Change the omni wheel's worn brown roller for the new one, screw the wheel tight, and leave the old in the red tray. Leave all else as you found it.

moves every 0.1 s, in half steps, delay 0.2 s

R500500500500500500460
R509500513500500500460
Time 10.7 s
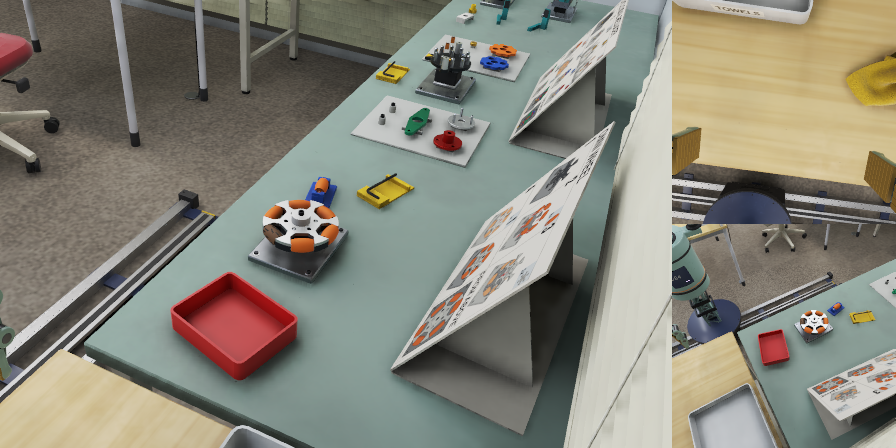C537 R415631335500600500458500409176e355452373

R520500533500498500460
R538500560500494500460
R554500582500492500460
R565500597500490500460
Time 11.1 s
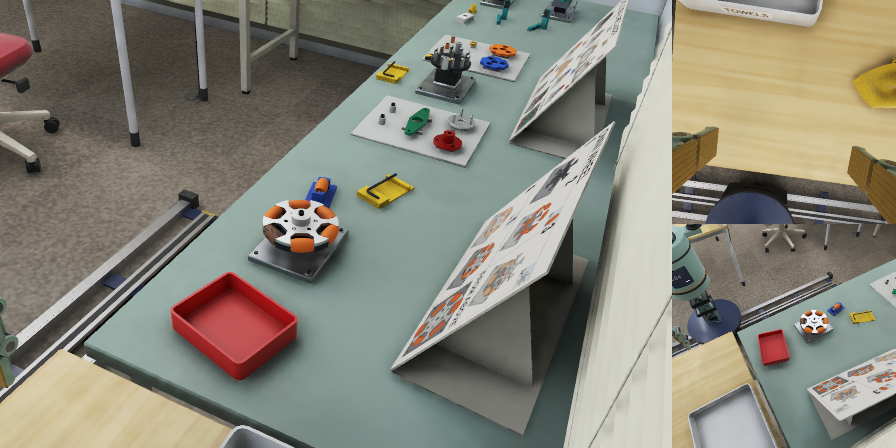C537 R417631339500600500459500409140e356452375

R567500603500488500460
R567500606502488499460
R568500605502488499460
R568500605503486497460
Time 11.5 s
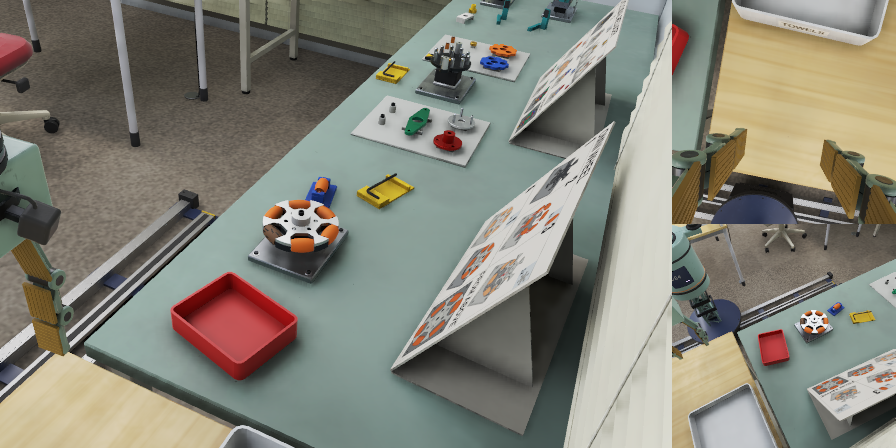C537 R431631360499600499466499406083e364453388

R568502605504484499460
R567500603504484499500
R567500603503486497500
R567500603503486497500
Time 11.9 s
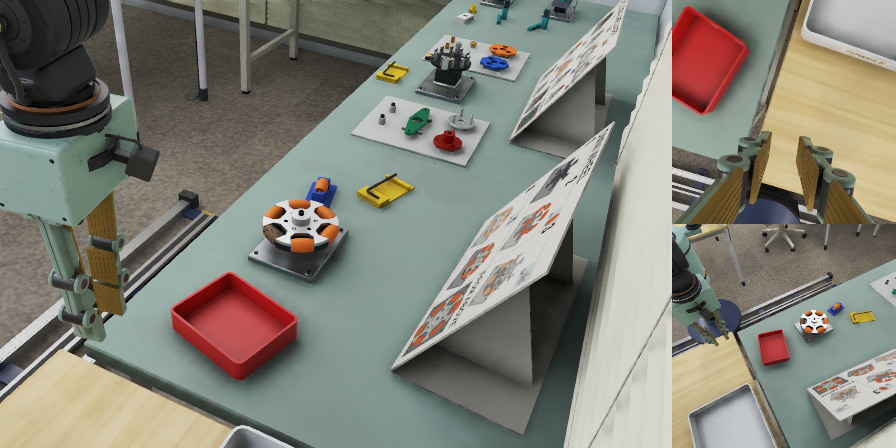C537 R445631382499600499476498403025e372456401

R568502605503484497500
R568502605503484497500
R567500606503484497500
R568502605503484497500
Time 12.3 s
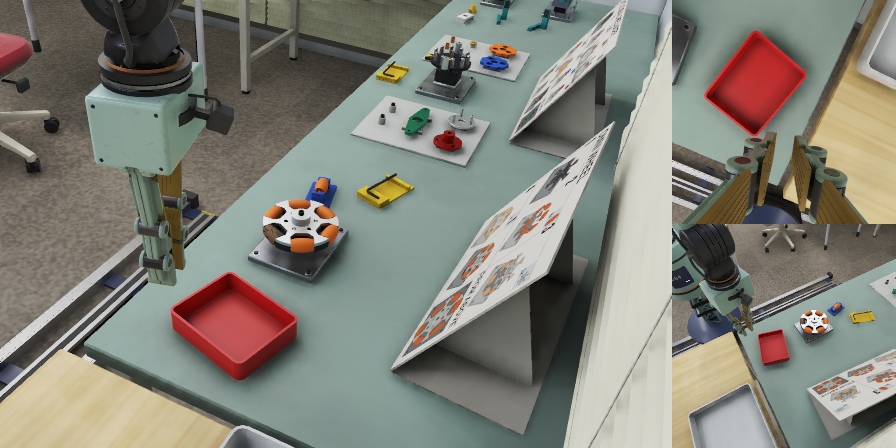C537 R459631405499600498487498401021e379460415

R570504603503486497500
R567502603505486496500
R568506602505486496500
R567508603503486497500
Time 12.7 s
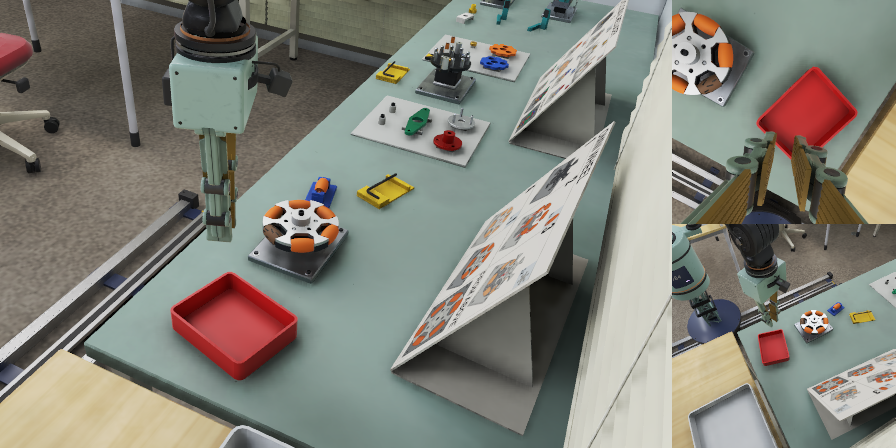C537 R473631427499600498497498400021e386466428

R570512603503488497500
R566518602503488497500
R565524597503490497500
R552530579502492496500
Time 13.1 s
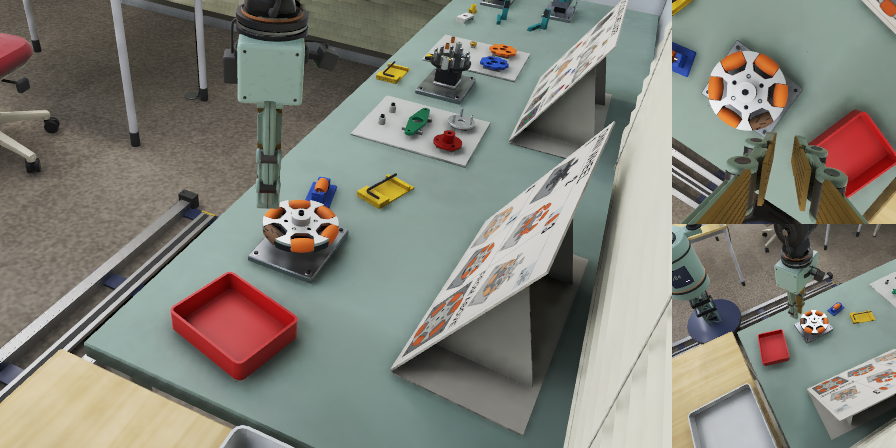C537 R485633447499600499506499400021e394475440

R536536551502494496500
R518528524
hold
hold
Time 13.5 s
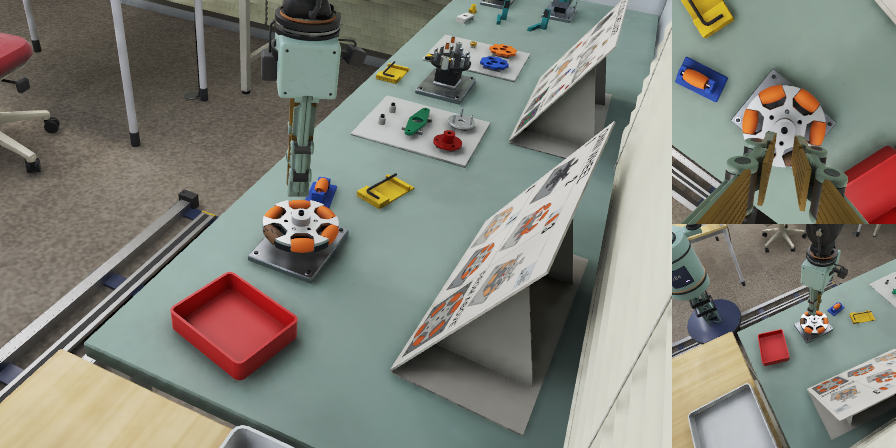C537 R495639464498600498512499401021e401487451

R499498498
hold
R499500496 B500501500
R498500491 B500503500
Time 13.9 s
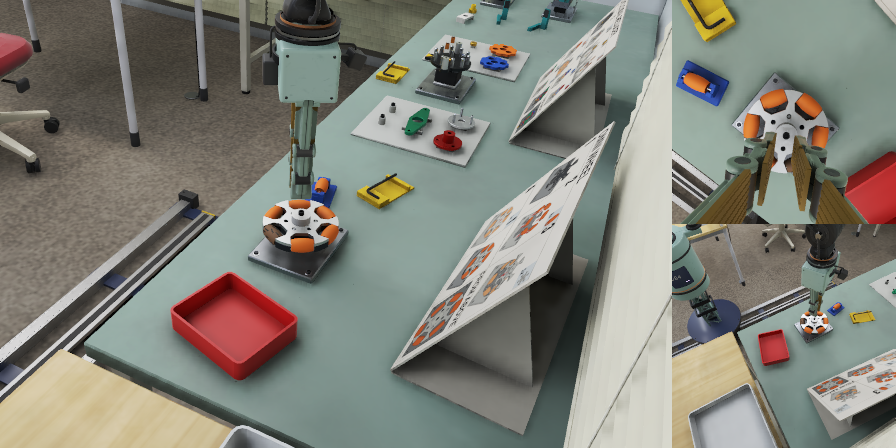C537 R496640464500600499513499401021e401487451

R494500487 B500507500
R491500484 B500510500
R490498479 B500512500
R489500475 B500513500
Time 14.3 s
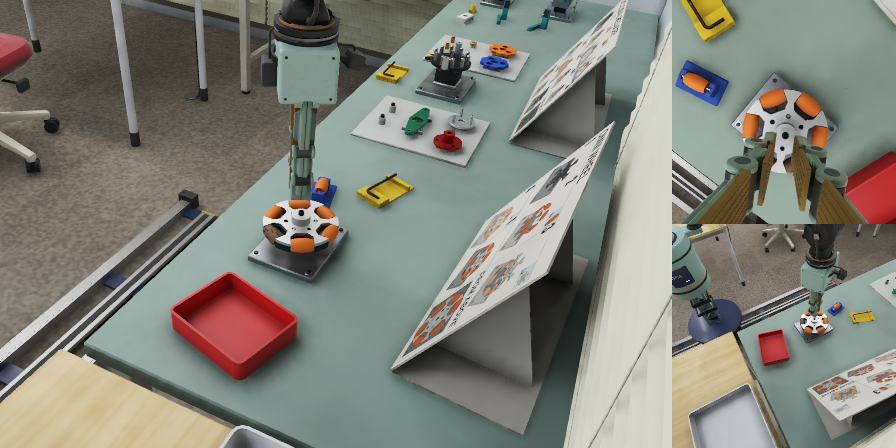C537 R496640464500600500513500401021e402486451

R488500474 B500514500
R486500475 B500514500
R488500476 B500513500
R490500479 B500511500
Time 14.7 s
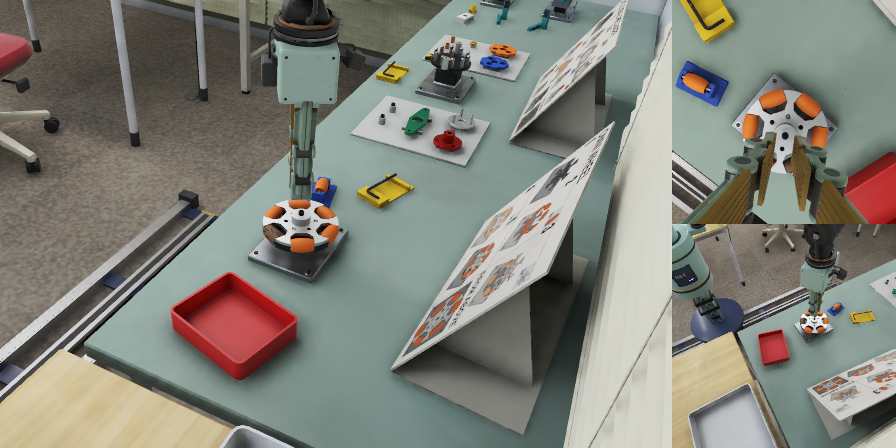C537 R496640464500600500513500401021e403484453

R493500485 B500509500
R495500491 B500506500
hold
R499500498
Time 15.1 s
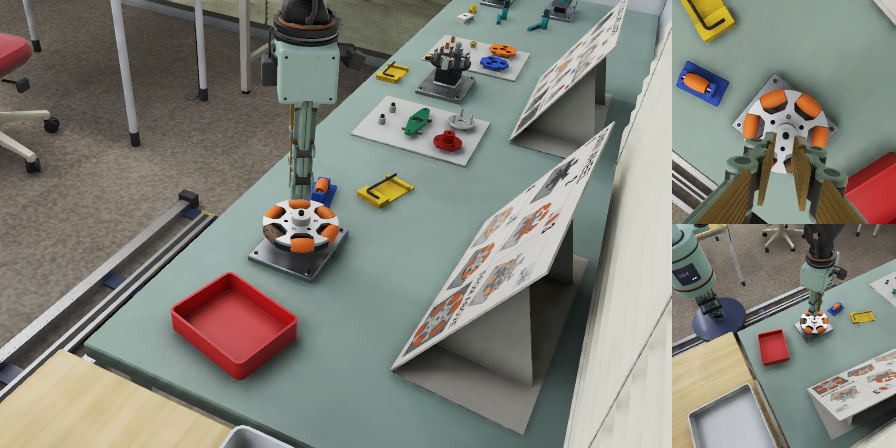C537 R496640464500600500513500401021e404482455

hold
R500500500
hold
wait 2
R504526499500504500500
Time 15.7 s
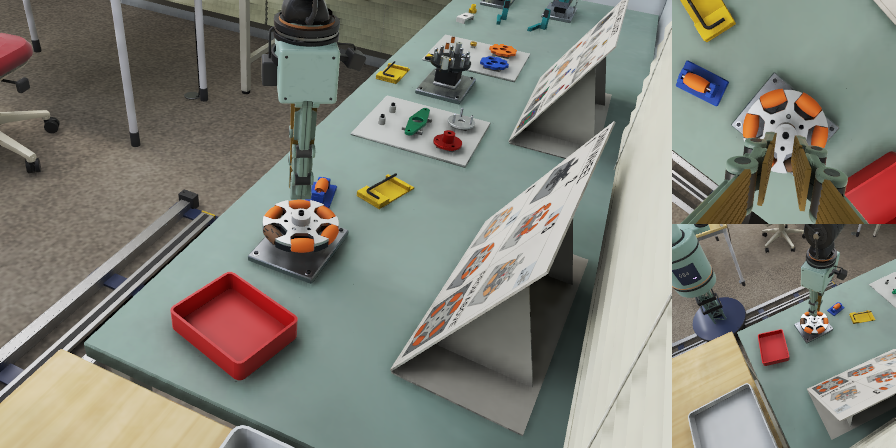C537 R496640464500600500513500401021e404482455

R506550498500510500500
R506560498
R503544500
R500522500
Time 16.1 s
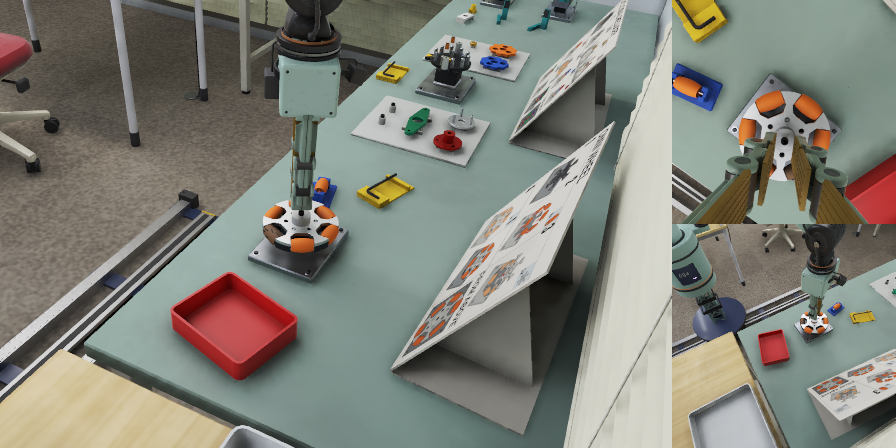C537 R497647464499600500508500400021e406486455

hold
hold
R500500500500500500492
R503496500
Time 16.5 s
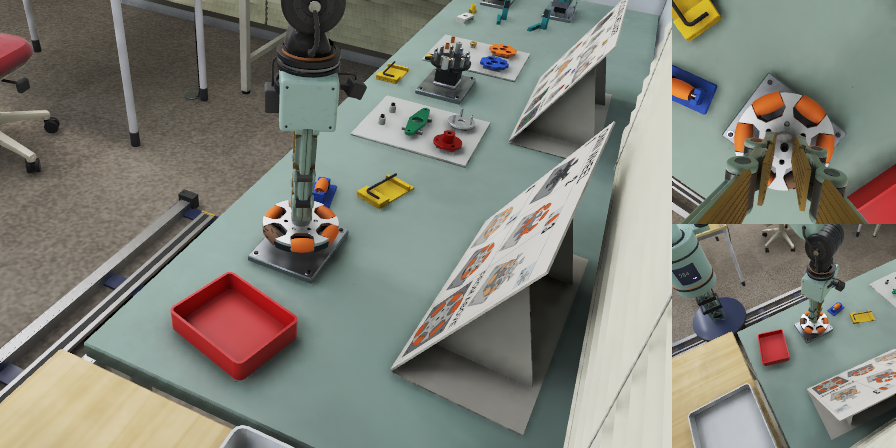C537 R497651464500600500508500400021e409489455

R516496497
R520498493
R492502488
R460502487
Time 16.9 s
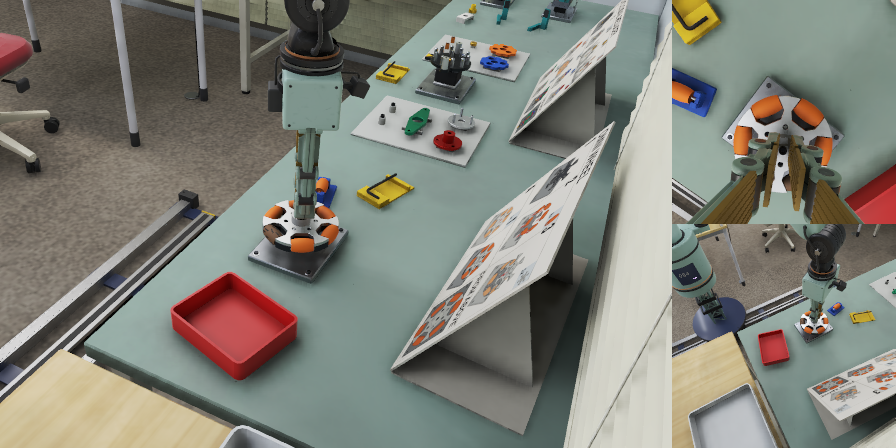C537 R498650464500600500508500400013e409490455

R456498501
R482500518
R522500523
R550500515
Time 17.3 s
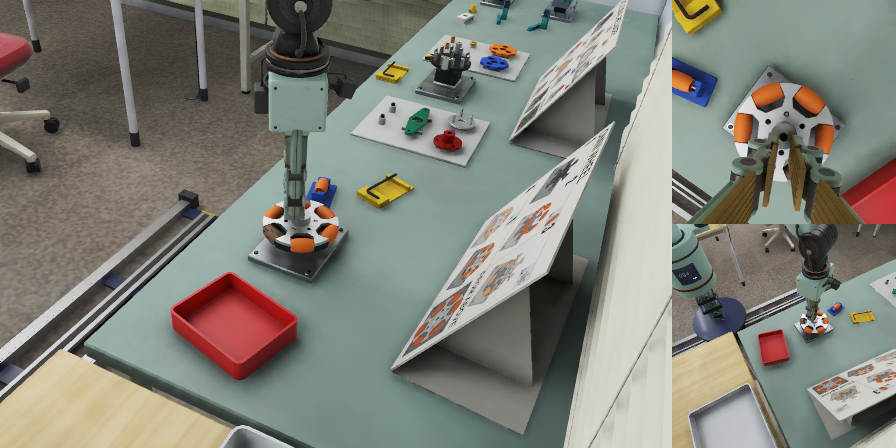C537 R494651463501600501508501400013e407486454

R547502497
R517502480
R476500475
R450500485
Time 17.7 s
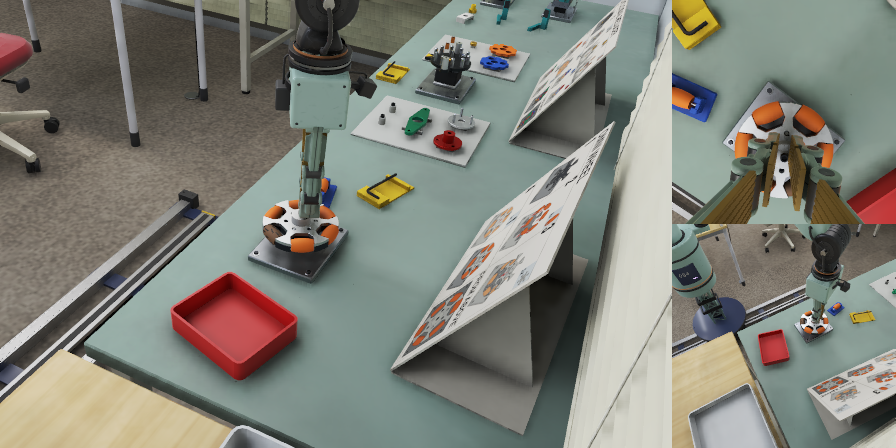C537 R500650465499600499508499400014e410492456

R456500504
R481504521
R522502523
R550498515
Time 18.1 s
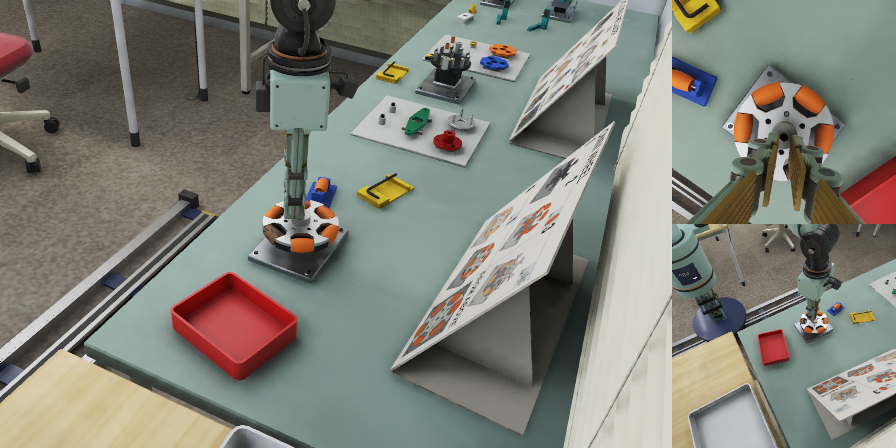C537 R494650463500600500508500400013e407487455

R547500497
R518502482
R476500475
R449500486
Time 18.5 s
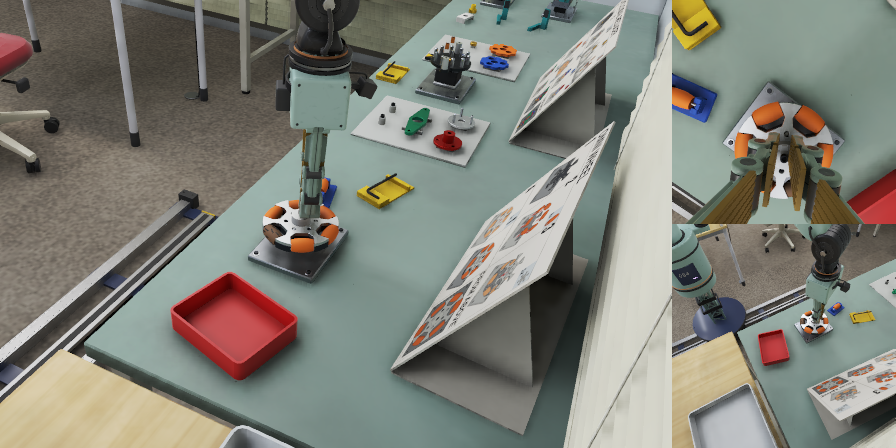C537 R501651464498600499508499400013e410492456

R453502503
R480504520
R522502523
R553500516
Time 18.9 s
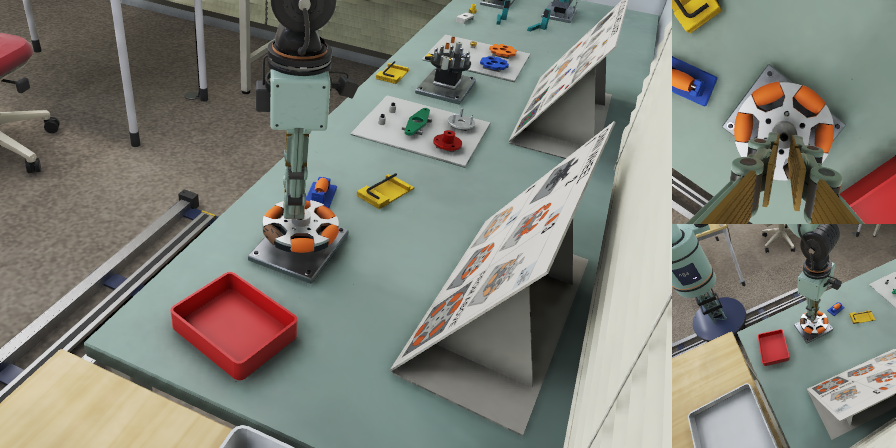C537 R493650463500600500508500400013e407487455

R546500498
R518504482
R476502475
R450500485
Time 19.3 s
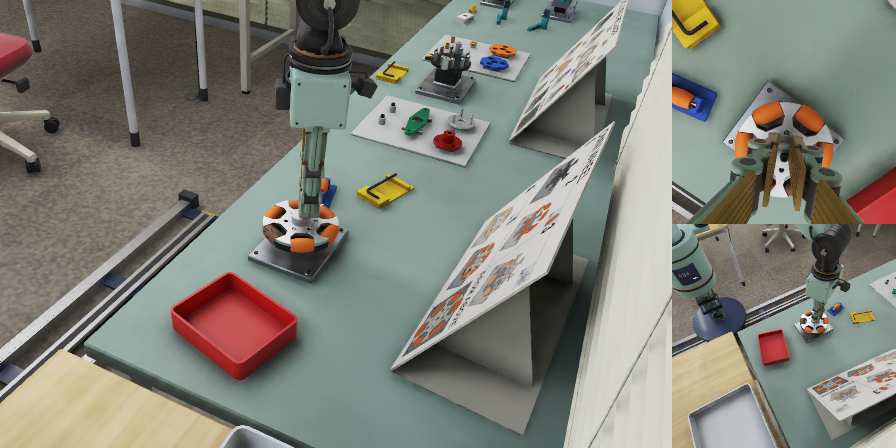C537 R501651464498600499508499400013e410492456

R456500504
R483498520
R524500525
R550498515
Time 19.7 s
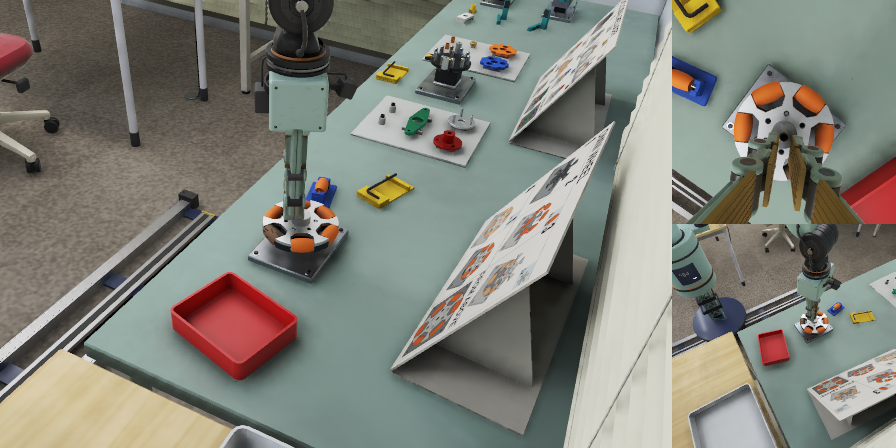C537 R494651463501600500508500400013e407487455

R547500497
R518502482
R476500475
R450500485
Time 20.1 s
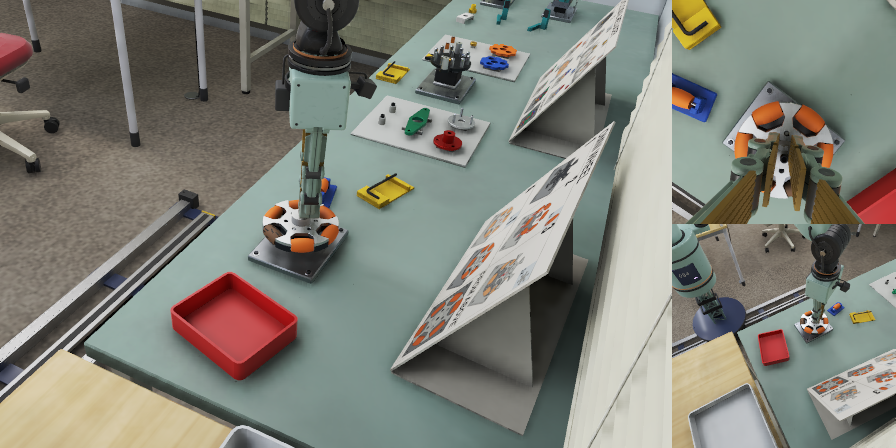C537 R501651464499600499508499400013e410491456

R453500503
R483498520
R524498525
R550498515
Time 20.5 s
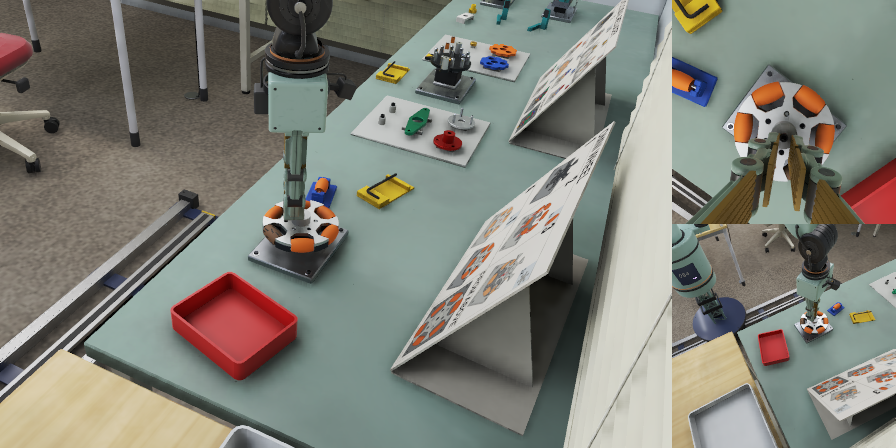C537 R494651463501600501508501400013e407486454

R547500497
R517500480
R478500477
R450500485
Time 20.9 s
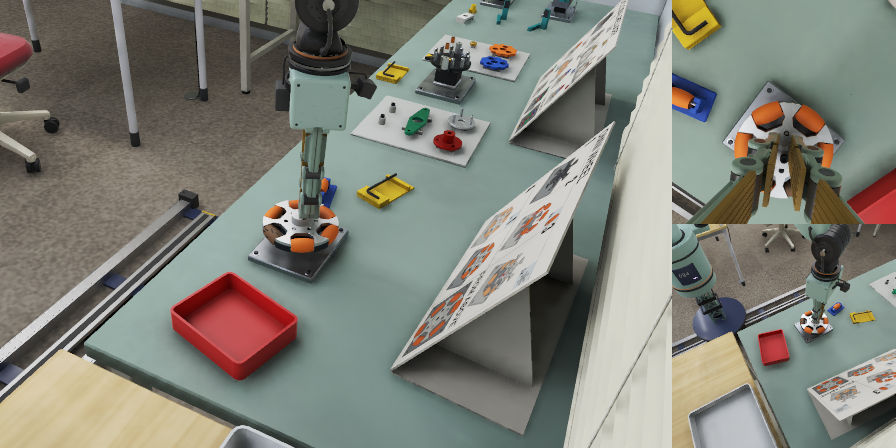C537 R500651465499600499508499400014e410492456

R453500503
R481500521
R525500526
R550498515
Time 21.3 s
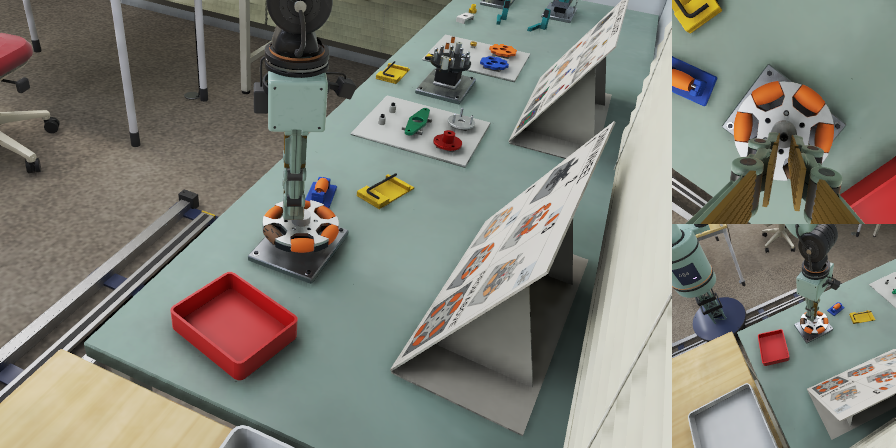C537 R494651463501600501508500400013e407486455

R543500495
R514502480
R475500477
R450500488
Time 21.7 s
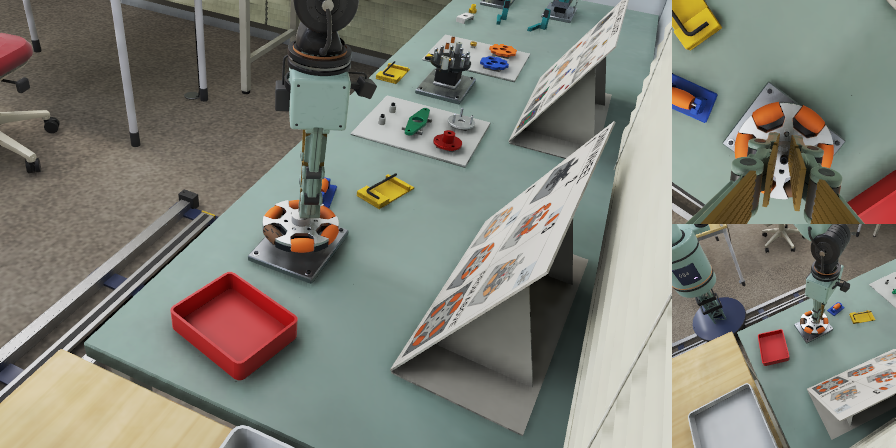C537 R501651464499600499508499400013e410491456

R457500505
R486500520
R525502523
R550498515
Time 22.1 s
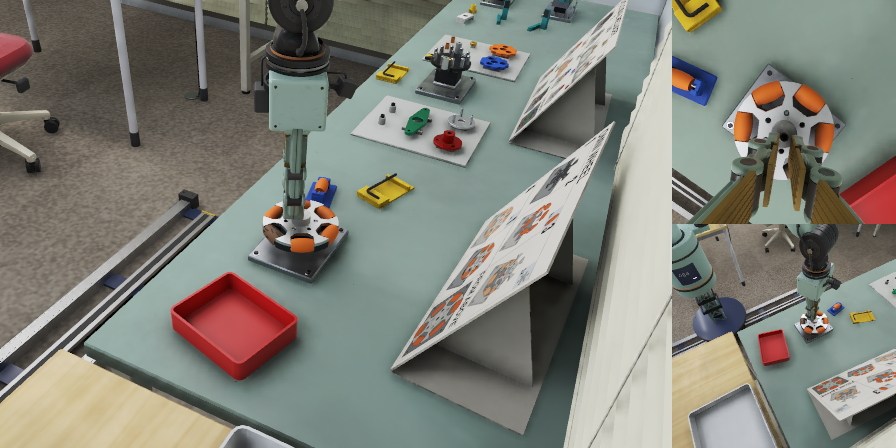C537 R493651463501600500508500400013e407486455

R539502503
R512502492
R499500493
R499500496
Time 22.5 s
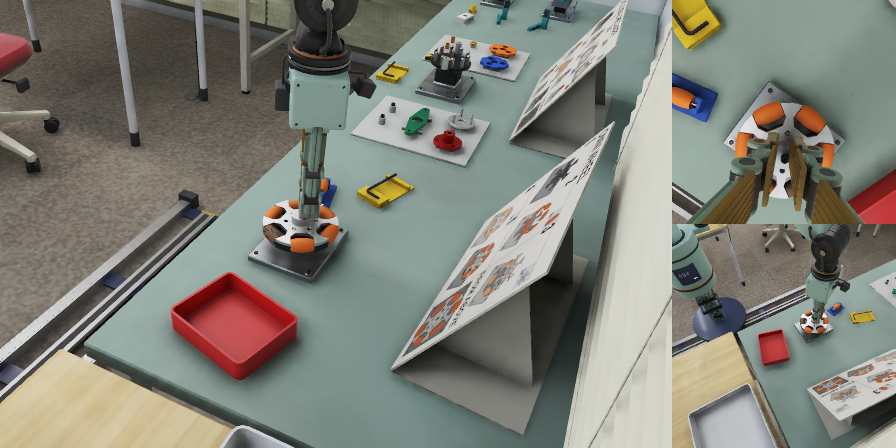C537 R500651465499600499508499400015e410491456

hold
hold
hold
hold
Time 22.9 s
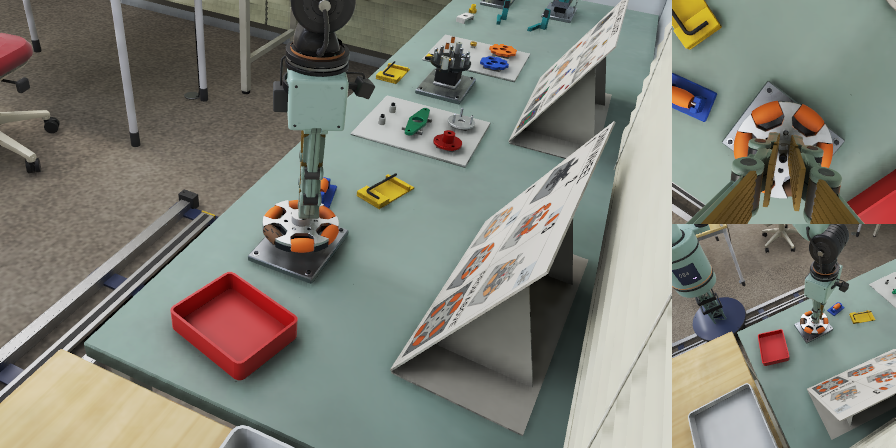C537 R500651464500600500508500400013e410491456

R500500500500500500529
hold
hold
hold
hold
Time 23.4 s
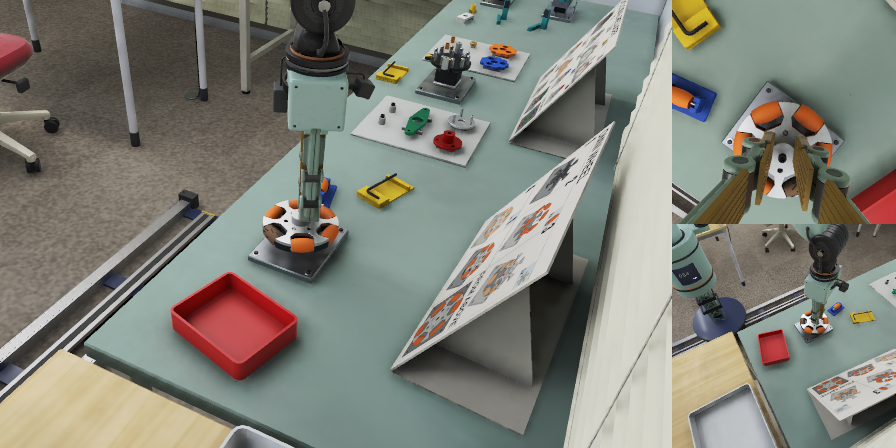C537 R500651464500600500508500400032e410491455

hold
R494504500
R483512499
R480516498
R489514499
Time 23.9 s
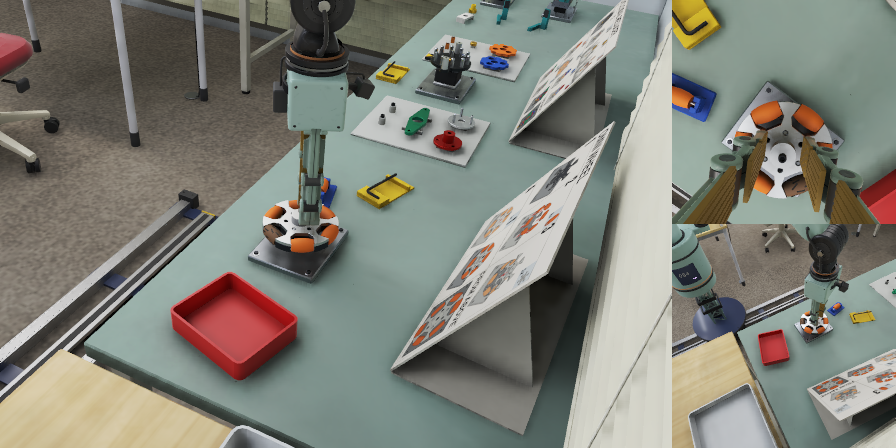C537 R500651464500600500508500400042e410491455

R497508500
hold
hold
hold
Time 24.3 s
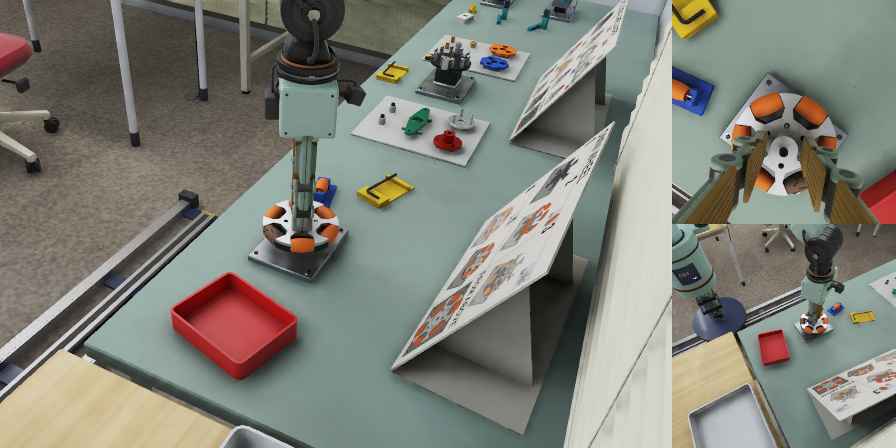C537 R497654464500600500508500400042e410491455

R500500500500500500460
R500500500500500500460
R500500500500500500460
R500500500500500500467
hold
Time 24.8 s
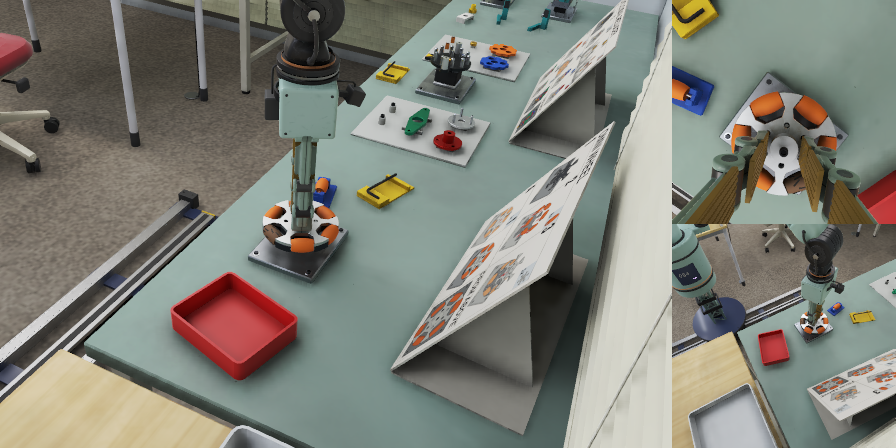C537 R497654464500600500508500400039e410491455

hold
R500494500
R500480500
R506460495
R517440483
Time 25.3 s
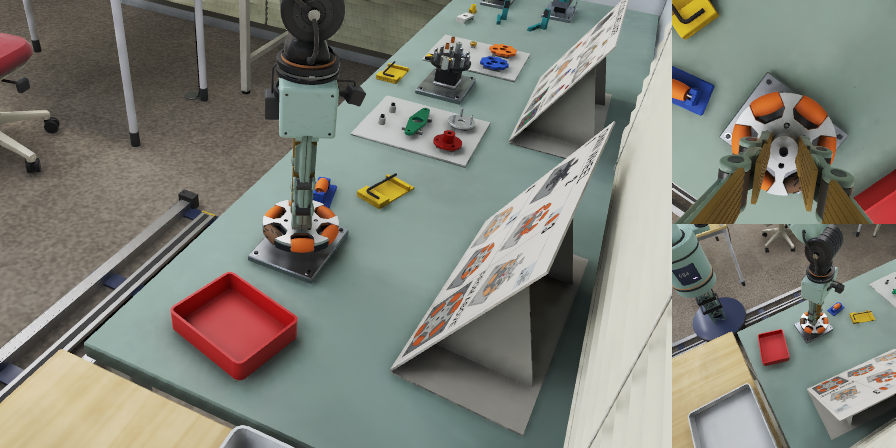C537 R497653464500600500508500400030e409490455

R536442462
R557460438
R573482419
R578498413
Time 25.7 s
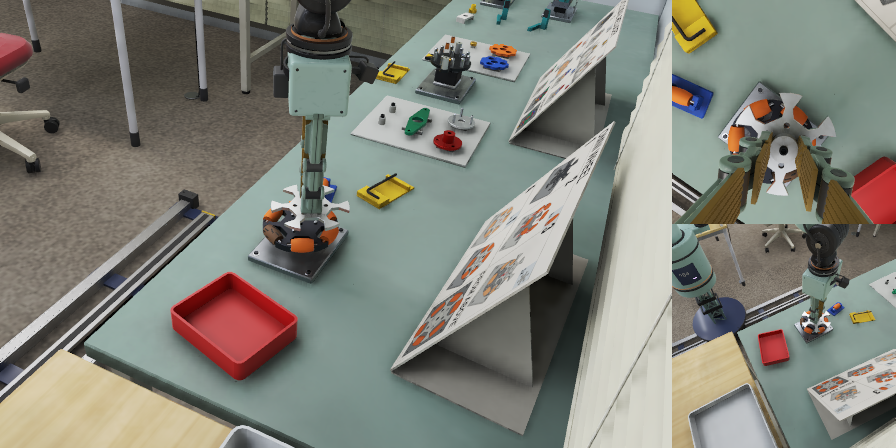C537 R502642459500600500508500400030e407487453

R579508414
R578520415
R564544430
R540578455
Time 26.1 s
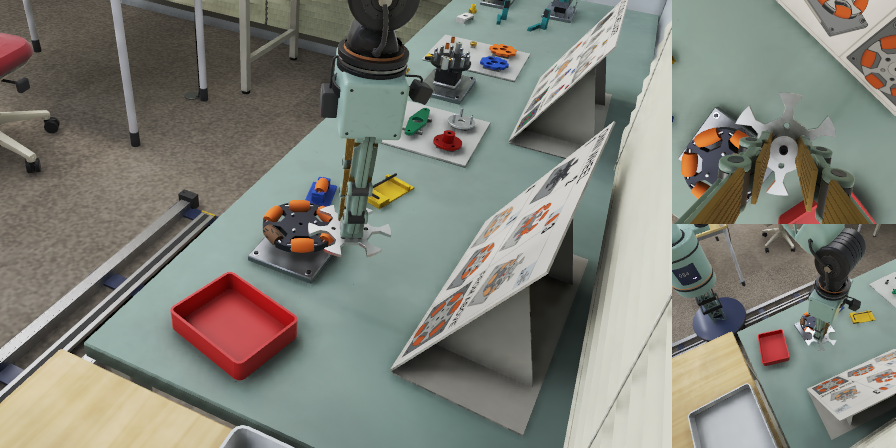C537 R516641443498600501508501400030e415499442

R522598479
R509598492
R502576499
R500552500
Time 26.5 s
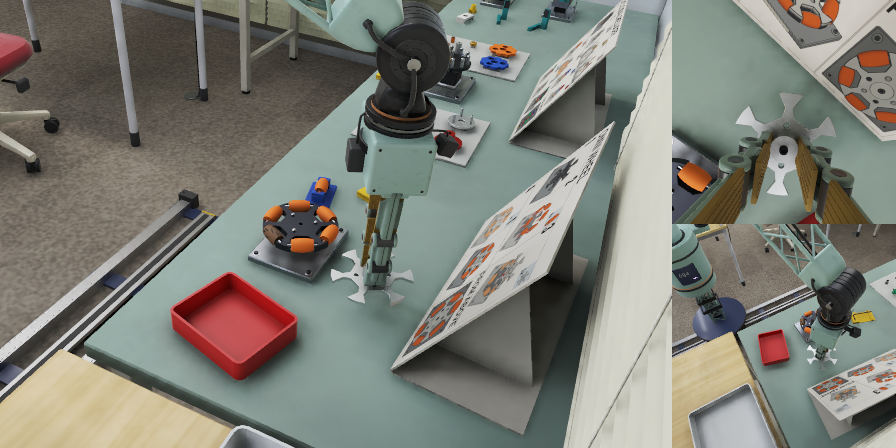C537 R526657433498600500508501400030e423516436

R498528501
hold
hold
hold
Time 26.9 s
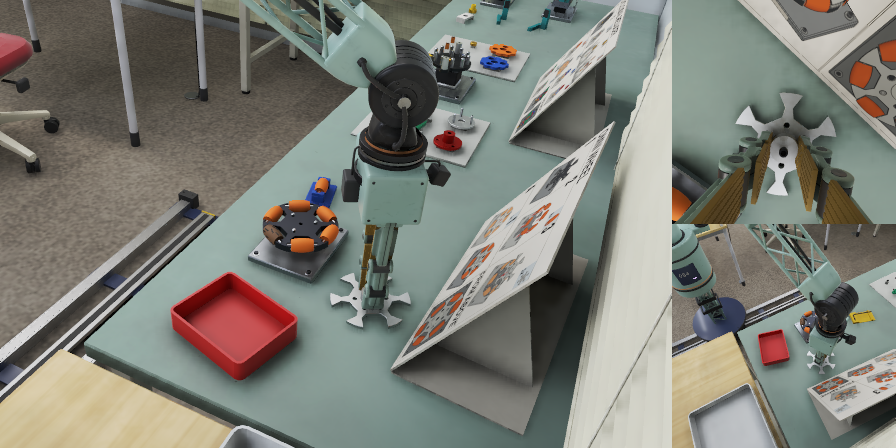C537 R526667433500600500508500400030e425522436

R500502500500500500513
hold
hold
hold
R500496500
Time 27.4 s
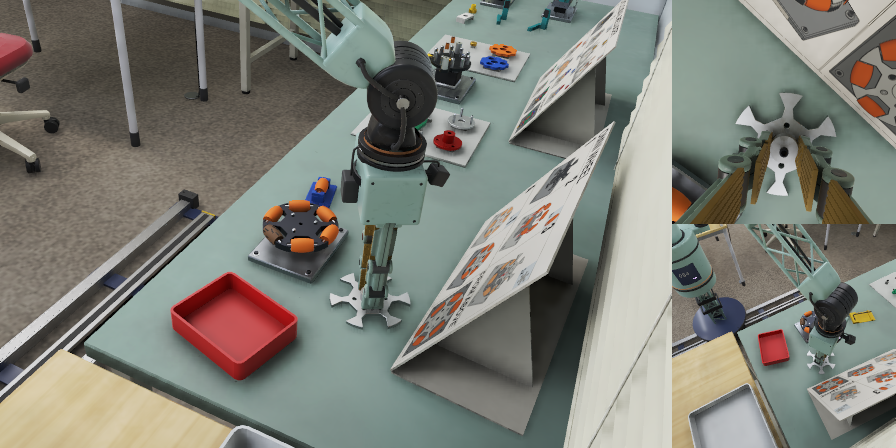C537 R526667433500600500508500400034e425522436

R500474500
R498446501500498500500
R494410502500490500500
R484396509500482500500
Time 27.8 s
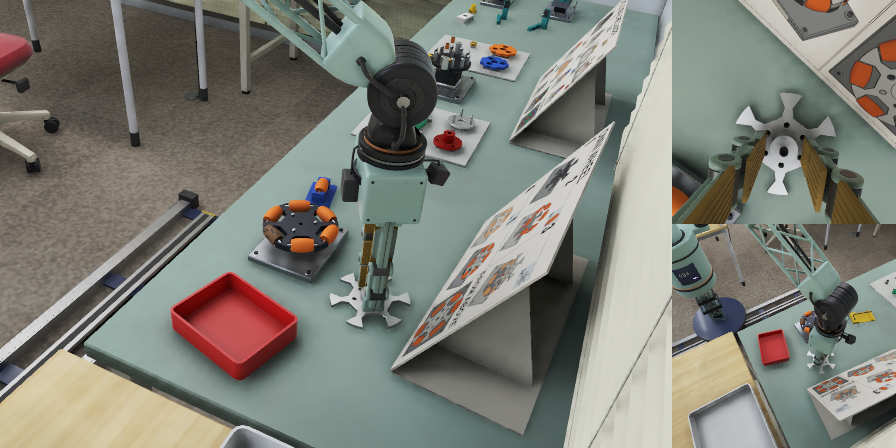C537 R526665433500600500508500400043e425520436

R449410530501474502500
R414442550500468503500
R394474561500464503500
R389490563500462503500
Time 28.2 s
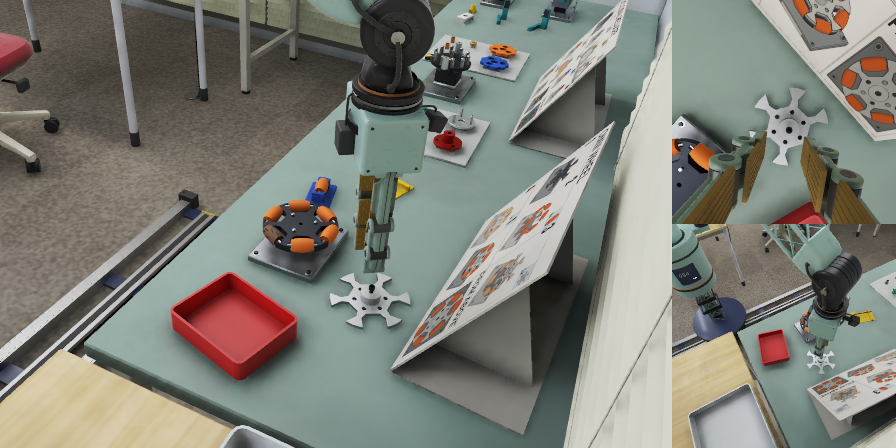C537 R524648434501600500517500402043e417504438

R387504562501464504500
R392516561500468506500
R415538546500474506500
R444560532500482506500
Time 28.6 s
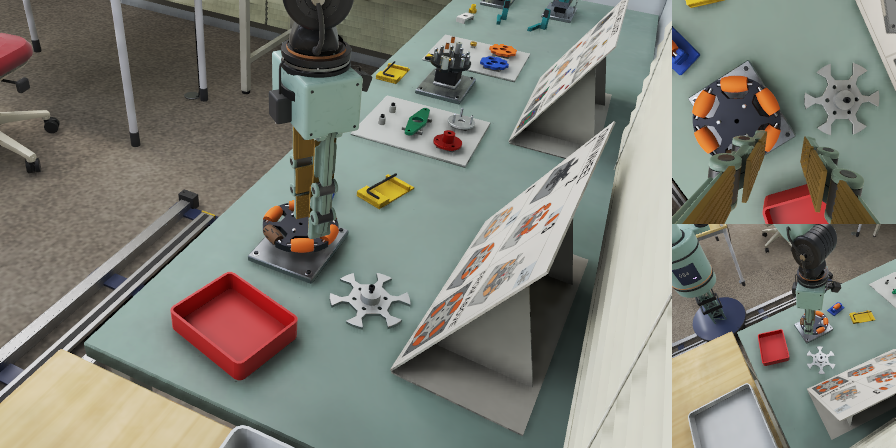C537 R498643448503600500546499411043e405483446

R470560515
R490544506502498506500
R500520500
R502508499501500502500
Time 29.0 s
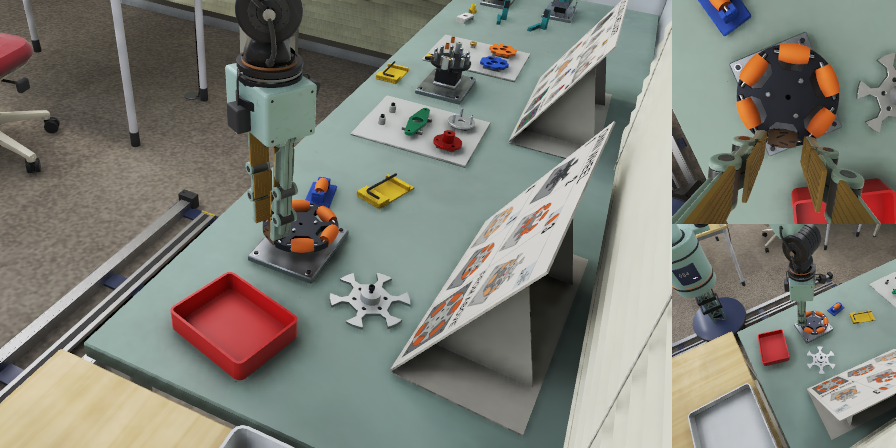C537 R485653455501600499557498418043e404482451

hold
hold
R500502500500500500486
R500500500
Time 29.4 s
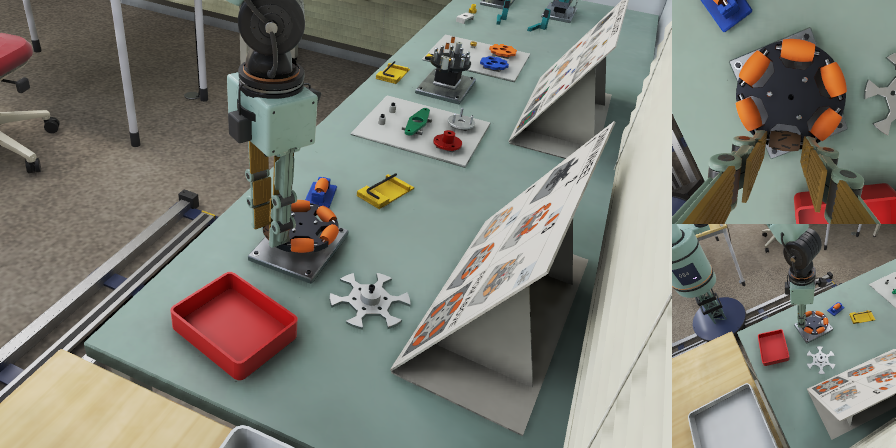C537 R485655455500600500558500418043e405484450

hold
hold
hold
hold
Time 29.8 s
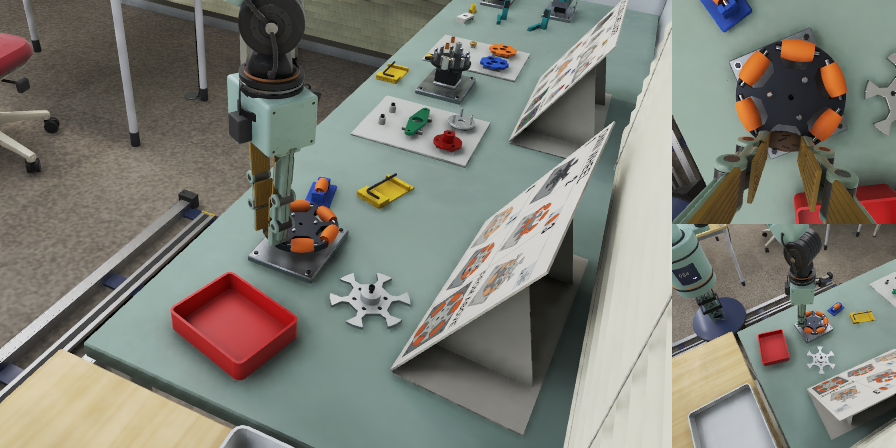C537 R485656455500600500558500418036e406484450

R500498500
R500484500
R499466496
R495446478500506500500
R487436454501514502500
R478450419501522502500
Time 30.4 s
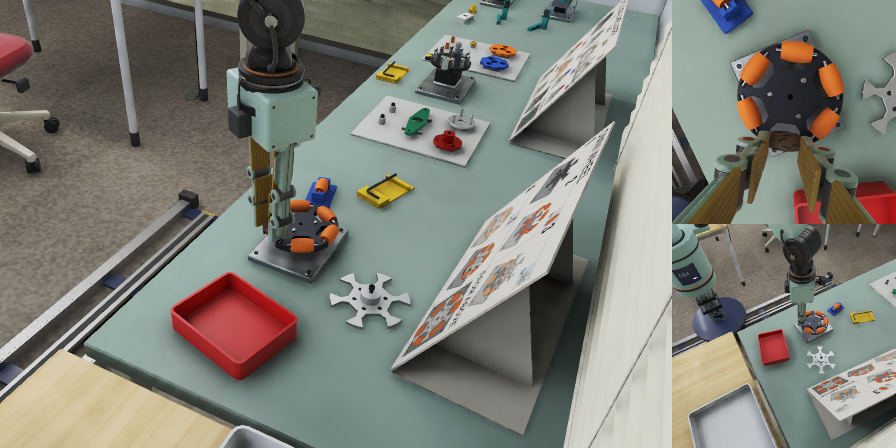C537 R485652455500600500558500418035e404482450

R474474393501528502500
R473496379500530503500
R471506380500532503500
R473526389498530501500
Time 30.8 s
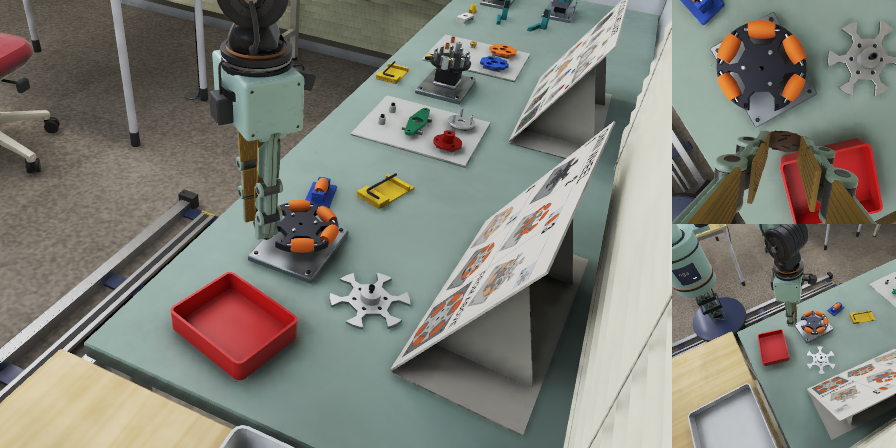C537 R482642443501600500547500412035e398473440

R476552404496526501500
R486580444496518501500
R494592481496512501500
R500578500
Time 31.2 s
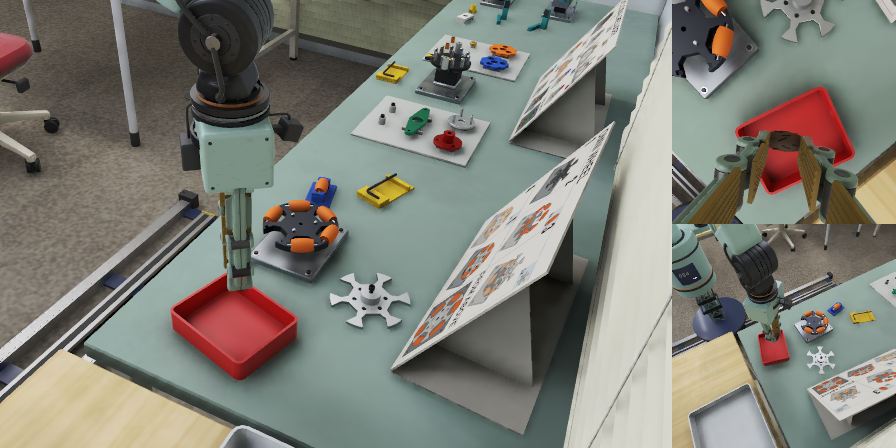C537 R476646418500600502526502404035e398475425

R500548503
R500520503
hold
hold
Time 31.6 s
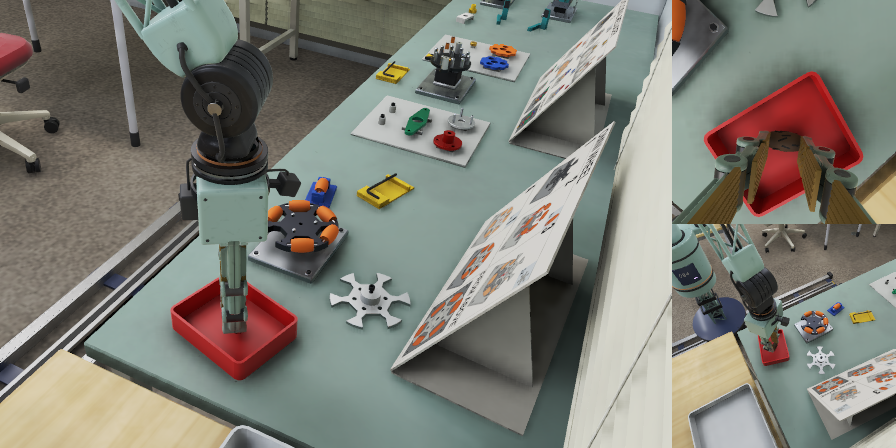C537 R475662414499600500519501402035e405485423

R500500500502500499512
hold
R500500500
hold
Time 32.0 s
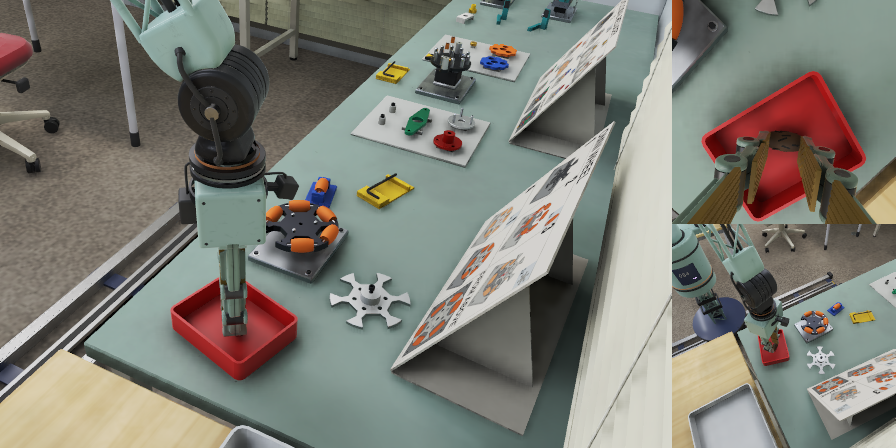C537 R475664414500600500519500402035e405485423

hold
hold
R500496500
R500476500
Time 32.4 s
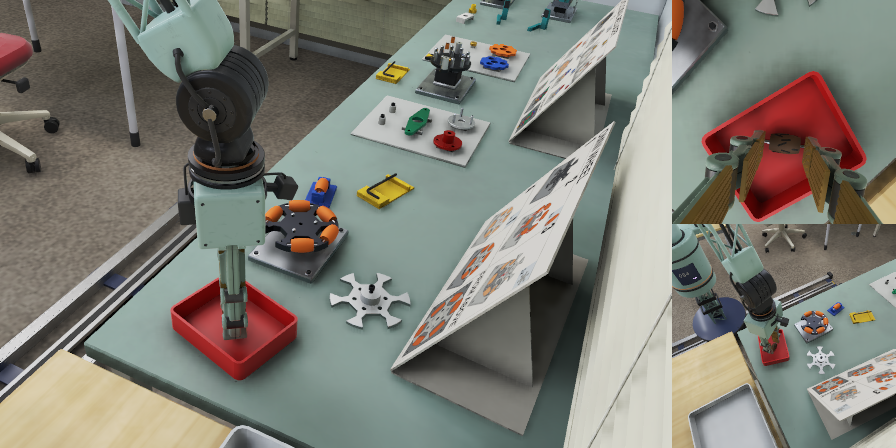C537 R475664414500600500519500402047e405485423

R501450502
R505422515500502500500
R510410531498506501500
R522430566498510501500
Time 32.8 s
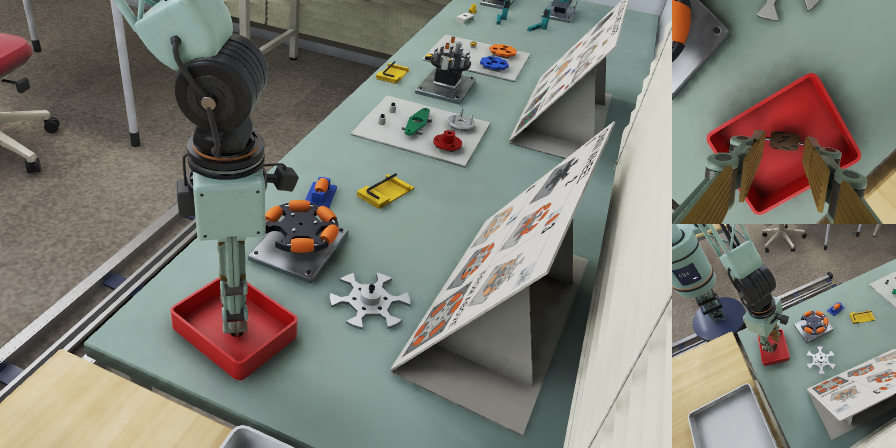C537 R475659414500600500519500402047e403481424

R535462599500512503500
R540490618500514503500
R539498622501514502500
R539500619502516499500
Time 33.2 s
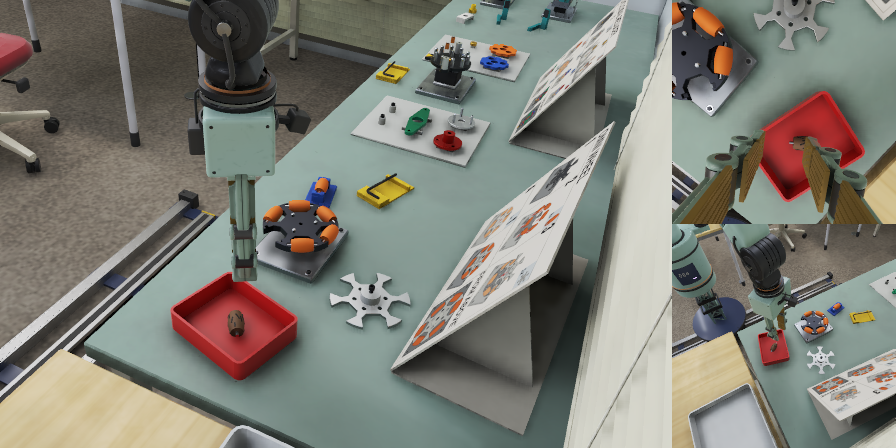C537 R480644426501600500513500401047e398474433

R539502617502516499500
R539500619502516499500
R539502619502516499500
R539502619503516497500
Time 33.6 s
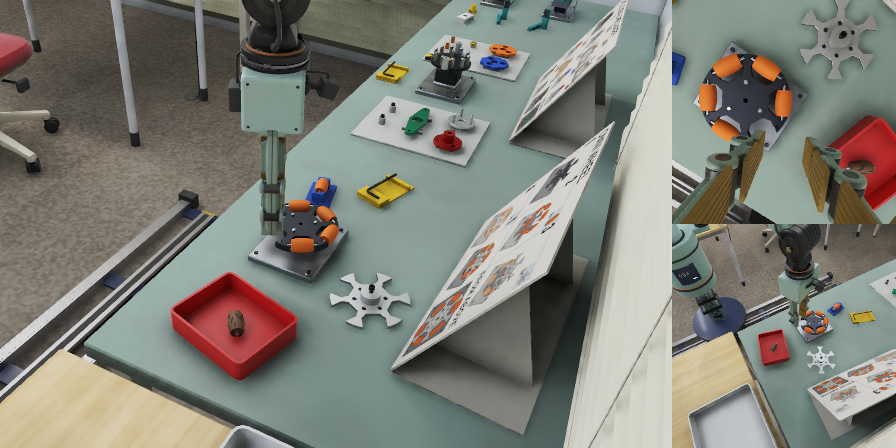C537 R486644449500600499502499400047e402479448

R539502617503514497500
R538502615504514499500
R539508617504514499500
R538520612503512497500
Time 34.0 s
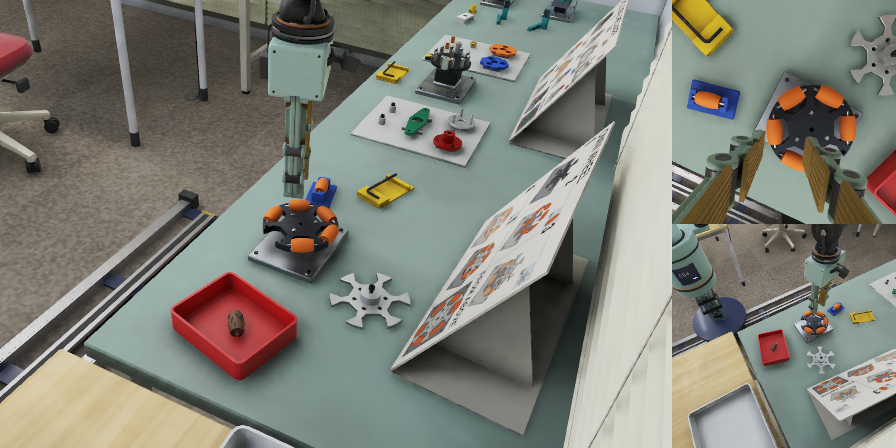C537 R494644474500600499490499400047e405485463

R533534601503510497500
R520548564503508497500
R509550526
R502532506
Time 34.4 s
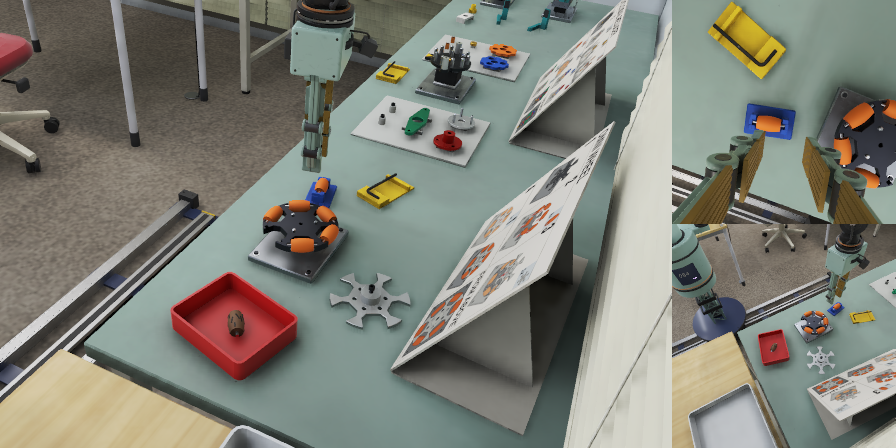C537 R502646498499600499481499402047e409496477

R502512499503500497500
hold
hold
hold
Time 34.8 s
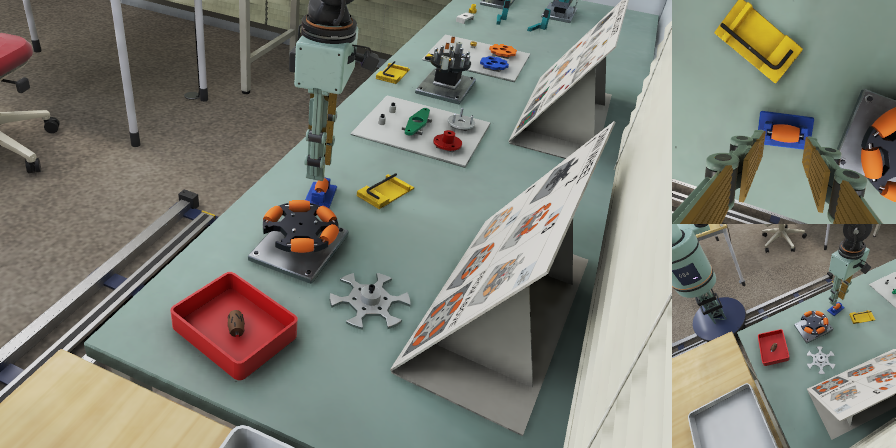C537 R504654504499600499478499402047e411501479

hold
R502518499
R502534499500498500500
R503540500
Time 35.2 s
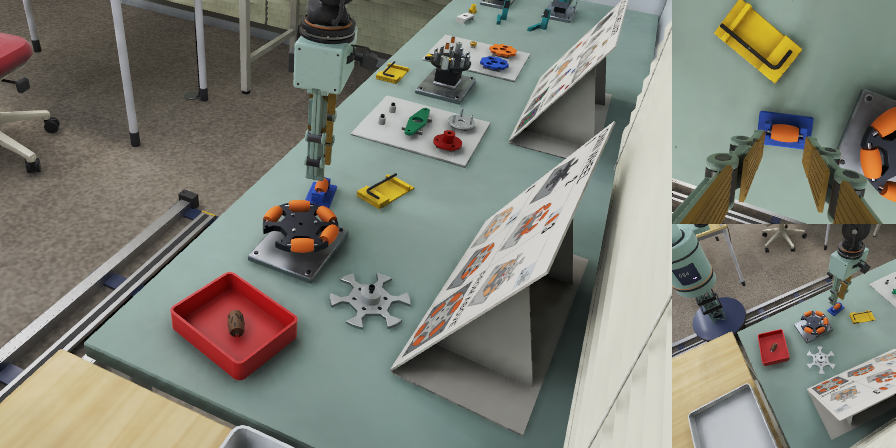C537 R504654504500600500478500402047e411501479

R500528500
R500514500
hold
hold
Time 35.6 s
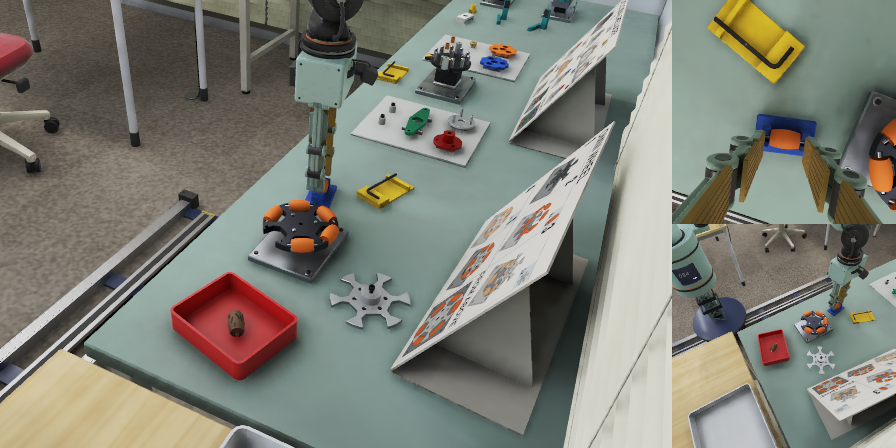C537 R504660504499600500479500402047e413505480

hold
R500500500500500500482
hold
hold
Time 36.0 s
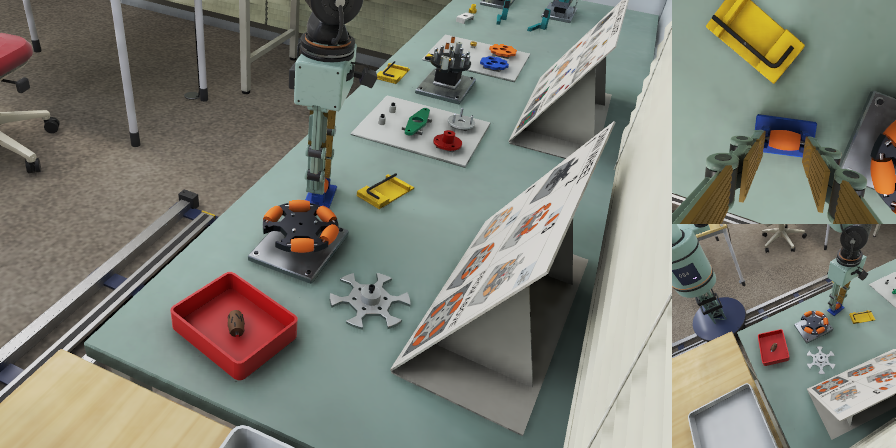C537 R504662504500600500479500402047e414506480

hold
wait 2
R500498500
R500484500
R500462500500498500500
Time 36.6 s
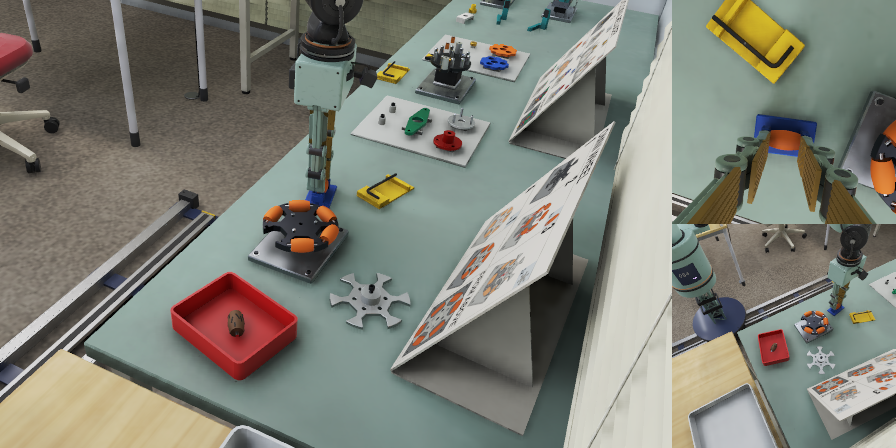C537 R504662504500600500479500402035e414506480

R496430495500488500500
R493410485500476500500
R478420450500464500500
R467448415500458503500
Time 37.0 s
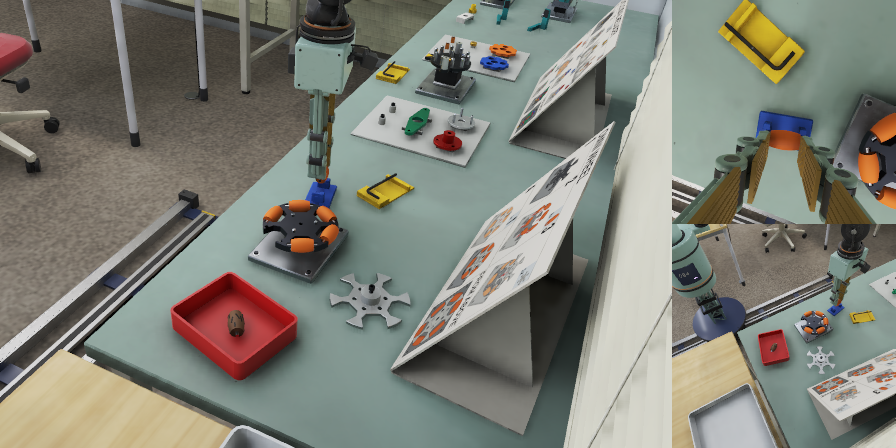C537 R504654503501600500482500402035e411500479

R459476393500454503500
R454490387500450503500
R452500386498450504500
R454504387497452503500
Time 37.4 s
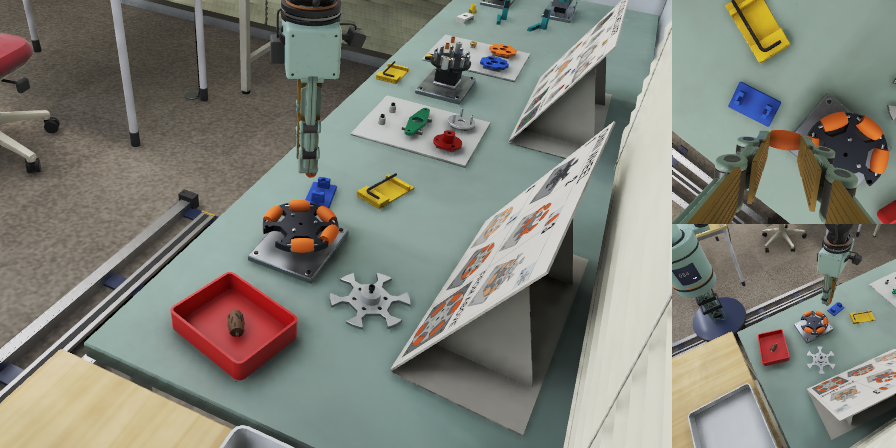C537 R497642485502600501517501401035e404486469

R458516392497456503500
R459528403497462503500
R473540434497474503500
R487542469497486503500
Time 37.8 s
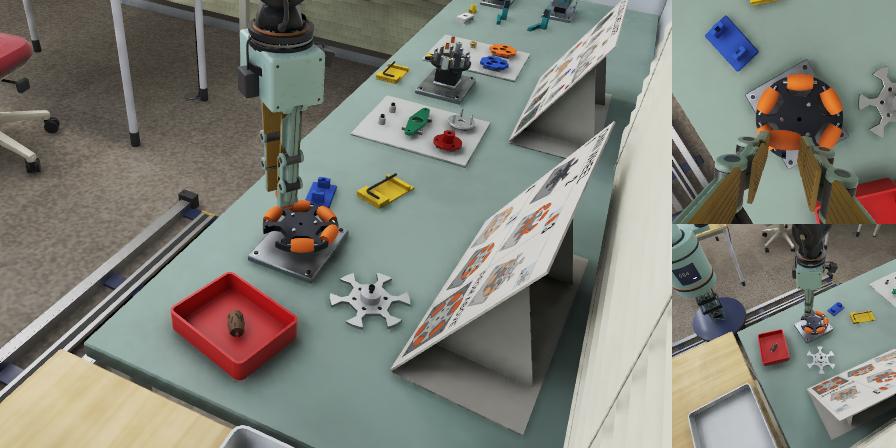C537 R488644462501600501550501413035e401478455

R498528491
R500512500
hold
hold
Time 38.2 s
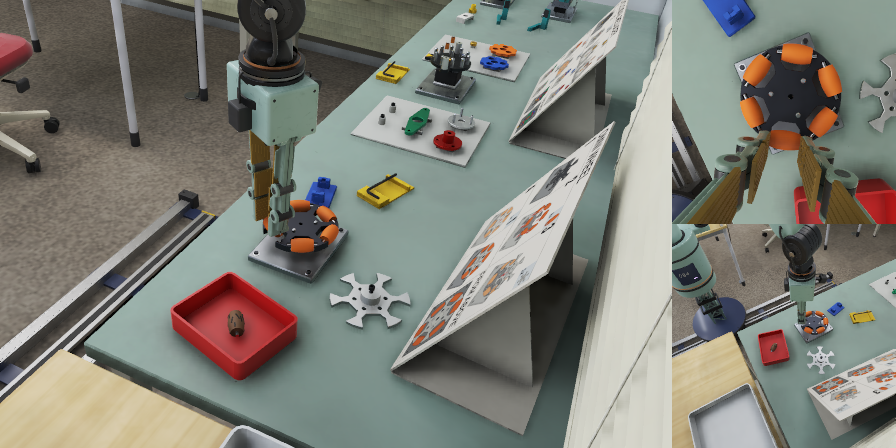C537 R485651455500600501558501418035e403481450

R501512502
R501522502
R503522500
R502512499
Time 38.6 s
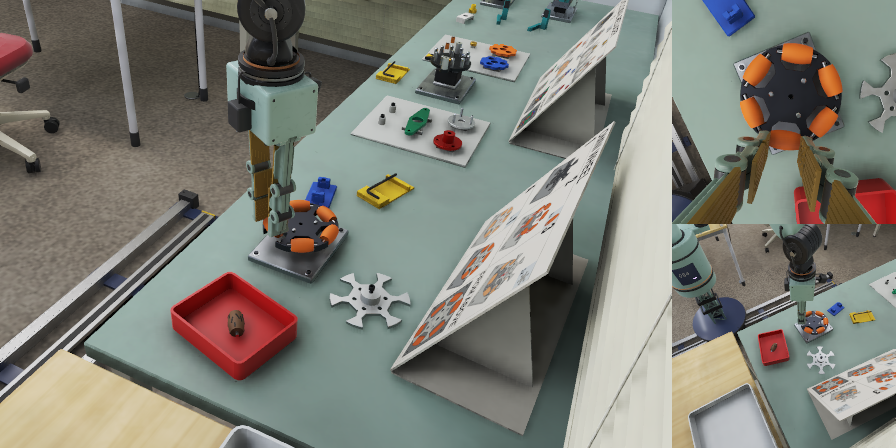C537 R485652455500600500557500418035e404481450

R500506500499500498500
R498508501
R500508503
R501508502
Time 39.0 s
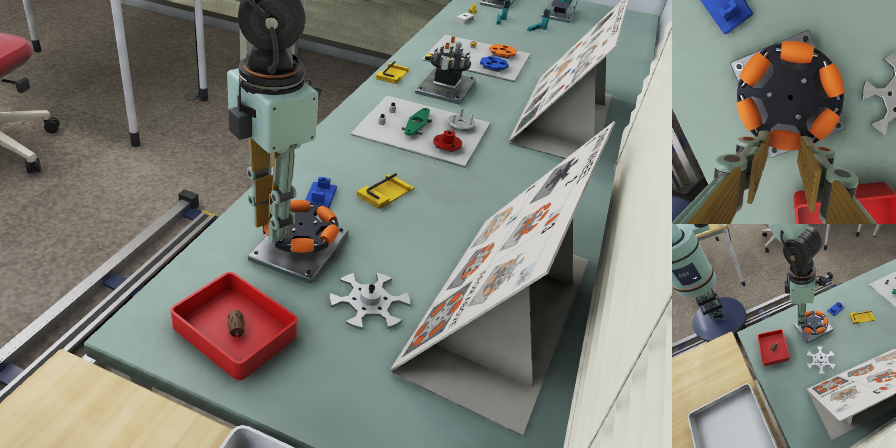C537 R485654455500600500558500418035e405483450

hold
R501504502
hold
hold
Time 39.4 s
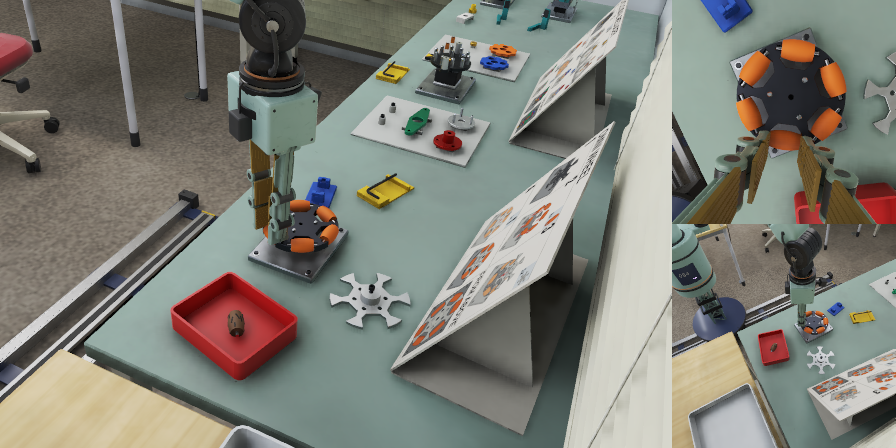C537 R485655455500600500557500418035e405484451

R500500500
hold
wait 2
R501500502500500500510
R501500502500500500507
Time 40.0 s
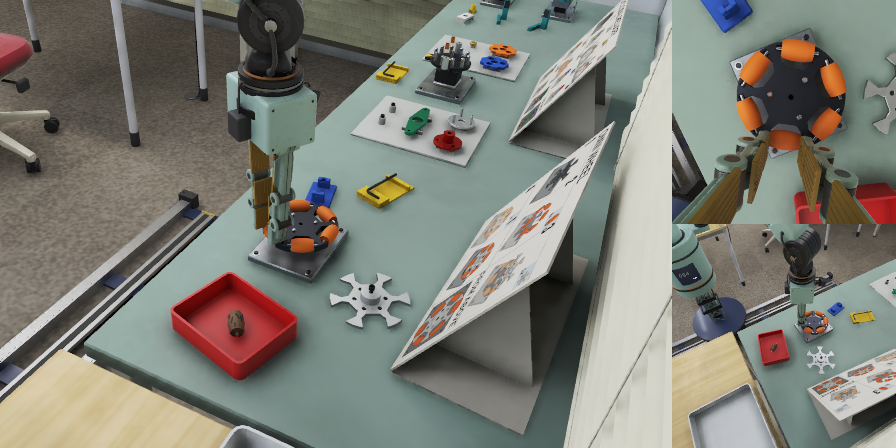C537 R485655455500600500557500418035e405483451

hold
hold
R499494498
R500476500
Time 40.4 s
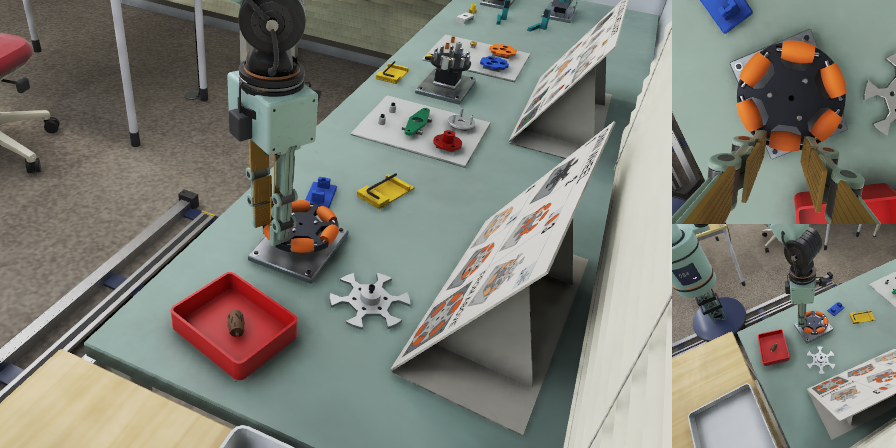C537 R485655456500600500557500418043e405484451

R513454494500504500500
R545442475500514500500
R577448455501524502500
R600470441501532502500
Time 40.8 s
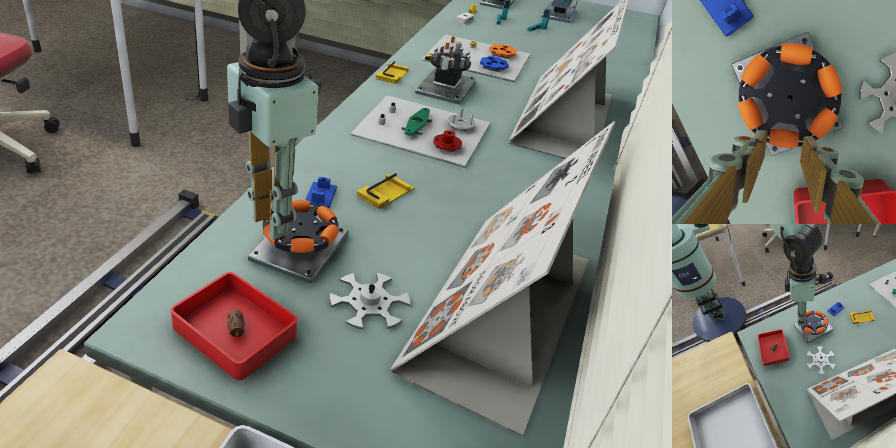C537 R485652455500600500557499418043e403481450

R611490437500536500500
R616506435499538498500
R610522438500538497500
R595550445499536496500
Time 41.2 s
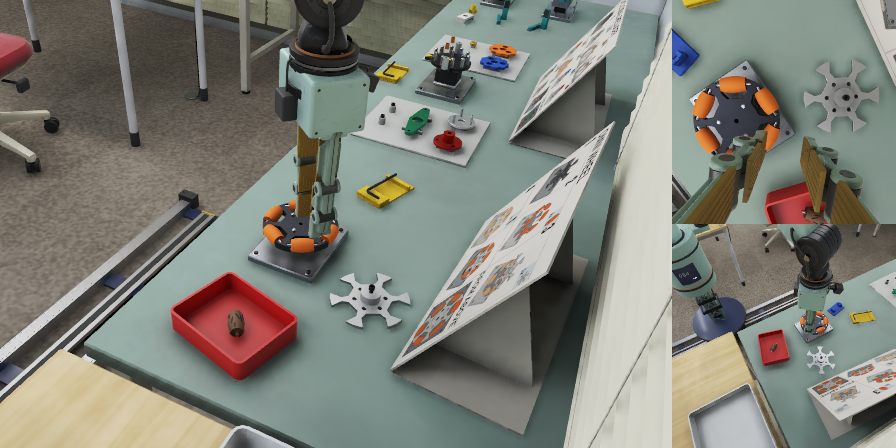C537 R505642445499600500538500407043e410490443

R571570457499530496500
R539574478498520494500
R512556492499512493500
R500528500
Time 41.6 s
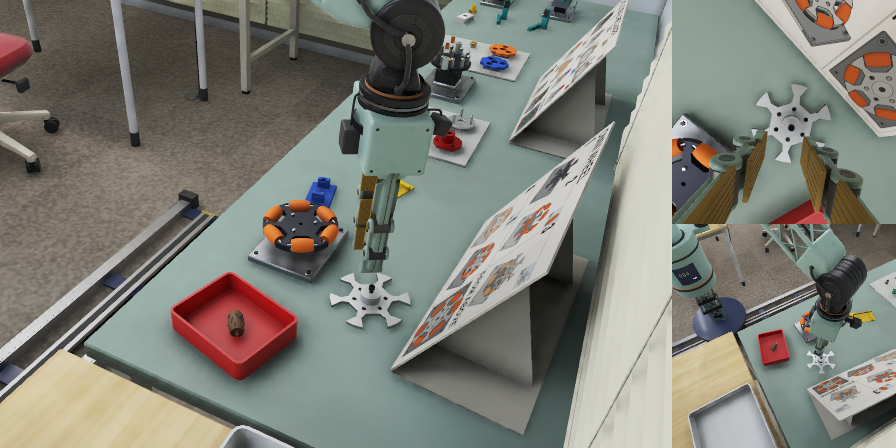C537 R523648434497600500515501401043e422513437

R502508499
hold
hold
R500522500
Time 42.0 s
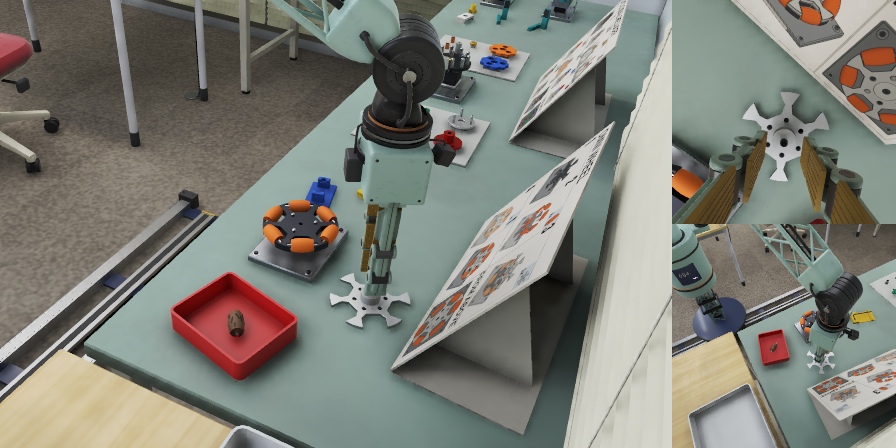C537 R526658433499600500508501400043e423517436

R501540502
R501548502500498500500
R501538502
R500520500499500498500
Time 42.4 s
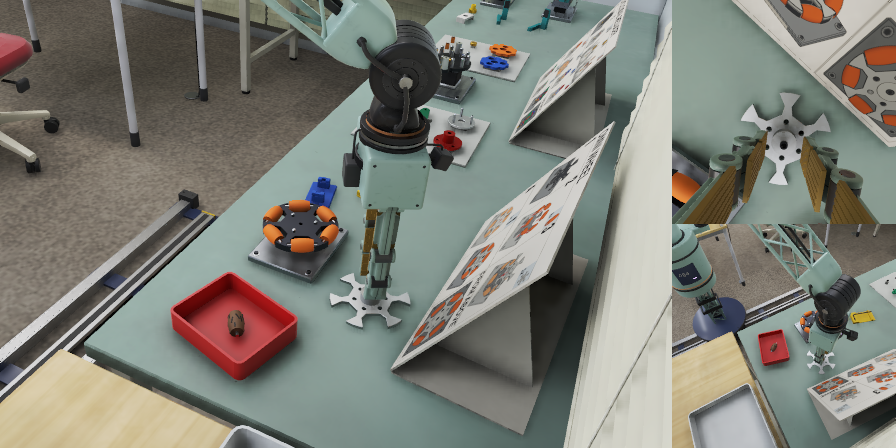C537 R526660433500600500508500400043e424519436

hold
R500498500
hold
hold
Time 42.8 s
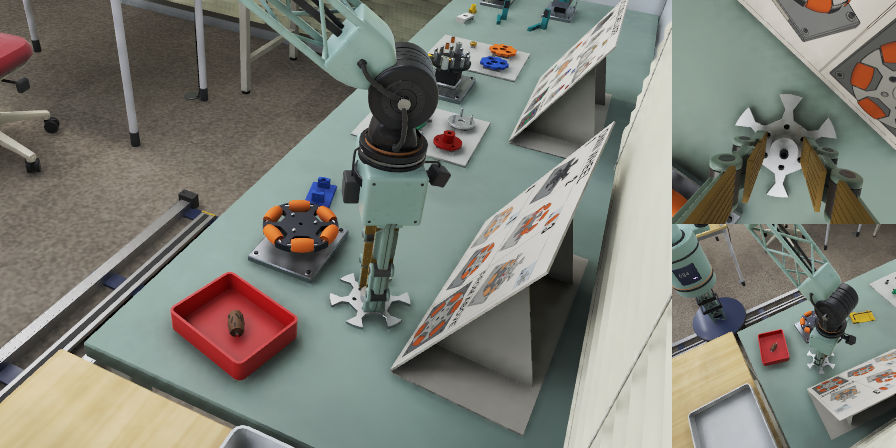C537 R527667433500600500508500400043e425522437

hold
R500498500
hold
hold
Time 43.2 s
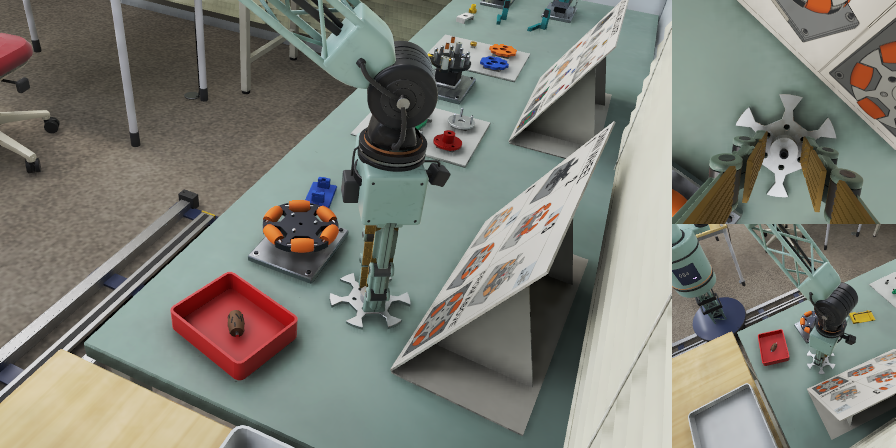C537 R527667433500600500508500400043e425522437

R500500500500500500460
R500500500500500500460
R500500500500500500460
R500500500500500500460
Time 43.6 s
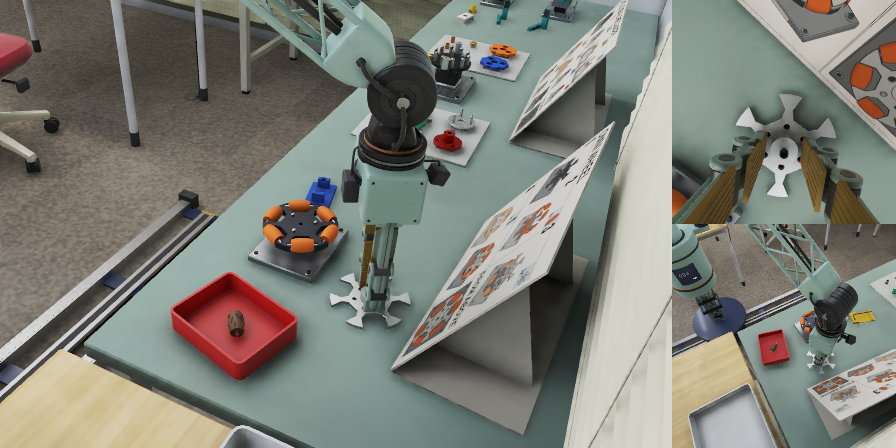C537 R527667433500600500508500400042e425522437

hold
hold
R500488500
R500468500
R500436500
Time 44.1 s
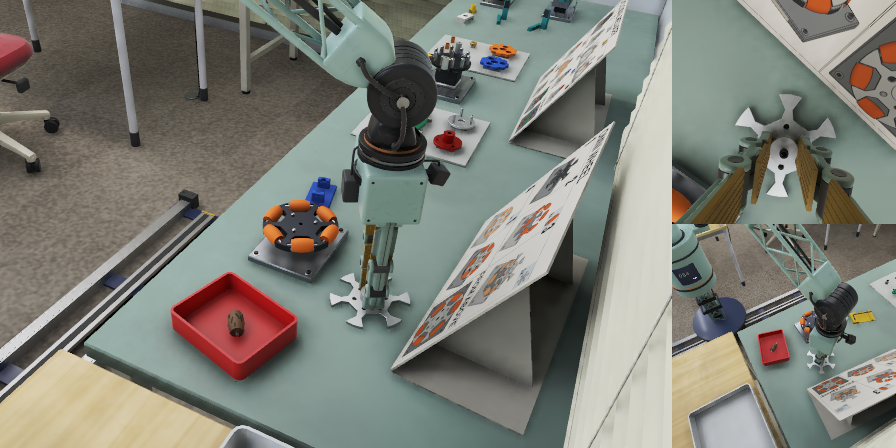C537 R527667433500600500508500400030e425522437

R500408500
R491398511
R472406529
R452432552
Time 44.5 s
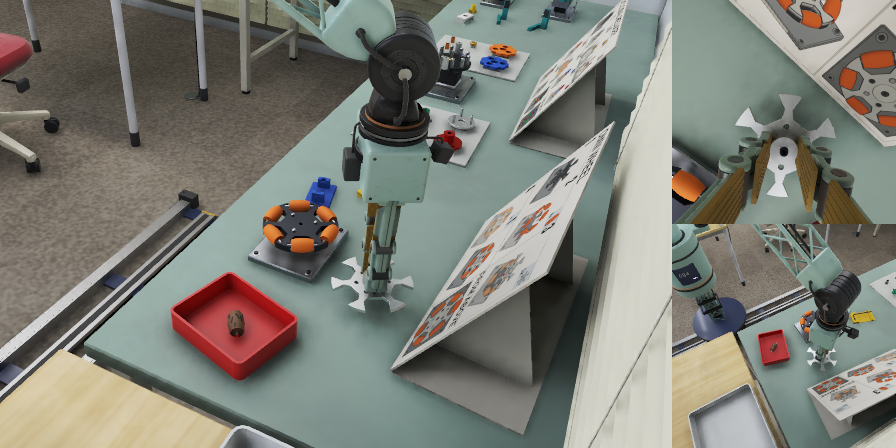C537 R527655433501600500508500400030e422514437

R435460571
R425484582
R421498586
R423508582
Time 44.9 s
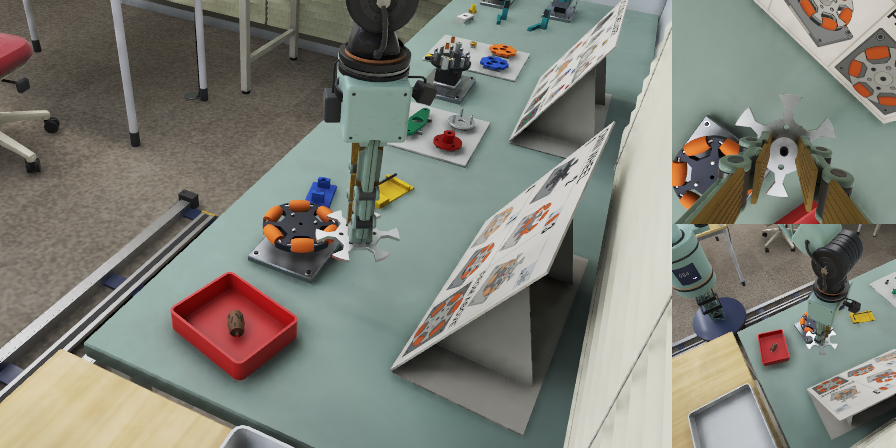C537 R517640442502600500508500400030e414496442

R429524577
R446538560
R470544533
R489536512
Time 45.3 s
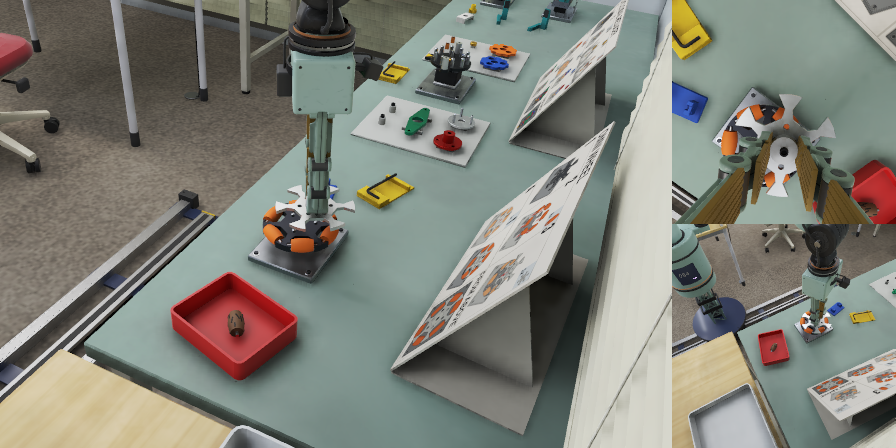C537 R501642460502600499508499400030e406485453

hold
hold
hold
hold
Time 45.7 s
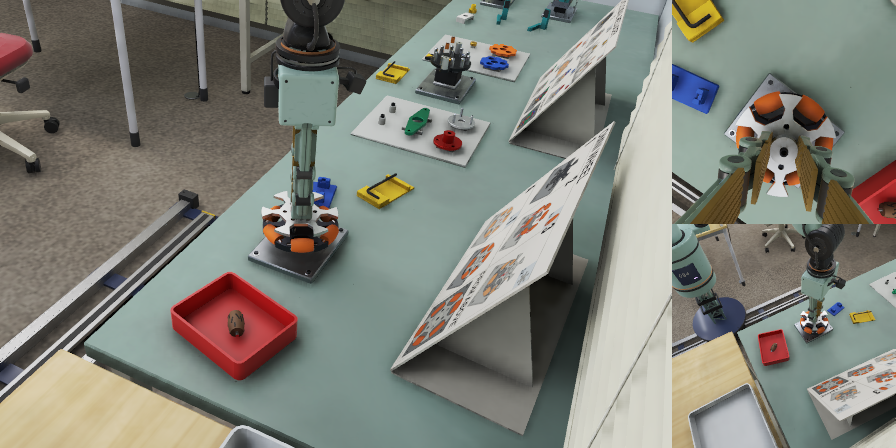C537 R497649464500600499508499400030e408488456

hold
R500500500
R500502500
hold
hold
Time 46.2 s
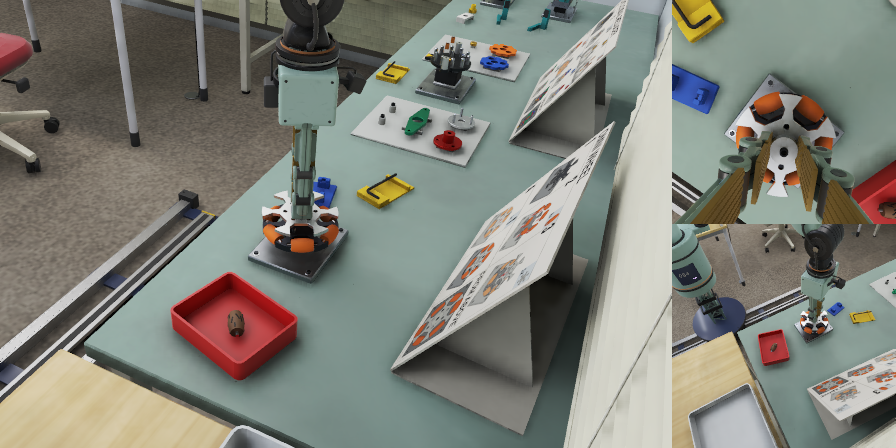C537 R497649464500600500508500400030e407487455

hold
R502506499
R502514499
R503518500
R500516500
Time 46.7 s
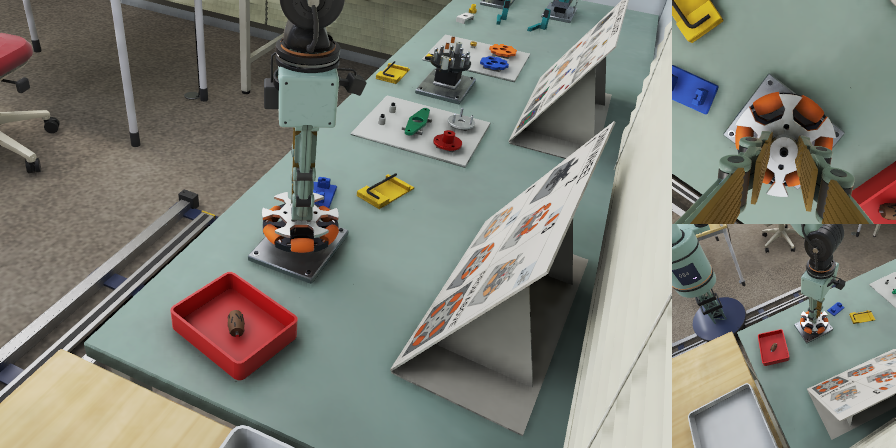C537 R497650464500600500508500400030e408488455

R500510500
R500508500
R500506500
R500504500
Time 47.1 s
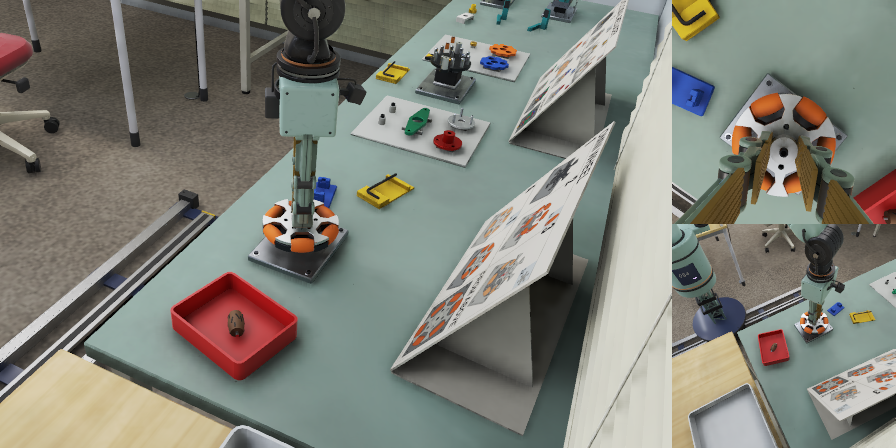C537 R497653464500600500508500400030e409490455

R500502500
hold
hold
R500500500
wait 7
R500500500500500500510
R500500500500500500508
hold
hold
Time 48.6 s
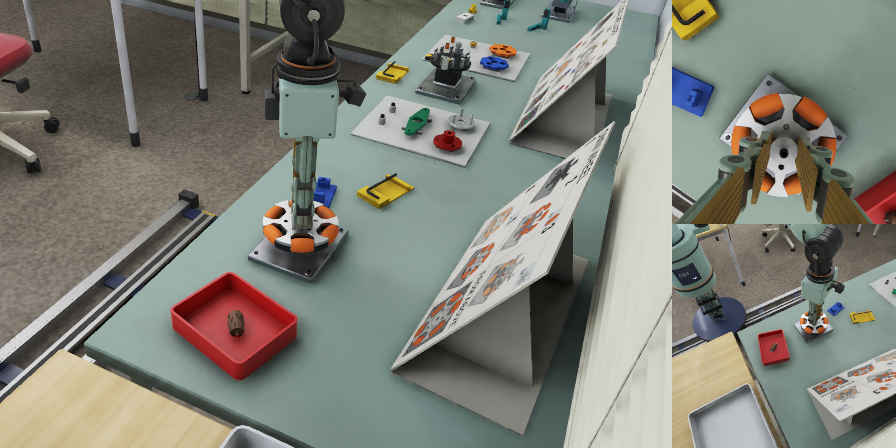C537 R497654464500600500508500400030e409491455

R500498500
R499486498
R497476500
hold
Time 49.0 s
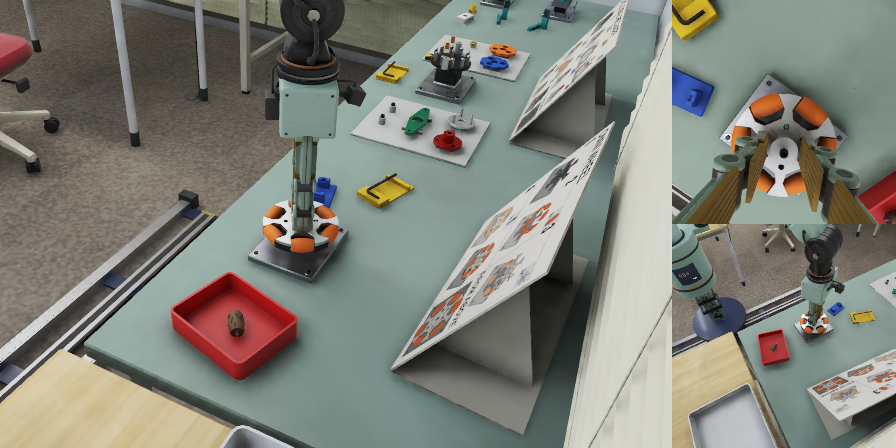C537 R497654464500600500508500400038e409490455

hold
R500504500
hold
R503498500500500500474
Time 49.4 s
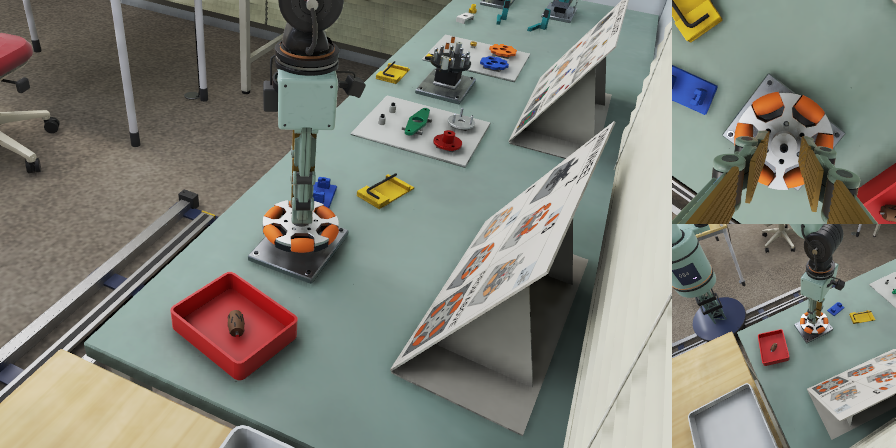C537 R497651464501600500508500400038e408488455

R516500500
R524500503
R521502506
R502500509
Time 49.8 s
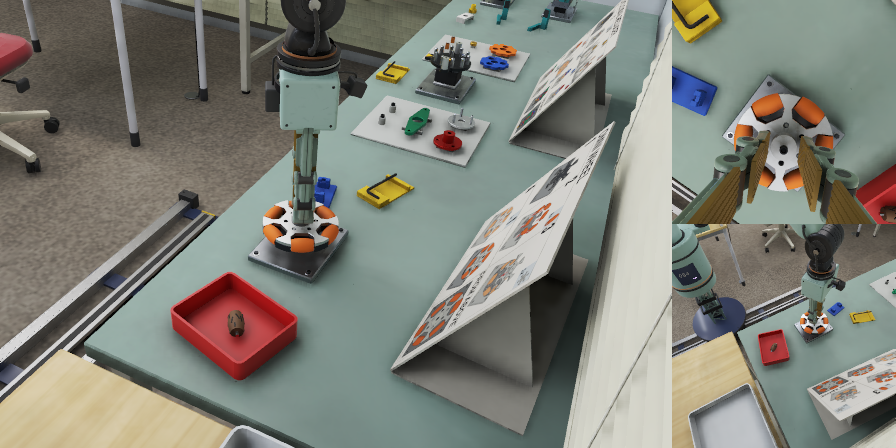C537 R498650464500600500508500400031e409489455

R470498508
R447498506
R457500492500502500500
R486498480
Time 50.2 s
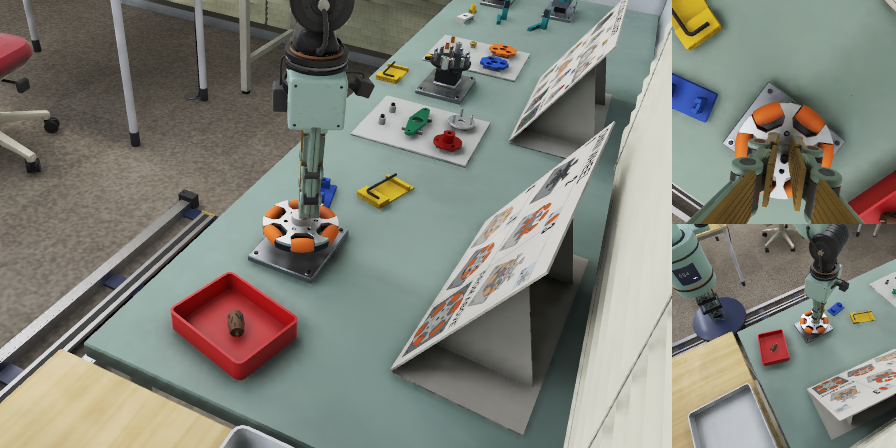C537 R499651465500600500509500400015e409490456

R531498481
R553498494
R546500511
R511498522
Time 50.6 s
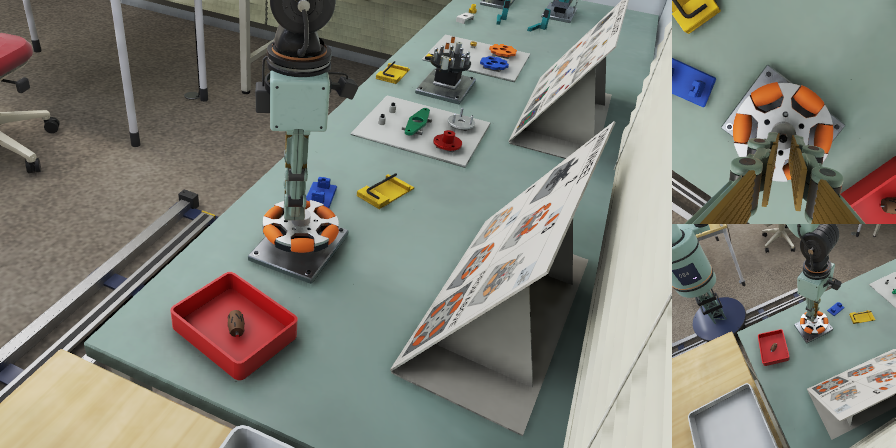C537 R495651463500600500508500400015e408488455

R469498519
R447500506
R457500489
R487498479
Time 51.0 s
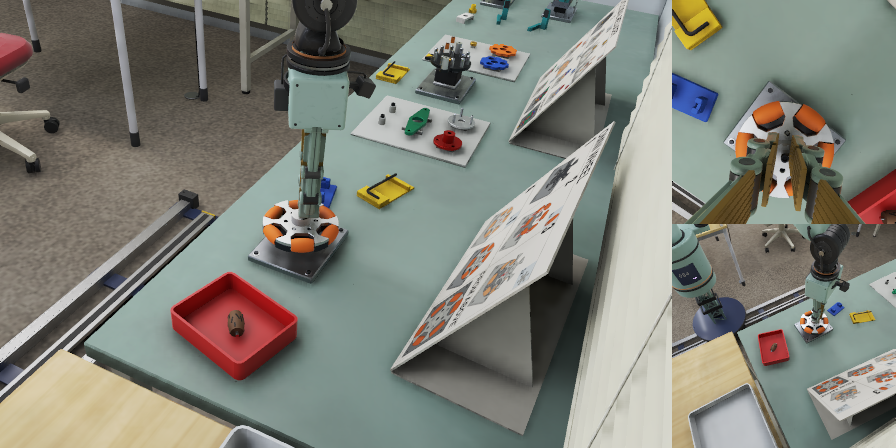C537 R499651465499600500508500400015e409490456

R531498481
R552500493
R543502511
R511502522
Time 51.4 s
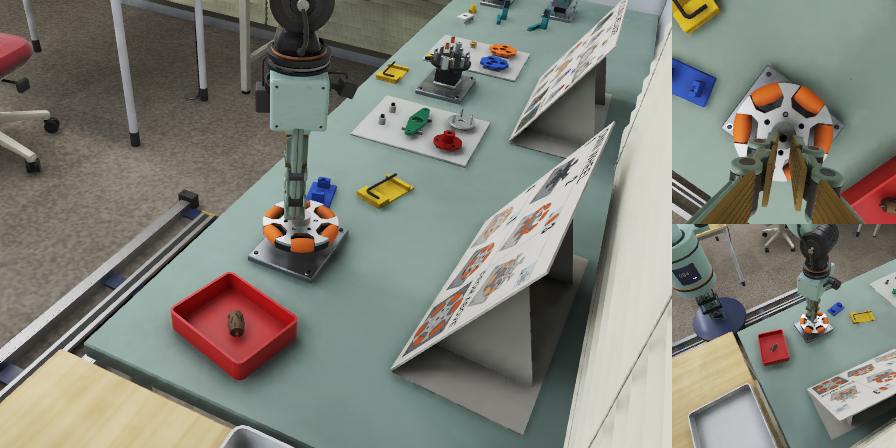C537 R495650463500600500508500400015e408487455

R472502519
R446500507
R457500489
R486498478
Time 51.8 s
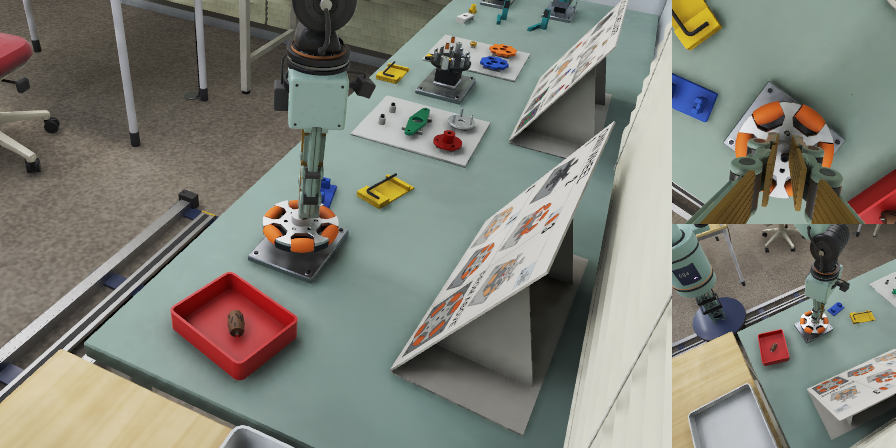C537 R499651465500600499508499400015e409490456

R530498480
R552500493
R543504511
R513504521
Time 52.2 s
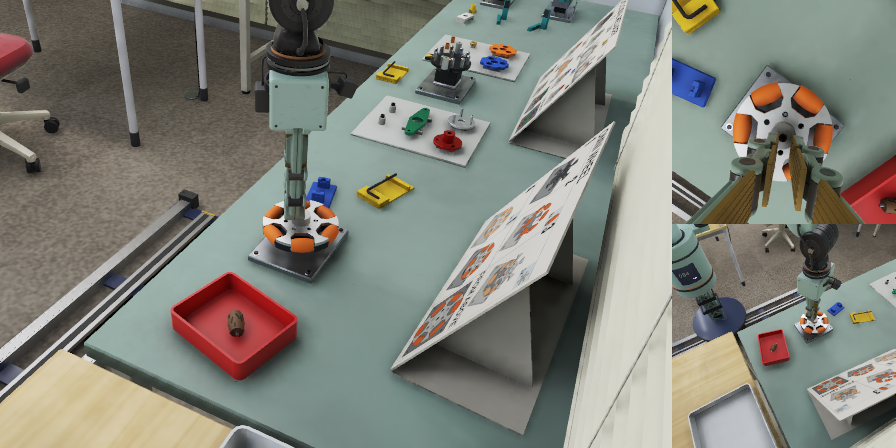C537 R494650463501600499508499400015e407487455

R469498519
R447500506
R457502489
R487502479
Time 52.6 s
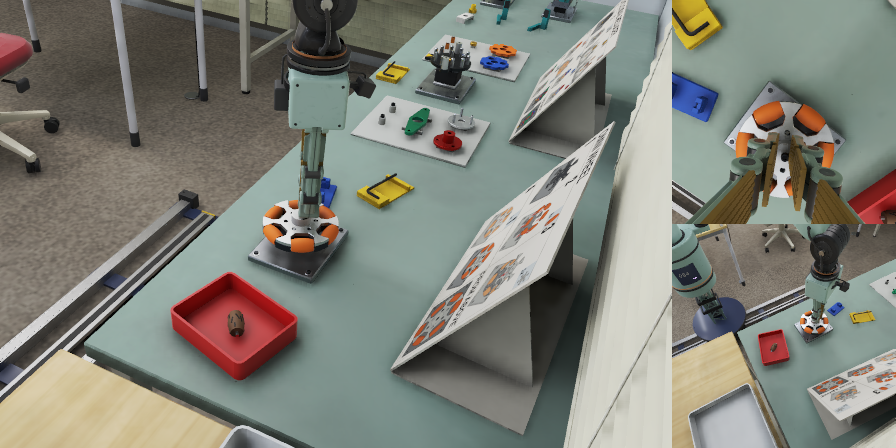C537 R499650465499600500508500400015e409490456

R530502480
R552500493
R542502509
R511502522
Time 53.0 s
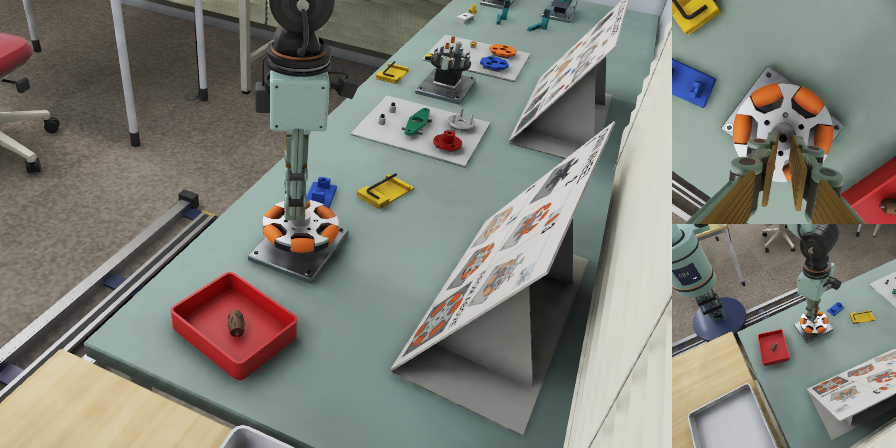C537 R496650463501600500508500400015e408487455

R469500519
R447500506
R457500489
R489502478
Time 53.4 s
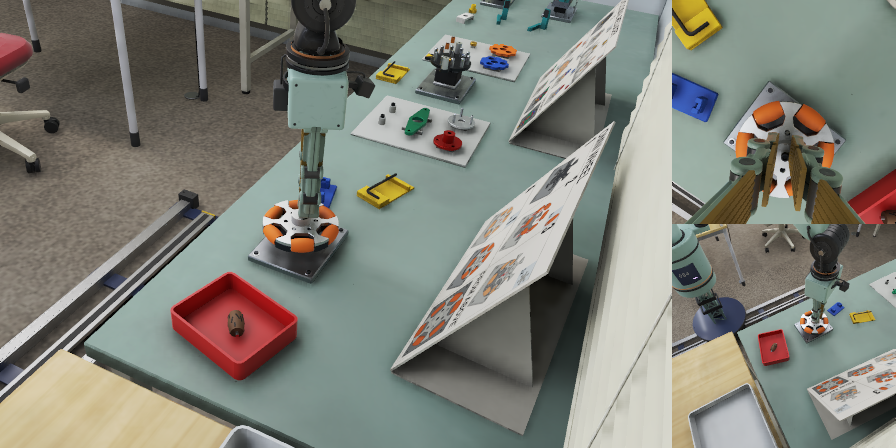C537 R499651465500600499508499400014e409490456

R531500481
R552500493
R543500511
R510502521
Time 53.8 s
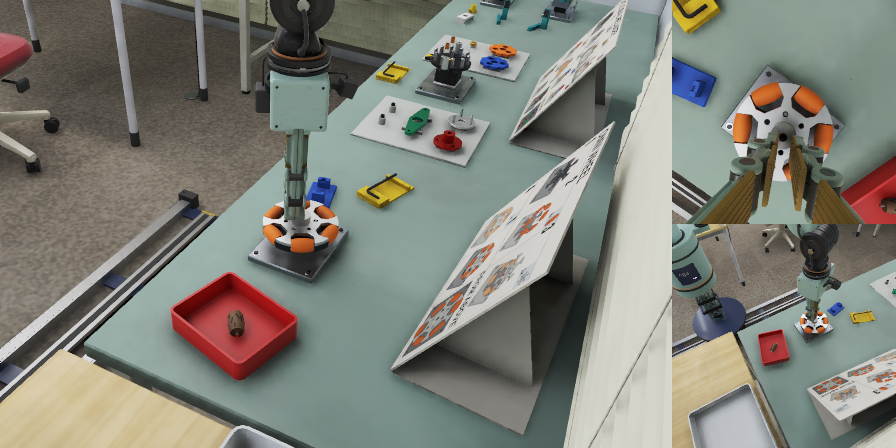C537 R495650463500600500508500400015e408488455

R470502520
R450500506
R462500490
R492500478
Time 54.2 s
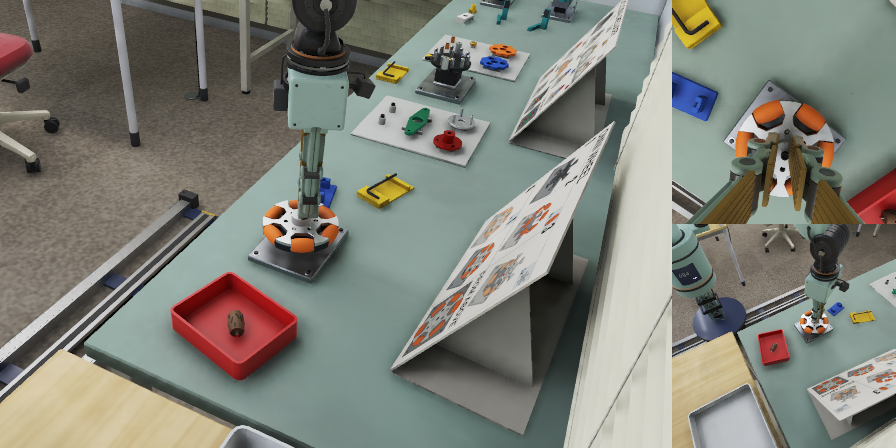C537 R499651465499600499508499400015e409490456

R528500481
R549500493
R540500510
R511502522
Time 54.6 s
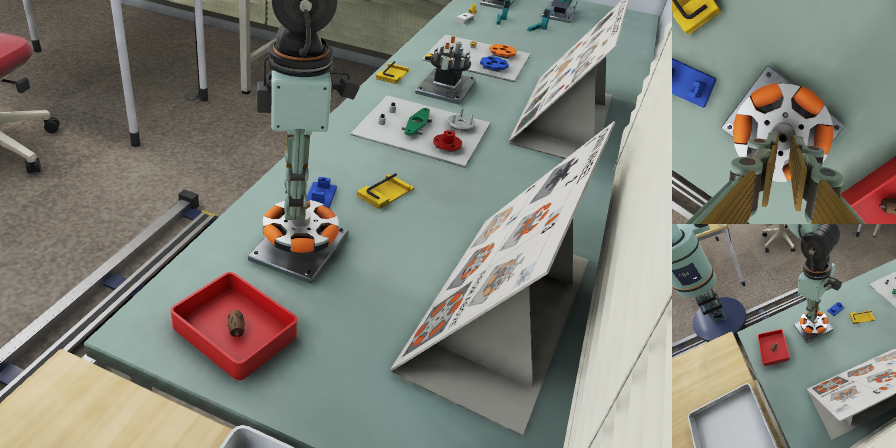C537 R495650463500600500508500400015e408488455

R473500521
R451500507
R460500490
R489500478
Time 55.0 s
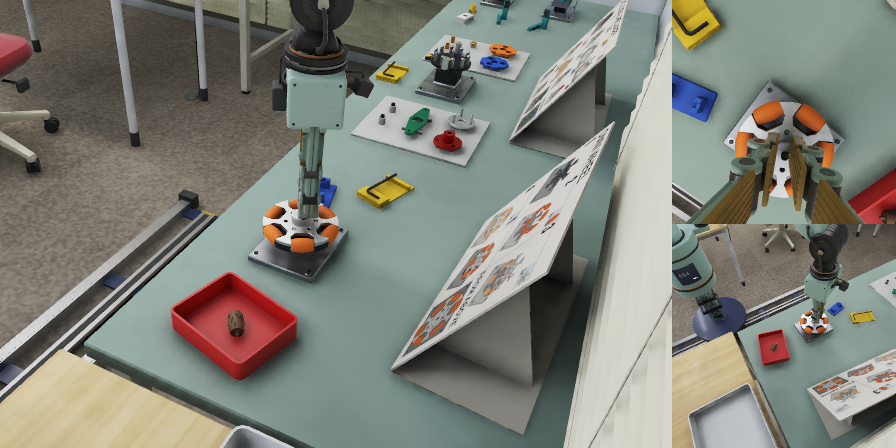C537 R500650465500600499508499400015e409490456

R527502479
R549500490
R541502502
R513502510
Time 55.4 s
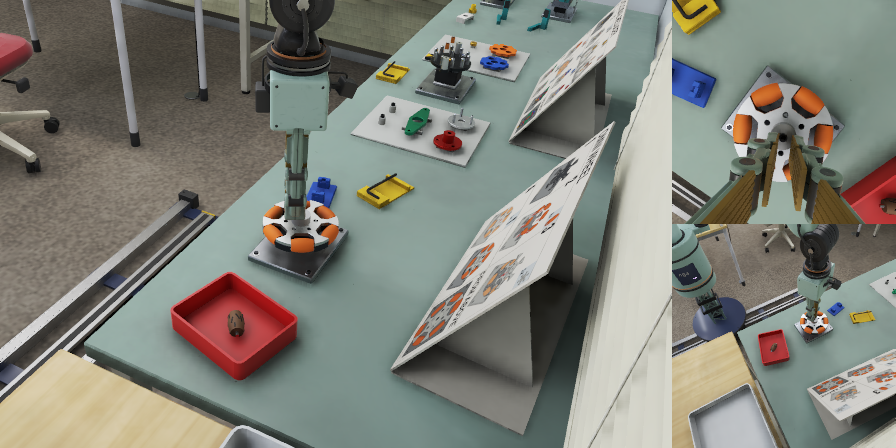C537 R495650463500600500508500400015e408487455

hold
hold
hold
hold
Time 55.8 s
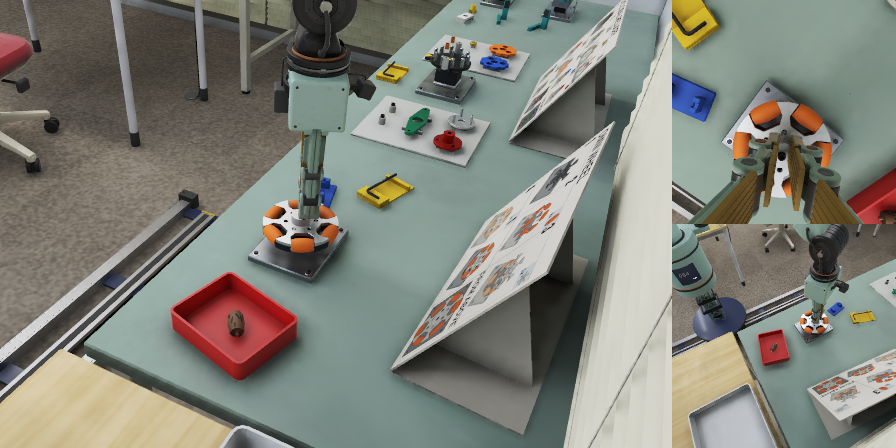C537 R500651464499600500508500400012e410491455

hold
R502478506500496500500
R509458516499494498500
R523452546495486497500
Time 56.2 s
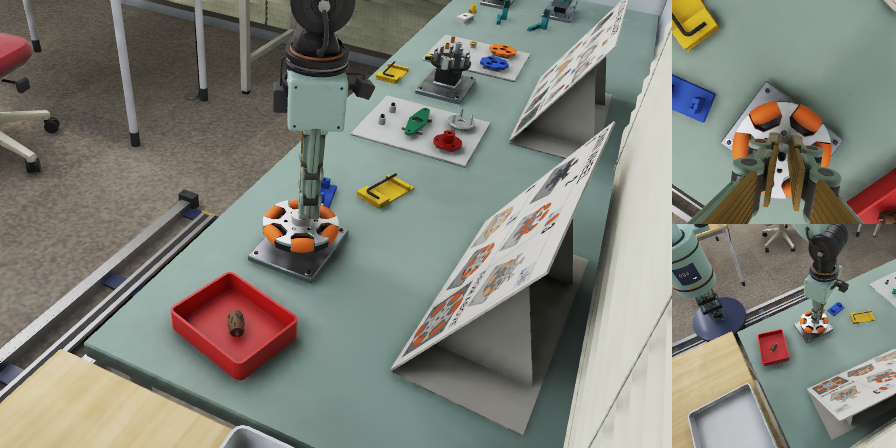C537 R500651464500600500508500400012e410491455

R541464576492478497500
R551482596489472496500
R554492604488468495500
R555500605486466493500
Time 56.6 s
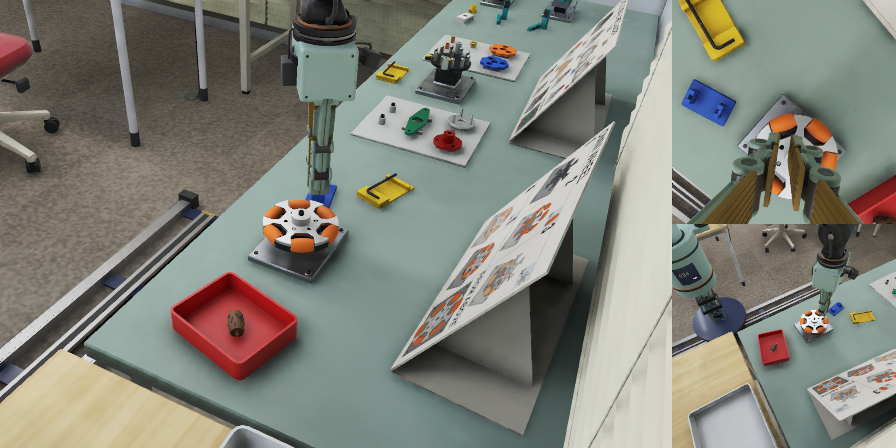C537 R503643470502600498515498401012e408489461

R555504605485464492500
R557504607487464490500
R558506605487464490500
R559518600485466489500
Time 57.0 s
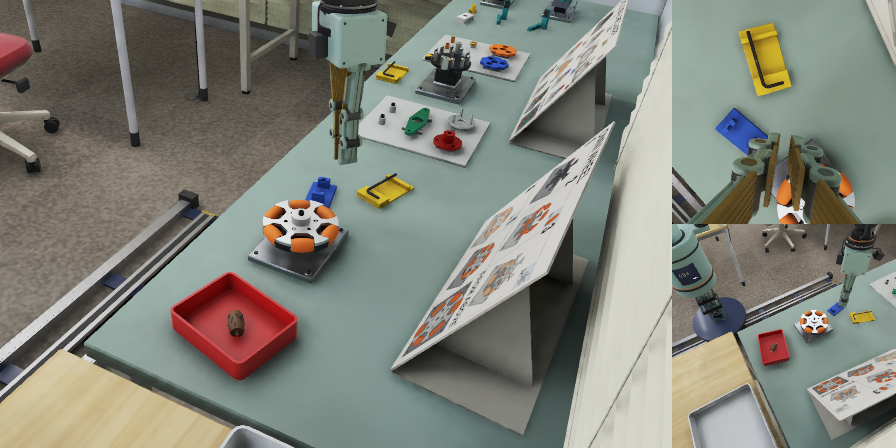C537 R516641495506599489541487410012e411499478

R558534590487468488500
R552562555488470489500
R541586517491474489500
R529584494494482490500
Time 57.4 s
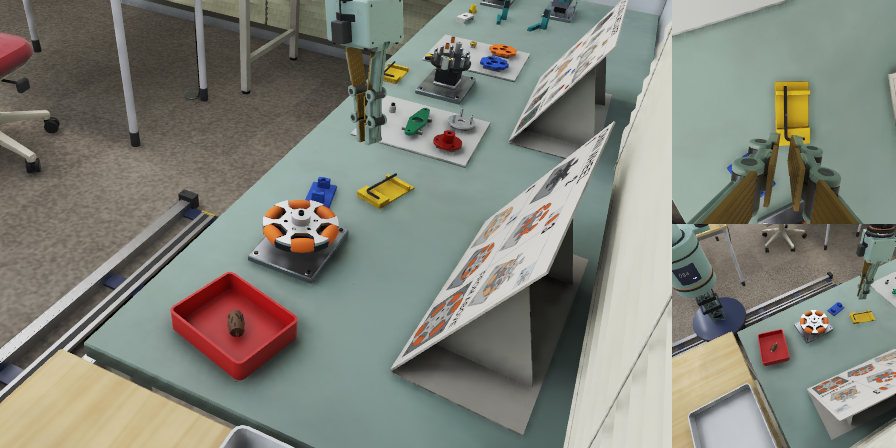C537 R528644516514597482561477424012e413515494

R517558489496488493500
R508528494
hold
R499500498
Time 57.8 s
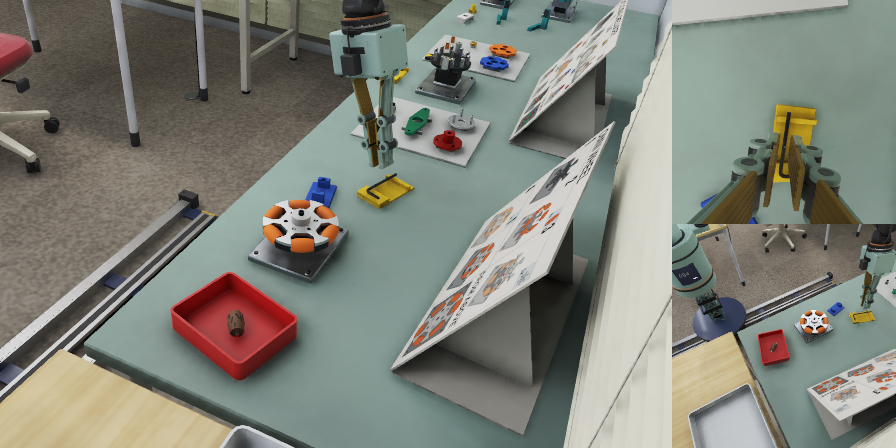C537 R534659518521595478570470435012e417528498

R500500497500500497500
R502502499
hold
R502502499
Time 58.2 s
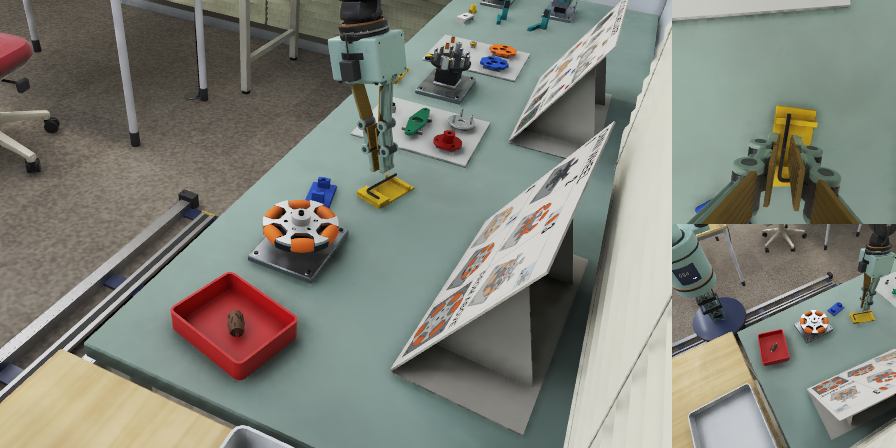C537 R534660517522595479570469435012e417527497

R505516496500502500500
R509530492500504500500
R511538491
R506530492
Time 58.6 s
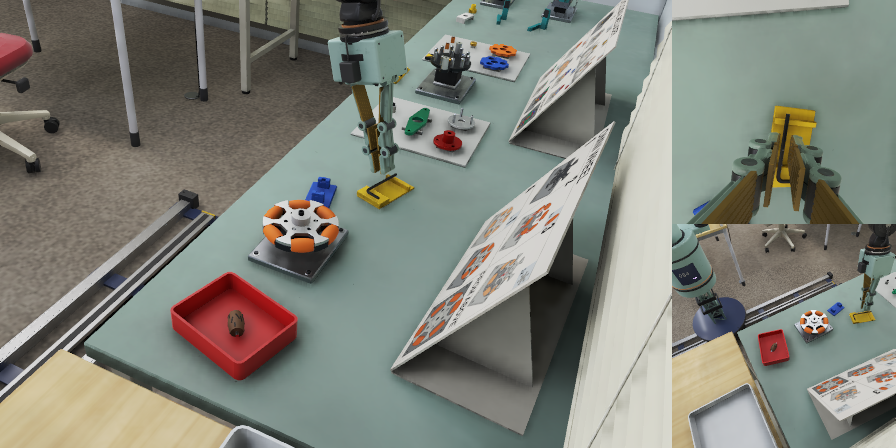C537 R535661517523595479569469435012e417528497

R505516496
hold
hold
R500500500500500500488
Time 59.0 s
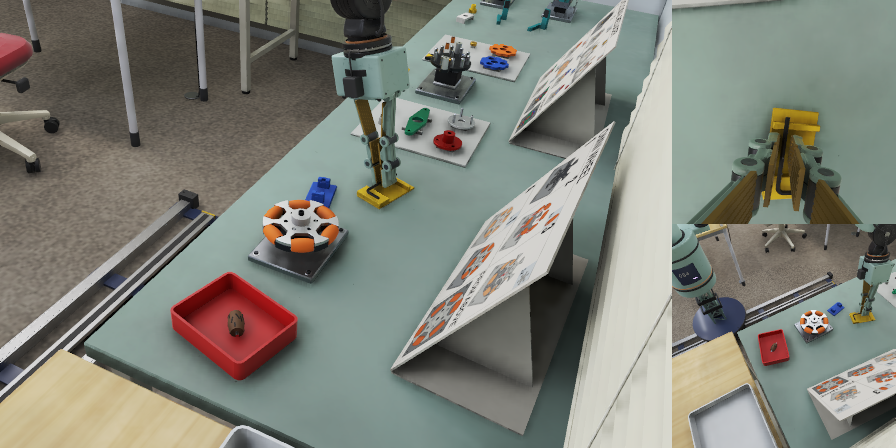C537 R536667515522595478568469434012e419534497

hold
hold
hold
hold
hold
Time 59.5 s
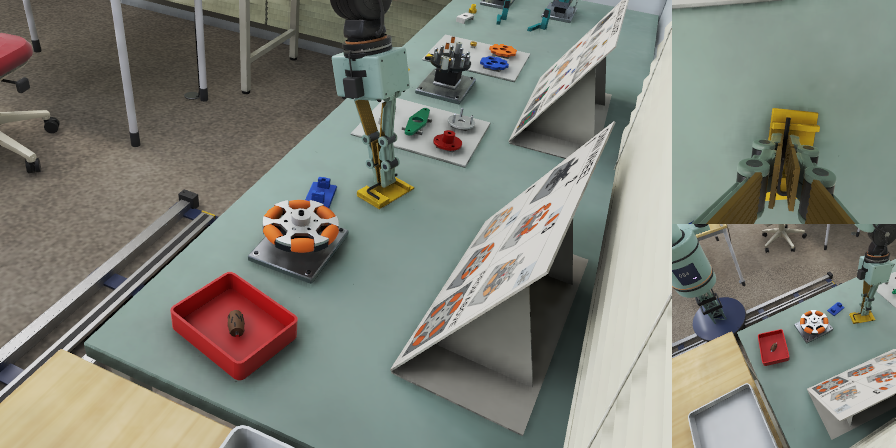C537 R536667515522595478568469434004e419534497

R500498500
R500482500
R500460500500498500500
R498426501500488506500
R495404497499474514500
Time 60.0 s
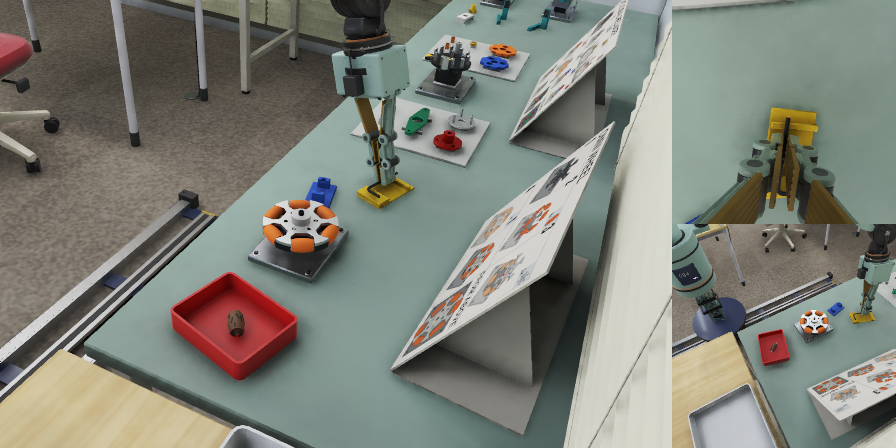C537 R536666515522595478568469434004e419533497

R476402481498462520500
R455416462500454521500
R428446443501450523500
R409472428502446524500
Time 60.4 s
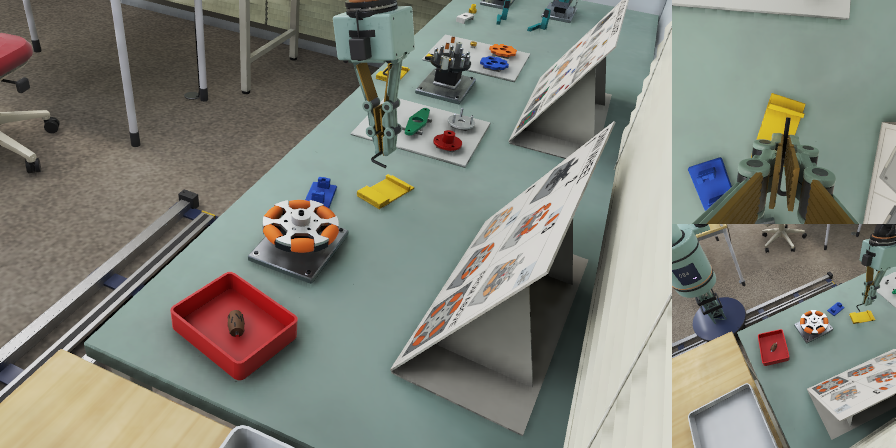C537 R535649514520596481581473447004e416521494

R400492420502442524500
R400496420504442523500
R401500421504442523500
R403502420504442523500
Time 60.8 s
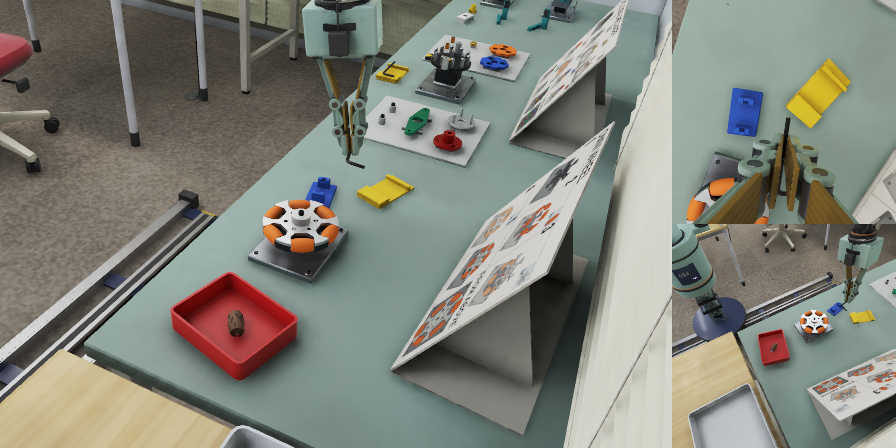C537 R515641498513598488598485489004e408497482

R401500421506444519500
R401502421506448516500
R401514421506452513500
R411528426505458512500
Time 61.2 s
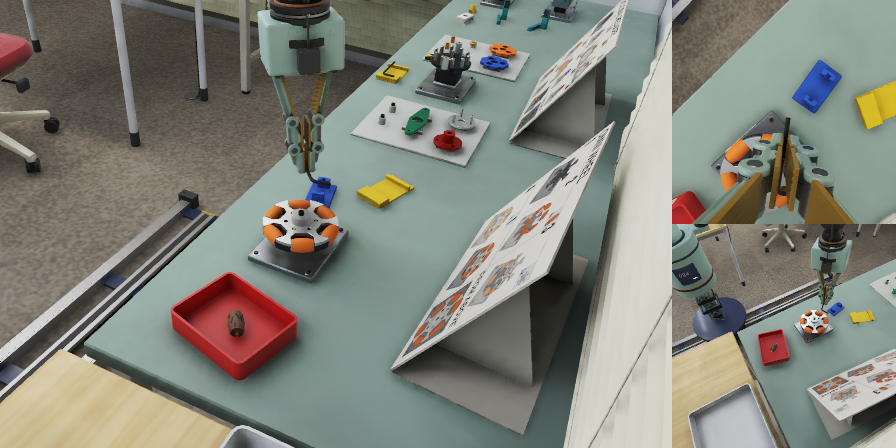C537 R494641481506600495595495530004e402482469

R437544448503470510500
R469550476502480509500
R495538497
R508514506
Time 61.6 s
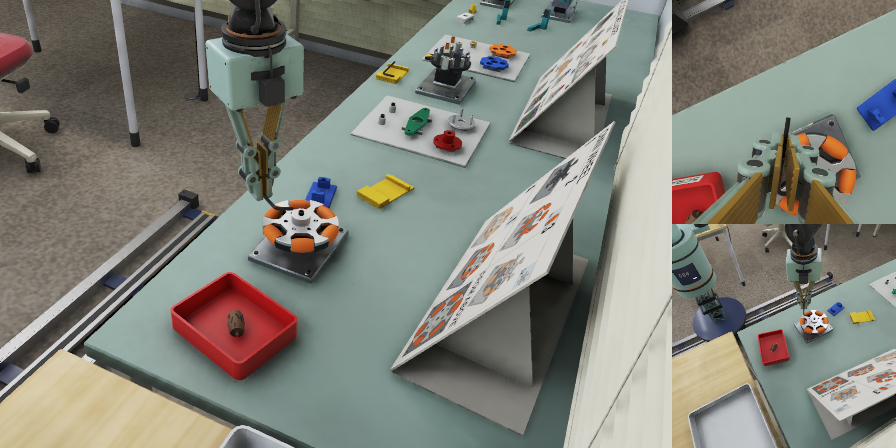C537 R479647468502600501584498555004e398475458

R513490510
R513486510
R516486510
R519484513
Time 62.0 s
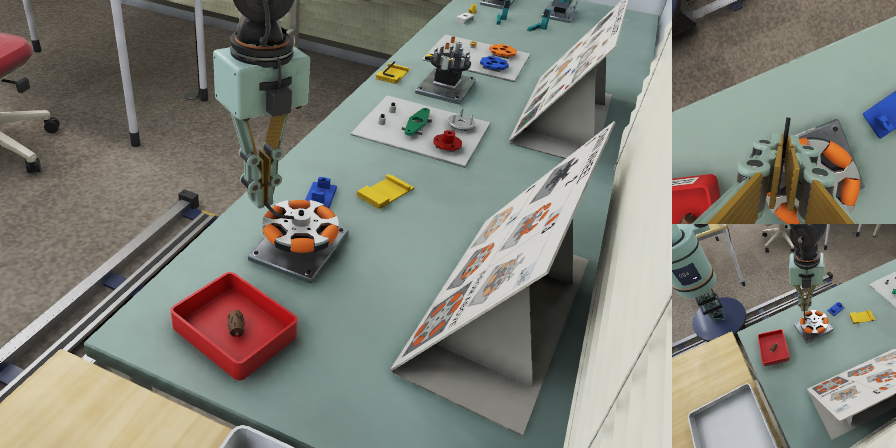C537 R480650469499600500583501556004e401479459

R522488513
R519490513
R515488508
R511484507
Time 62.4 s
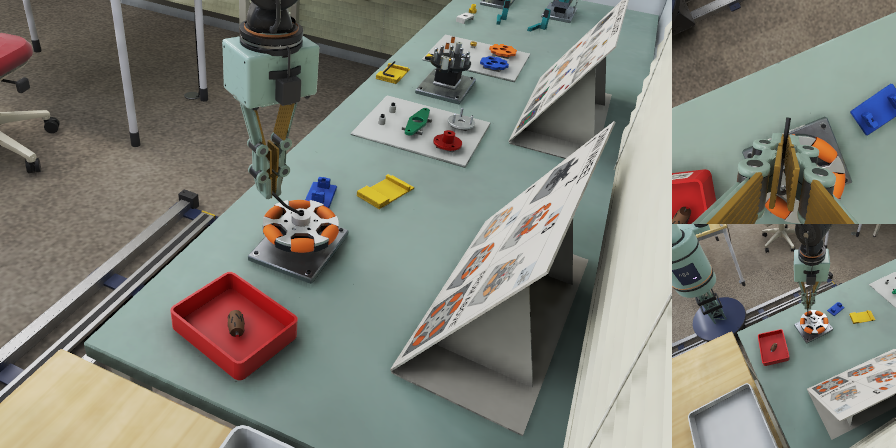C537 R483646471499600499583501556004e401479460

R505484503
R505482503
R508490506
R511496507
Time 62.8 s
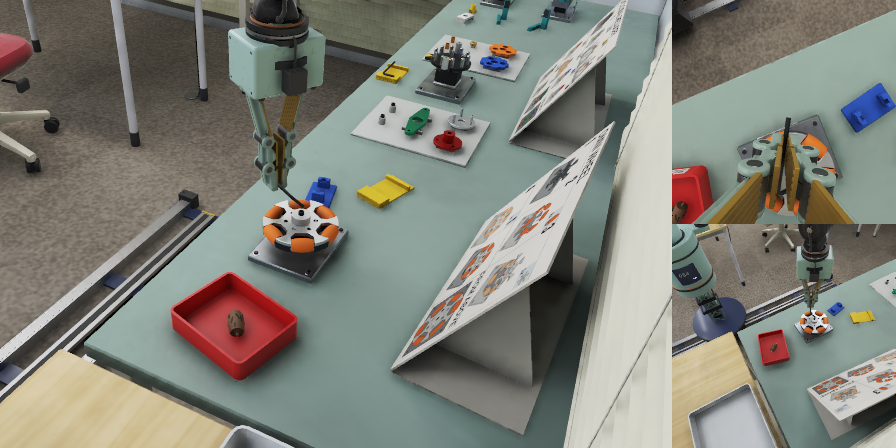C537 R486643473500600500582500557004e400478460

hold
hold
hold
hold
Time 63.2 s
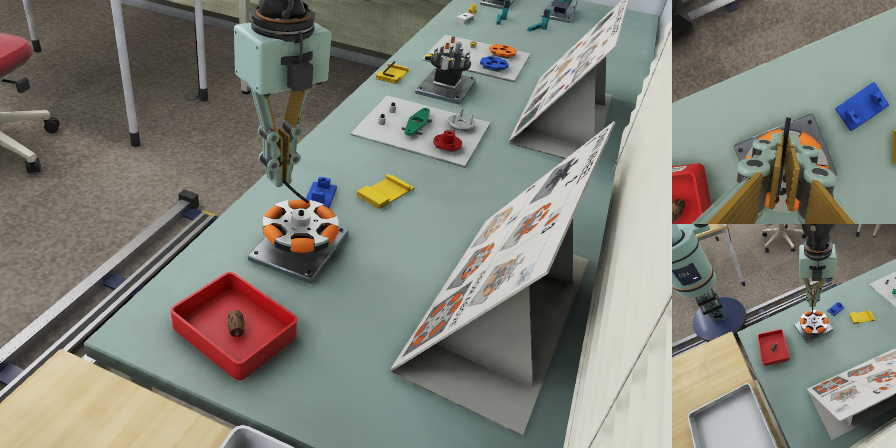C537 R487642474500600500582500557004e401479461

R482504489
R466508479
R465516477
R472520482
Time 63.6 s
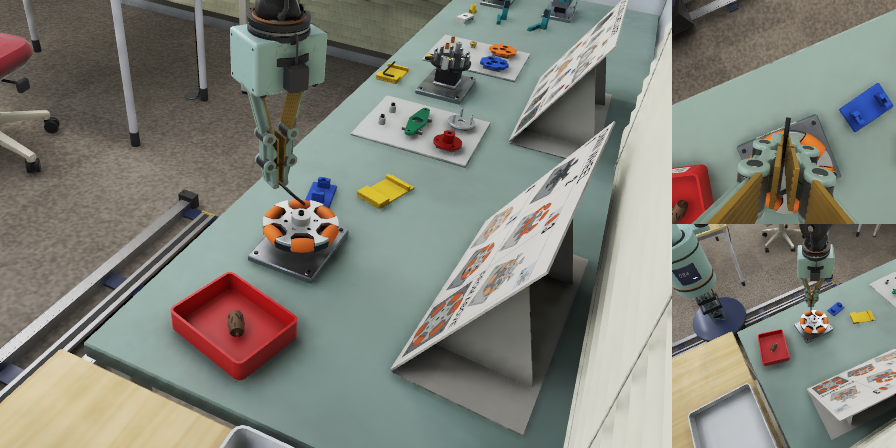C537 R485643472500600500582500557004e400478460

R484528490
R493526495
R501520502
R507512505
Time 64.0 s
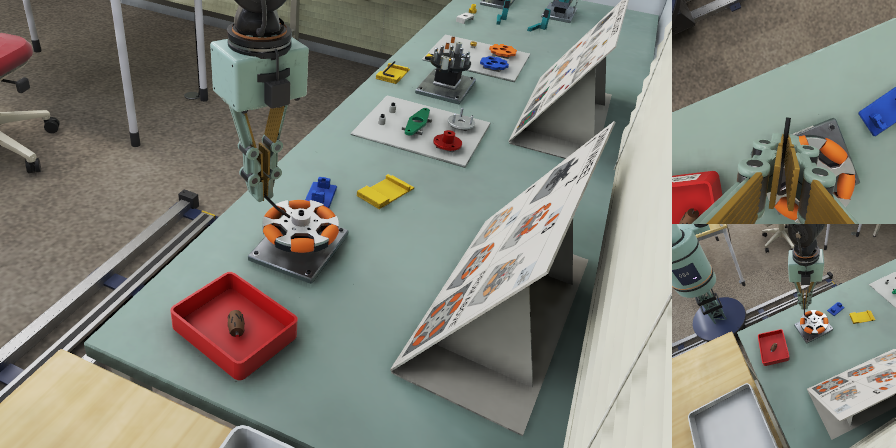C537 R480647469500600501582499557004e399476458

R512500508
R513494510
R513492510
R512494508
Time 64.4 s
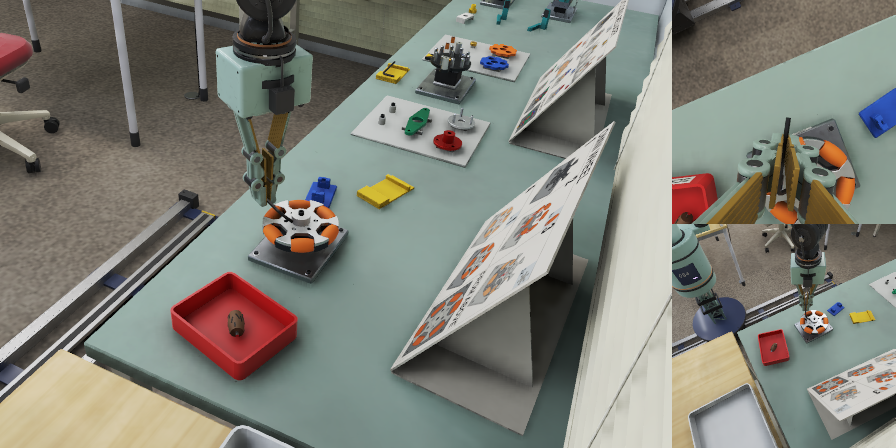C537 R481650470500600500582500557004e401479459

R511498507
R510496505
R510498505
R508498506
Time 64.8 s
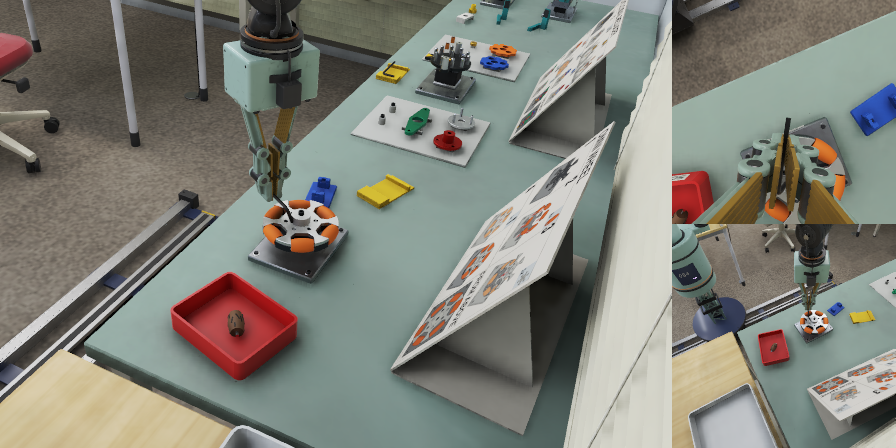C537 R484648472500600500582500557004e402480460

R507496505
R504492502
R501484502
R501480502
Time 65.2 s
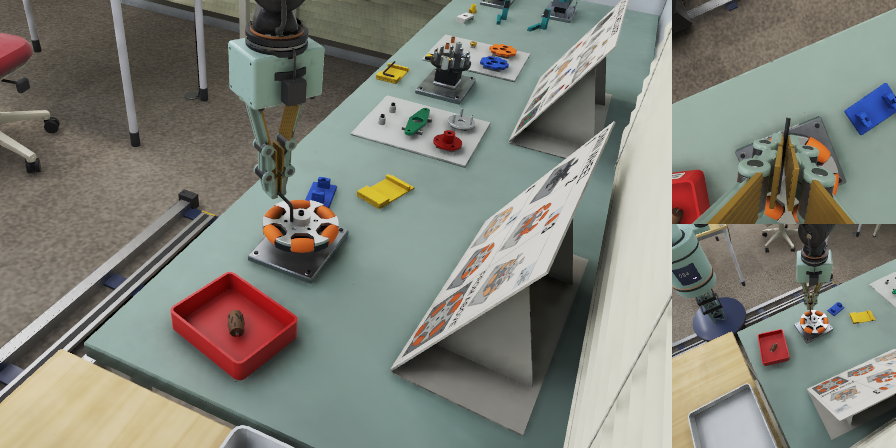C537 R485647473500600500582500557004e402480461

R501478502
R504482502500498500500
R507488505
R510496505
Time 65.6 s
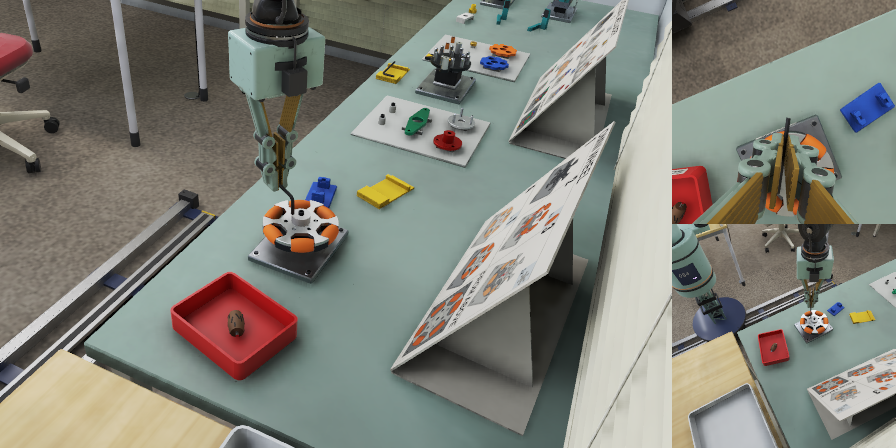C537 R486644473500600500582500557004e400478460

hold
hold
hold
R505502506
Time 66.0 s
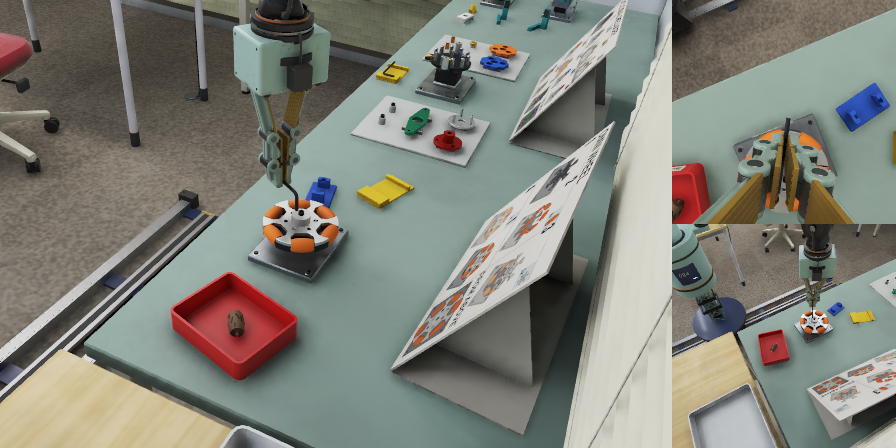C537 R487642474500600500582500557004e401479461

R512504511
R511506509
R507508505500502500500
R504506502500504497500
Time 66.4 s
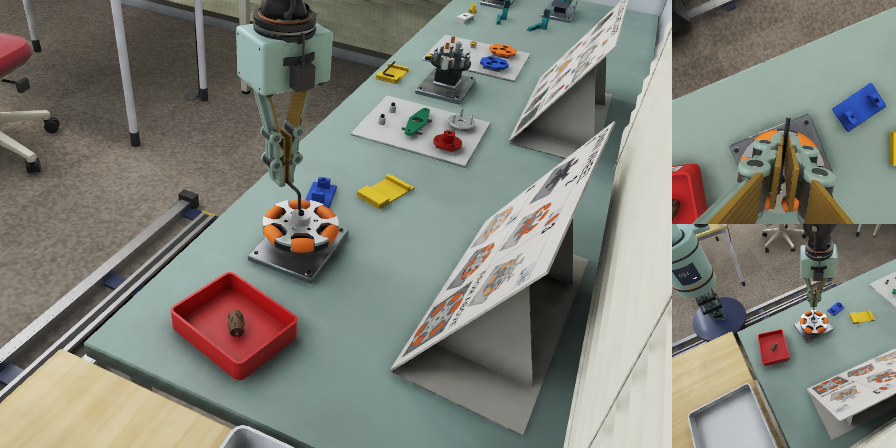C537 R488643475500600500582500557004e401479461

R504506502500508497500
R505502503500516500500
R509502508500526500500
R513502510501534502500
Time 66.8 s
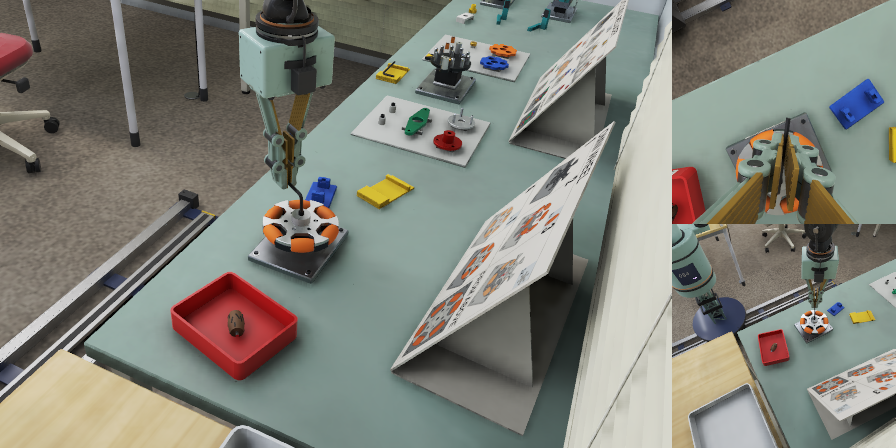C537 R489644475501600500584499553004e402481462

R516502510500540500500
R519504507502544499500
R521504506502546499500
R521504503503548500500
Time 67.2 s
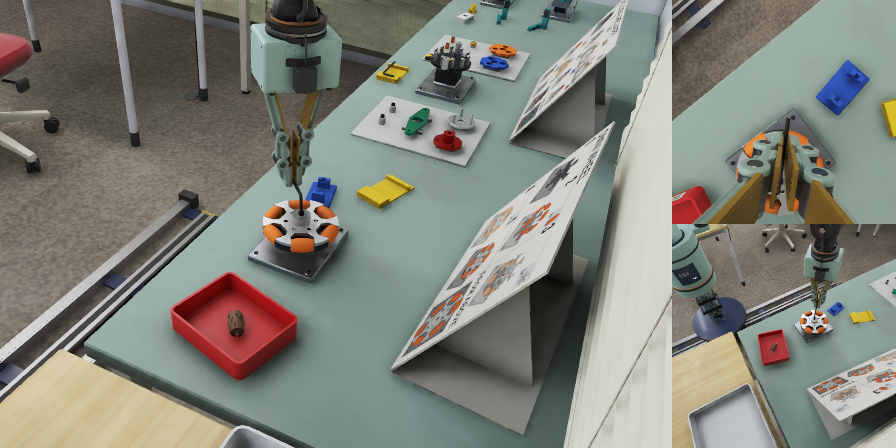C537 R493644477500600499596500529004e403483463

R525504502503550500500
R526504499502554499500
R527502498502556499500
R529502494500558497500
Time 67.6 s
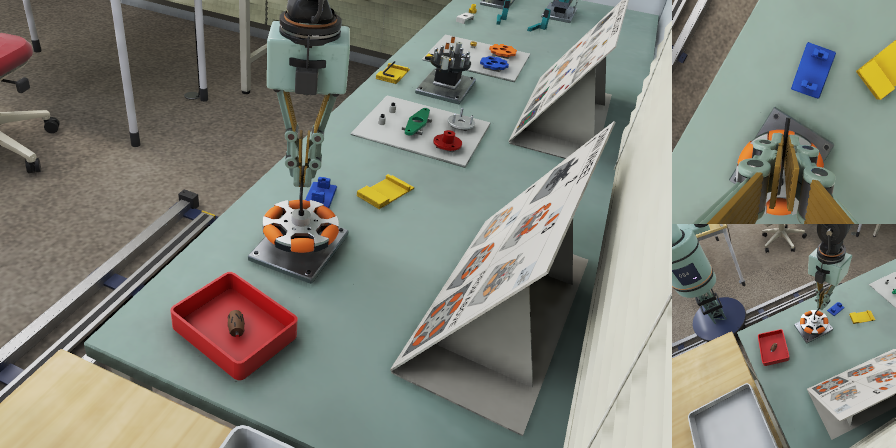C537 R498645478499600500600501494004e406487463

R529502491500562497500
R530502485499566496500
R528502481499570496500
R526502478499572496500
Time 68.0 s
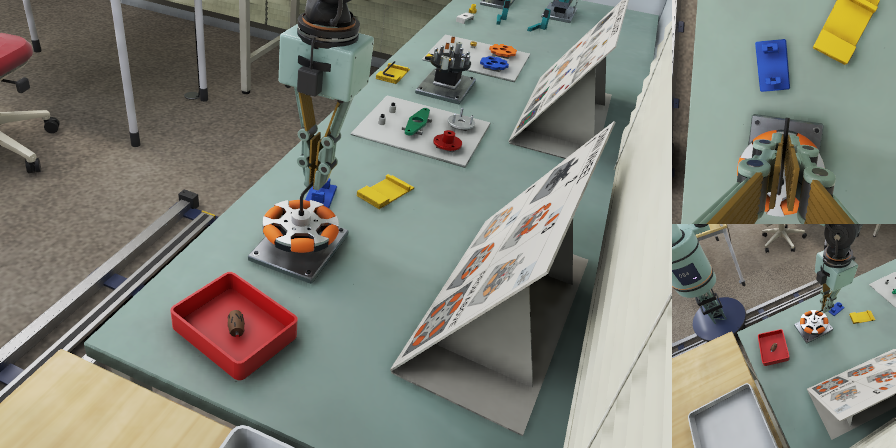C537 R503645477498600500591502458004e409491462

R525502474500572497500
R519502470499572498500
R517502467499572498500
R513502466499574498500
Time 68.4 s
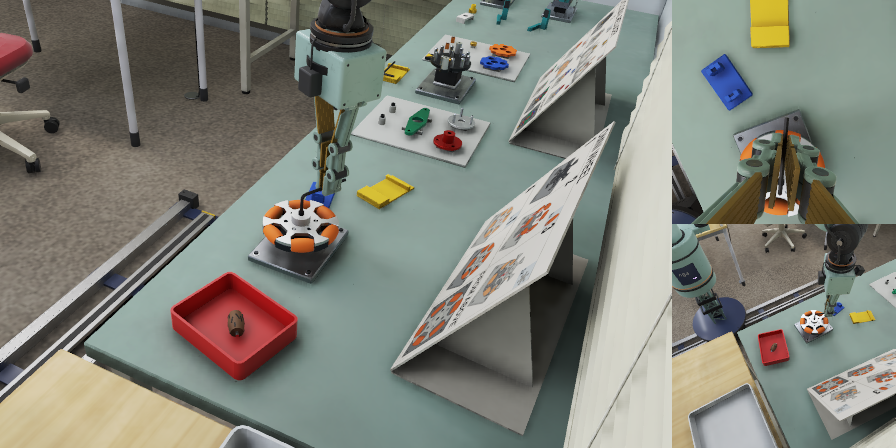C537 R509645472499600501554501416005e411494460

R510502462497574500500
R503502461497574500500
R500502460497572500500
R495502460497572500500
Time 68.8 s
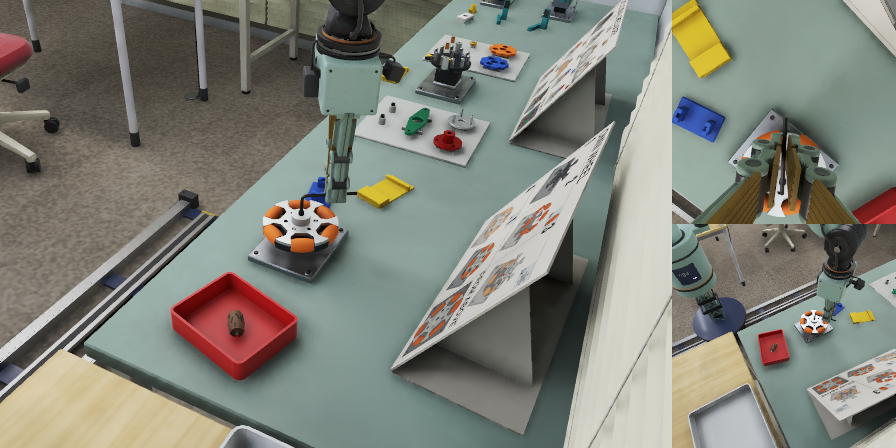C537 R511645466500600501506501400006e412496456

R489502459497574503500
R483502459497574503500
R478502461497572503500
R472502464498572504500
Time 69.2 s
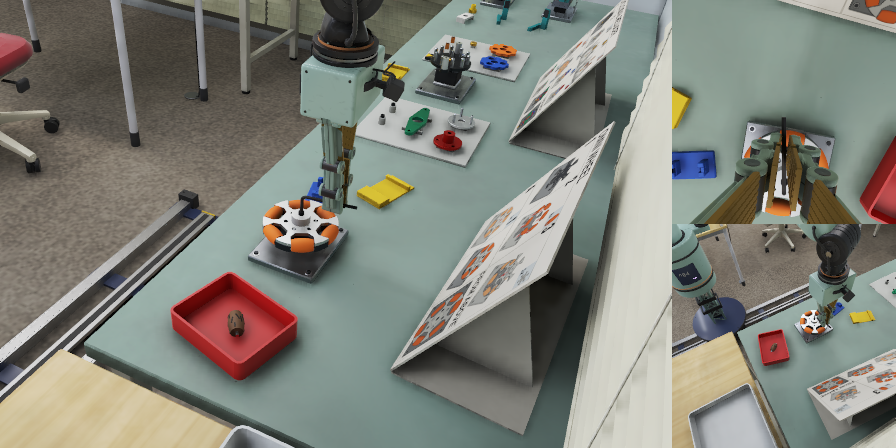C537 R510644459502600501456502410008e412494452

R469502466498572507500
R467504470498568507500
R465504475498562507500
R466504479500552506500
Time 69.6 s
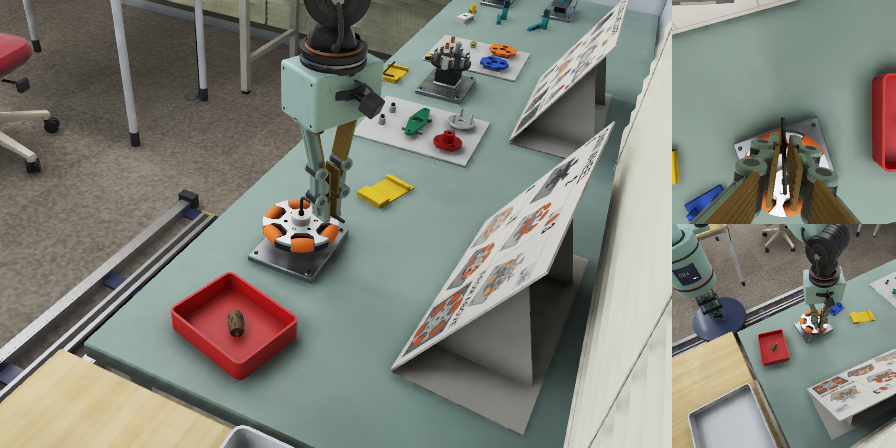C537 R507644454503600501422503438009e410490449

R469504485500540506500
R475504490498524507500
hold
hold
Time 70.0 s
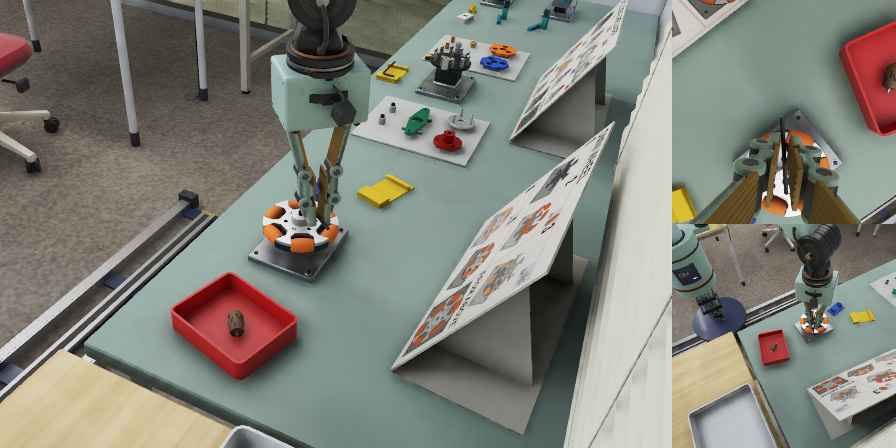C537 R503644451503600501404504471010e408487447

R493504498500484506500
R501502502498464504500
R505502503500466503500
R508498503498480501500
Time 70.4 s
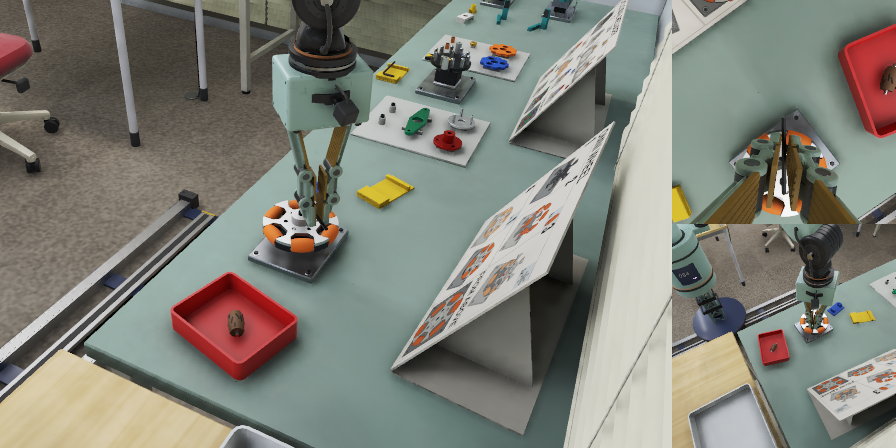C537 R503644451501600500407501463007e408488447

R506488500500492500500
R505478503500496500500
R508462512499490498500
R516460528496478498500
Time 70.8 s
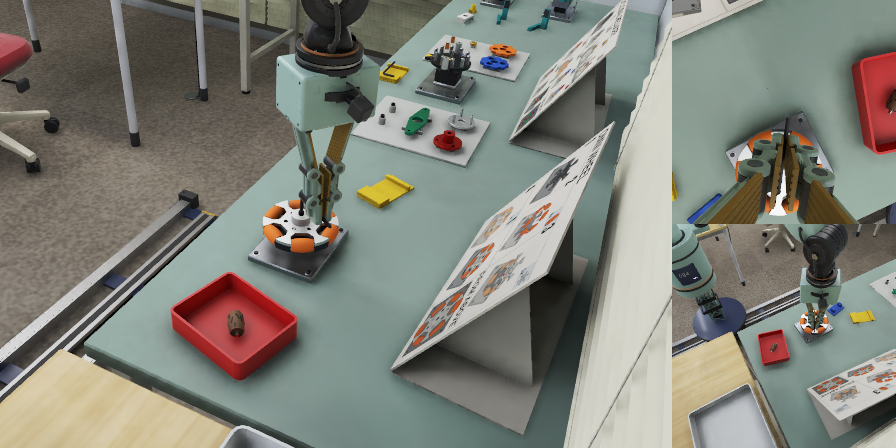C537 R504643452500600500413500450004e409489448

R532464556492460499500
R552474582490446498500
R559490597487438498500
R559498597486432496500
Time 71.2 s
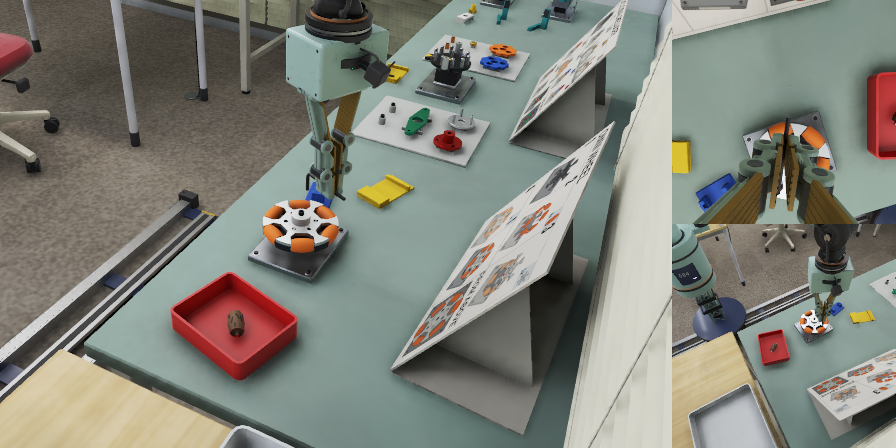C537 R508636458502600498422500437004e408487452

R558502593485430495500
R555502590486430496500
R554502588486432496500
R554502585486432496500
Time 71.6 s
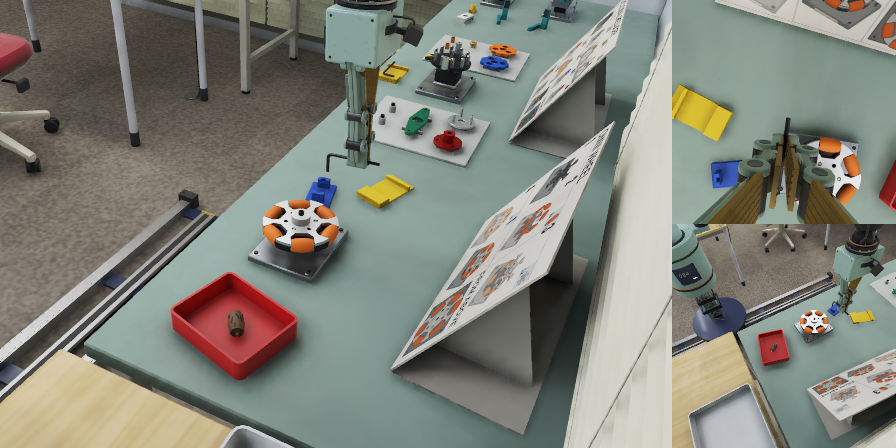C537 R521634480505599489466491406004e412497467

R554504588483430496500
R554512588483430496500
R554532585482432497500
R549556576482434497500
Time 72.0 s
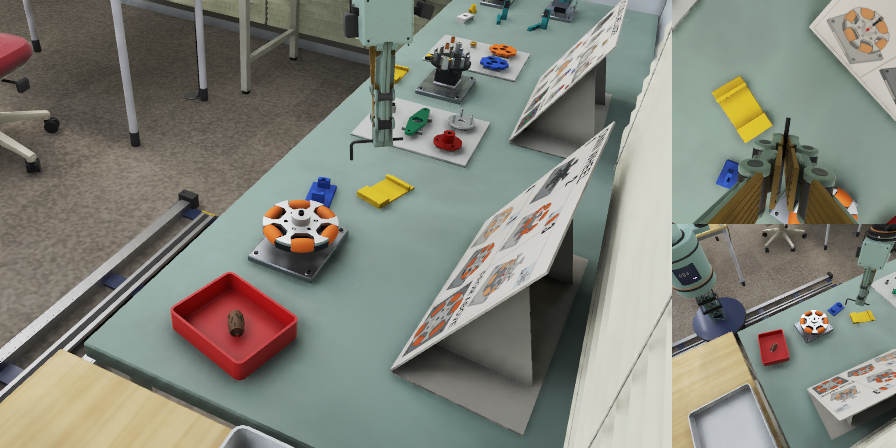C537 R532634499512598483516481403004e415509481

R533586548482438497500
R514602520483444496500
R505592503489460496500
R500568503495478497500
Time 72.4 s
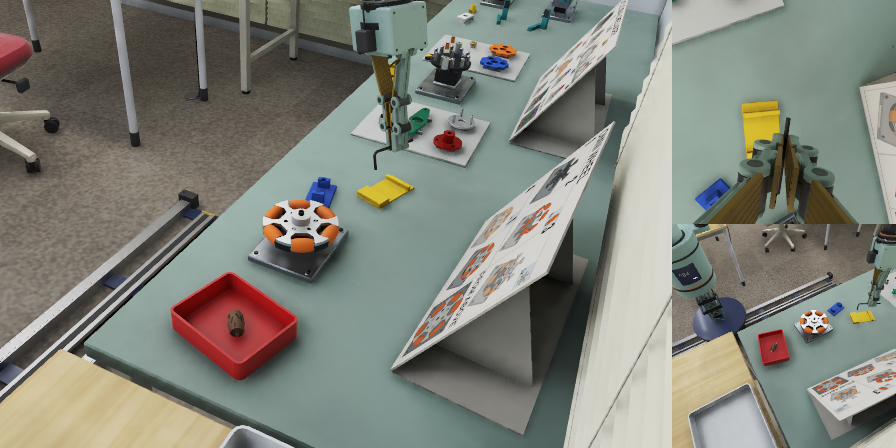C537 R540648512520595477557470424004e418527493

R495540504500490500500
R494524505503496500500
R491512508510498502500
R488514510512498505500
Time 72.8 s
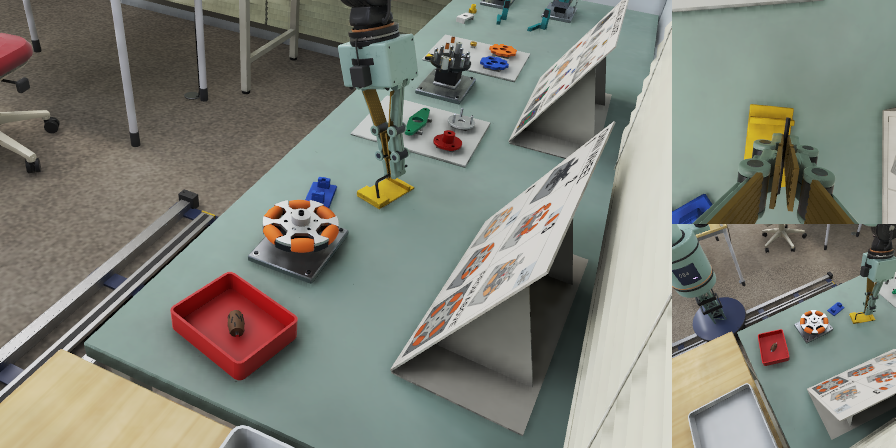C537 R540660512524594477568466434004e419531495

R487518509515498505500
R488522510515500505500
R491522505514500507500
R495520504514498507500
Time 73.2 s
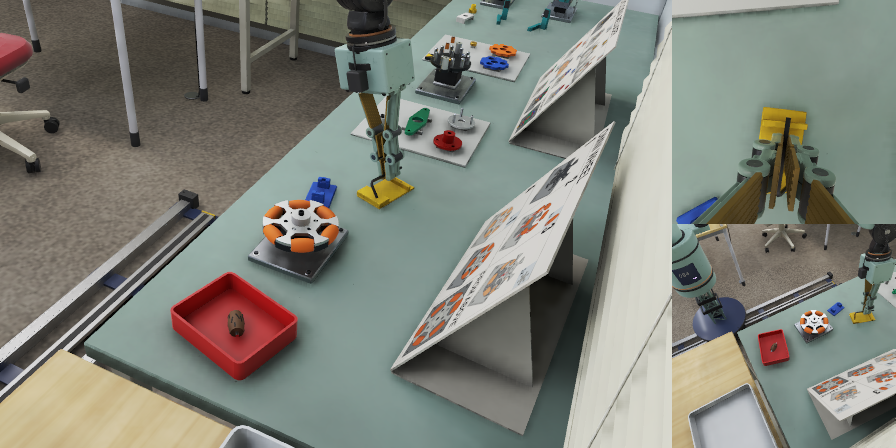C537 R538663514523596484569473433004e419529493

R498516501511498507500
R500512500508500506500
R500510500
hold
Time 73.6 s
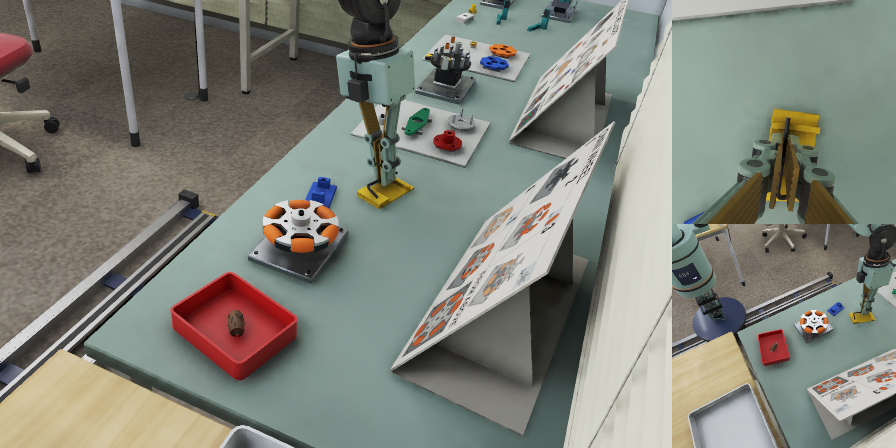C537 R537666515519598491570480432004e420530490

hold
hold
R500502500500500500510
R500502500500500500508
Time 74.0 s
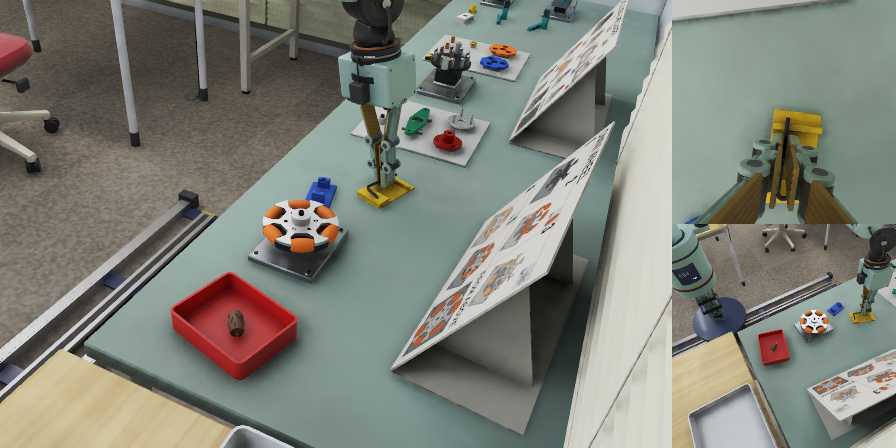C537 R536667515517598492571482431004e421532489

hold
hold
hold
R500500500
R500496500
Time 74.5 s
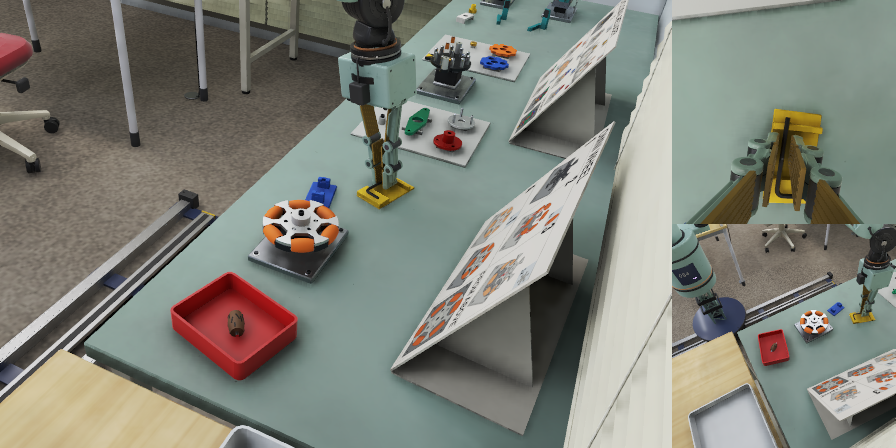C537 R536667515517598492571482431014e421532490

R498488501
R497478500
R496472501
R496476501
hold
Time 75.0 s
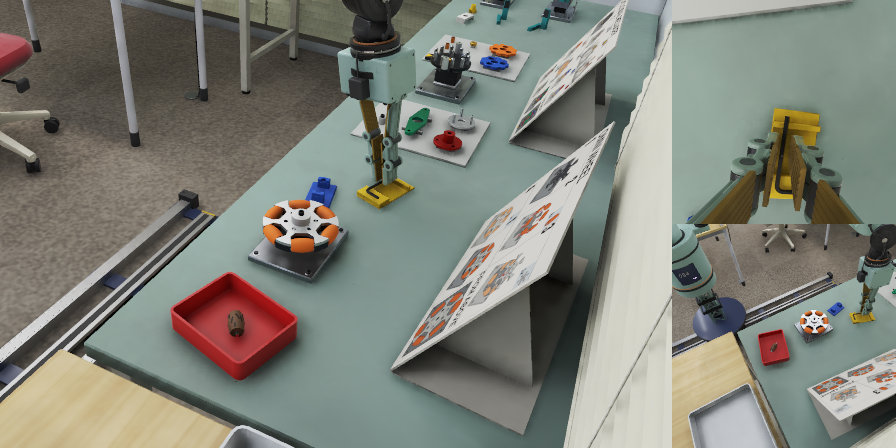C537 R536664515517598492570482431014e420530489

hold
hold
R500476500504500505540
R500448500505500509540
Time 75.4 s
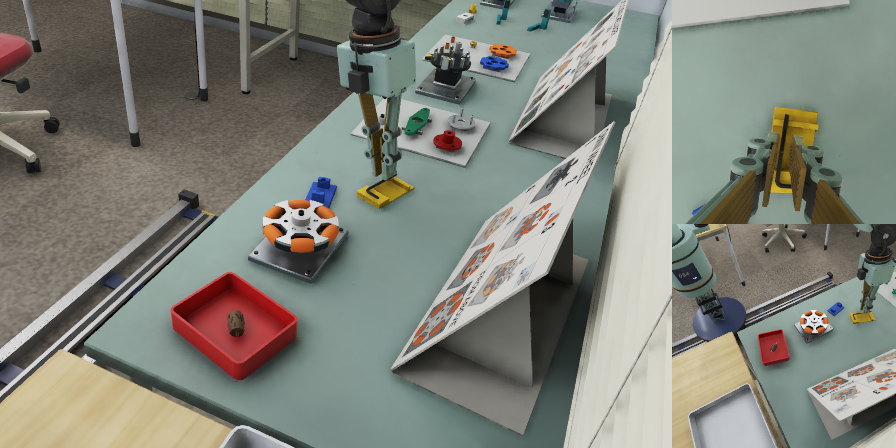C537 R536662515517598492571482431014e420528489

R503418497507500518540
R504404499509498523540
R505412496510498521540
R502432499507500515540
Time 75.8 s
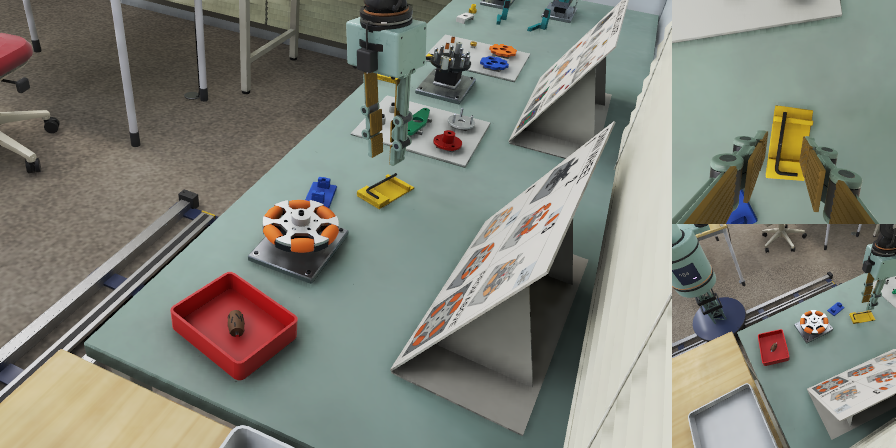C537 R536652515512599495571488431041e420527487

R500464500503500510530
hold
hold
hold
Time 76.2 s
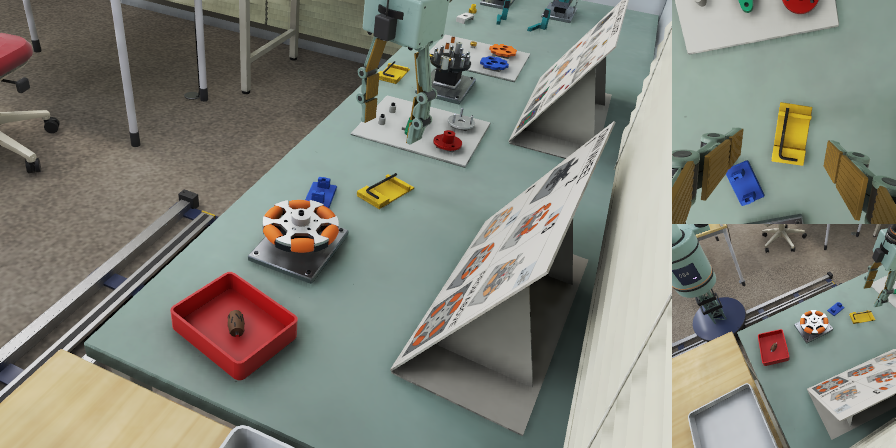C537 R536637515501600500573499431100e423534484

hold
hold
hold
hold
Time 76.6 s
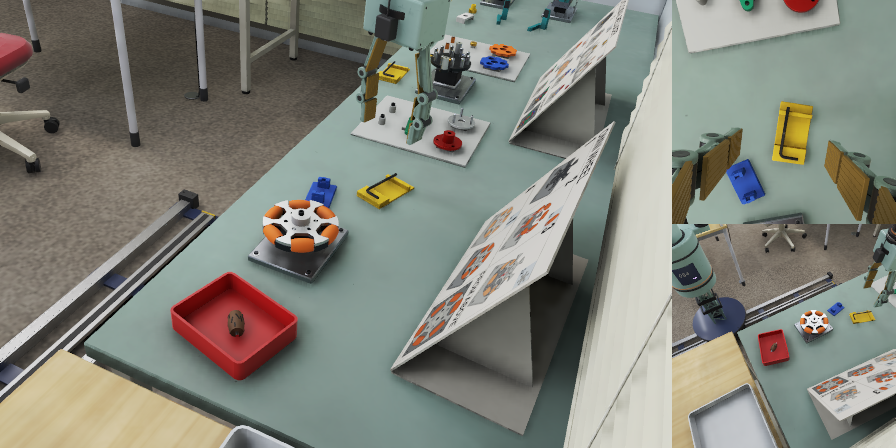C537 R536637515500600500573500431100e424535484

hold
hold
hold
hold
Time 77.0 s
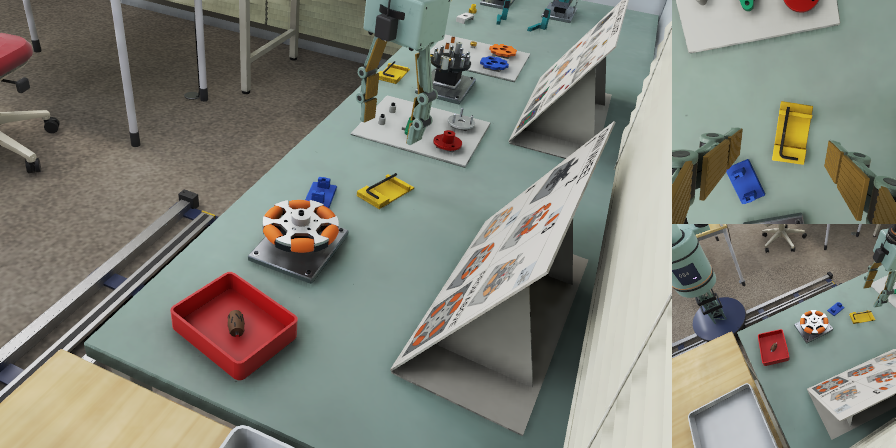C537 R536637515500600500573500431100e424536484

hold
hold
hold
hold
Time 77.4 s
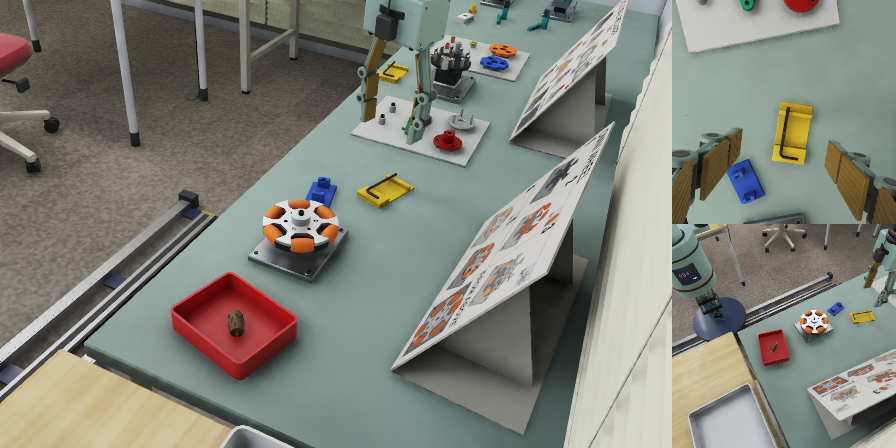C537 R536637515500600500573500431100e424536484

done
